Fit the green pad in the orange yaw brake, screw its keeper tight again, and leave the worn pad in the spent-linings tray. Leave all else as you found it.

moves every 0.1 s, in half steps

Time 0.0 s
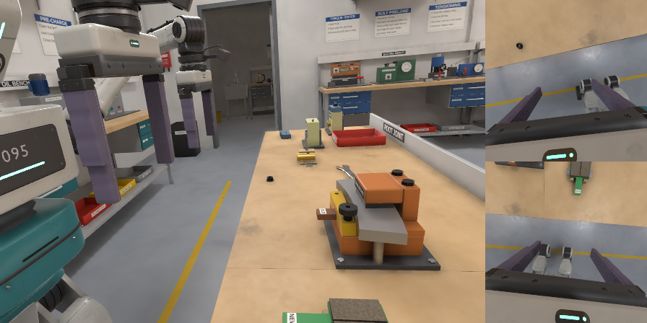C517 R463531344500600500480500402128e410478293 L469542442500600500480500402128e414482494

hold
B500500503
B500500510
B500500519
B500500529
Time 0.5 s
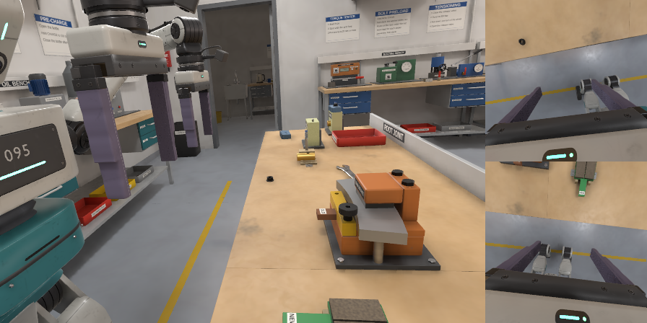C517 R464531348500600500484500401128e412478294 L466542446500600500484500401128e411482495

R501500503 L499500502 B500500539
B500500548
B500500555
L499500502 B500500562
B500500568
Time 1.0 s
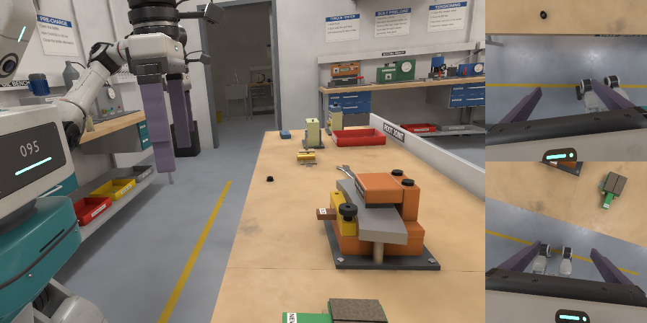C517 R469531370500600500504500400128e428478306 L451542467500600500505500400128e389482503

B500500573
R499500502 B500500576
B500500579
B500500580
B500500580
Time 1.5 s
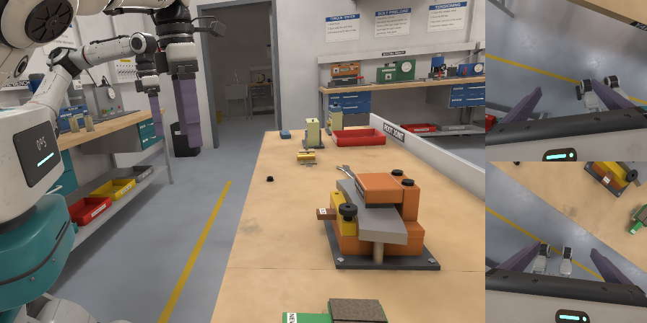C517 R469531400500600500531500405128e448478329 L426542488500600500531500405128e354482507

B500500579
B500500577
B500500574
B500500569
B500500563
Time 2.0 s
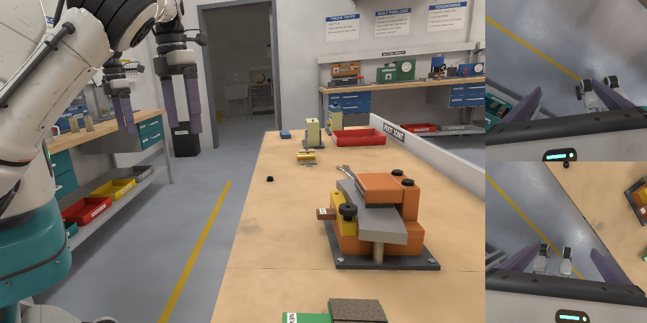C517 R459531432500600500558500419128e460478356 L392542503500600500558500419128e319482500

B500500556
R501500498 B500500549
B500500540
B500500531
L503500499 B500500522
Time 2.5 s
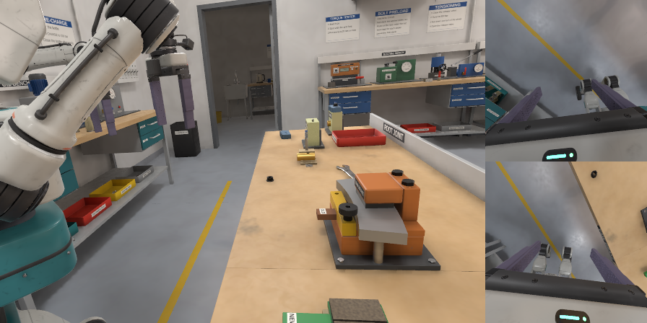C517 R450531447500600500570500429128e463478374 L372542507500600500570500429128e300482491

B500500512
R503500499 B502500504
B507500500
B516500499
B526500500
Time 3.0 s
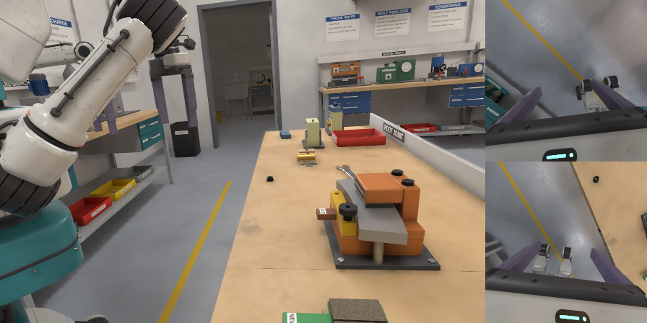C517 R452531450500600500571500430128e466478378 L373542509500600500571500430128e301482492

B534500501
B542500501
R500500500 B549500500
B555500500
B560500500
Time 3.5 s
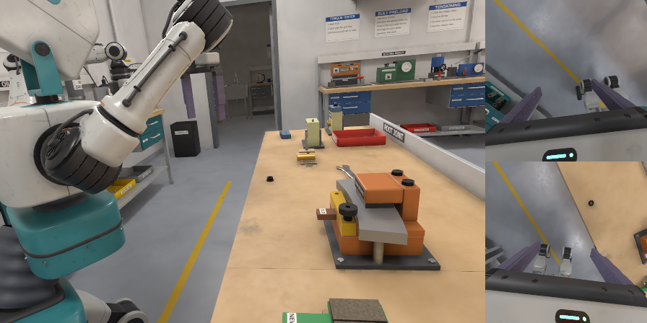C517 R471531470500600500571500430128e483478395 L392542528500600500571500430128e317482509

B564500500
B567500500
B569500501
B570500501
B569500500
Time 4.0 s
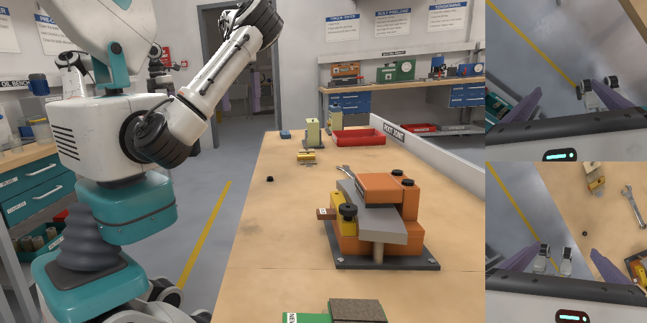C517 R497531497500600500571500430128e508478421 L418542555500600500571500430128e343482535

B567500500
B564500500
B560500500
B554500500
B548500501
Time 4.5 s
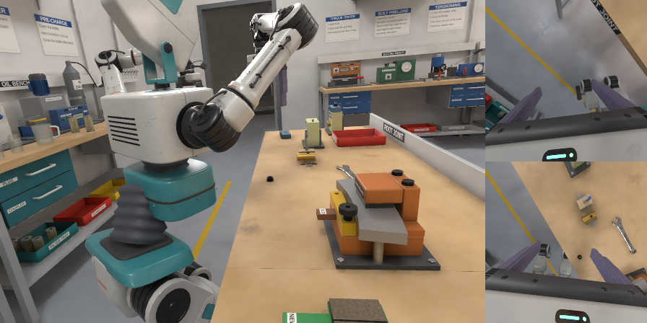C517 R520531520500600500571500430128e532478446 L441542578500600500571500430128e367482559

B541500501
B534500500
B525500500
B516500500
B507500500
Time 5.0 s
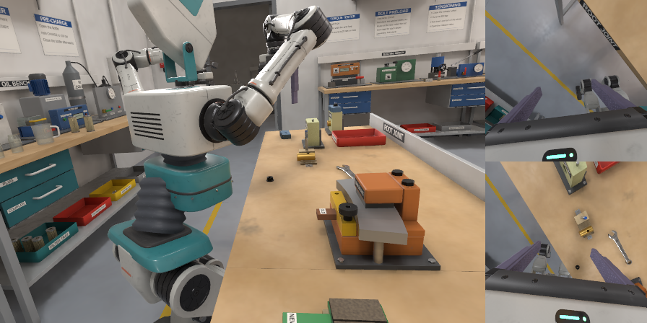C517 R530532530500600500571500430128e544478458 L451542589500600500572500430128e378482571

B501500497
B499500491
B500500484
B501500476
L503500499 B501500469
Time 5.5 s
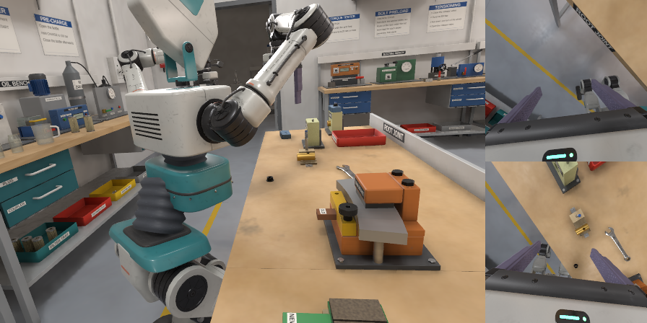C517 R533531526500600500568500427128e544478453 L457542588500600500568500427128e383482574

R501500498 L503500499 B500500462
B500500455
R501500498 B500500449
B500500443
B500500438
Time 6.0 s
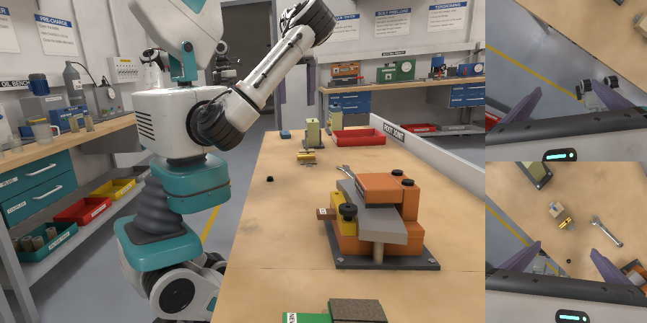C517 R543531506500600500552500415128e540478435 L481542582500600500552500415128e403481582

B500500433
B500500429
L501500498 B500500425
B500500422
B500500419
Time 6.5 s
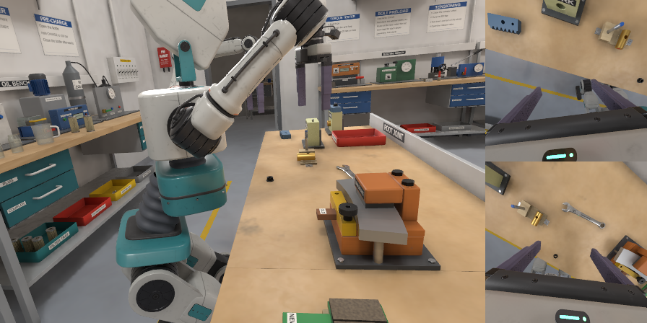C517 R550531476500600500526500404128e528478409 L512542566500600500527500404128e436481588

B500500418
B500500417
L502500501 B500500417
R499500497 B500500417
L500500500 B500500418
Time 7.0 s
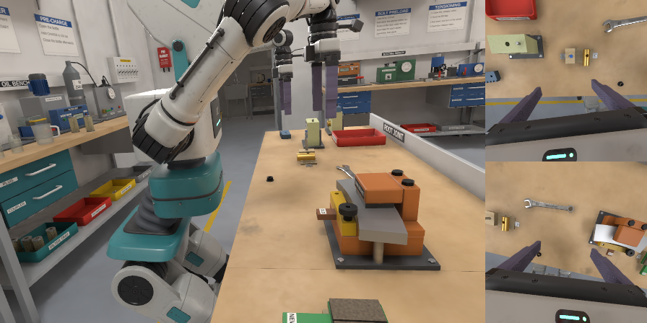C517 R548531441500600500495500400128e506478385 L540542539500600500495500400128e475481583

R500500500 B500500419
B500500422
B500500425
B500500428
B500500432
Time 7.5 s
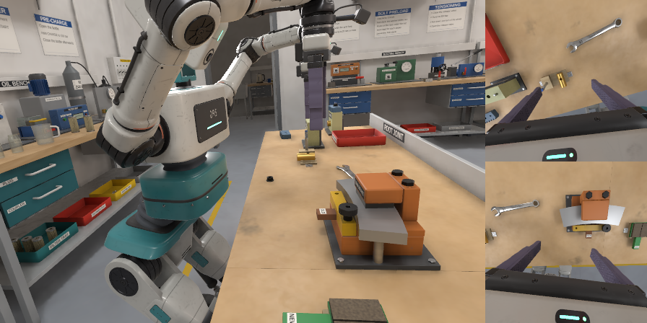C517 R536531412500600500467500406128e479478369 L556542508500600500467500406128e507481568

B500500438
B500500443
L499500502 B500500448
B500500455
B500500462
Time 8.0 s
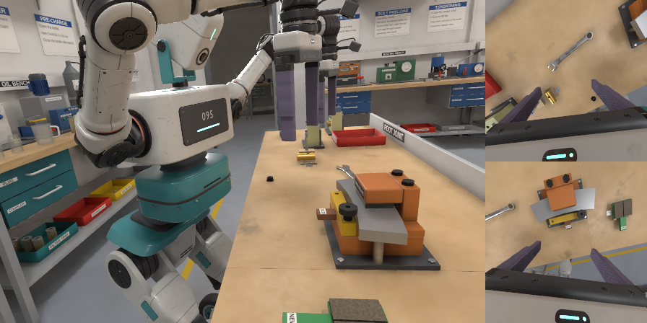C517 R524531394500600500449500414128e458478363 L562542484500600500449500414128e527481552

R501500503 B500500468
B500500475
B500500483
R502500501 L501500503 B500500490
hold
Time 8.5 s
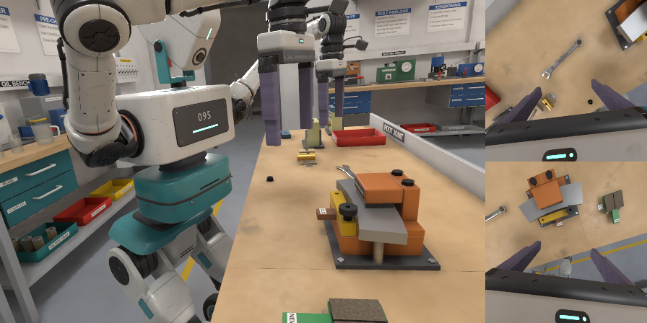C517 R519531389500600500443500418128e450478362 L563542476500600500443500418128e534481545

hold
hold
hold
R506504496500506500460 L490506515500498500460
R514510489500514500460 L477512536500498500460
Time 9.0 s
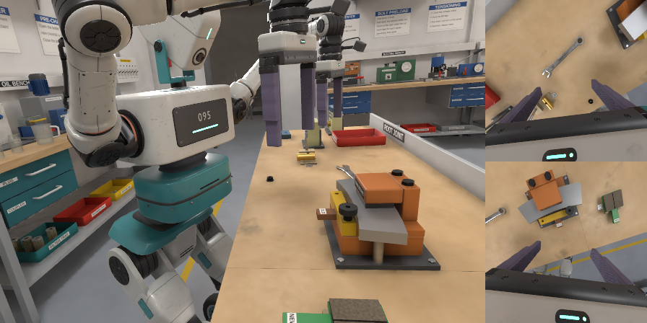C517 R520532388500600500440500420128e450478362 L562543478500600500444500417128e533482546

R522518484500524500460 L464520562500496500460
R529522479500532500500 L453526579500494500460
R535526475500536500500 L446530589500494500460
R535524475498534499500 L448530586502496501462
R524518483498524499500 L463522560502496501500
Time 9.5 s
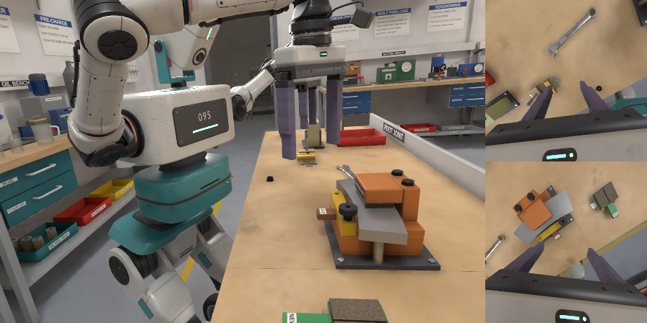C517 R528538382500600500420500440100e455481364 L549550499501600499447499415060e529503567

R512510490501514498460 L480512535
R506506492501508498460 L486506522
R507504495500508500460 L487506521
R508504497500508500460 L489506521502498501500
R507506495500508500460 L489506521e495526509
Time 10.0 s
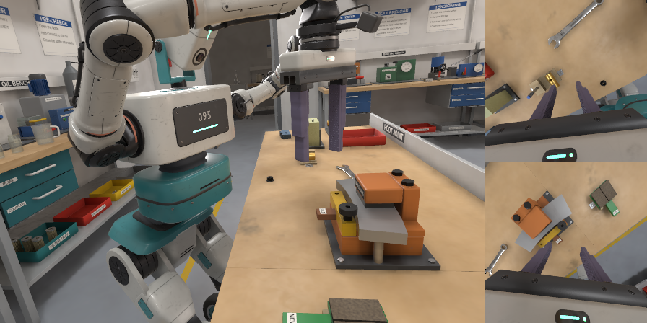C517 R530540381500600500415500448062e457482364 L546552505500600500449500414050e530518570

R507506495498508499469 L488506519e487514512
R507506495498508499500 L488506519e479504514
R507504495500508500500 L487508521500498500500e473502518
R511508492500512500500 L482510531e436478533
R515516488500518500500 L472516546502498501500
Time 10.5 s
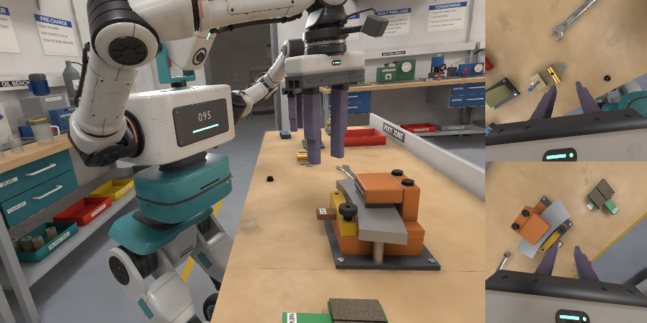C517 R532542379500600500410500456042e459483365 L541554512501600500450500414050e522518576

R518518487500522500500 L464520558502496501500
R521520486500526500500e515506510 L467528544499494502500
R523526485500530500500 L473540518497490501500
R523536485500530500500 L492544480500490500500
R522546487500528500500 L515538436503490499500
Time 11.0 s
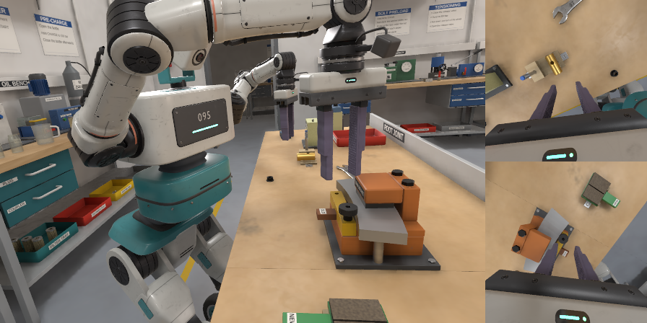C517 R538549375500600500402500481042e463486366 L536564516500600500456500410050e501512582

R519544489498522499500 L527534411502492501500
R512534495498514499500 L528530413499492502500
R504524500501510498500 L524526422497492501500e640612423
R503516499 L519520422498492499500e623606403
R501508498500502500500 L517512417498492499500e596566403
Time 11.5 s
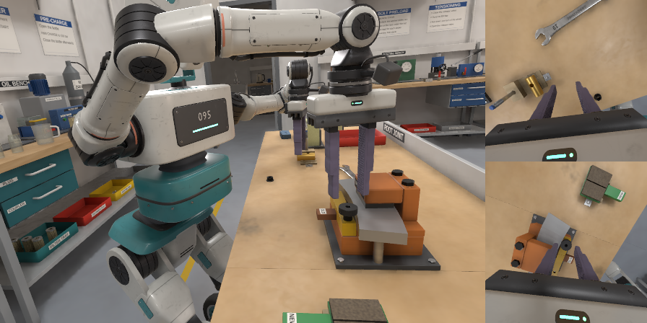C517 R540557374500600500400500492042e465489365 L542571493499600500463500407050e540534564

R500502500 L512498414499492497500e577518405
R500500500500502500500 L502482411500488500500e568486402
L495466408500484500500e560464400
L491458403498484499500e550454397
Re500496500 L489454402498484499500e537442400
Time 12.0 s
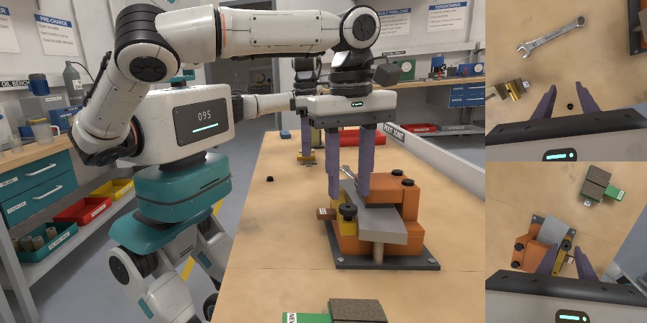C517 R540557374500600500400500493042e466489365 L542563468500600501475501403050e558530536

L489454402498484499500e523430411
L490456410497484501500e508422423
L492466431497488501500e499436448
L495478457498492499500e497456471
L497490479e496474487
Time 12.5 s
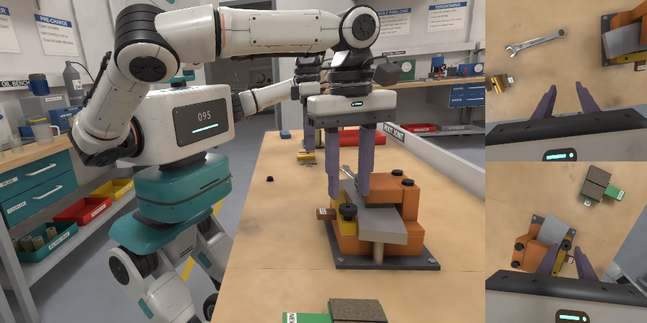C517 R540557374500600500400500493042e466489365 L540554450500600501487501401050e560513517

L498496490e496482500
hold
hold
hold
R500504500500504500500
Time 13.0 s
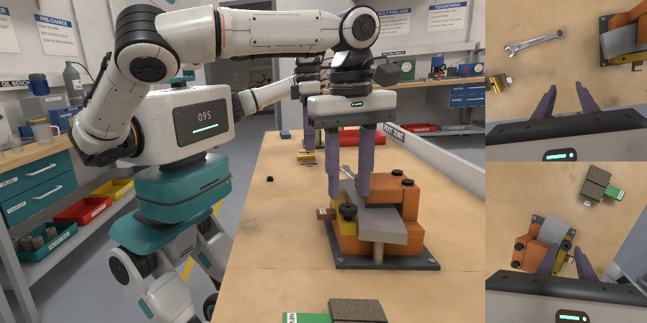C517 R540557374500600500400500493042e466489365 L540554449500600500486500401050e560510517

R500510500500510500500
R498518499500518500500
R498524499500524500500
R498526499500526500500
R500526500500524500500
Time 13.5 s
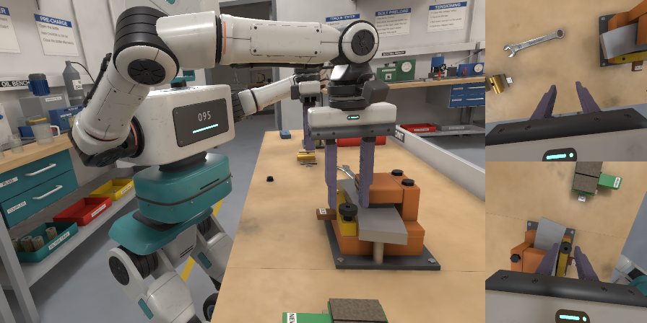C517 R540563374500600500401500512042e466490365 L540554449500600500486500401050e560511517

R500520500500518500500
R500512500500518500500
R500506500500538500500
R500502500500562500500e500486513
R500500500500576500500
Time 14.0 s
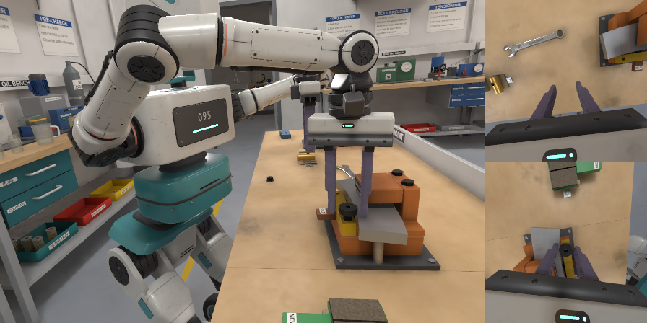C517 R540565374500600500413500549042e466489366 L540554449500600500486500401050e560511517

R500498500500578500500e499498502
R500500500500576500500
R500500500500572500500e499506493
R500500500500546500500
hold
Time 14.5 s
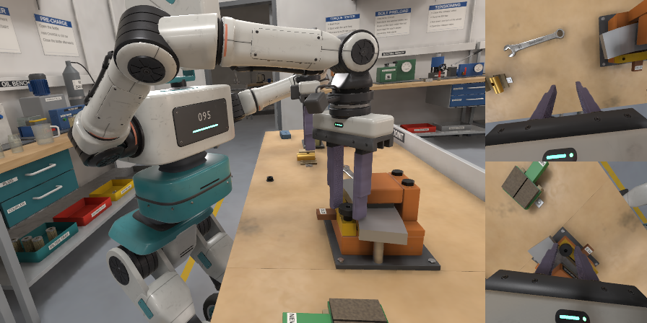C517 R540565374500600500453500588042e466490365 L540554449500600500486500401050e560510517

R500500500
R500498500500500500460
R500498500500500500460
R500500500500500500460
hold
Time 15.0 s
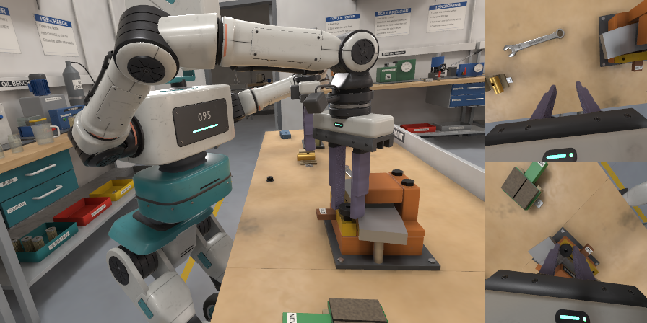C517 R540565374500600500453500588031e466490365 L540554449500600500486500401050e560511517

R500500500500500500466
hold
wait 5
R499500502500480500500
R499500502500456500500
R499500502500428500500
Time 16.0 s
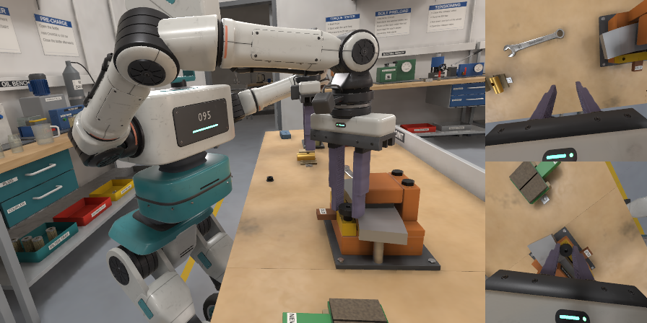C517 R540565373500600500435500576031e466490365 L540554449500600500486500401050e560511517

R499500502500406500500
R499500502500396500500
R499500502500392500500
R499500502500392500500e500512491
R498500504500392500500
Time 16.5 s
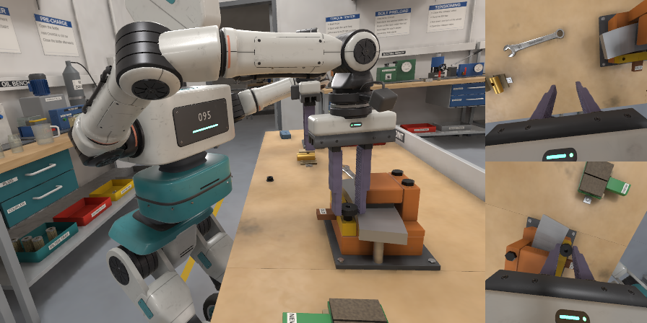C517 R540565373500600500401500489031e466495361 L540554449500600500486500401050e560510517

R498500504500392500500
R498500504502392501500 L500500500
R496500503502394501500
R496500503502394501500e499510493
R496500503502392501500
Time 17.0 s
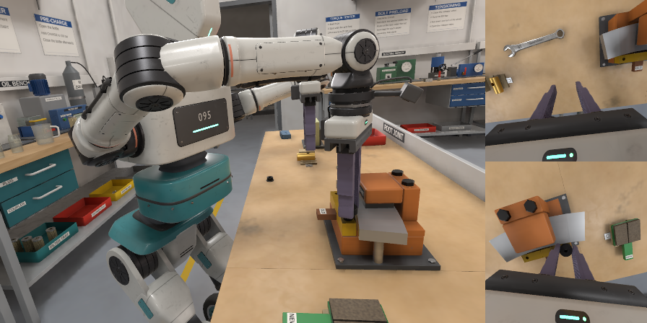C517 R541565374500600500455500411031e467499359 L540554449500600500486500401050e560510517

R496500503500398500510
R495500502500436500508
hold
R496500500501496503500
hold
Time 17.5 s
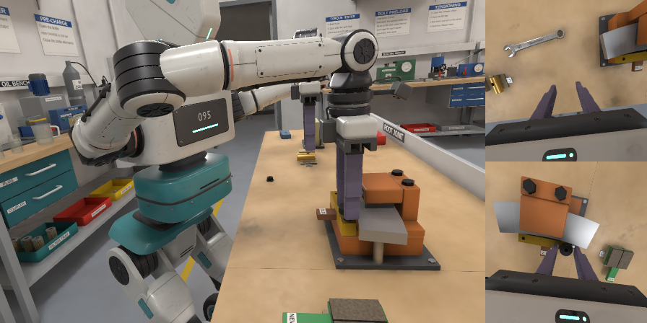C517 R540565374500600500492500400041e467501358 L540554449500600500486500401050e560510517

hold
hold
hold
hold
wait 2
R500500500500546500500
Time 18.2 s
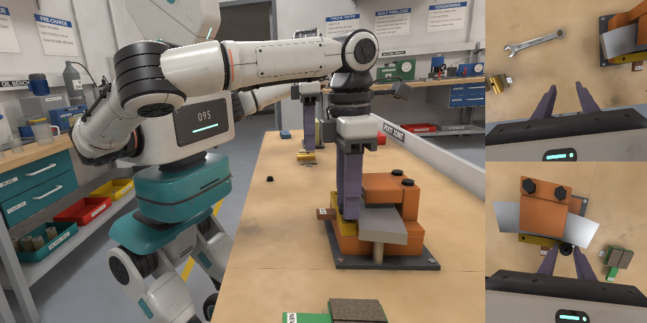C517 R540565374500600500488500401039e467501358 L540554449500600500486500401050e560510517

R500500500500594500500e498484508
R500500500500610500500
R500498500500610500500
R500500500500612500500
R500500500500612500500e497482510
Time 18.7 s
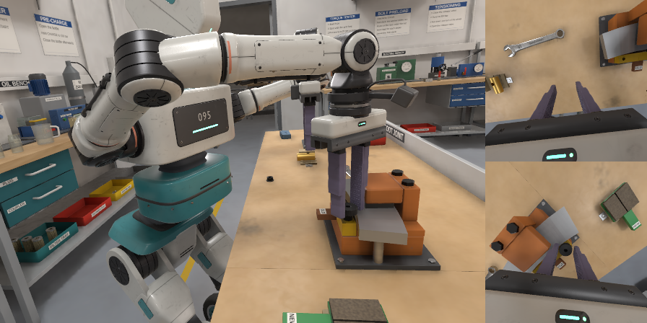C517 R540565374500600500409500459039e466497360 L540554449500600500486500401050e560511517

R499500502500612500500
R499500502500612500500
R500500500500612500500
R501500498500612500500e497480514
R502500501500610500500
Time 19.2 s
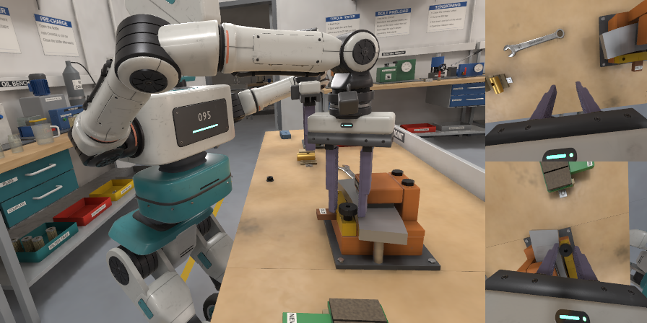C517 R540565374500600500413500550039e466493363 L540554449500600500486500401050e560511517

R500498500500610500500
R500500500500612500500
R500500500500612500500
R500500500498612499500e499490506
R500498500498612499500e497496501
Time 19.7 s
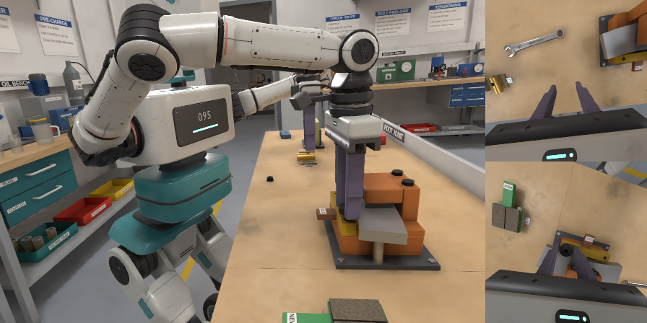C517 R540565374500600500510500599039e466489366 L540554449500600500486500401050e560510517

R500500500500610500500
R500500500500610500500e500500500
R500500500500612500500
R498502499500612500500e499502497
R500500500500612500500
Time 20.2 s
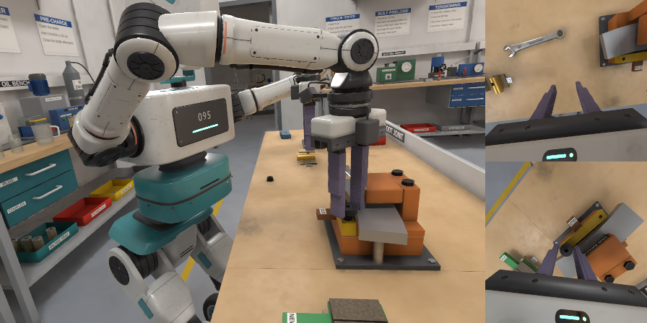C517 R540565374500600500591500542039e466489366 L540554449500600500486500401050e560511517

R500500500500612500500e499504497
R500500500500612500500
R500502500500612500500e499502497
R500500500500610500500
R500500500500610500500
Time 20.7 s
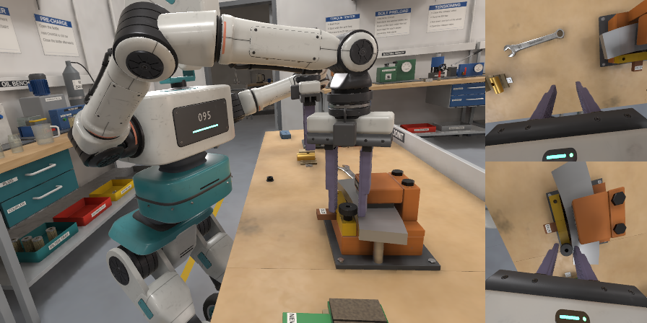C517 R540565374500600500582500442039e466488366 L540554449500600500486500401050e560511517

R500498500500612500500
R500498500500604500500
R500500500500566500500
hold
hold
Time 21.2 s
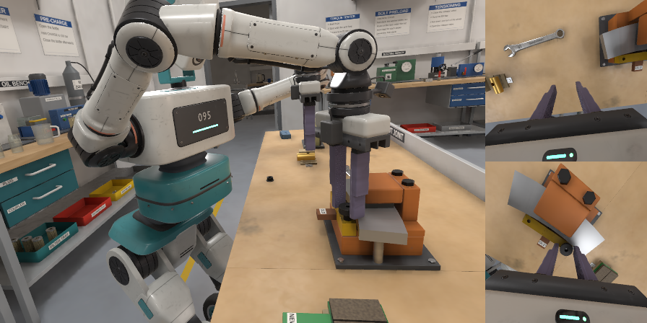C517 R540565374501600500534500406039e466485370 L540554449500600500486500401050e560511517

R500500500500500500484
hold
hold
hold
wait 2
R500500500502492501500
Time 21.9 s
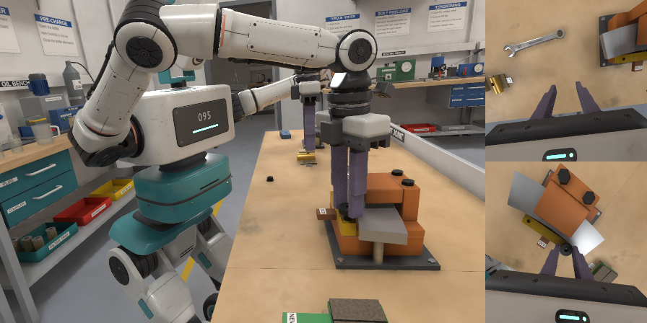C517 R540565374501600500534500406031e466485370 L540554449500600500486500401050e560511517

R499500502501452503500
R499500502499412502500
R499500502500392500500
R499500502502388501500
R499500502502388501500
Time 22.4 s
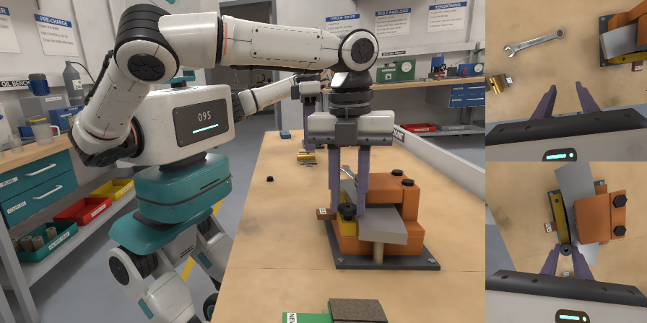C517 R540565374500600500593500464031e466489366 L540554449500600500486500401050e560511517

R499500502502388501500
R499500502502388501500
R497500501500388500500
R497500501500388500500e501514489
R497500501500388500500
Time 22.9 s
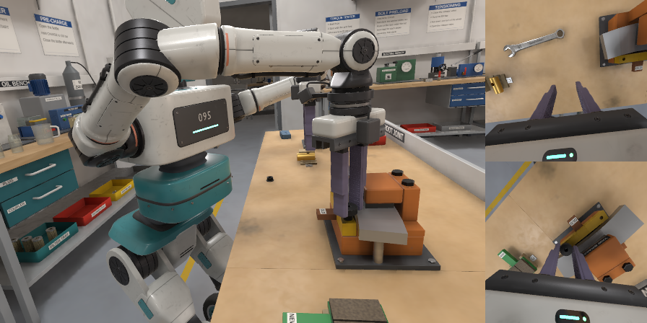C517 R540565374501600500578500563031e466494362 L540554449500600500486500401050e560511517

R497500501499388502500
R497500501499388502500
R497500501499388502500
R497500501499390502500
R497500501499390502500e503512495
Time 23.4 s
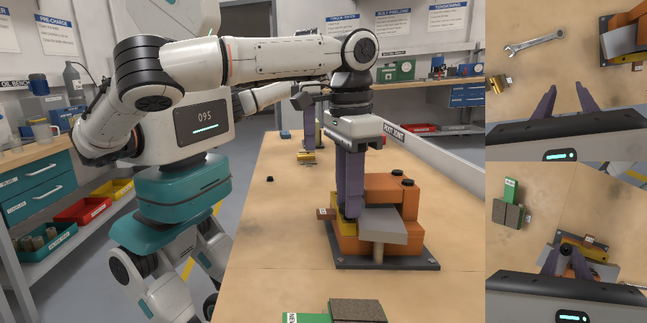C517 R541565374501600500485500599031e466499359 L540554449500600500486500401050e560511517

R497500501499388502500
R496500500499388502500
R496500500499388502500
R496500498500388500500e502508496
R498500499500388500500
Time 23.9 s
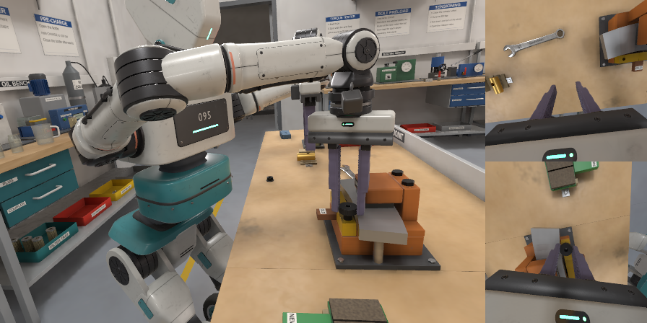C517 R540565374500600501411500546031e467502358 L540554449500600500486500401050e560511517

R498500499498388499500
R498500499498388499500
R498500499500388500500
R498500499500390500500
R498500499500390500500
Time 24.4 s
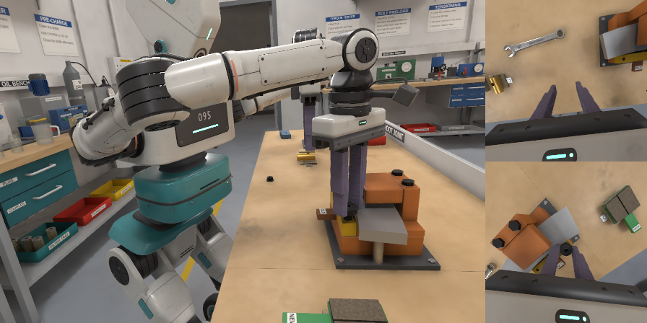C517 R540565374500600500422500438031e468506356 L540554449500600500486500401050e560511517

R498500499500388500500e499504497
R498500499500388500500
R498500499500396500510
R500500500500434500507
hold
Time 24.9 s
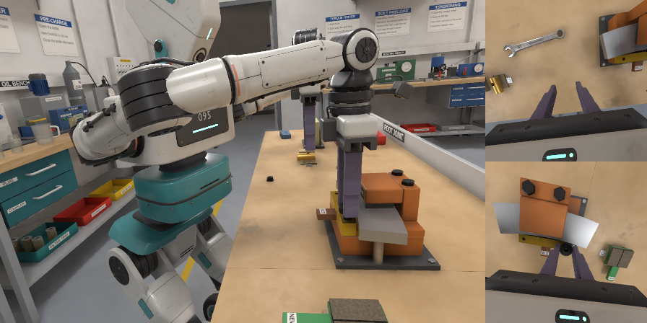C517 R540565374500600500492500400040e468508356 L540554449500600500486500401050e560511517

hold
R500500500500500500500
hold
hold
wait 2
R500500500500546500500
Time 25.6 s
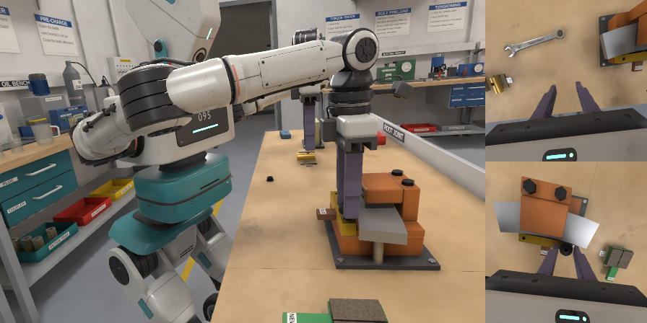C517 R540565374500600500488500401038e468508356 L540554449500600500486500401050e560511517

R500500500500594500500
R500500500500610500500
R500500500500610500500
R500500500500612500500e496484504
R500500500500612500500
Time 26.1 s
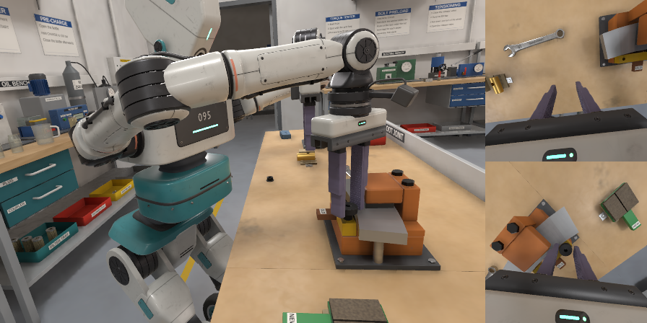C517 R540565374500600500409500459038e468505357 L540554449500600500486500401050e560511517

R500498500500612500500
R500500500500612500500
R500500500500612500500
R500500500500612500500
R500500500500612500500e497484505
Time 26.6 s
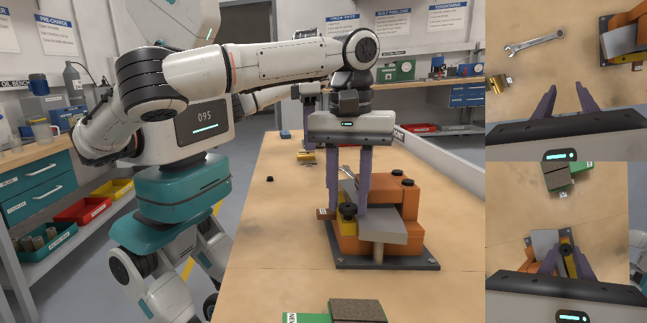C517 R540565374499600500419499559038e467503358 L540554449500600500486500401050e560511517

R500500500500612500500
R500500500498610499500
R500500500498610499500
R499500502501612498500
R500500500501612498500e495478509
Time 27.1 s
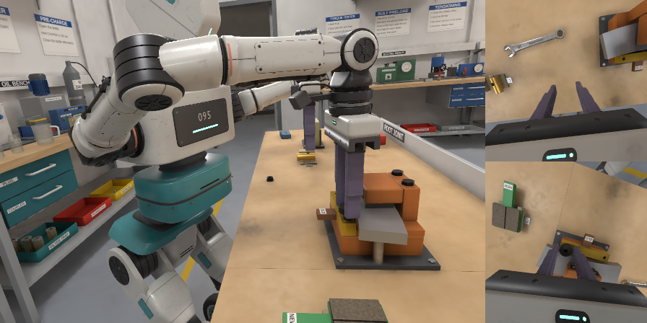C517 R540565374500600500510500599038e466499359 L540554449500600500486500401050e560511517

R500500500500612500500
R502498501500612500500
R500500500500612500500
R498500499500610500500
R500500500500610500500
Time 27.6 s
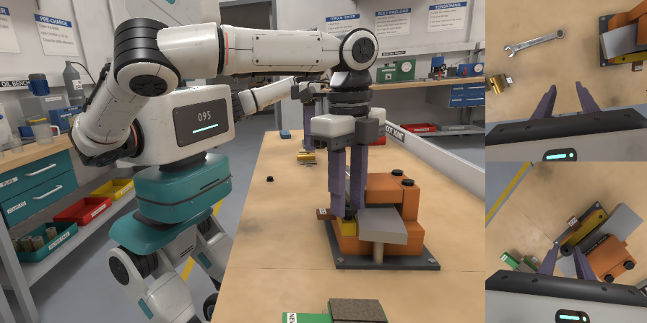C517 R540565374500600500591500542038e466494362 L540554449500600500486500401050e560511517

R500500500500612500500
R500500500500612500500
R500500500500612500500e500478518
R500500500500612500500
R500500500500610500500
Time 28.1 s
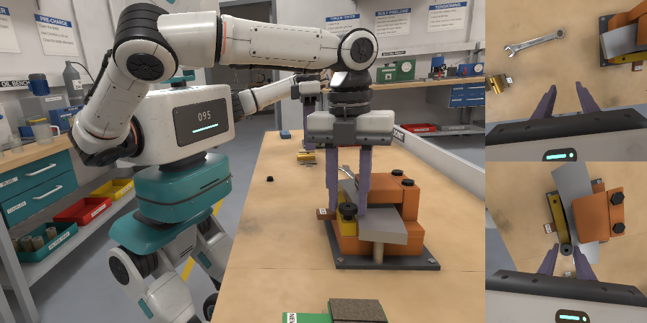C517 R540565374500600500581500442038e466489366 L540554449500600500486500401050e560510517

R500500500500610500500
R500500500500604500500
R500500500500566500500
hold
hold
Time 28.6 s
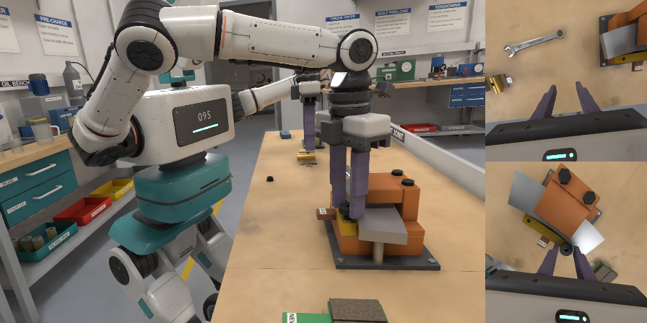C517 R540565374500600500534500406038e466486369 L540554449500600500486500401050e560510517

R500498500500500500484
hold
R500500500
hold
R500500500500492500500
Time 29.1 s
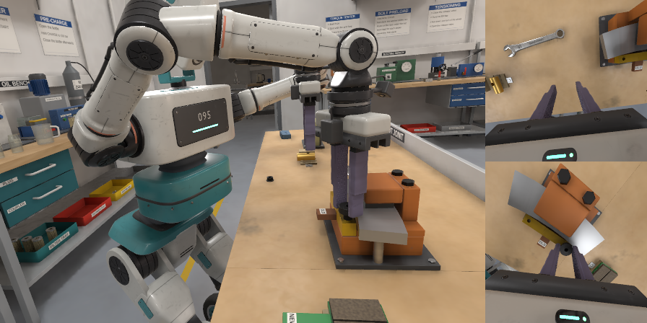C517 R540565374500600500534500406031e466486369 L540554449500600500486500401050e560510517

R500500500500454500500
R500500500500412500500
R499500502500392500500
R499500502500388500500e500514487
R499500502500388500500
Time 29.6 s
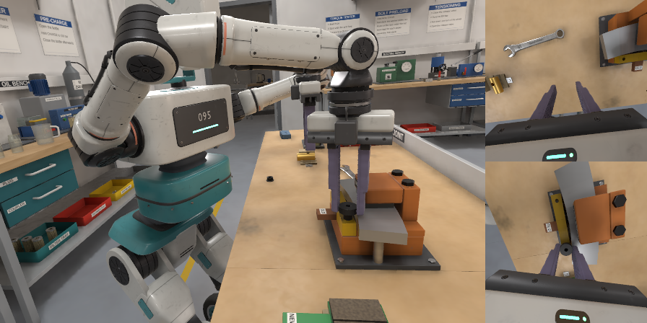C517 R540565373500600500593500464031e466489365 L540554449500600500486500401050e560511517

R499500502500388500500
R499500502500388500500
R499500502500388500500
R496500503500388500500
R496500503500388500500
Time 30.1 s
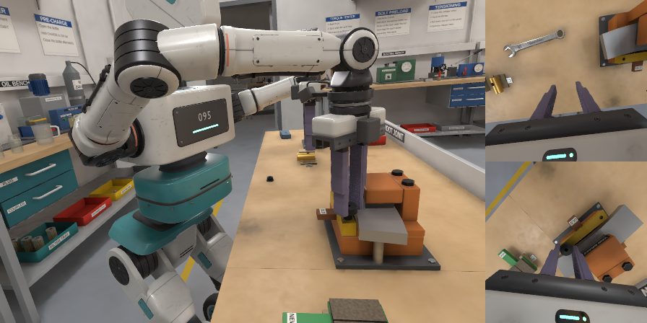C517 R541564373501600500584500554031e466494361 L540554449500600500486500401050e560511517

R496500503499388502500
R496500503499388502500e503512495
R497500501499388502500
R496500500499388502500
R496500500499388502500
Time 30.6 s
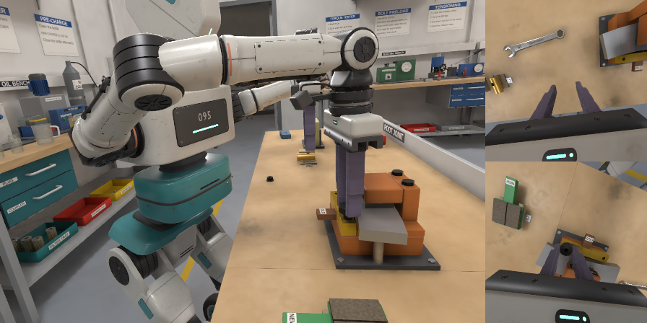C517 R541564374501600500485500599031e466499359 L540554449500600500486500401050e560511517

R496500500499388502500
R496500500499388502500
R496500500499388502500e501506498
R496500498497390501500
R496500498497390501500
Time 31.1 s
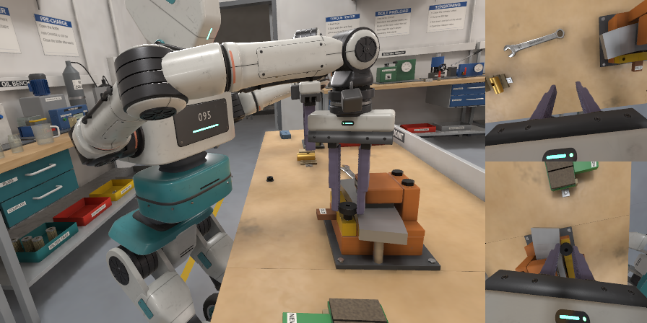C517 R540564374500600500407500537031e467502358 L540554449500600500486500401050e560510517

R496500498500388500500
R496500498500388500500
R498500499500388500500
R498500499500388500500
R498500499500388500500
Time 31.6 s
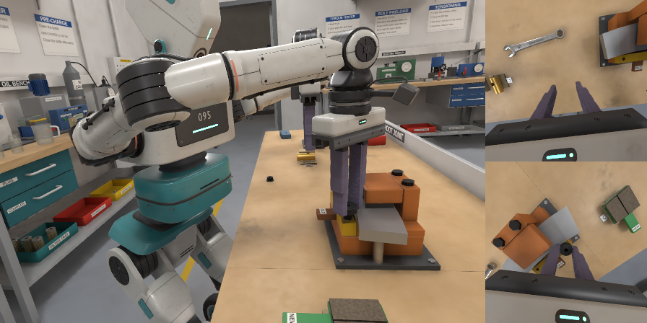C517 R540564374500600500416500446031e468506356 L540554449500600500486500401050e560511517

R498500499500388500500e499504497
R498500499500388500500
R500500500500396500510
R500500500500436500507
R500500500500476500500
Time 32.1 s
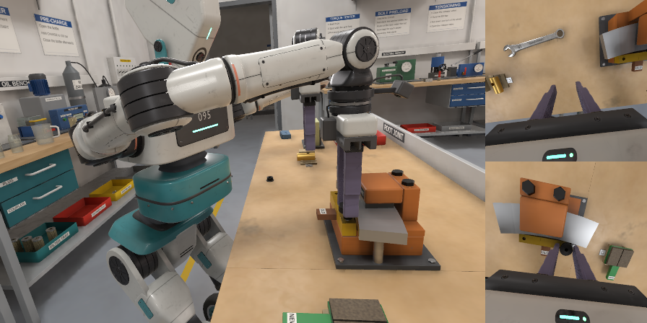C517 R540564374500600500491500400041e468508356 L540554449500600500486500401050e560510517

hold
hold
hold
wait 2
R500500500500548500500
R500500500500594500500
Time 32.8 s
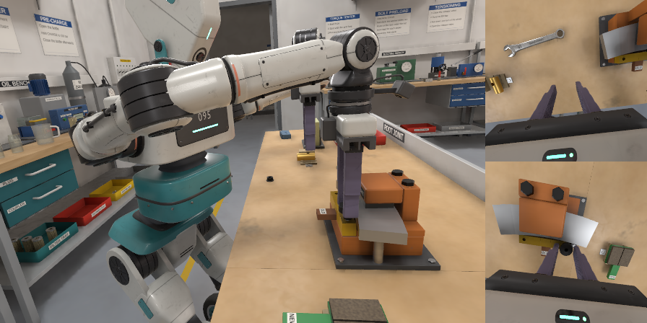C517 R540564374500600500479500402038e468508356 L540554449500600500486500401050e560510517

R500500500500610500500
R500500500500610500500e496486503
R500500500500612500500
R500500500500612500500
R500500500500612500500
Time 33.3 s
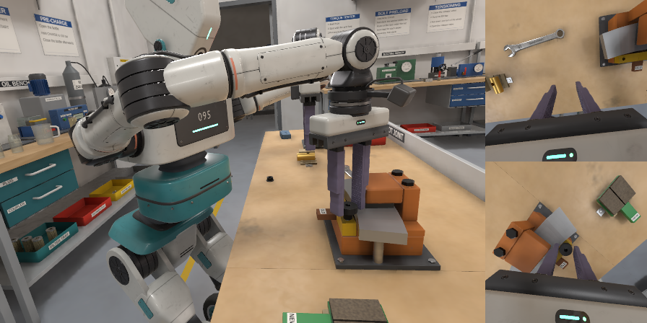C517 R540564374500600500409500459038e467505357 L540554449500600500486500401050e560510517

R500500500500612500500
R500500500500612500500e497484505
R500500500500610500500
R500498500500610500500
R500500500500612500500
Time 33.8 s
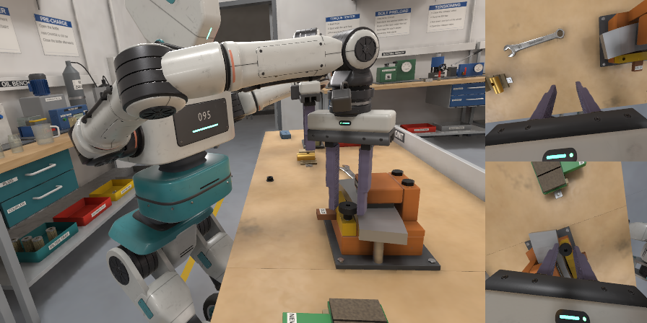C517 R540564374500600500425500566038e467501358 L540554449500600500486500401050e560510517

R500500500500612500500
R500500500500612500500
R500500500500612500500e495480509
R500500500500612500500
R500498500500612500500
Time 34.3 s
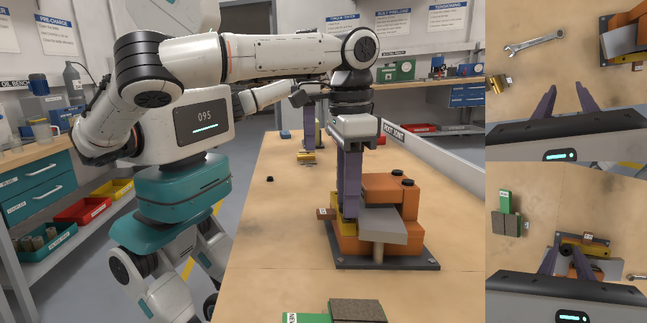C517 R540564374500600500520500598038e466497360 L540554449500600500486500401050e560511517

R500500500500610500500
R500500500500610500500
R500500500500612500500
R500500500500612500500
R500500500499612502500e500478518
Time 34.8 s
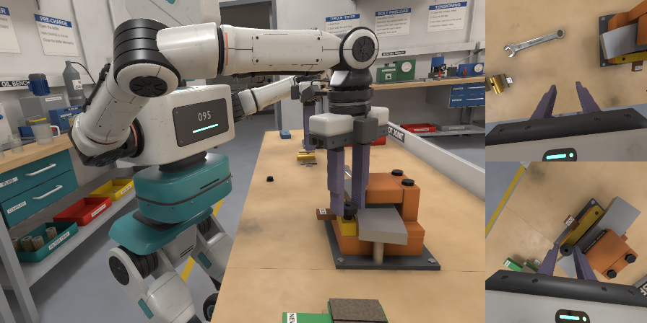C517 R540564374500600500595500532038e466494362 L540554449500600500486500401050e560510517

R500500500499612502500
R500498500500612500500
R500500500500610500500
R500500500500610500500
R500500500500612500500
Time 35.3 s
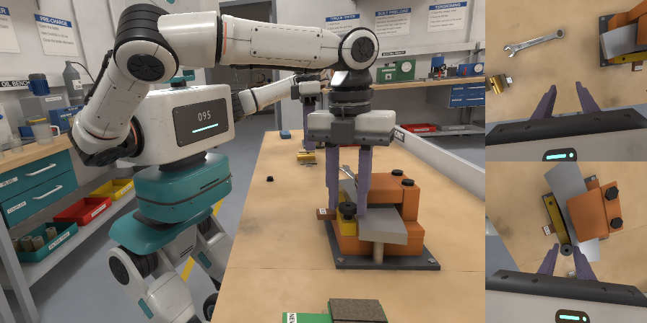C517 R540564374500600500575500434038e466488366 L540554449500600500486500401050e560510517

R500500500500604500500
R500500500500564500500
R500500500500524500500
hold
R500500500500500500484
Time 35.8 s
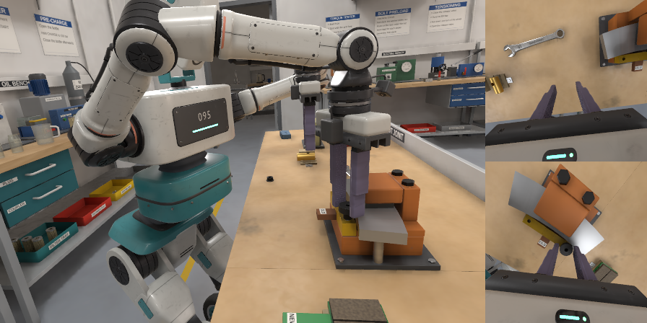C517 R540564374500600500533500406038e466486368 L540554449500600500486500401050e560510517

hold
hold
hold
hold
hold
R500500500500492500500
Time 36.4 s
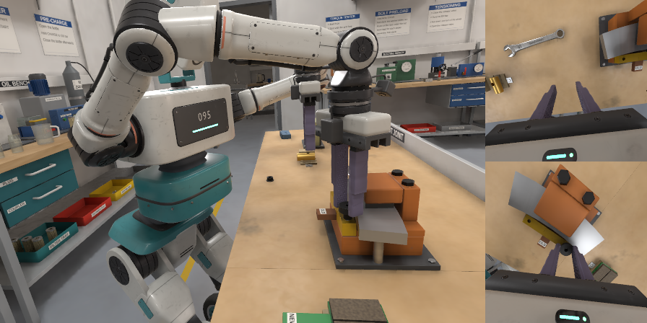C517 R540564374500600500534500406030e466486368 L540554449500600500486500401050e560510517

R500500500500452500500
R499500502500410500500e500510491
R499500502500392500500
R499500502500390500500
R499500502500388500500
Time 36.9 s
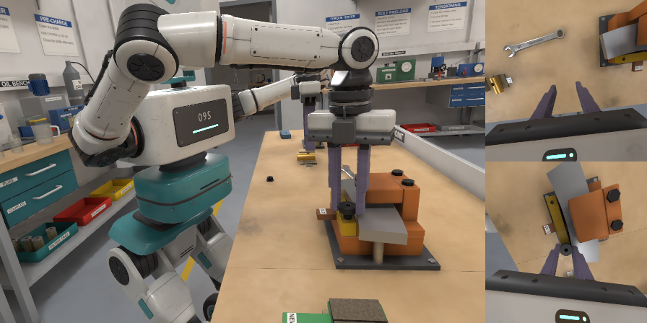C517 R540564374500600500589500455030e466489365 L540554449500600500486500401050e560511517

R499500502500388500500
R499500502500388500500
R497500501500388500500
R497500501500388500500
R497500501500388500500
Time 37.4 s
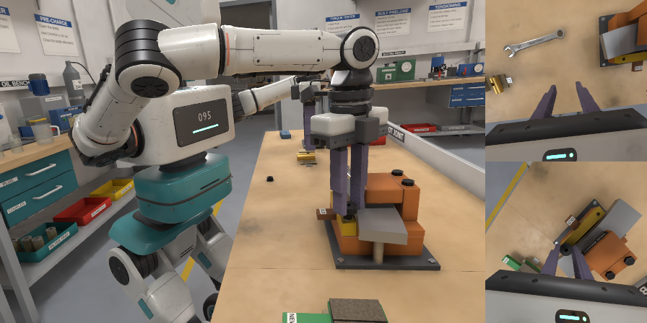C517 R540564374500600500589500545030e466495361 L540554449500600500486500401050e560511517

R497500501500388500500e502512492
R497500501500388500500
R497500501500388500500
R497500501499388502500
R497500501499390502500
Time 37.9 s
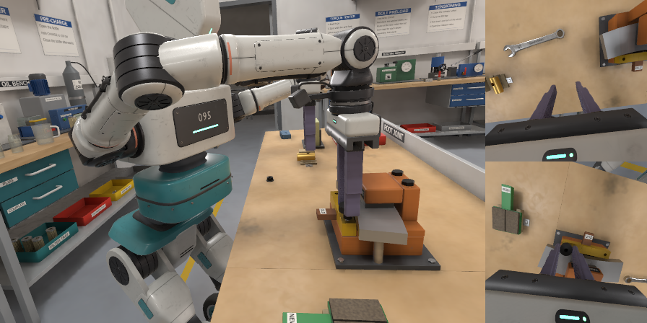C517 R541564374500600500495500600030e466499359 L540554449500600500486500401050e560511517

R496500500499390502500
R496500500499388502500e500508496
R496500500499388502500
R496500498500388500500
R498500499500388500500
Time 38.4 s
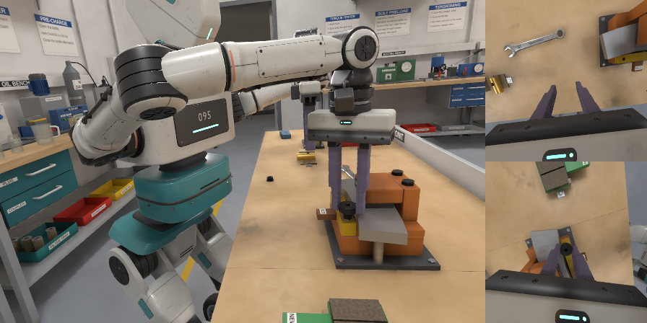C517 R540564374500600500411500546030e467502357 L540554449500600500486500401050e560511517

R498500499500388500500
R498500499500388500500
R498500499500388500500
R498500499500388500500e501504498
R498500499500388500500
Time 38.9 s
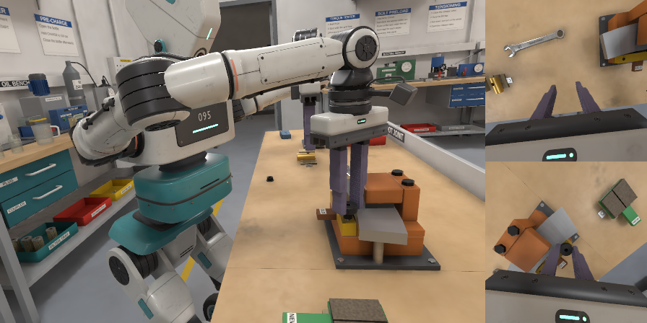C517 R540564374500600500416500446030e468506356 L540554449500600500486500401050e560510517

R498500499498388499500
R498500499500390500500
R498500499500396500510
R500500500500434500508
R500500500500476500500
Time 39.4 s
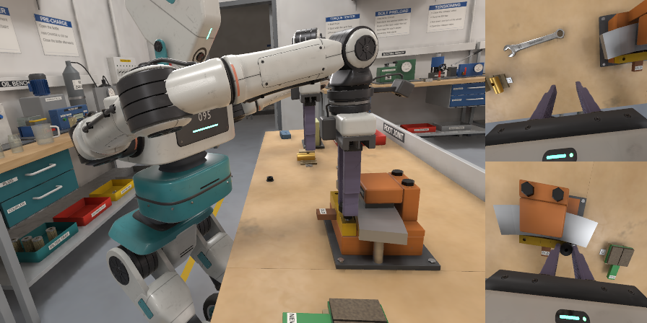C517 R540564374500600500490500400030e468508356 L540554449500600500486500401050e560510517

hold
hold
hold
hold
hold
R500500500500546500500
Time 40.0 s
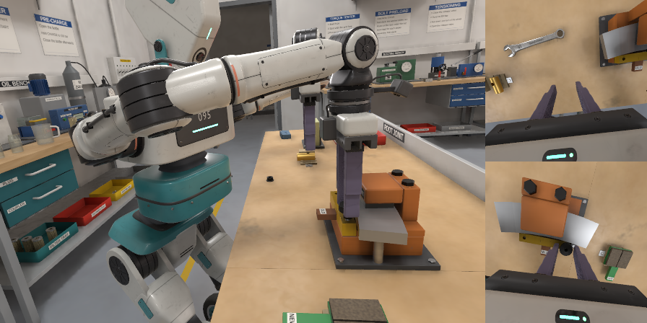C517 R540564374500600500488500401038e468508356 L540554449500600500486500401050e560510517

R500500500500594500500
R500500500500610500500e498488504
R500500500500610500500
R500500500500612500500
R500500500500612500500
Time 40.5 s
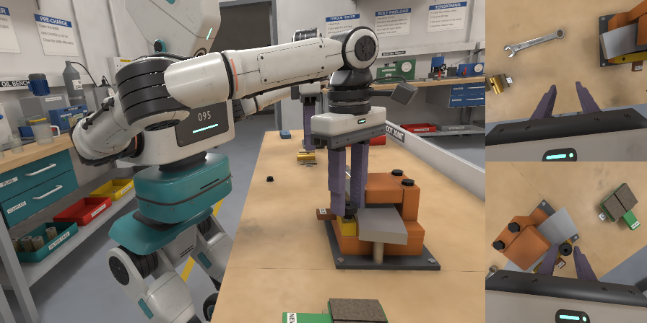C517 R540564374500600500409500459038e468506356 L540554449500600500486500401050e560511517

R500498500500612500500e497484505
R500498500500612500500
R500500500500612500500
R500502500501612498500
R500500500501612498500
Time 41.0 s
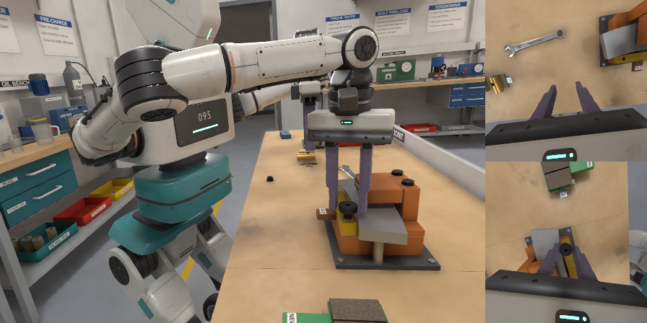C517 R540564374500600500419500559038e467502358 L540554449500600500486500401050e560511517

R498500499500612500500e497484505
R500500500500610500500
R502500501500610500500
R500500500500612500500
R500498500500612500500
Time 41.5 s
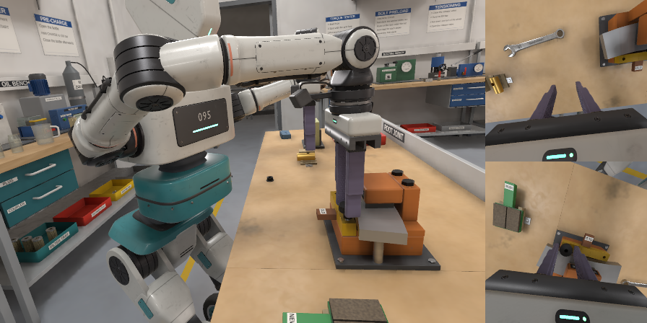C517 R540564374500600500510500600038e467499359 L540554449500600500486500401050e560510517

R500500500500612500500e497482510
R500500500500612500500
R500500500500612500500
R500500500500612500500
R500500500500610500500
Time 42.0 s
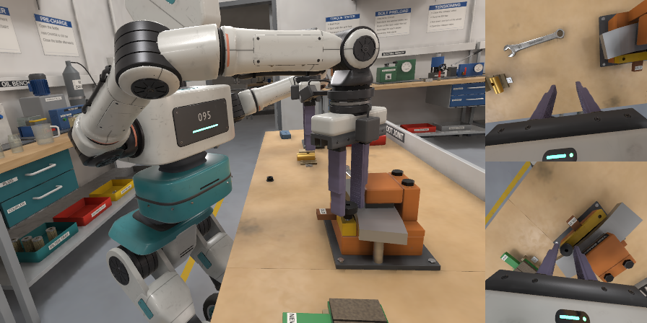C517 R540564374500600500591500541038e466495361 L540554449500600500486500401050e560511517

R500500500500610500500e497478514
R500500500500612500500
R500498500500612500500
R500500500500612500500
R500500500500612500500
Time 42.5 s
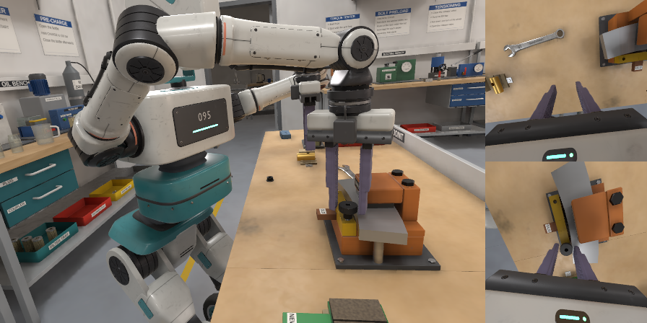C517 R540564374500600500581500442038e466490365 L540554449500600500486500401050e560510517

R499500502500610500500
R499500502500602500500
R500500500500566500500
hold
hold
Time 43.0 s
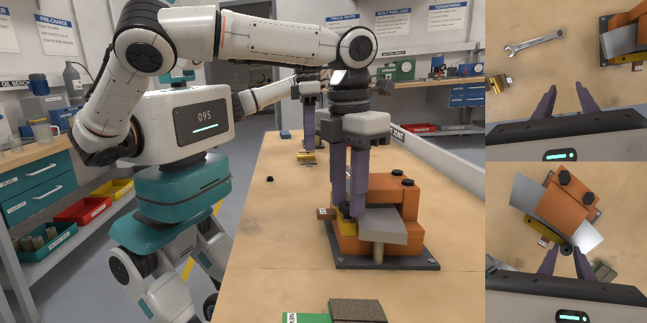C517 R540564374501600500534500406038e466486368 L540554449500600500486500401050e560511517

R500500500500500500484
hold
hold
hold
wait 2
R500500500500492500500
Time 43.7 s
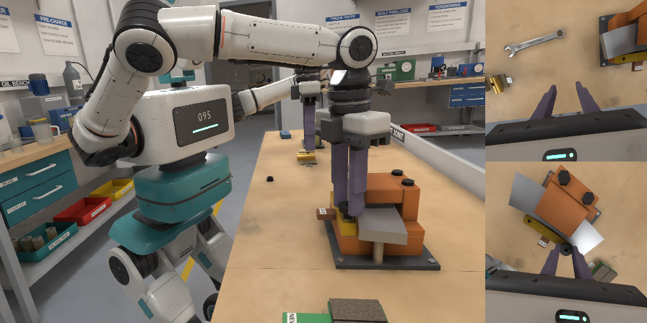C517 R540564374501600500534500406030e466486368 L540554449500600500486500401050e560511517

R500500500499452502490
R499500502499412502500
R499500502500392500500
R499500502502388501500e500514487
R499498502500388500500
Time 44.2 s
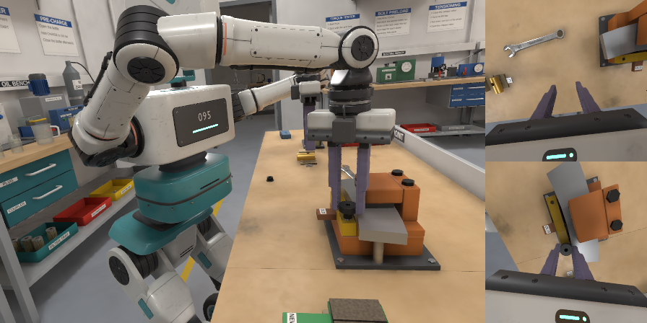C517 R540564374500600500589500455030e466490365 L540554449500600500486500401050e560510517

R499498502500388500500
R497498501502388501500
R497498501500388500500
R497498501500390500500
R497498501502390501500
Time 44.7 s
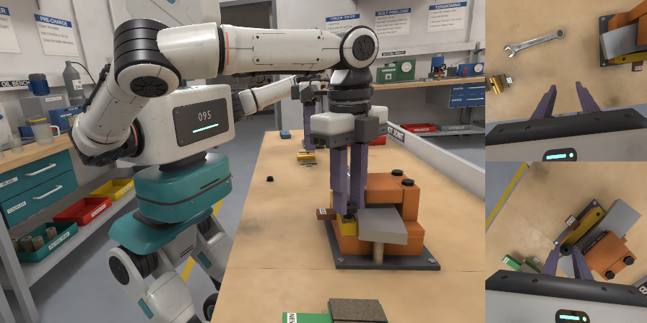C517 R540564374501600500584500554030e466495361 L540554449500600500486500401050e560510517

R497498501499388502500
R497498501499388502500
R497498501499388502500e502510496
R497496501499388502500
R497496501499388502500
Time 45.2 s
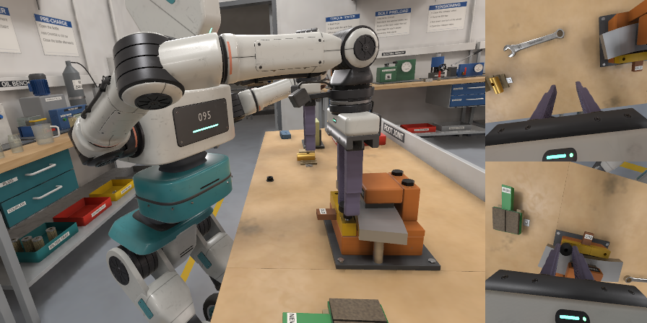C517 R541564374500600500495500600030e466499359 L540554449500600500486500401050e560511517

R497496501499388502500
R496496500499388502500
R496496500500388500500
R498496499500388500500
R498496499499390502500e502506501
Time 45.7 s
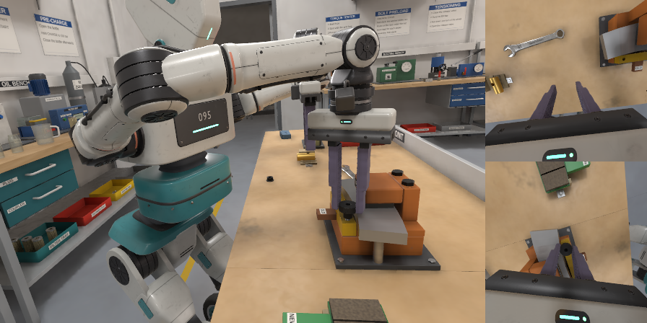C517 R540564374500600500411500545030e467503357 L540554449500600500486500401050e560510517

R498496499498390499500
R498496499500388500500
R498496499500388500500
R498494499498388499500
R498494499500388500500
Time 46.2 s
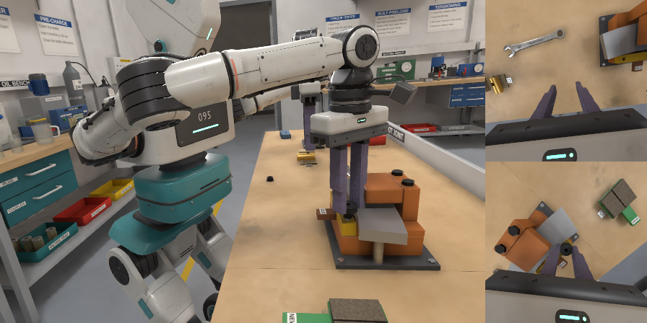C517 R540564374500600500416500446030e468506356 L540554449500600500486500401050e560511517

R498494499500388500500
R500500500500388500500e500502500
R500502500500396500500
R500500500500436500500
hold
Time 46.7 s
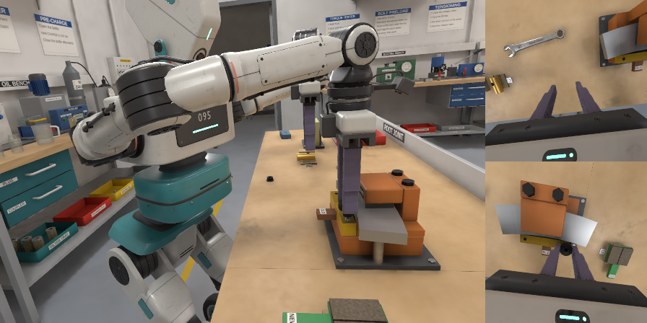C517 R540563374500600501488501401030e468507356 L540554449500600500486500401050e560511517

R500500500498496499500
hold
R500498500500500500500
hold
hold
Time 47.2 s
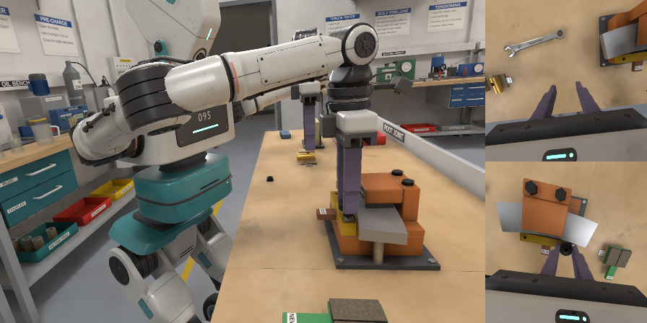C517 R540563374500600500492500400030e468507356 L540554449500600500486500401050e560511517

R497484496500502500500
R490470488
R466478465500504500500
R443500440
R434526426500504500500
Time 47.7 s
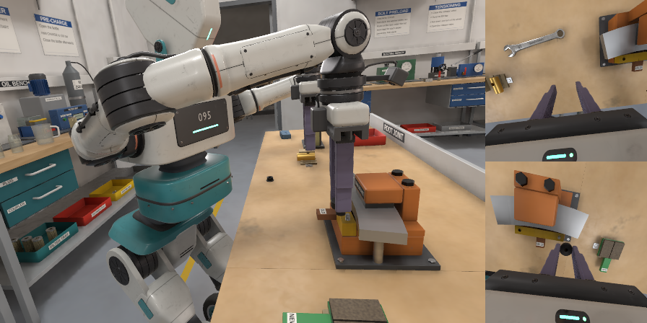C517 R533559366501600500490500401030e461506351 L540554449500600500486500401050e560511517

R438548433
R456574453501502503500
R475588474501504503500
R489580490
R497560496
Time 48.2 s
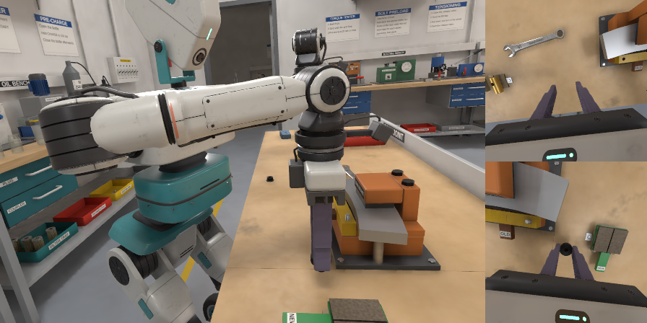C517 R523578355500600500487500401030e450516341 L540554449500600500486500401050e560511517

R500540500
R500524500
R500512500e500498500
hold
hold
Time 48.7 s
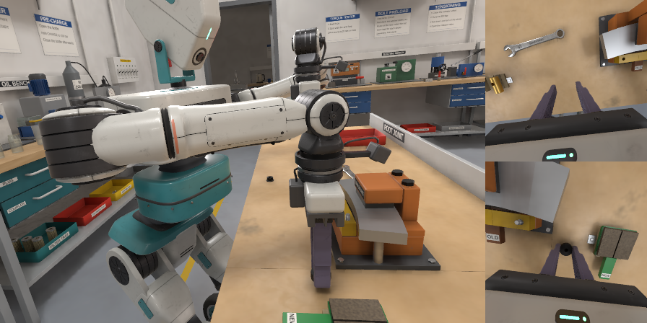C517 R523584355500600500487500401030e450518340 L540554449500600500486500401050e560510517

hold
R500502500500500500520
hold
hold
hold
hold
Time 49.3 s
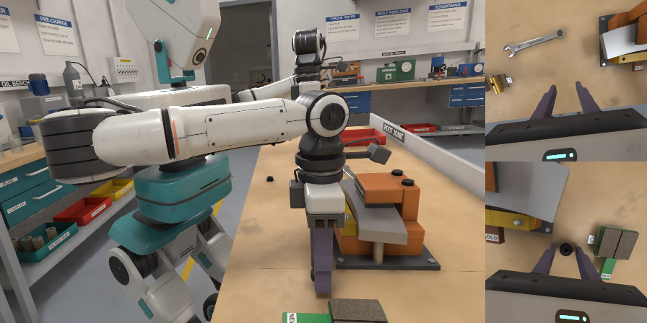C517 R523584355500600500487500401050e450518340 L540554449500600500486500401050e560511517

hold
R502488501 L500508487e498492495
R502474501 L500520469e498486481
R505460503 L499532448e502494461
R512454504 L501542431e504504444
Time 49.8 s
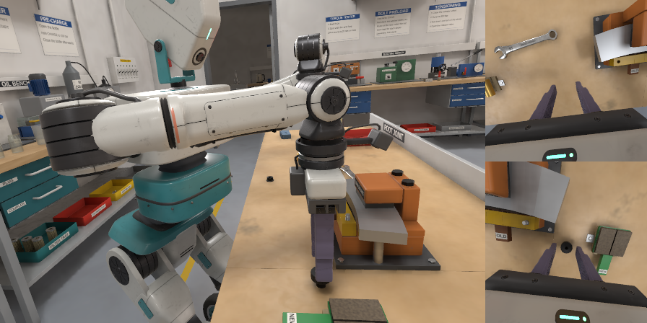C517 R524578356500600500487500401050e450516341 L540559441500600501486501401050e560509512

R527466509 L501550422
R539484511 L500550420
R546494515 L504548421
R546496515 L508544428
R537498514 L519534445
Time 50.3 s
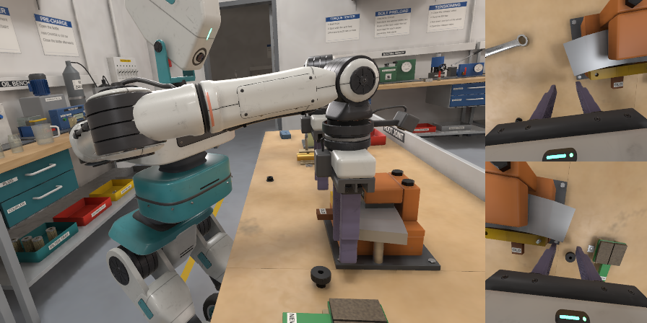C517 R534574359499600500487500401050e460514347 L541571422500600501486501401050e559513494

R527500514 L527522460
R515500514 L521512472497500501500
R507500517501500498500 L510504476
R503500517504500497500 L500500478496500500500
R503500517 L497500480494500499500
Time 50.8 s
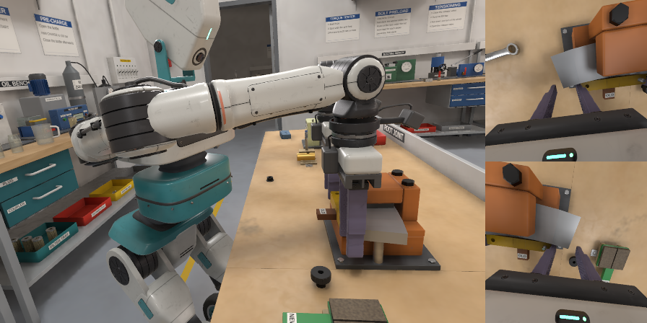C517 R537574362500600500486500401049e463514350 L545574415500600500487500401048e559515488

R503500520
R504500518504498500500 L497500483
hold
hold
R503484517 L496484485
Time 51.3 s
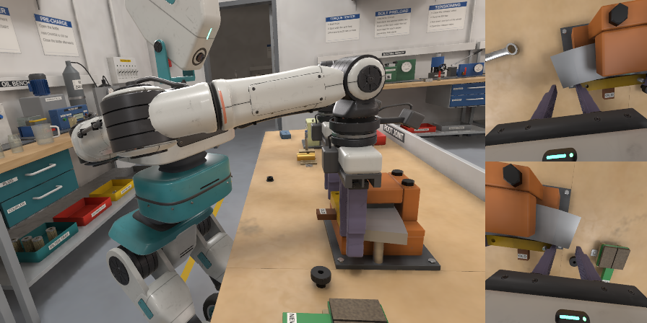C517 R537574362500600500486500401048e464514350 L545574414500600500487500401048e558516488

R503468517 L496468485
R503454517 L497452483
R502448519 L495444484e492468498
R495446520 L486442484
R479448523 L471446487
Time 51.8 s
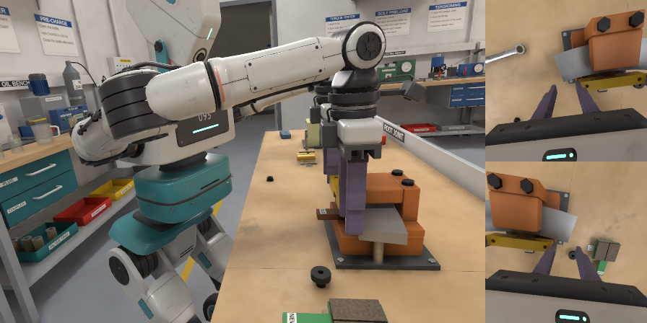C517 R537564361500600499485499401048e464509352 L544564414500600501487501401048e557510487

R450466528 L444464492
R427488530 L420486495
R415508531e429504455 L408506496
R418524530e429508459 L411522498
R435546530 L428544495
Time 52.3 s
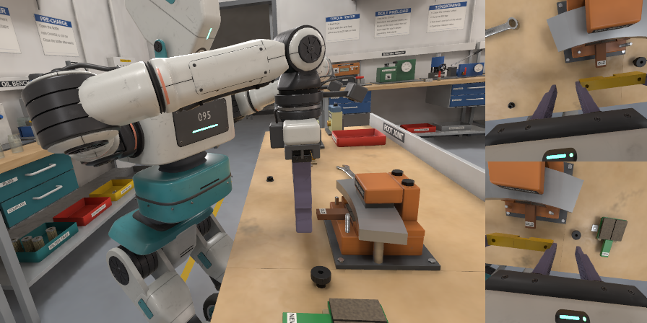C517 R516564364501600499486499401048e447508342 L524565417501600501487501401048e555508484

R455566527 L450564493
R478578522 L472576488
R492578521 L487574487e506532496
R499560520 L494556486
R502538519 L496534485
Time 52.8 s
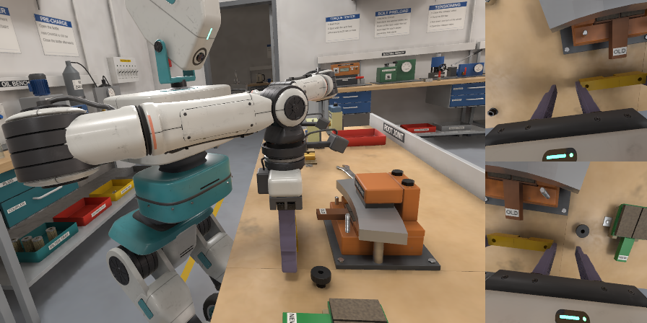C517 R512583365500600499486499401048e442517337 L519584418500600501487501401048e557516482

R502524519 L496520485
R502520519 L496514485
L496506485
R502502519
hold
hold
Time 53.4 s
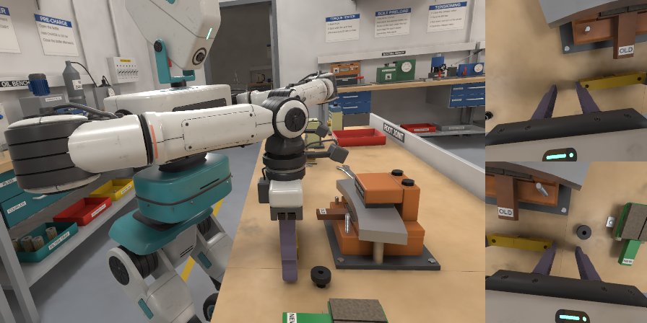C517 R512586365500600500486500401048e442519337 L519587418500600500487500401048e557518482

R499502506504498500500 L500498496496500500500
R497500496503498499500 L501496507497500501500
R497488492 L501482512
R497472487500500500500 L503464513500500500500
R498446486e496468504 L505438503
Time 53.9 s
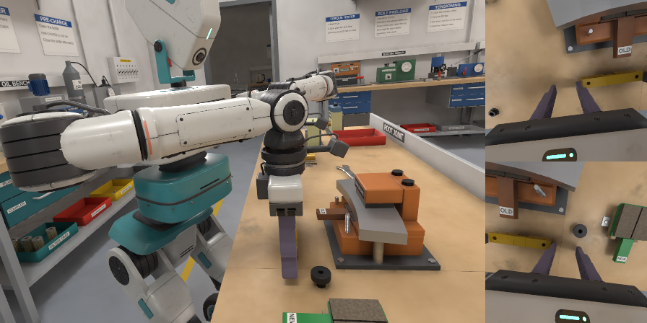C517 R512582363500600500487500401050e441518337 L520581420500600500487500401050e558516485

R500428482e493462505 L511422488
R502436456e492476503 L525436459
R501460427 L541462431
R504484408 L552482414
R504498403 L553490413
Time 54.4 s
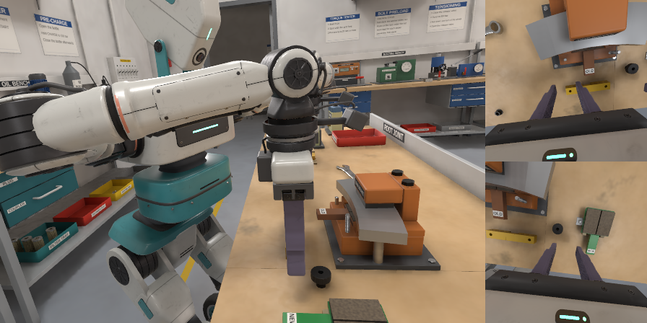C517 R512570346500600501487501401050e438513337 L529569404499600500487500401050e553511477

R503504405 L551494416
R503504414 L547496421e463496441
R504504448498498499500e513538496 L535500439
R503504477e514566494 L523502463
R500506491497502501500e513550497 L513504484
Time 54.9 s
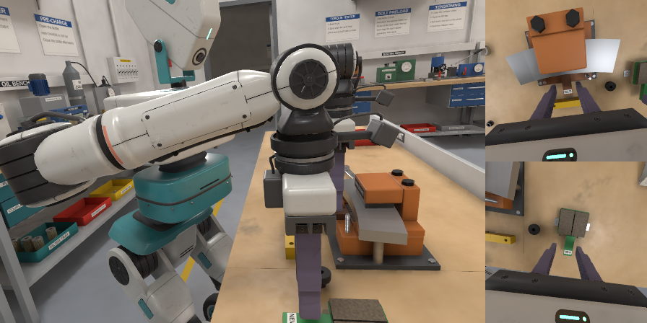C517 R513571331500600501487501401050e440521336 L538568389499600501487500401050e545511463

hold
R500498500
hold
R500502500 L501502498500500500492
R500514496501502498500 L501514498
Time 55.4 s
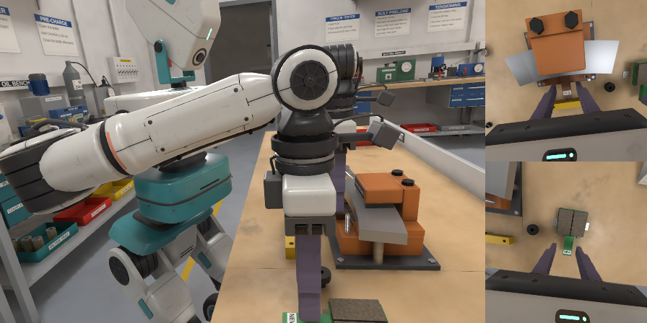C517 R513572331500600500486500401050e441524336 L539569388500600500487500401050e545511463

R499526493501506498500 L500526500
R500534491500506500500 L500530500499500497500
R499534493500504500492 L500528500
R500530496500504500500 L500518500500500500460
R499524497 L500506500500500500460
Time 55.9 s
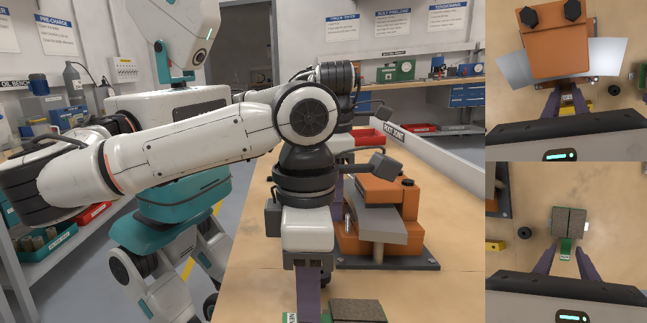C517 R513580329500600500482500402050e439527335 L539575388501600500487500401026e546514463

R500514500 L501500498500500500474
hold
hold
R500500500500500500460
R500500500500500500460
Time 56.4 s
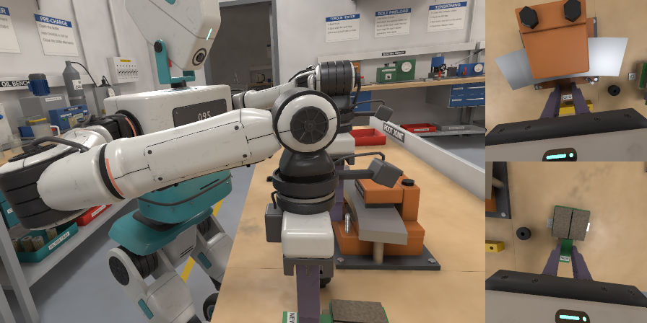C517 R513581329500600500482500402026e439528335 L539575388500600500487500401026e546515463

R499500497500500500490
R500500500500500500490
R500500500500500500490
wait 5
R500484500 L488500501
R497466501 L476500503
R487450513499502497500 L464500504
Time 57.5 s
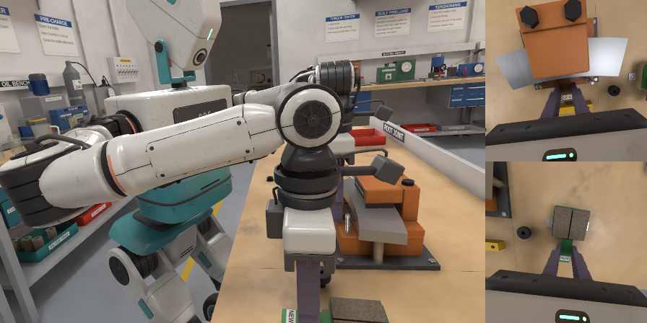C517 R512580329499600500482500402026e440527335 L539575388501600500487500401026e546514463

R470444528500504496500 L452500507
R465460529 L440500508
R472484524 L430498510
R484496514 L421498509
L419498510e491492491
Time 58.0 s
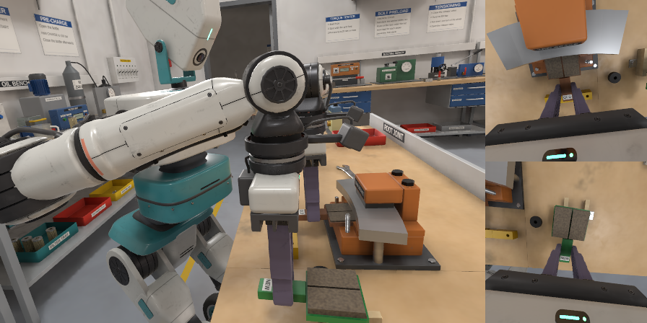C517 R506572335500600500480500402026e433525334 L526575390503600500487500401026e545513462

L425498511
L437498509
L470496503
R500496500
L499496502
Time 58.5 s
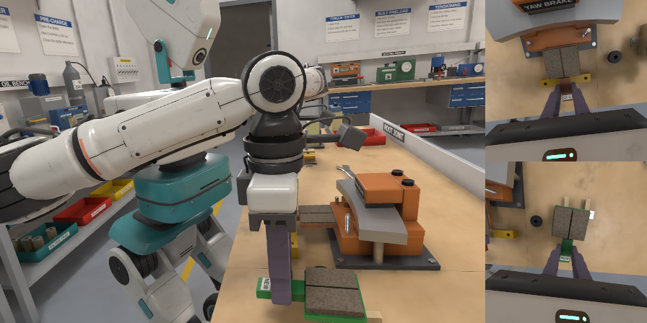C517 R505572335500600501480501402026e433525334 L514575391500600500487500401026e544513460

hold
hold
hold
R503496520499500497500 L504488518
R505496538 L509478540
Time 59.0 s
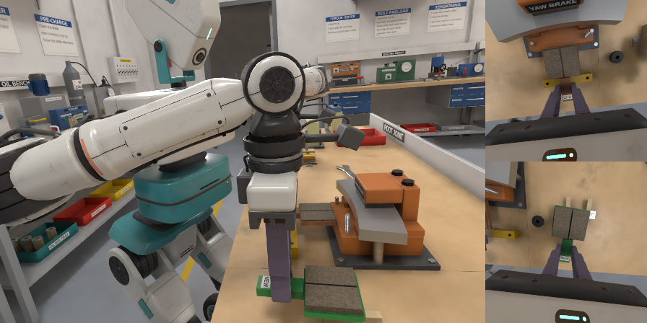C517 R506572337500600501480501402026e433525334 L515574394500600500487500401026e545512462

R508494555499498497500 L513466567
R509494563499498497500 L517456585
R508496564499498497500e513484505 L525454596e538476584
R508496564501498498500e515478505 L532460601e536480592
R509496563501498498500e519486507 L538468602e533490595
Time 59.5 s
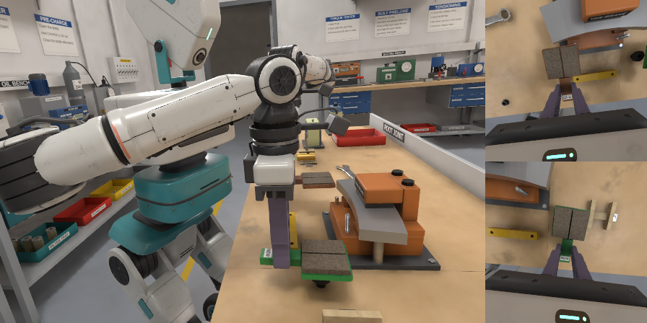C517 R508572354500600500482500402026e437523335 L522564418500600499487499401026e555508482

R509496563e523494507 L543474600501502498500e528498599
R509496563499498497500e525496508 L549482599e522504603
R508496564499496497500e527496509 L556488598e516508607
R508496564e529494510 L559494595e508516607
R509496563501498498500e531494514 L563500592e501520604
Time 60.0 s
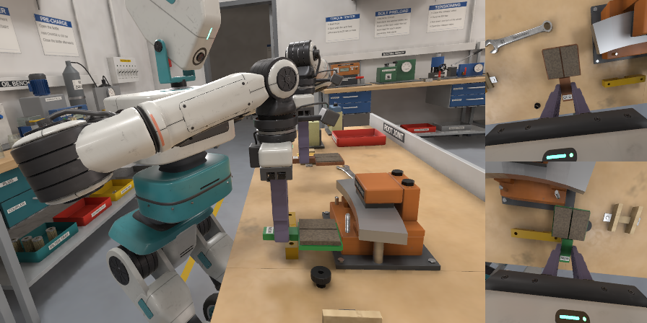C517 R510572371500600499484499401026e444521337 L536562444500600499486499401026e560510511

R509496563501498498500e531494514 L564504591e493524602
R509496563e533494514 L564502591e485524600
R508496564501498498500e534494517 L564502591e478522596
R509496563502496496500e535492520 L564502591
R513498549 L564504591
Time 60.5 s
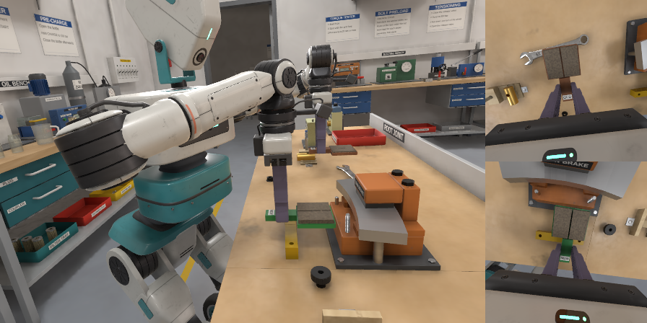C517 R512572388500600500487500401026e453520342 L553563469499600499486499401026e556518539

R516500535 L564502591
R520504517 L565502589
R525506504 L565502589
R523504498 L563502588
R520502497 L562502590
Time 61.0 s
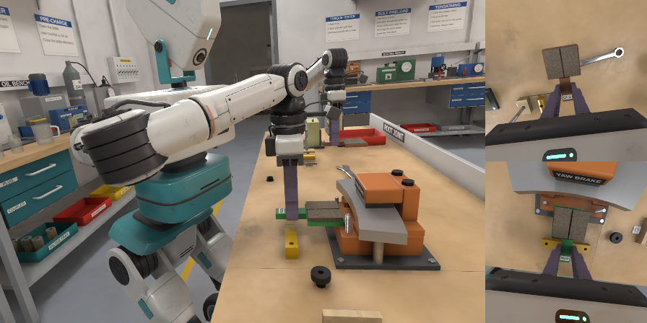C517 R518574391500600501486501401026e459520345 L569565491499600499486499401026e545524557

R517502497 L561502592
R514500498 L560502593
R509498500 L558500594
L555500595
L552500596
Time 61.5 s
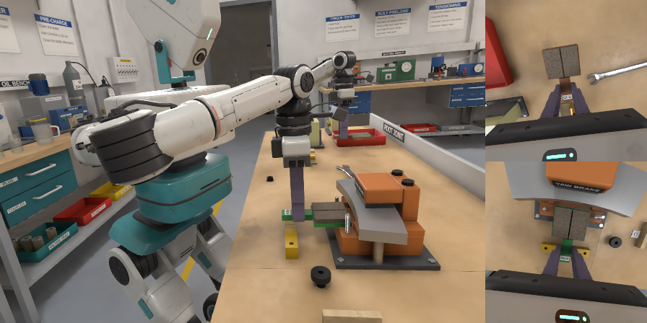C517 R521575391501600500486500401026e461521347 L586566519499600499486499401026e537527567

R498496499 L550500597
L549500599
L546500600
L543498600
L543498600
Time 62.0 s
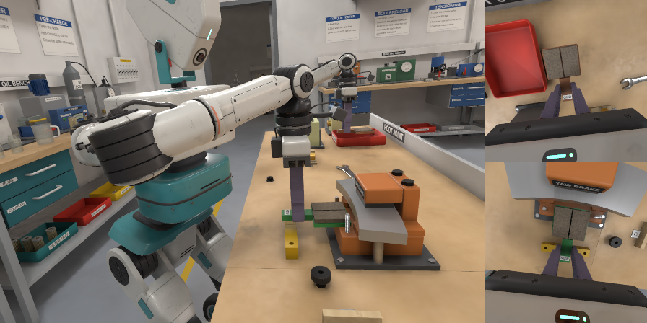C517 R521575391501600500487501401026e461521346 L599568547499600499486499401026e533528570

L546498600
L546498600
L543502596
L540506585
L527516556e515492483
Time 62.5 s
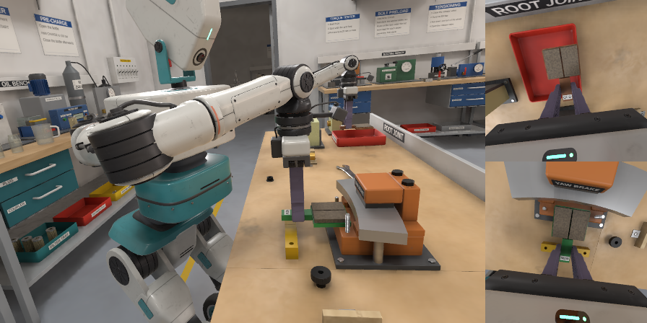C517 R521575391501600500486500401026e461521346 L609570572499600499486498401026e538527565

L516522526e502496496
L508514506502502496500e495498502
L503504499
L502498496
hold
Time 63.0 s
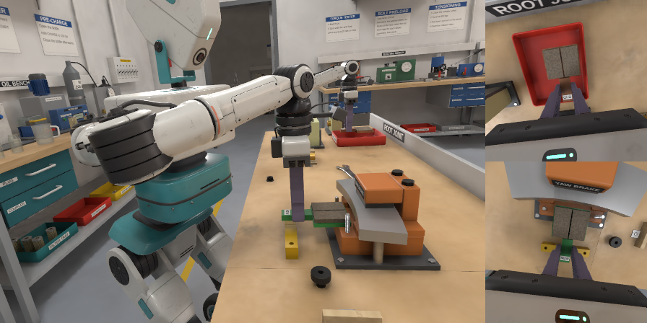C517 R521575391501600500487501401026e461521346 L610574574500600500485500401026e538526565

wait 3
L501494498
hold
hold
L500494500
hold
hold
R507496499 L498510499
R514496498 L496526498
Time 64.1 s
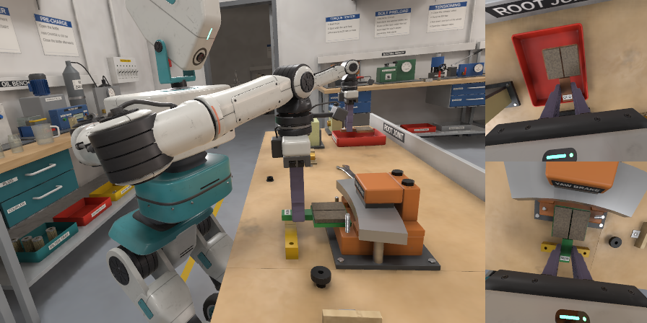C517 R521575391501600500486501401026e461521347 L610574574500600500485500401026e538527565

R519496498 L496538500
R520498497 L496538500499498497500
R525498495 L497530501
R530498495 L500520500499500497500
R536496496 L501514498
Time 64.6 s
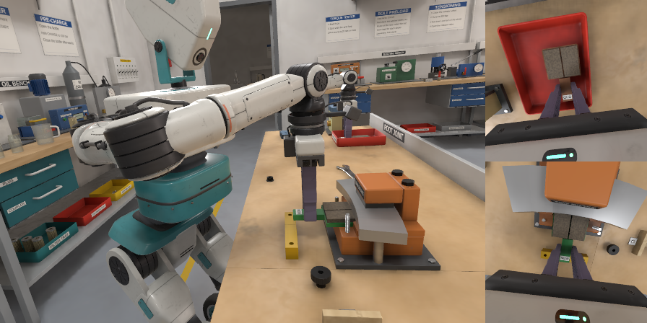C517 R527575390501600500487500401026e465521350 L610584574500600500486500401026e535529568

R538498495 L500514500500500500512
R537498494 L500508500
R534498495499500497500
R527500496
R520500497
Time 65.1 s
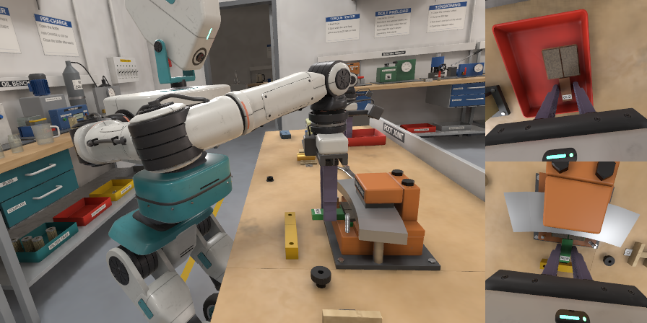C517 R536575389500600500487500401026e470520355 L610586574500600500486500401038e535529568

R517500497
R517500497
hold
hold
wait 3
L502502501
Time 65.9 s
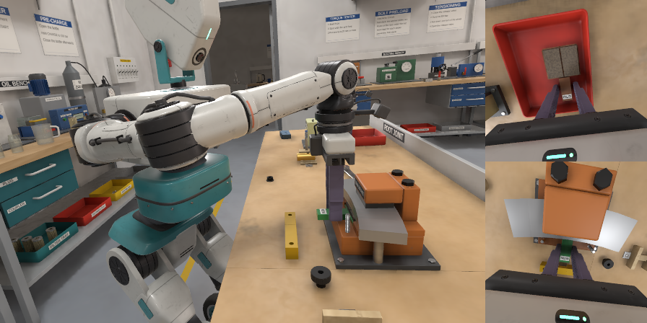C517 R539575388500600500487500401026e472520356 L609586574501600499486500401038e535529568

L502504501
hold
hold
hold
R500498500
hold
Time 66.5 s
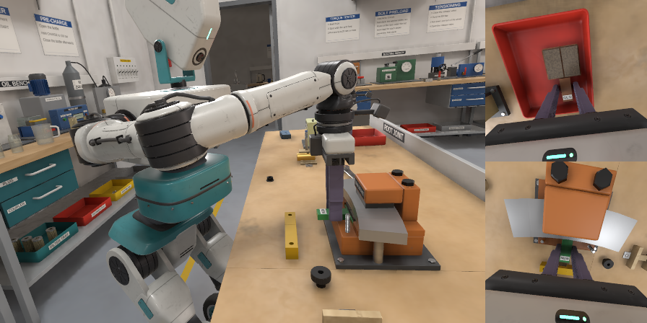C517 R539575388501600500487500401026e472520356 L610586574500600500486500401038e535529568

hold
hold
R502500501500500500524 L500480500
L500456500
L500430500
L497416492
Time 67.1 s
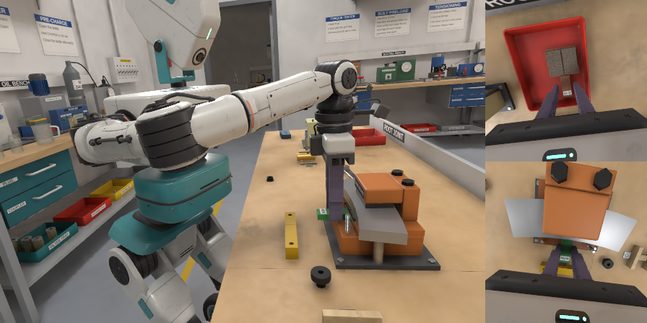C517 R539575388500600500487500401026e472520356 L610577574501600499486499401038e537528567

L485434459
L469464424
L460486406
L457496400
L458498396
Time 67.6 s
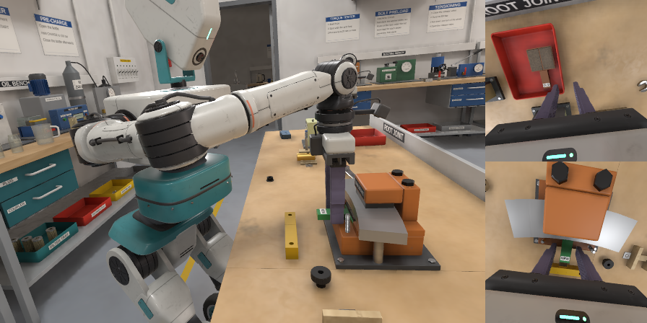C517 R539575389501600500487500401050e472520356 L602567555501600500486501401038e533528570

L458498396
L457500395
R500498500 L456500397
R500486500 L453500398
R497472496 L450500399
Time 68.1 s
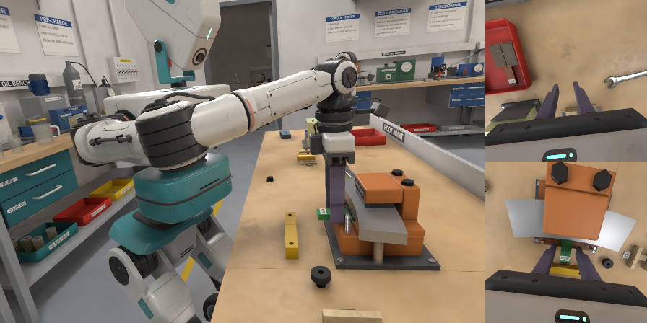C517 R539574388501600500487500401050e472520356 L591567527501600500486501401038e534528569

R479468480 L447500401
R457472460 L444500402499500502512
R443486444500498500500 L441502403e523492476
R436502436 L440502407e526486471
R431510432 L436502409
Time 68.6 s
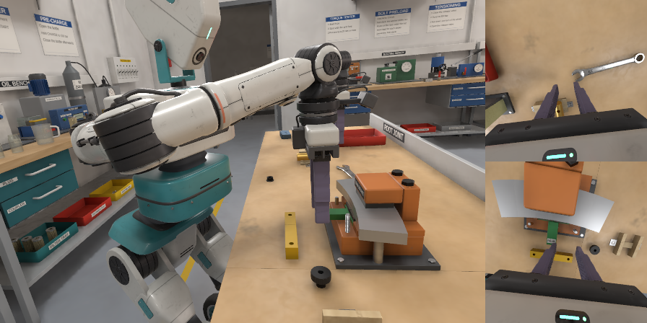C517 R527569377501600500488500401050e460518347 L576567502501600501486501401049e541526563

R431512432 L433502410497498501500
R438516437 L432502412
R447524446501498503500 L433502415
R466528465 L433502415
R485526486 L432502414e539480432
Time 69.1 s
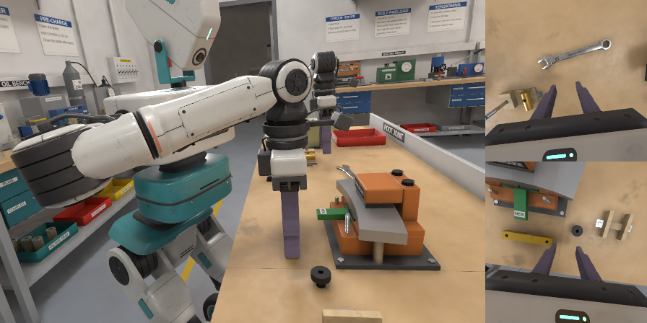C517 R512574362501600501488501401050e443523337 L558567478502600500487500401050e551523549

R496518498 L431502416e536474424
R500510500 L433502415
L433502415499498502500
L433502415
L434502413
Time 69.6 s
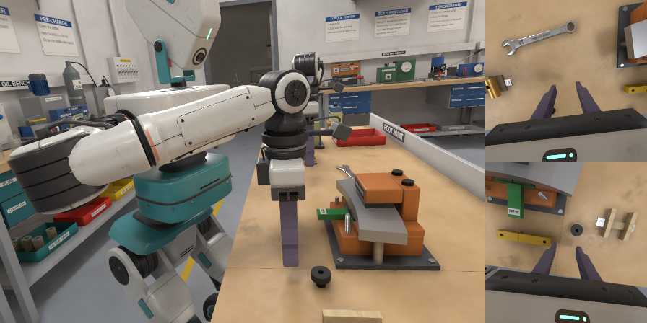C517 R512577362500600500488500401050e443524337 L539568455501600501488501401050e560517524

L434506413
L440512411e501484395
L444520411e493488398
L453528411
L462534416
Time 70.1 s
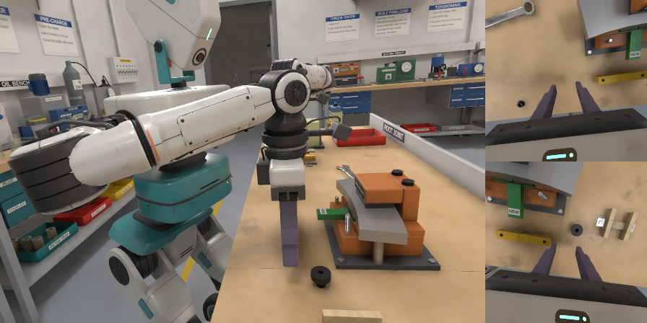C517 R512577362500600500488500401050e443524337 L523572431501600501488501401050e560513495

L476528436
L487520460
R500500500 L495510479
L499504493
L501502498
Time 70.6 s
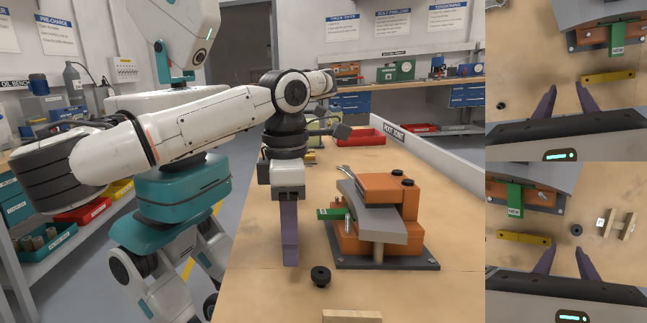C517 R512577362500600500488500401050e443524337 L519577421501600500488500401050e557515484

hold
hold
hold
R498516504 L501514498
R499532506500502500500 L500532496
R500540504 L500542496
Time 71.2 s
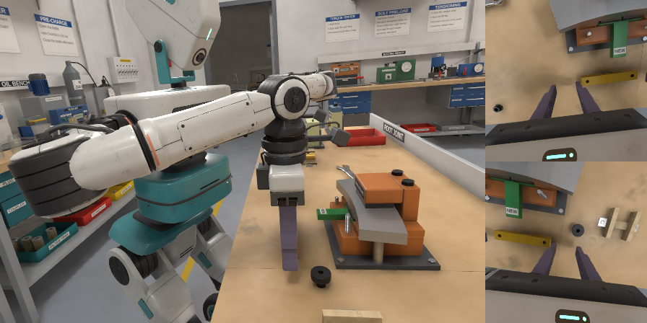C517 R512580363500600500488500401050e443526337 L519580420501600500488500401050e558517484

R500540504 L499540497
R501530512 L497528492499502502500
R501516516501500498500 L497516483497502501500
R502506519503500499500 L498506481497500501500
R502502519504500500500 L498502481496500500500
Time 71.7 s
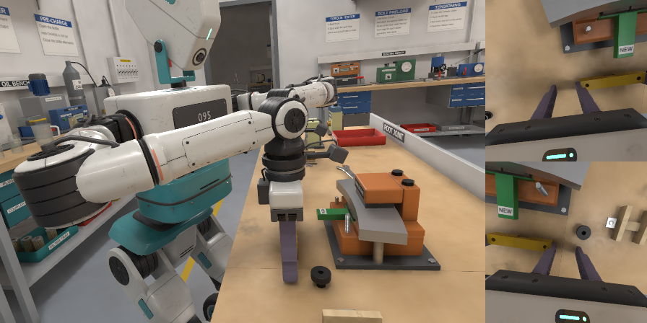C517 R512586365501600500487500401049e443529336 L519586418500600500487500401048e558521482

hold
R503502517
R503502517
hold
R503500517 L499498484
R503484517 L499484484
R503464517 L499464484
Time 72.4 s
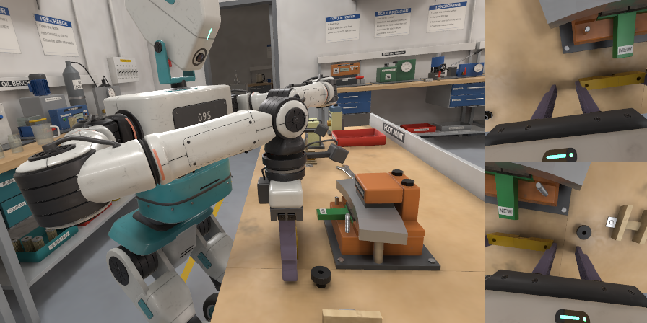C517 R512586365500600500486500401048e443528337 L519586418500600500487500401048e557521482

R504438518 L496434485e494462499
R504420518 L499416484e493456501
R510414516 L506410483e493456505
R521418515e520448514 L518414482e492460507
R545432514e532440525 L539428480
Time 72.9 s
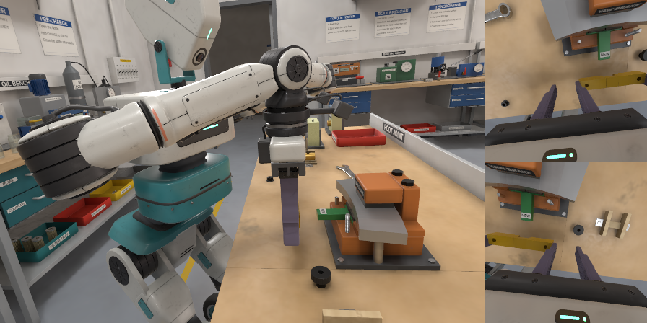C517 R514567365500600500486500401048e446518339 L521567417500600501487501401048e556511483

R564448510505498498500 L561446477
R579468508 L575470475
R583486508 L578484474
R576496509506498496500 L570494477
R563500512 L558498478491502500500
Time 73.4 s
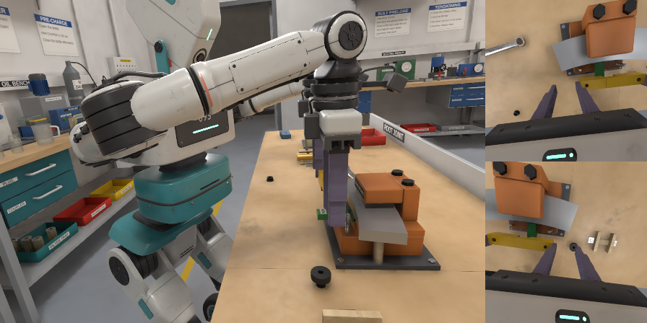C517 R532560362499600500485500401048e461512349 L540561415500600501487501401048e557510486

R540506514 L534504481
R520510517 L513508484
R509506518 L501504485
L498498486
hold
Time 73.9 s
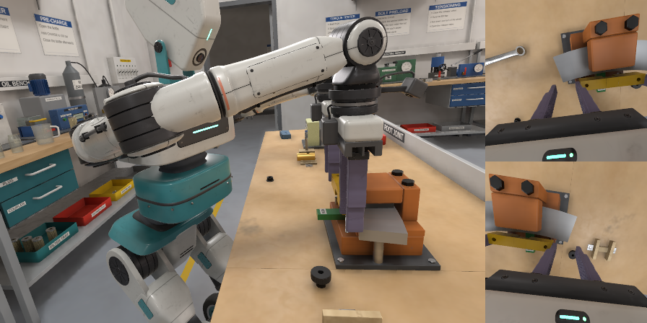C517 R537563361500600500485500401048e465513351 L545563414500600500486500401048e557512486

hold
R505498521 L493494487496500500500
R505502521508494497500 L490494488496498500500
R505504521 L491498487496498500500
R505504521 L493502487
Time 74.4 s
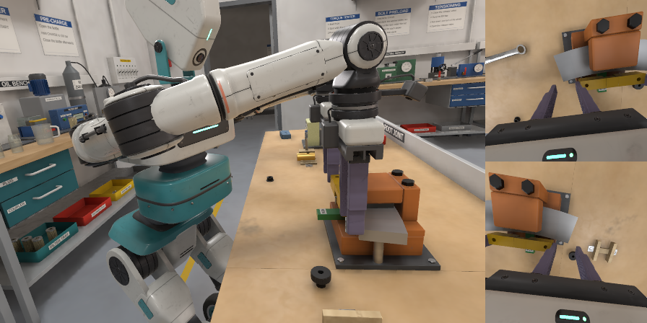C517 R537564362500600501486501401048e465514351 L544564414501600502488502401048e557512486

R503506520 L496504487
R503506520 L496504487
hold
hold
hold
R503504520 L498502486
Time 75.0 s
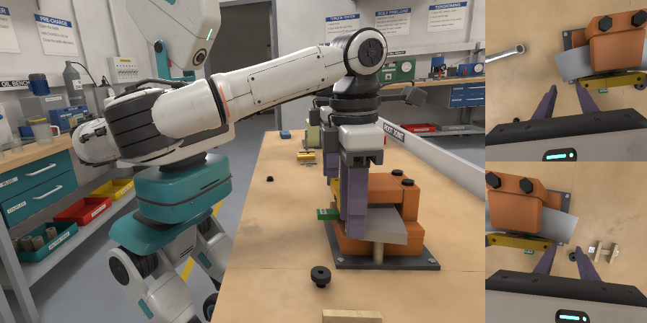C517 R538566362500600501487501401048e465515351 L544566414501600502488502401048e557513486

R503512520 L498510486
R503516520 L498514486
R503514520 L496512485
Le501498503
L496498485
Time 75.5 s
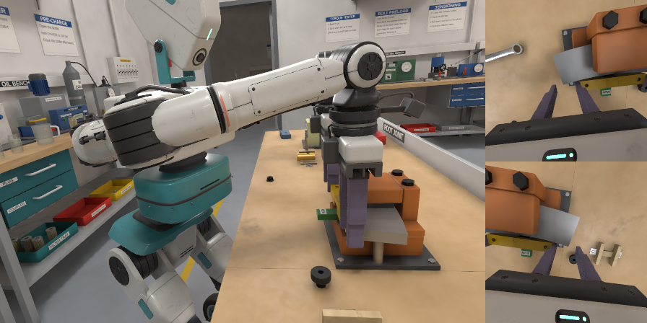C517 R538570362500600501486501401048e464517350 L545570414501600502488502401048e558515486

R503496520
L496494485
hold
R504498518 L496496485
R504504518 L496504485
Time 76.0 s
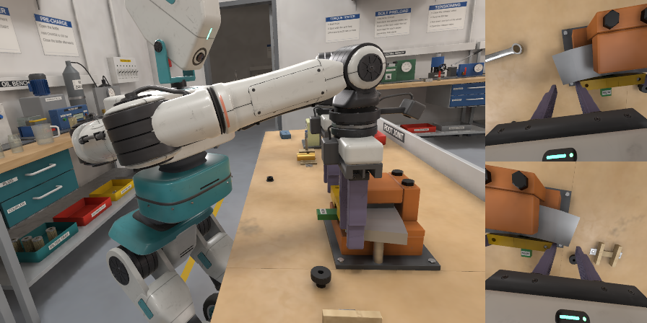C517 R538571362500600501487501401048e464517350 L545570414501600502488502401048e558515486

R503512520 L496510485
R503514520 L496512485
R503510520 L496508485
L496502485
hold
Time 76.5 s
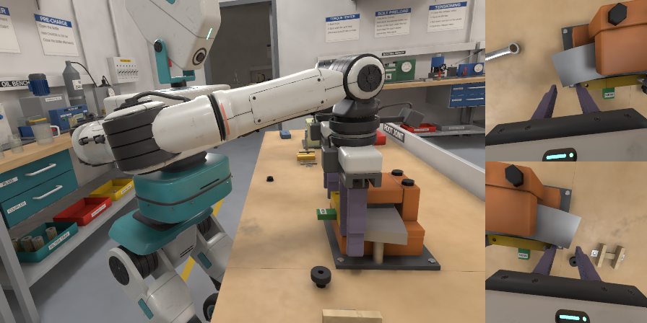C517 R538574362500600501487501401048e464519349 L545574414501600502488502401048e558516486

hold
R502498510505498498500 L498496495
R501500503503498499500 L499500506495502502500
R498500495500500500500 L495498518
R493502487497500501500 L489494530
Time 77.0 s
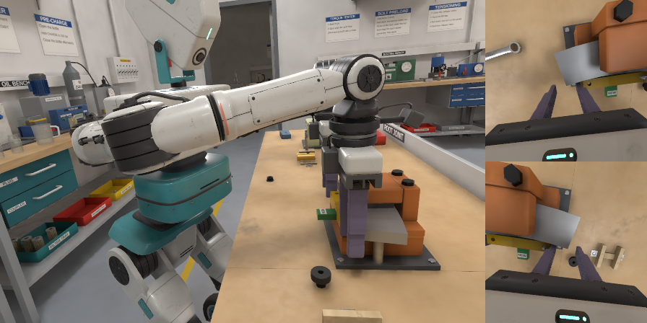C517 R537574361501600501487501401050e464519349 L544574417500600500487500401050e559517489

R484504483 L476484548
R474504485 L466472563
R466502487 L472462578
R462502487 L482458585502500501500e502478571
R459504488 L488456586
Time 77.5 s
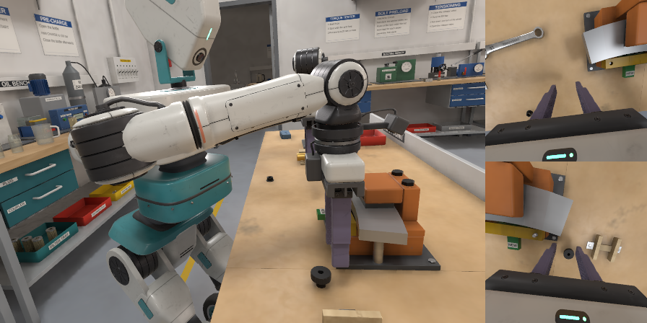C517 R529575357501600500487500401050e457519344 L537565436501600499487499401050e561514504

R461506489 L489458580
R471504492 L493470559
R481502493 L496482538
R491500495 L499490520
R496500498 L500494509
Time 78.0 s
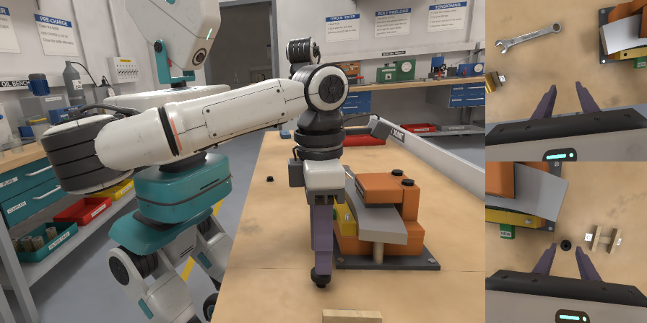C517 R523576355501600500487500401050e450520340 L536559448500600499487499401050e560512517

hold
hold
hold
R499512502500500500492
R497524501
R498530499
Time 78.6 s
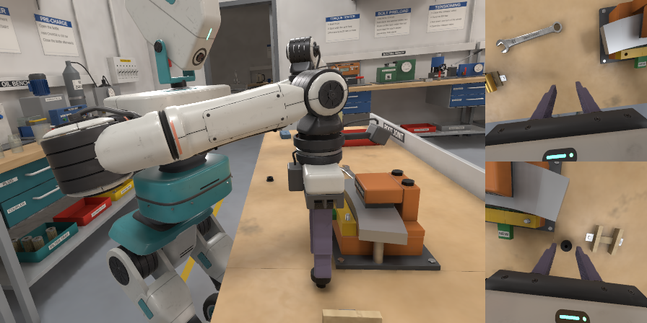C517 R523578355500600500487500401050e450522340 L536559448500600500487500401050e560512517

R500528500500502500500
R500524500
R500520500
R500512500
R500504500
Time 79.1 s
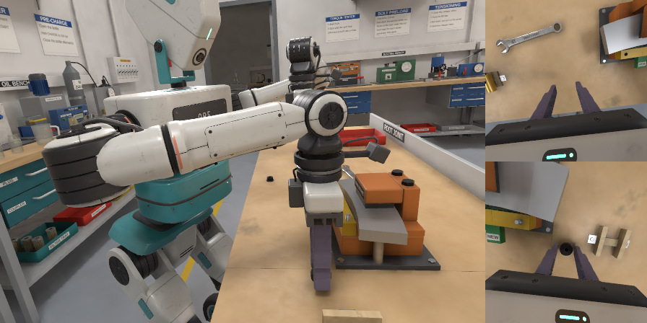C517 R523584355500600500486500401042e450524340 L536559448500600500487500401050e560512516

hold
R500500500500500500480
hold
hold
hold
hold
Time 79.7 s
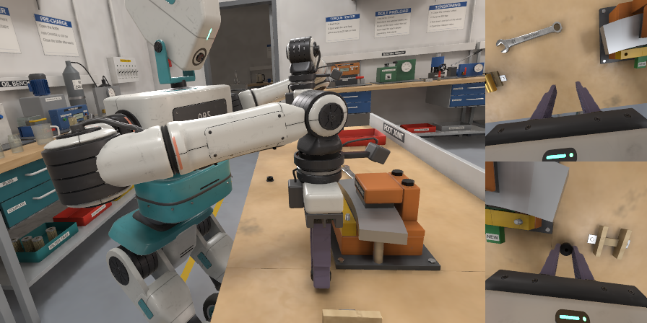C517 R523584355500600500486500401030e450524340 L536559448500600500487500401050e560512516

hold
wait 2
R502482501
R503460504
R504432504
R507414508
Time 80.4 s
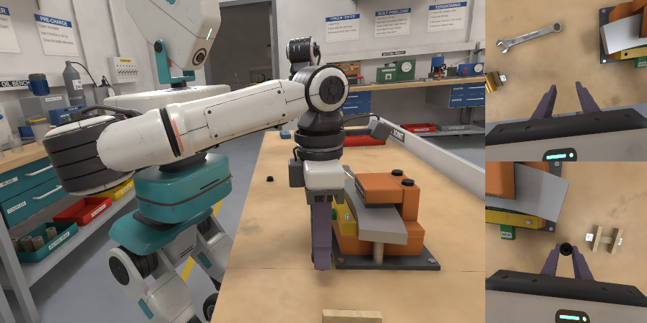C517 R524573356500600500486500401030e451521340 L536559448500600500487500401050e560512516

R520408523
R532418539
R551446555499502502500
R561476565e561474553
R555496559
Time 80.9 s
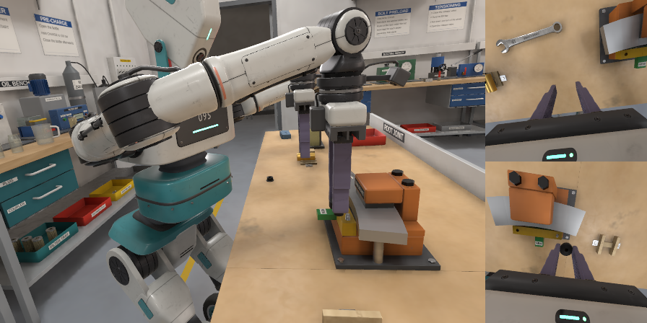C517 R534559367499600500485500401030e464511351 L536559448500600500487500401050e560511516

R540504545
R523514525
R509520509501502498500
hold
R500504500
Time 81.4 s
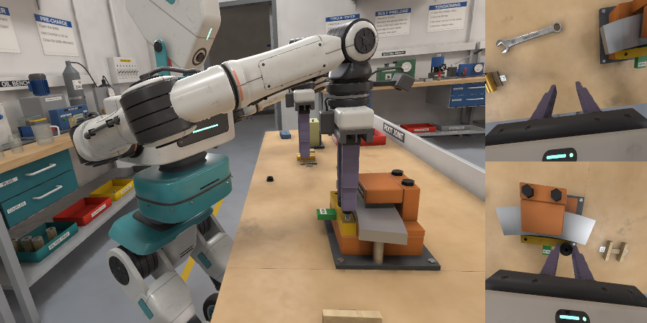C517 R540562374500600500484500401030e469511355 L536559448500600500487500401050e560511516

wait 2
R500502500
R500506500
R501510498
R501510498
hold
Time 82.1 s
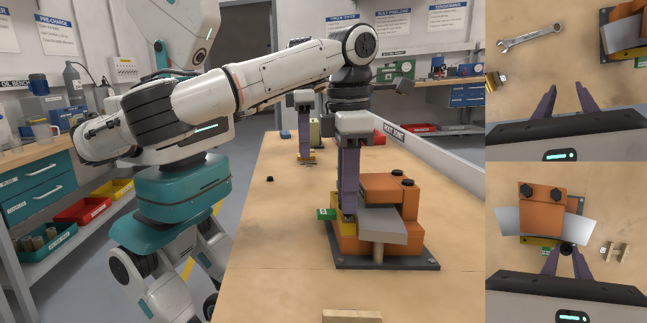C517 R540563374500600500484500401030e469512355 L536559448500600500487500401050e560511517

hold
hold
R500504500
R500506500500506500500
R498504499500544500500
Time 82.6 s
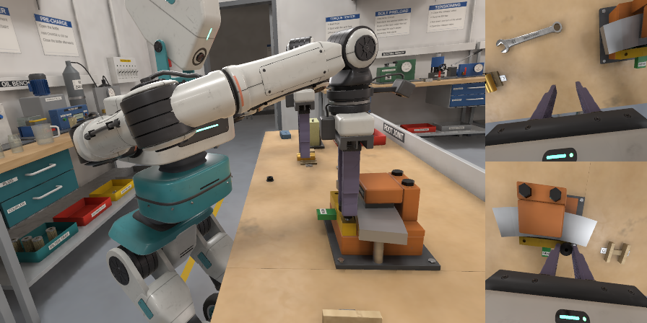C517 R540564374500600500483500401030e469513355 L536559448500600500487500401050e560511517

R498502499500584500500
R498502499499604502500
R498502499499608502500
R498502499500608500500
R498502499500608500500
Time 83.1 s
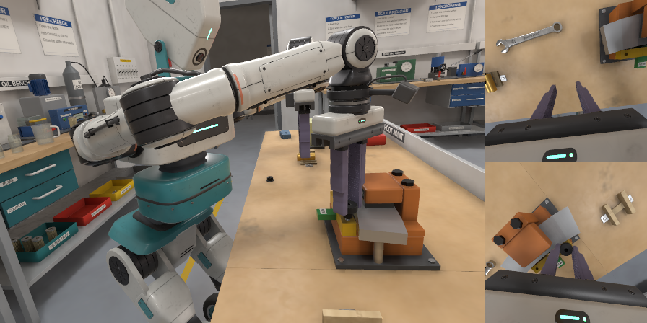C517 R540564374500600500412500452030e469512355 L536559448500600500487500401050e560511517

R496502498499608502500
R496502498499608502500
R496502498500608500500
R496502498500608500500
R496502498500608500500e497488501
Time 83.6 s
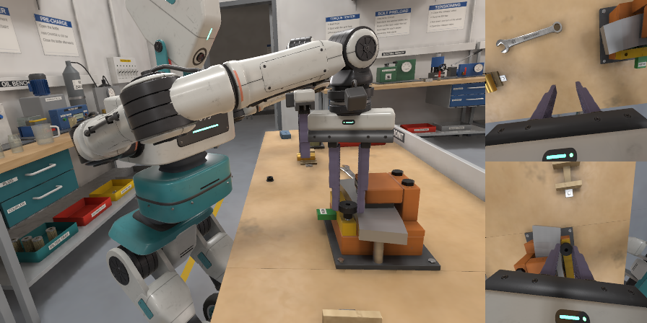C517 R541564374500600500413500548030e469510356 L536559448500600500487500401050e560511517

R496502498502608501500
R496502498502608501500
R494502499499608502500
R494502499499608502500
R496502500501608503500
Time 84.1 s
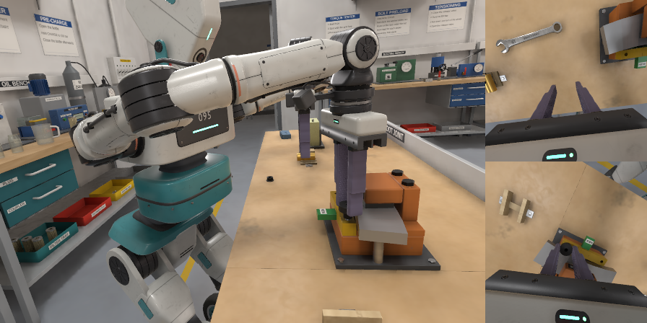C517 R541564374500600500484500599030e468508356 L536559448500600500487500401050e560511516

R496502500501608503500
R496502500502608501500
R495502502502608501500
R495502502502608501500e495484502
R496502503502606501500
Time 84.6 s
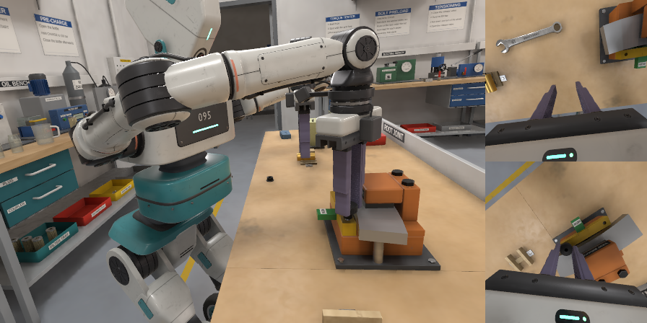C517 R541564373500600500581500558030e467505357 L536559448500600500487500401050e560511516

R496502503502606501500
R496502503502608501500
R496502503502608501500
R498500504500608500500
R499500502500608500500
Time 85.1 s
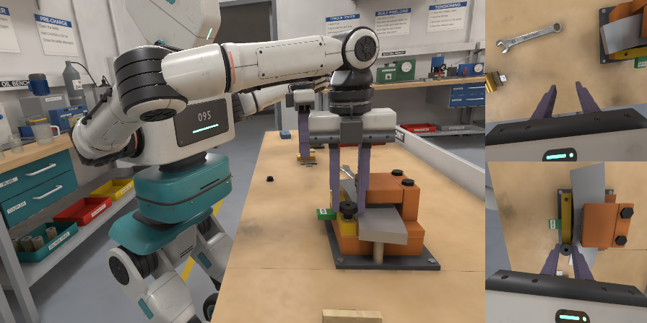C517 R540564373500600500593500463030e467502358 L536559448500600500487500401050e560511516

R499500502500608500500
R499500502500600500510
R499500502501562498508
R500500500501522498500
hold
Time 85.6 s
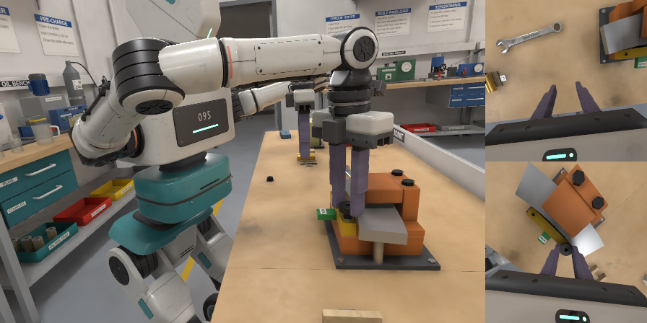C517 R540564374500600500549500413030e466500358 L536559448500600500487500401050e560511517

R502500501500500500500
hold
hold
hold
hold
hold
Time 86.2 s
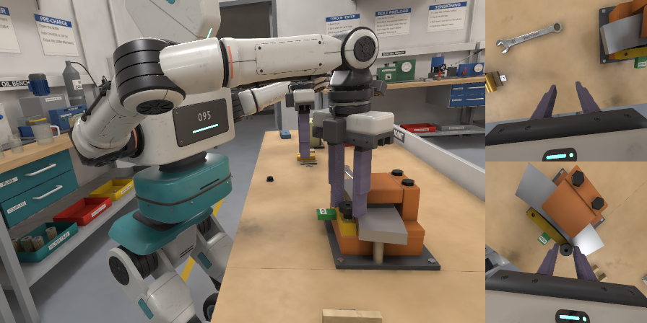C517 R540564374500600500549500413038e467500358 L536559448500600500487500401050e560511517

R500500500500454500500
R500500500500406500500
R498502499500390500500
R498500499500388500500
R500500500500388500500
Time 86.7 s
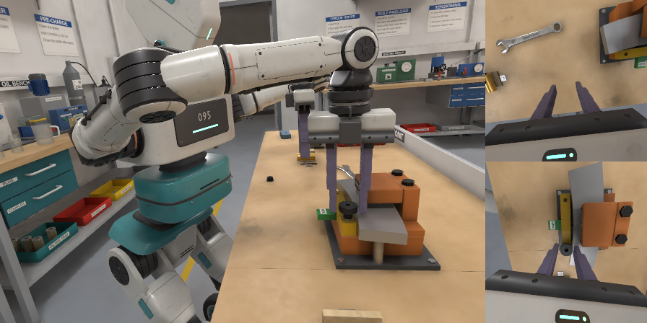C517 R540564374500600501598500480038e467503357 L536559448500600500487500401050e560511517

R500500500500388500500
R500500500500388500500
R500500500500388500500
R500500500498390499500e501506498
R502500501500390500500
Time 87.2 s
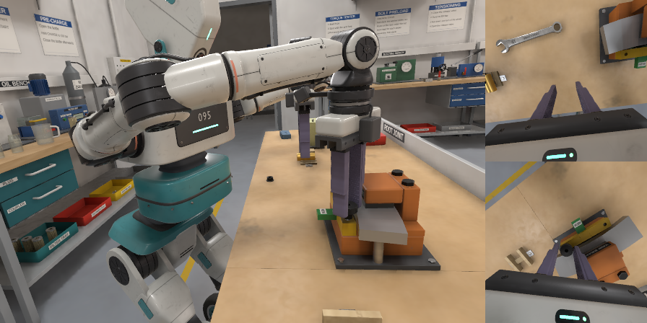C517 R540564374500600500567500574038e468506356 L536559448500600500487500401050e560511517

R500500500500388500500
R500502500500388500500
R500500500500388500500
R500500500500388500500
R500500500500388500500
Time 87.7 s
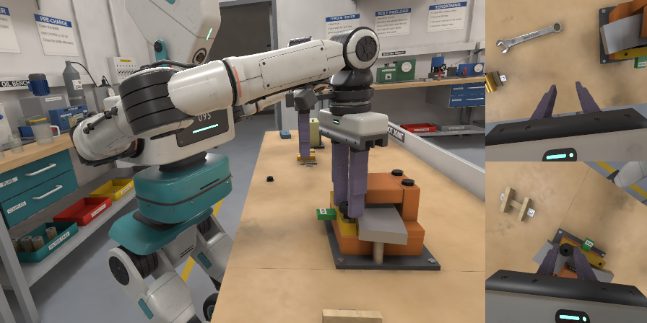C517 R540564374500600500479500598038e468509356 L536559448500600500487500401050e560511517

R500500500500388500500
R500500500500390500500
R500500500500390500500e500500500
R500500500500388500500
R500500500500388500500
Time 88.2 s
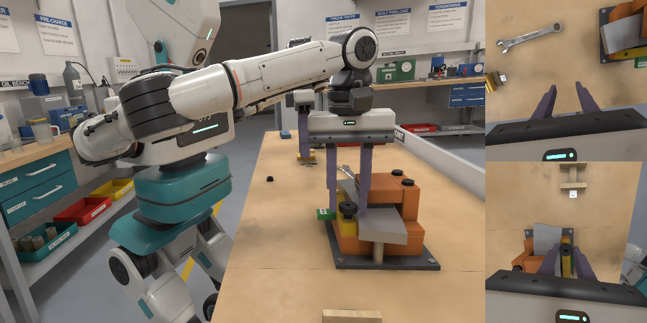C517 R540564374500600500402500521038e468510356 L536559448500600500487500401050e560512516

R500500500500388500500
R500500500500388500500
R500500500499388502500
R500500500499388502500
R500500500500388500500
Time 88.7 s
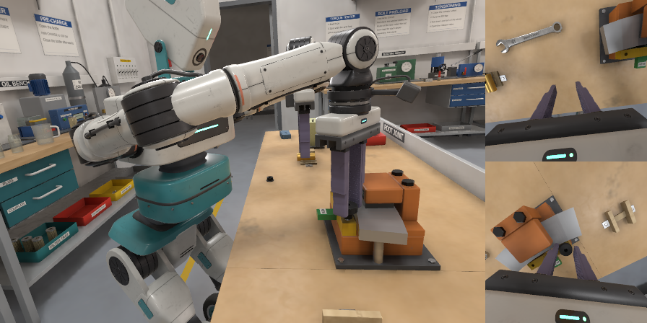C517 R540564374500600500433500425038e469512355 L536559448500600500487500401050e560512516

R500500500500390500500
R500500500500390500500
R500502500500396500500
R500502500500434500500
R500500500500476500500
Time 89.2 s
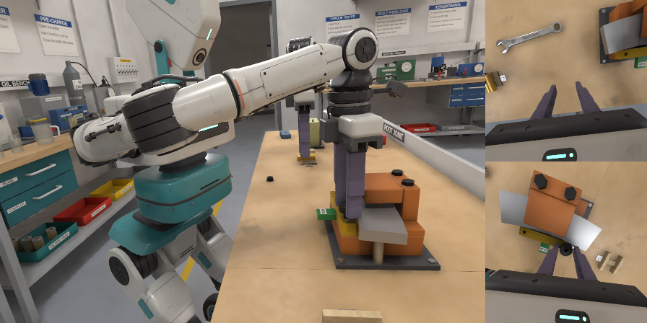C517 R540565374500600500507500400038e469514355 L536559448500600500487500401050e560512516

hold
R500498500500500500484
hold
hold
hold
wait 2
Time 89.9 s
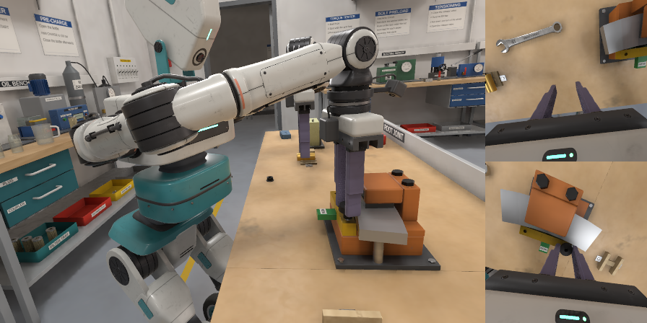C517 R540564374500600500509500400030e469514355 L536559448500600500487500401050e560512516

R500500500500508500500
R500500500500548500500
R500500500500588500500
R500500500500608500500
R500500500500612500500e499488502
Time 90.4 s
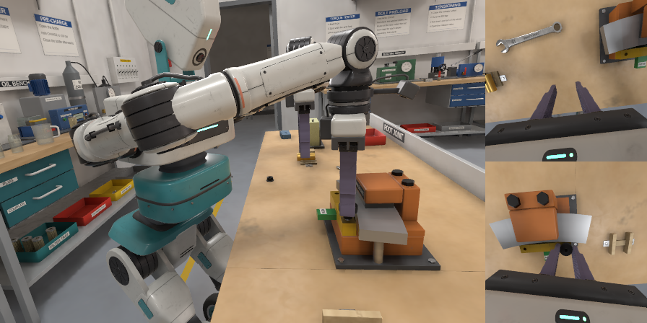C517 R540564374500600500455500411030e469513355 L536559448500600500487500401050e560512516

R500502500500612500500
R500502500500612500500
R499502497500612500500
R499502497500612500500
R498502499500612500500
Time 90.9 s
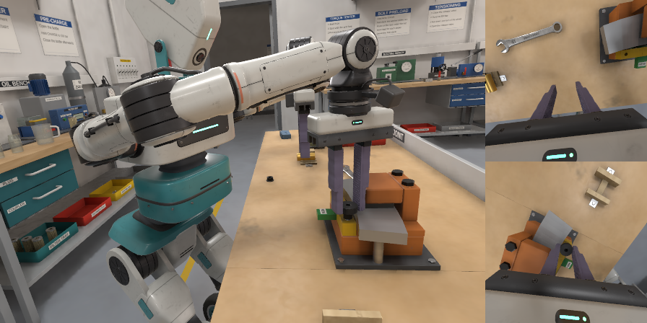C517 R540564374500600500400500494030e469511355 L536559448500600500487500401050e560512517

R498502499500612500500
R498502499500612500500
R498502499500612500500
R498502499500612500500
R498502499500610500500e497488501
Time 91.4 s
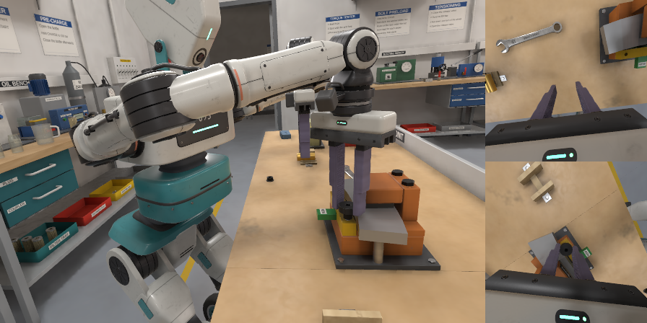C517 R541564374500600500445500583030e469510356 L536559448500600500487500401050e560512516

R496502498500612500500
R496502498500612500500
R496502500500612500500
R497502501500612500500
R497502501502612501500
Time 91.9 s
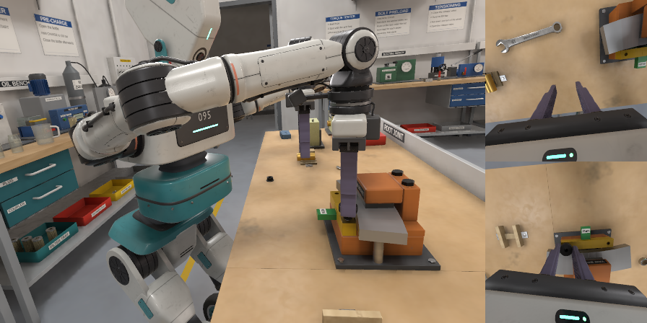C517 R541564374501600500544500590030e468507356 L536559448500600500487500401050e560511517

R497502501501612503500
R497502501502612501500e496482504
R497502501502610501500
R497502501502610501500
R497502501500612500500
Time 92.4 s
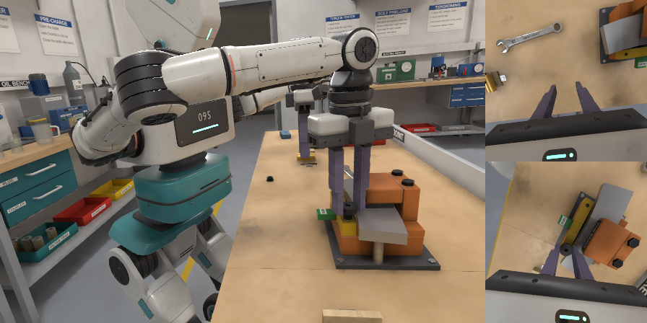C517 R540564374501600500600499507030e467503357 L536559448500600500487500401050e560511517

R499502502500612500500
R499502502500612500500
R499502502502612501500
R499502502502604501510
R500502500500564500508
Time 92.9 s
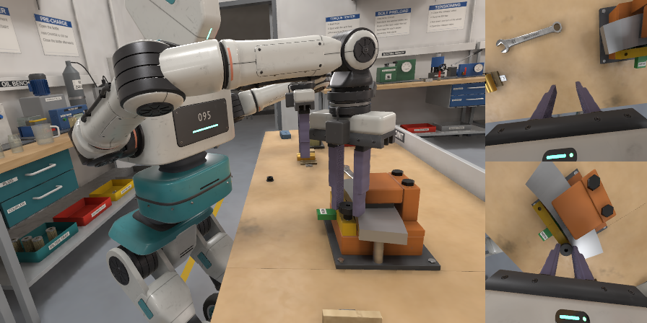C517 R540565374501600500557500418030e466500358 L536559448500600500487500401050e560511516

R500502500500524500500
hold
hold
hold
R500498500
hold
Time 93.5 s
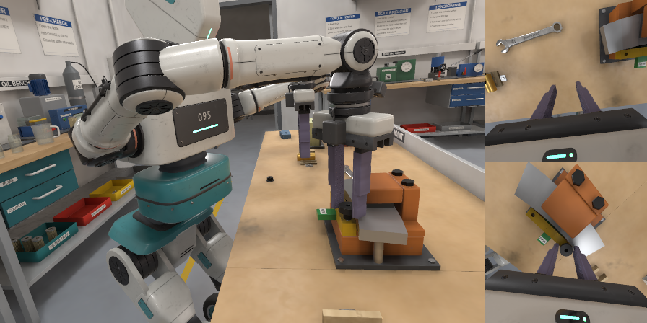C517 R540565374500600500549500413038e466500358 L536559448500600500487500401050e560511517

hold
hold
R500500500500454500500
R500500500500406500500
R500500500500390500500
R500500500500388500500
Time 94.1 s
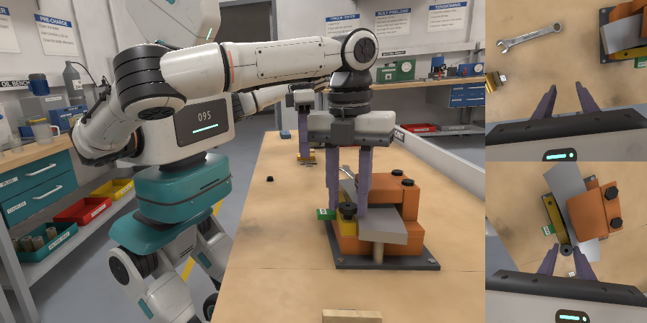C517 R540565374500600500581500442038e467502357 L536559448500600500487500401050e560511517

R500500500500388500500
R500502500500388500500
R500500500498388499500
R500500500500388500500
R500500500500388500500
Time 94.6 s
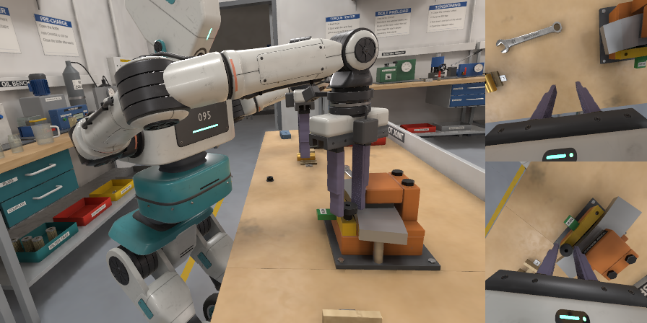C517 R540565374500600500586500551038e468506356 L536559448500600500487500401050e560511517

R500500500500390500500
R500500500500390500500
R500500500500388500500
R500500500500388500500
R500500500500388500500
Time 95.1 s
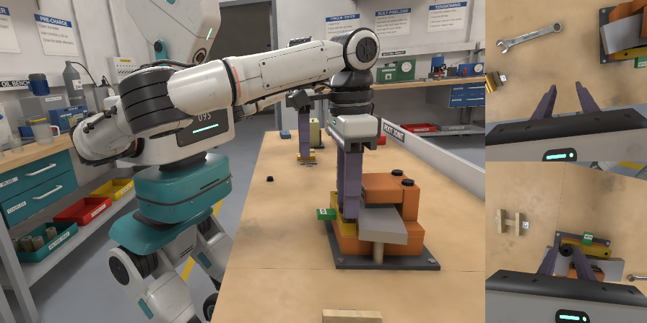C517 R540565374500600500500500600038e468509356 L536559448500600500487500401050e560511517

R500502500500388500500e500502500
R500500500500388500500
R500498500500388500500
R500500500500390500500
R500500500500390500500
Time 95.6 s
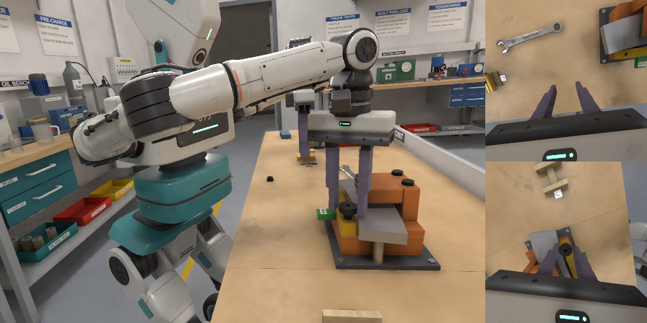C517 R540565374500600500413500550038e469510356 L536559448500600500487500401050e560512516

R500500500500388500500
R500500500500388500500
R500502500500388500500
R500500500500388500500
R500500500500388500500
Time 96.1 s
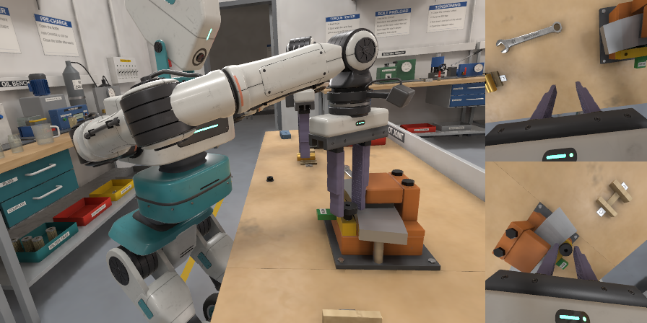C517 R540565374500600500409500459038e469512355 L536559448500600500487500401050e560512516

R500500500500388500500
R500500500500388500500
R500500500500390500500
R500500500499396502500
R500500500498434499500
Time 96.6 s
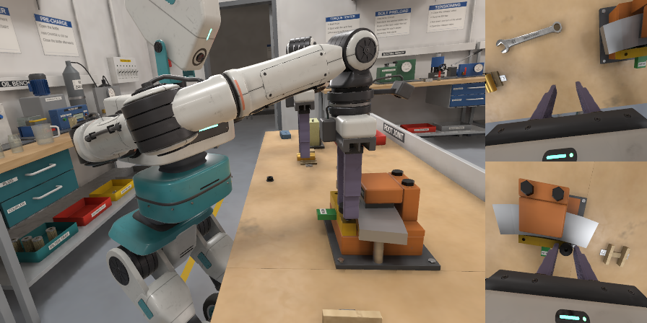C517 R540565374500600500498500400038e469514355 L536559448500600500487500401050e560512516

hold
R500500500500498500500
R500500500499500502484
hold
hold
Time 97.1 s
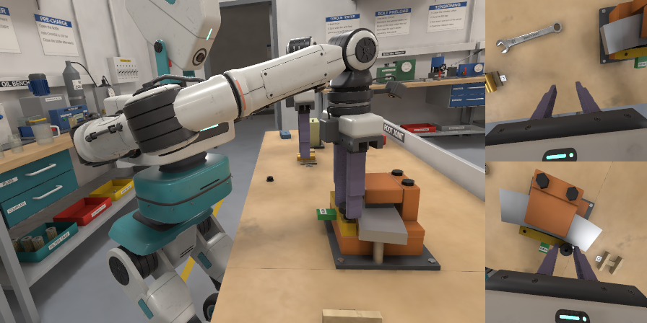C517 R540565374500600500508500400038e469514355 L536559448500600500487500401050e560512516

hold
hold
hold
R500500500500508500500
R500500500500546500500
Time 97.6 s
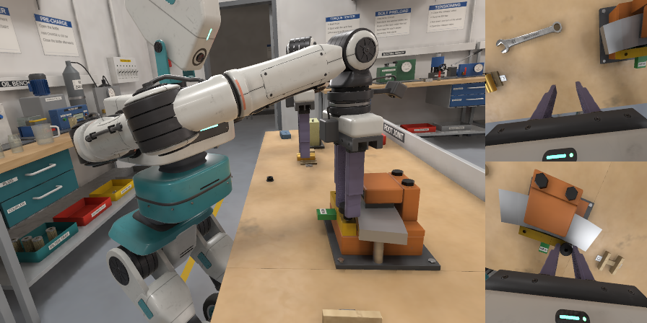C517 R540565374500600500506500400031e469514355 L536559448500600500487500401050e560512516

R500500500501588498500e496490498
R500500500501608498500
R500500500500612500500
R501500498500612500500
R501500498500612500500
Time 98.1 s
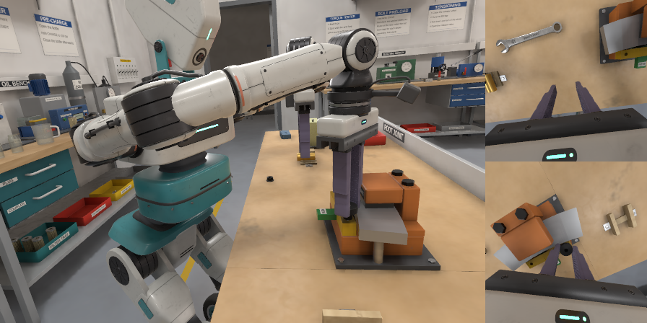C517 R540565374500600500423500436031e469512355 L536559448500600500487500401050e560511516

R499500497500612500500
R499500497500612500500
R499500497500612500500
R499500497500612500500
R498500499500612500500
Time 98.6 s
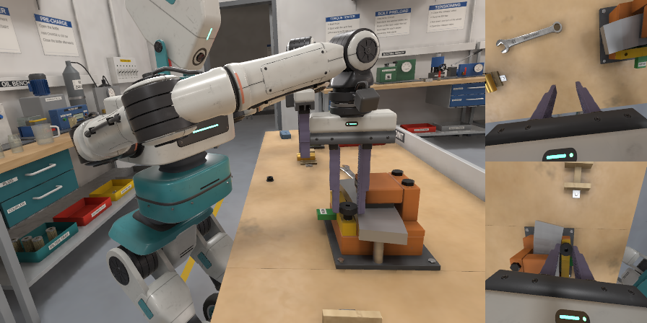C517 R540565374500600500406500535031e469511356 L536559448500600500487500401050e560512517

R498500499500612500500e494488499
R496500498500612500500
R496500498500612500500
R496500498500612500500
R496500498499612502500
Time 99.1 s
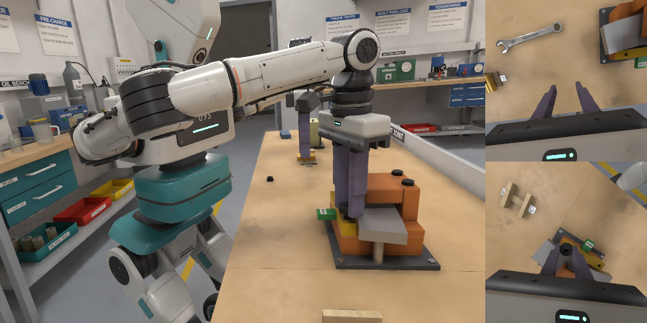C517 R541565374500600500483500599031e468509356 L536559448500600500487500401050e560511517

R496500500499612502500
R496500500499612502500
R496500500499612502500
R497500501500612500500
R497500501500612500500e496486503
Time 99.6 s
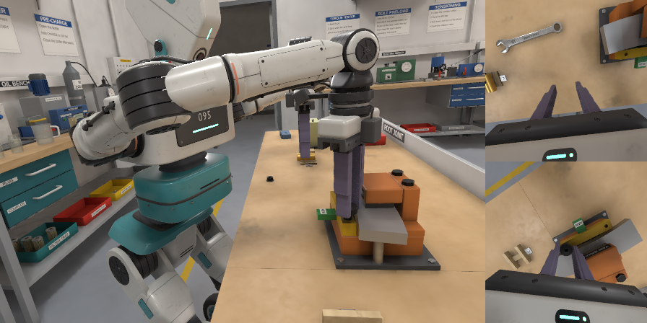C517 R541565373500600500570500571031e468507356 L536559448500600500487500401050e560511517

R497500501502610501500
R497500501502610501500
R497500501502612501500
R499500502500612500500
R499500502500612500500
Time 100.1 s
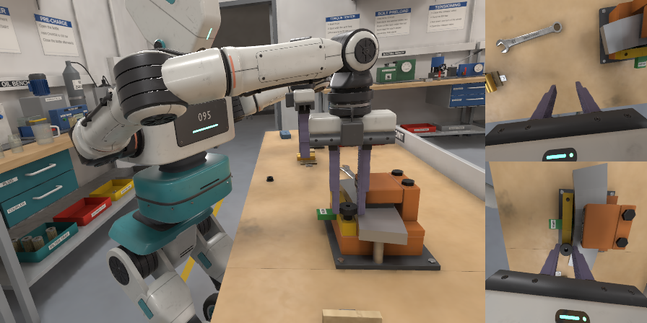C517 R540565373500600500594500466031e467504357 L536559448500600500487500401050e560511517

R499500502500612500500e498482508
R499500502500604500510
R499500502500564500507
R500500500500524500500
hold
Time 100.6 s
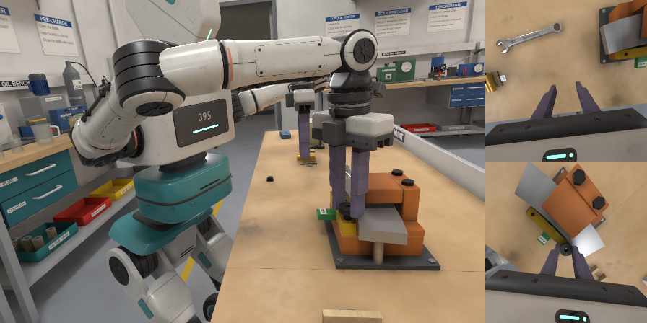C517 R540565374500600500549500413031e466501358 L536559448500600500487500401050e560512516

hold
hold
hold
hold
R500500500500454500500
R500500500500406500500
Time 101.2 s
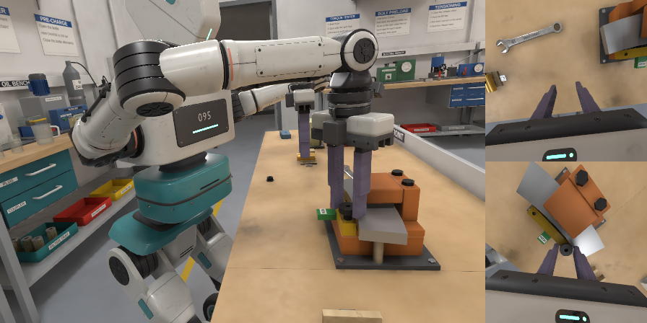C517 R540565374500600500560500420038e467501358 L536559448500600500487500401050e560512516

R500502500500390500500
R500500500500388500500
R500500500500388500500
R500500500500388500500
R500500500500388500500
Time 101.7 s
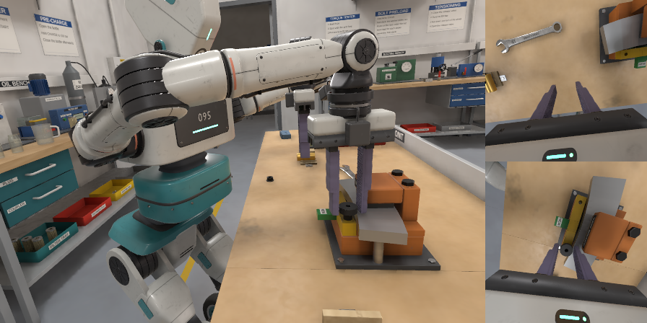C517 R540565374500600500599500511038e467505357 L536559448500600500487500401050e560512516

R500500500500388500500
R500500500500390500500
R500500500500390500500
R500502500500388500500
R500500500500388500500
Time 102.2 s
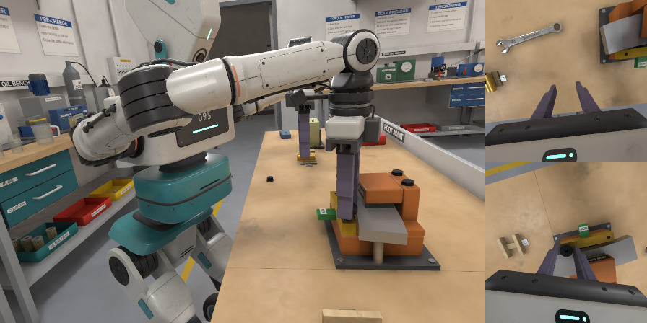C517 R540565374499600500540500592038e468508356 L536559448500600500487500401050e560512516

R500500500500388500500e500500500
R500500500500388500500
R500500500501388498500
R500500500500388500500
R500500500500388500500
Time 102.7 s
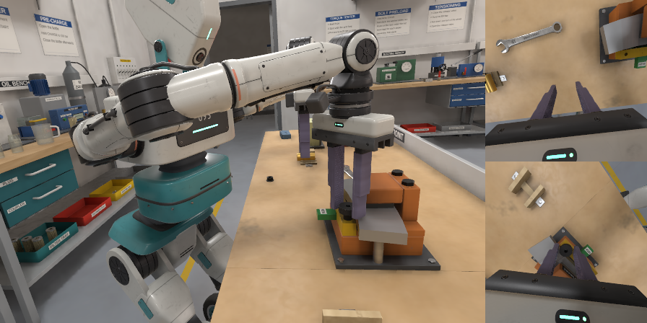C517 R540565373500600500441500581038e468510355 L536559448500600500487500401050e560511517

R501500503500388500500
R500500500500390500500
R500500500500390500500
R500500500500388500500
R500500500500388500500
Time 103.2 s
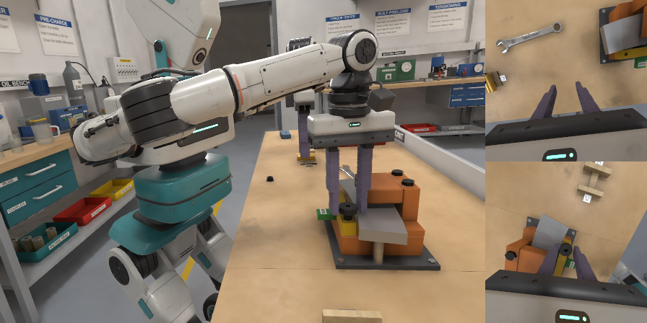C517 R540565374500600500401500489038e469512355 L536559448500600500487500401050e560511517

R500500500500388500500
R500500500500388500500
R500500500500388500500
R500500500500390500500
R501500498498390499500
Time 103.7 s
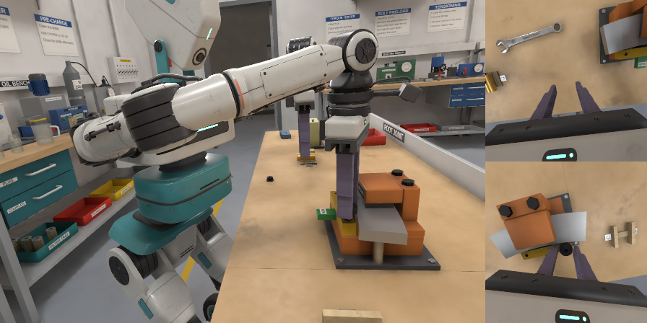C517 R540565374500600500450500413038e469514355 L536559448500600500487500401050e560511517

R500500500498396499500
R500500500499434502500
R500500500499476502500
hold
R500500500500500500484
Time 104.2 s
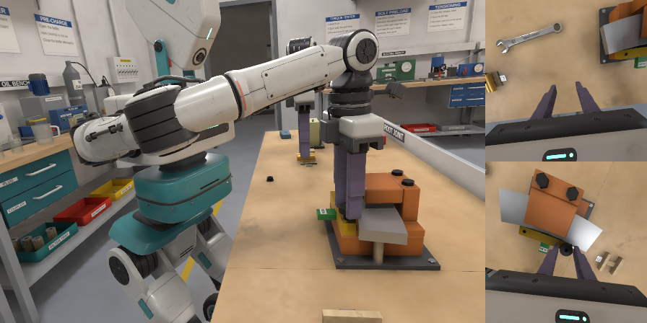C517 R540565374500600500509500400038e470514355 L536559448500600500487500401050e560511517

hold
hold
hold
R500500500500508500500
R500500500500548500500
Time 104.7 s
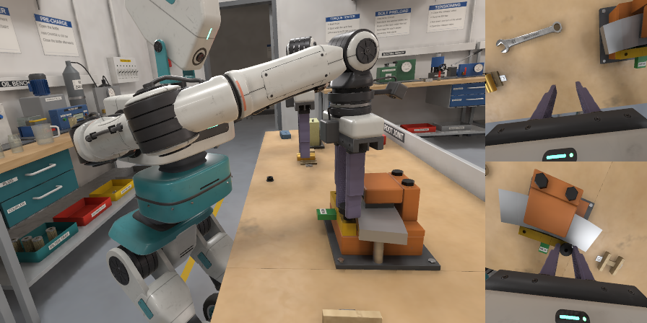C517 R540565374500600500506500400031e470514355 L536559448500600500487500401050e560511517

R500500500500588500500
R500500500500608500500e496488500
R500500500500612500500
R500500500500612500500
R498500499500612500500
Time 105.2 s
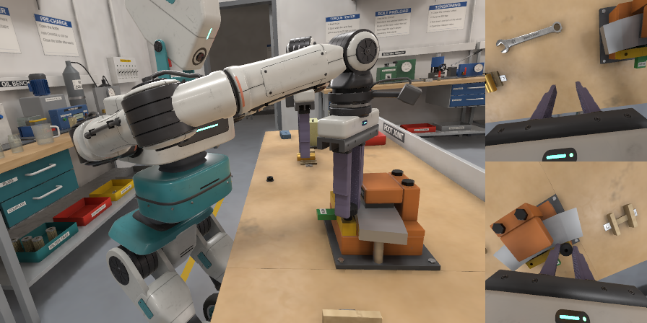C517 R540565374500600500423500436031e469512355 L536559448500600500487500401050e560511517

R498500499500612500500
R498500499500612500500
R498500499500612500500
R498500499500612500500
R498500499500612500500
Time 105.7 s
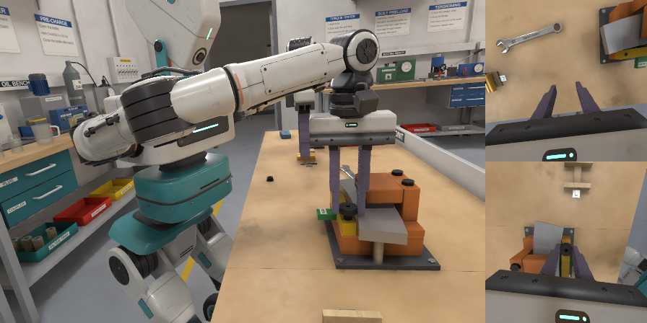C517 R540565374500600500406500535031e469511355 L536559448500600500487500401050e560511517

R498500499500612500500
R498500499500612500500
R498500499500612500500
R498500499500612500500e495484502
R498500499500610500500
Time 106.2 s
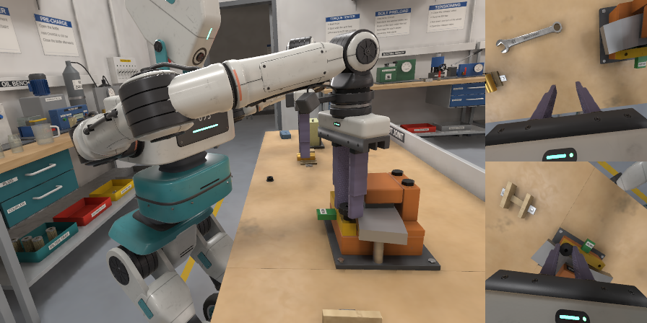C517 R540565374500600500484500599031e468509356 L536559448500600500487500401050e560511517

R497500501500610500500
R497500501500612500500
R497500501500612500500
R497500501500612500500
R497500501502612501500
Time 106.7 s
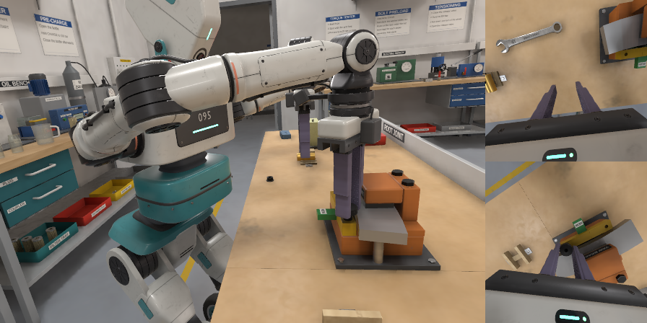C517 R540565374500600500577500564031e468506356 L536559448500600500487500401050e560511516

R497500501502612501500
R497500501500612500500
R497500501500612500500
R499500502500610500500
R499500502500610500500
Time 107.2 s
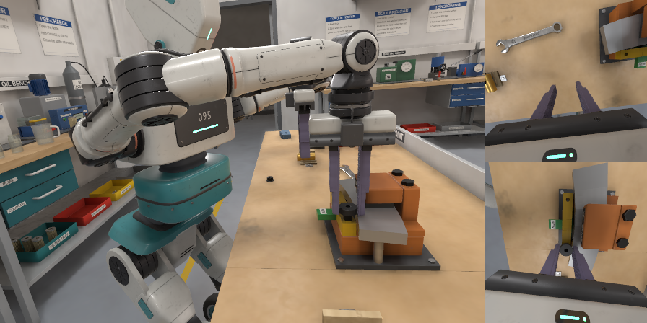C517 R540565374500600500594500466031e467504357 L536559448500600500487500401050e560511516

R499500502500612500500
R499500502500604500510
R500500500500566500507
hold
hold
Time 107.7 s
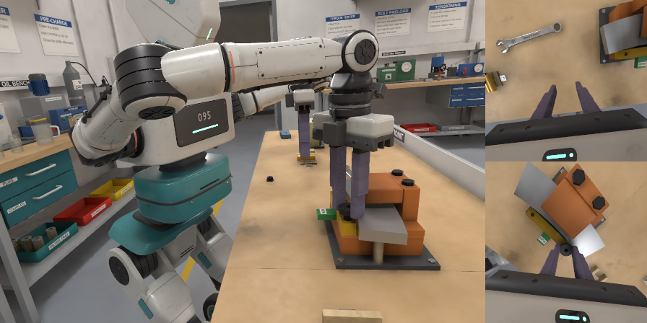C517 R540565374500600500549500413031e467502358 L536559448500600500487500401050e560511516

hold
R500500500500500500500
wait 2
R500500500500456500500
R500500500500410500500
R498500499500394500500e500506496
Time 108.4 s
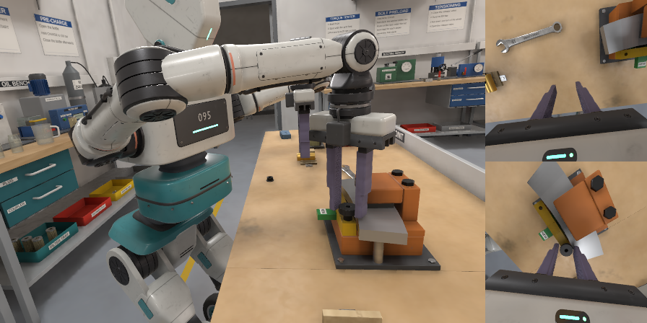C517 R540565374500600500574500433038e467503357 L536559448500600500487500401050e560511517

R500500500500394500500
R500500500500392500500
R500502500500392500500
R500500500500392500500
R500500500500392500500
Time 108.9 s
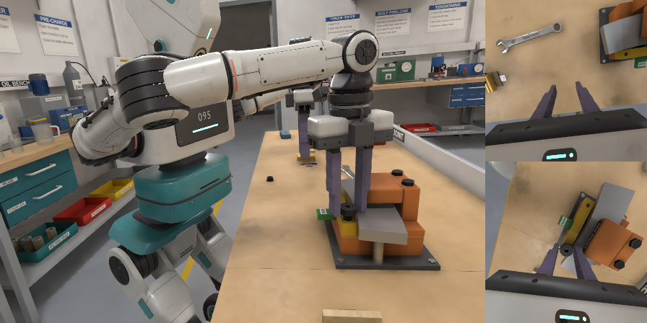C517 R540565374500600500596500527038e468506356 L536559448500600500487500401050e560511517

R500500500500394500500
R500500500500394500500
R500500500500392500500
R500500500500392500500
R500500500500392500500
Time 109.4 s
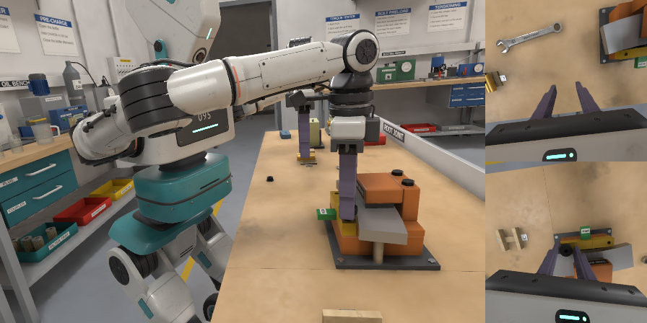C517 R540565374500600500529500596038e468508356 L536559448500600500487500401050e560511517

R500500500500394500500
R500500500500394500500
R500500500500400500500
R500500500500436500500
hold
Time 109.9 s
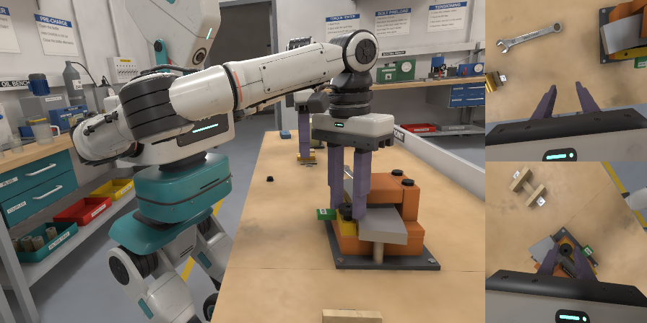C517 R540565374500600500446500584038e469510355 L536559448500600500487500401050e560511517

R500500500
R500500500500500500462
hold
hold
hold
hold
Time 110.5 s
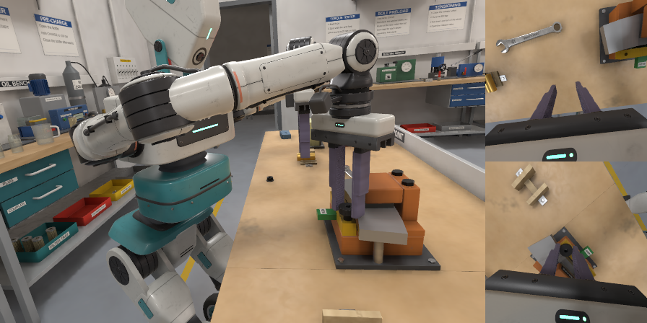C517 R540565374500600499444500583031e469510355 L536559448500600500487500401050e560511517

hold
R500500500502508501500
R500500500502544501500
R499500502500584500500e496488503
R500500500500602500500
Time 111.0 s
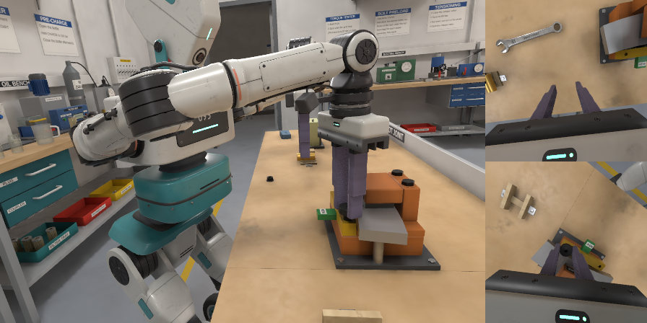C517 R540565374500600500483500599031e468509356 L536559448500600500487500401050e560512517

R500500500500606500500
R500500500500606500500
R500500500500606500500 L500500500
R500500500500606500500
R500500500500606500500
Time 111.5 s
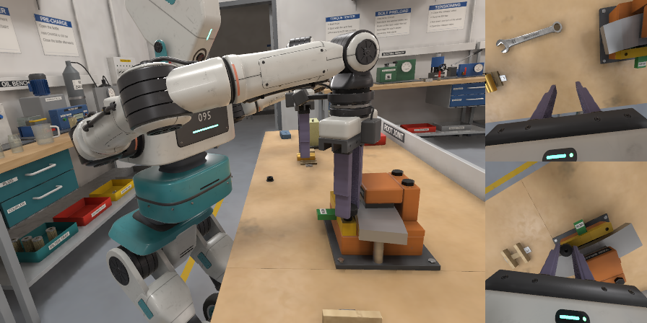C517 R540565374500600500573500568031e468507356 L536559448500600500487500401050e560512517

R500500500500606500500
R501500498500602500500
R499500497500584500500
R499500497500566500500
R498500499500558500500
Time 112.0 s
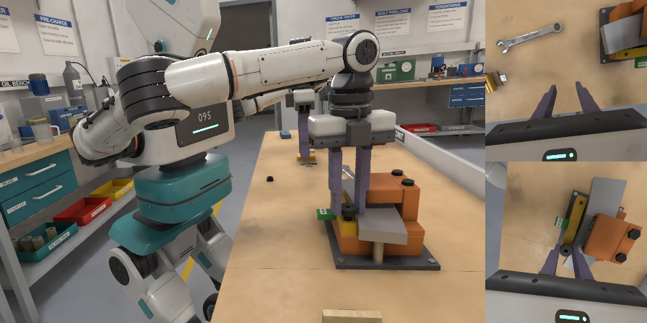C517 R540565374500600500600500497031e468505357 L536559448500600500487500401050e560512517

R498500499500554500500
R499500497500536500500e496486503
R498500499500516500500
hold
hold
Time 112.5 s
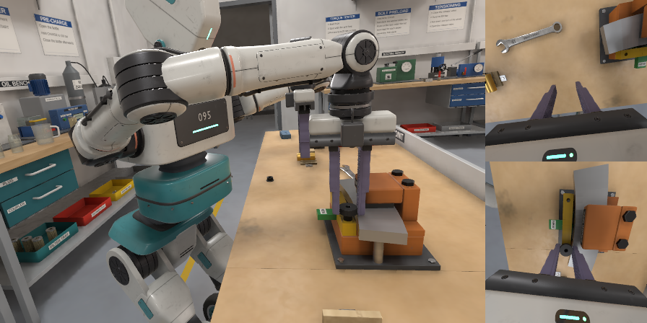C517 R540565374500600500597500477031e467503357 L536559448500600500487500401050e560511517

R498500499500524500500
R498500499500546500500
R498500499500554500500
R499500502500552500500
R499500502500534500500
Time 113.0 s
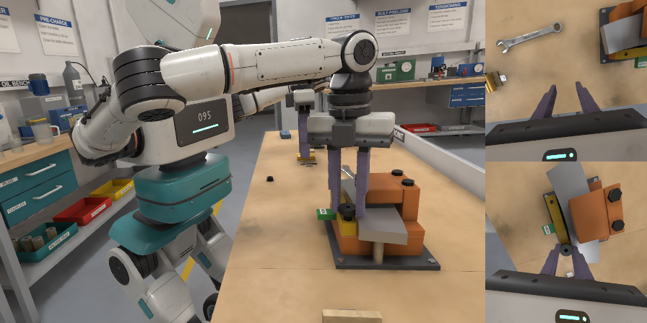C517 R540565374501600500583499444030e467502357 L536559448500600500487500401050e560511517

R500500500499516502500
R498500499
hold
R498500499500508500500
R498500499500528500500
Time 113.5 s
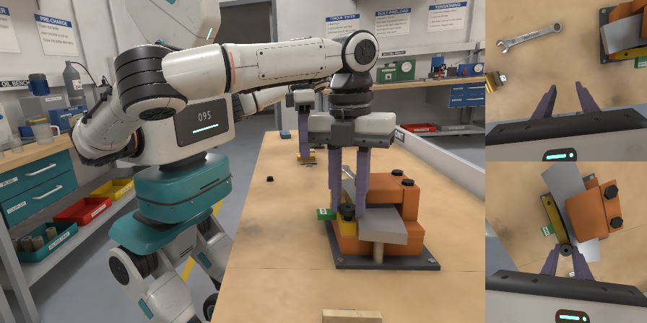C517 R540565374500600500580500441030e467502358 L536559448500600500487500401050e560511517

R498500499500544500500
R499500502500534500500
hold
hold
R499500502503502499511
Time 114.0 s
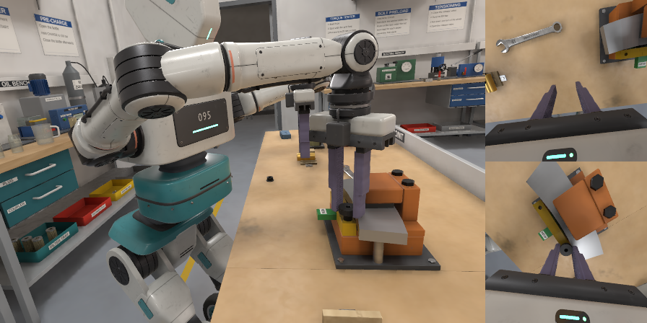C517 R540565374500600499567500425031e467501358 L536559448500600500487500401050e560511517

hold
R499500502500502500500
hold
hold
hold
R501496498
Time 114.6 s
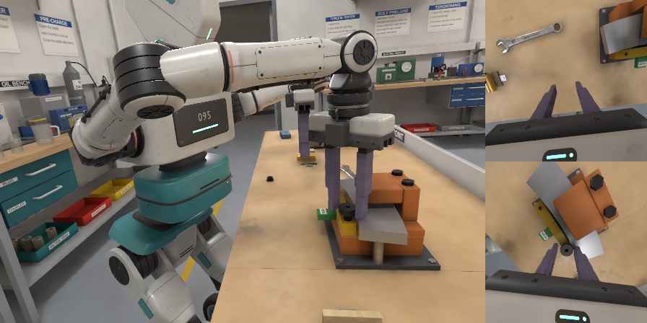C517 R540565374500600500566500425042e467501358 L536559448500600500487500401050e560511517

R501482498
R498464499
R488442492
R478428482500500500538
R458434468
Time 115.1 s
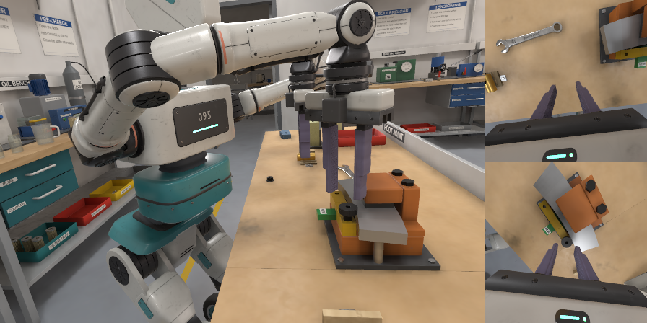C517 R538554372500600500566500425042e464497358 L536559448500600500487500401050e560511517

R447450459
R453468465
R469482477
R486492488
R494496495
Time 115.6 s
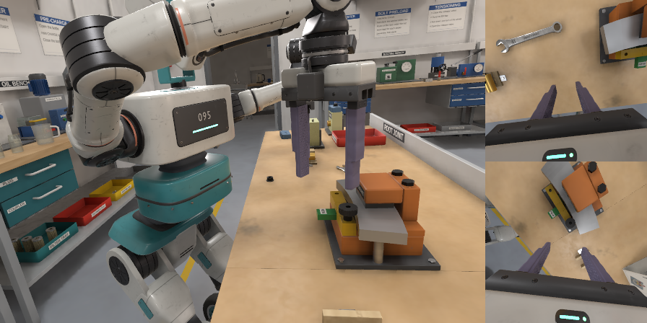C517 R528545364501600500566500425080e455493353 L536559448500600500487500401050e560511517

hold
hold
hold
hold
hold
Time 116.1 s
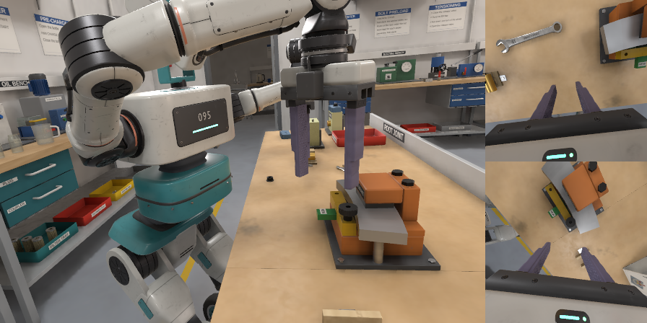C517 R527545364500600500566500425080e455493353 L536559448500600500487500401050e560511517

hold
hold
hold
hold
hold
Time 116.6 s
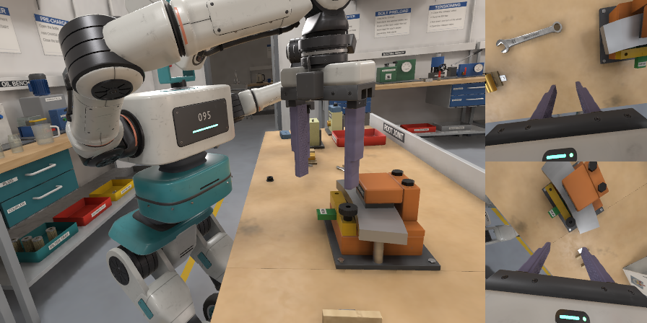C517 R527545364500600500566500425080e455493353 L536559448500600500487500401050e560511517

done
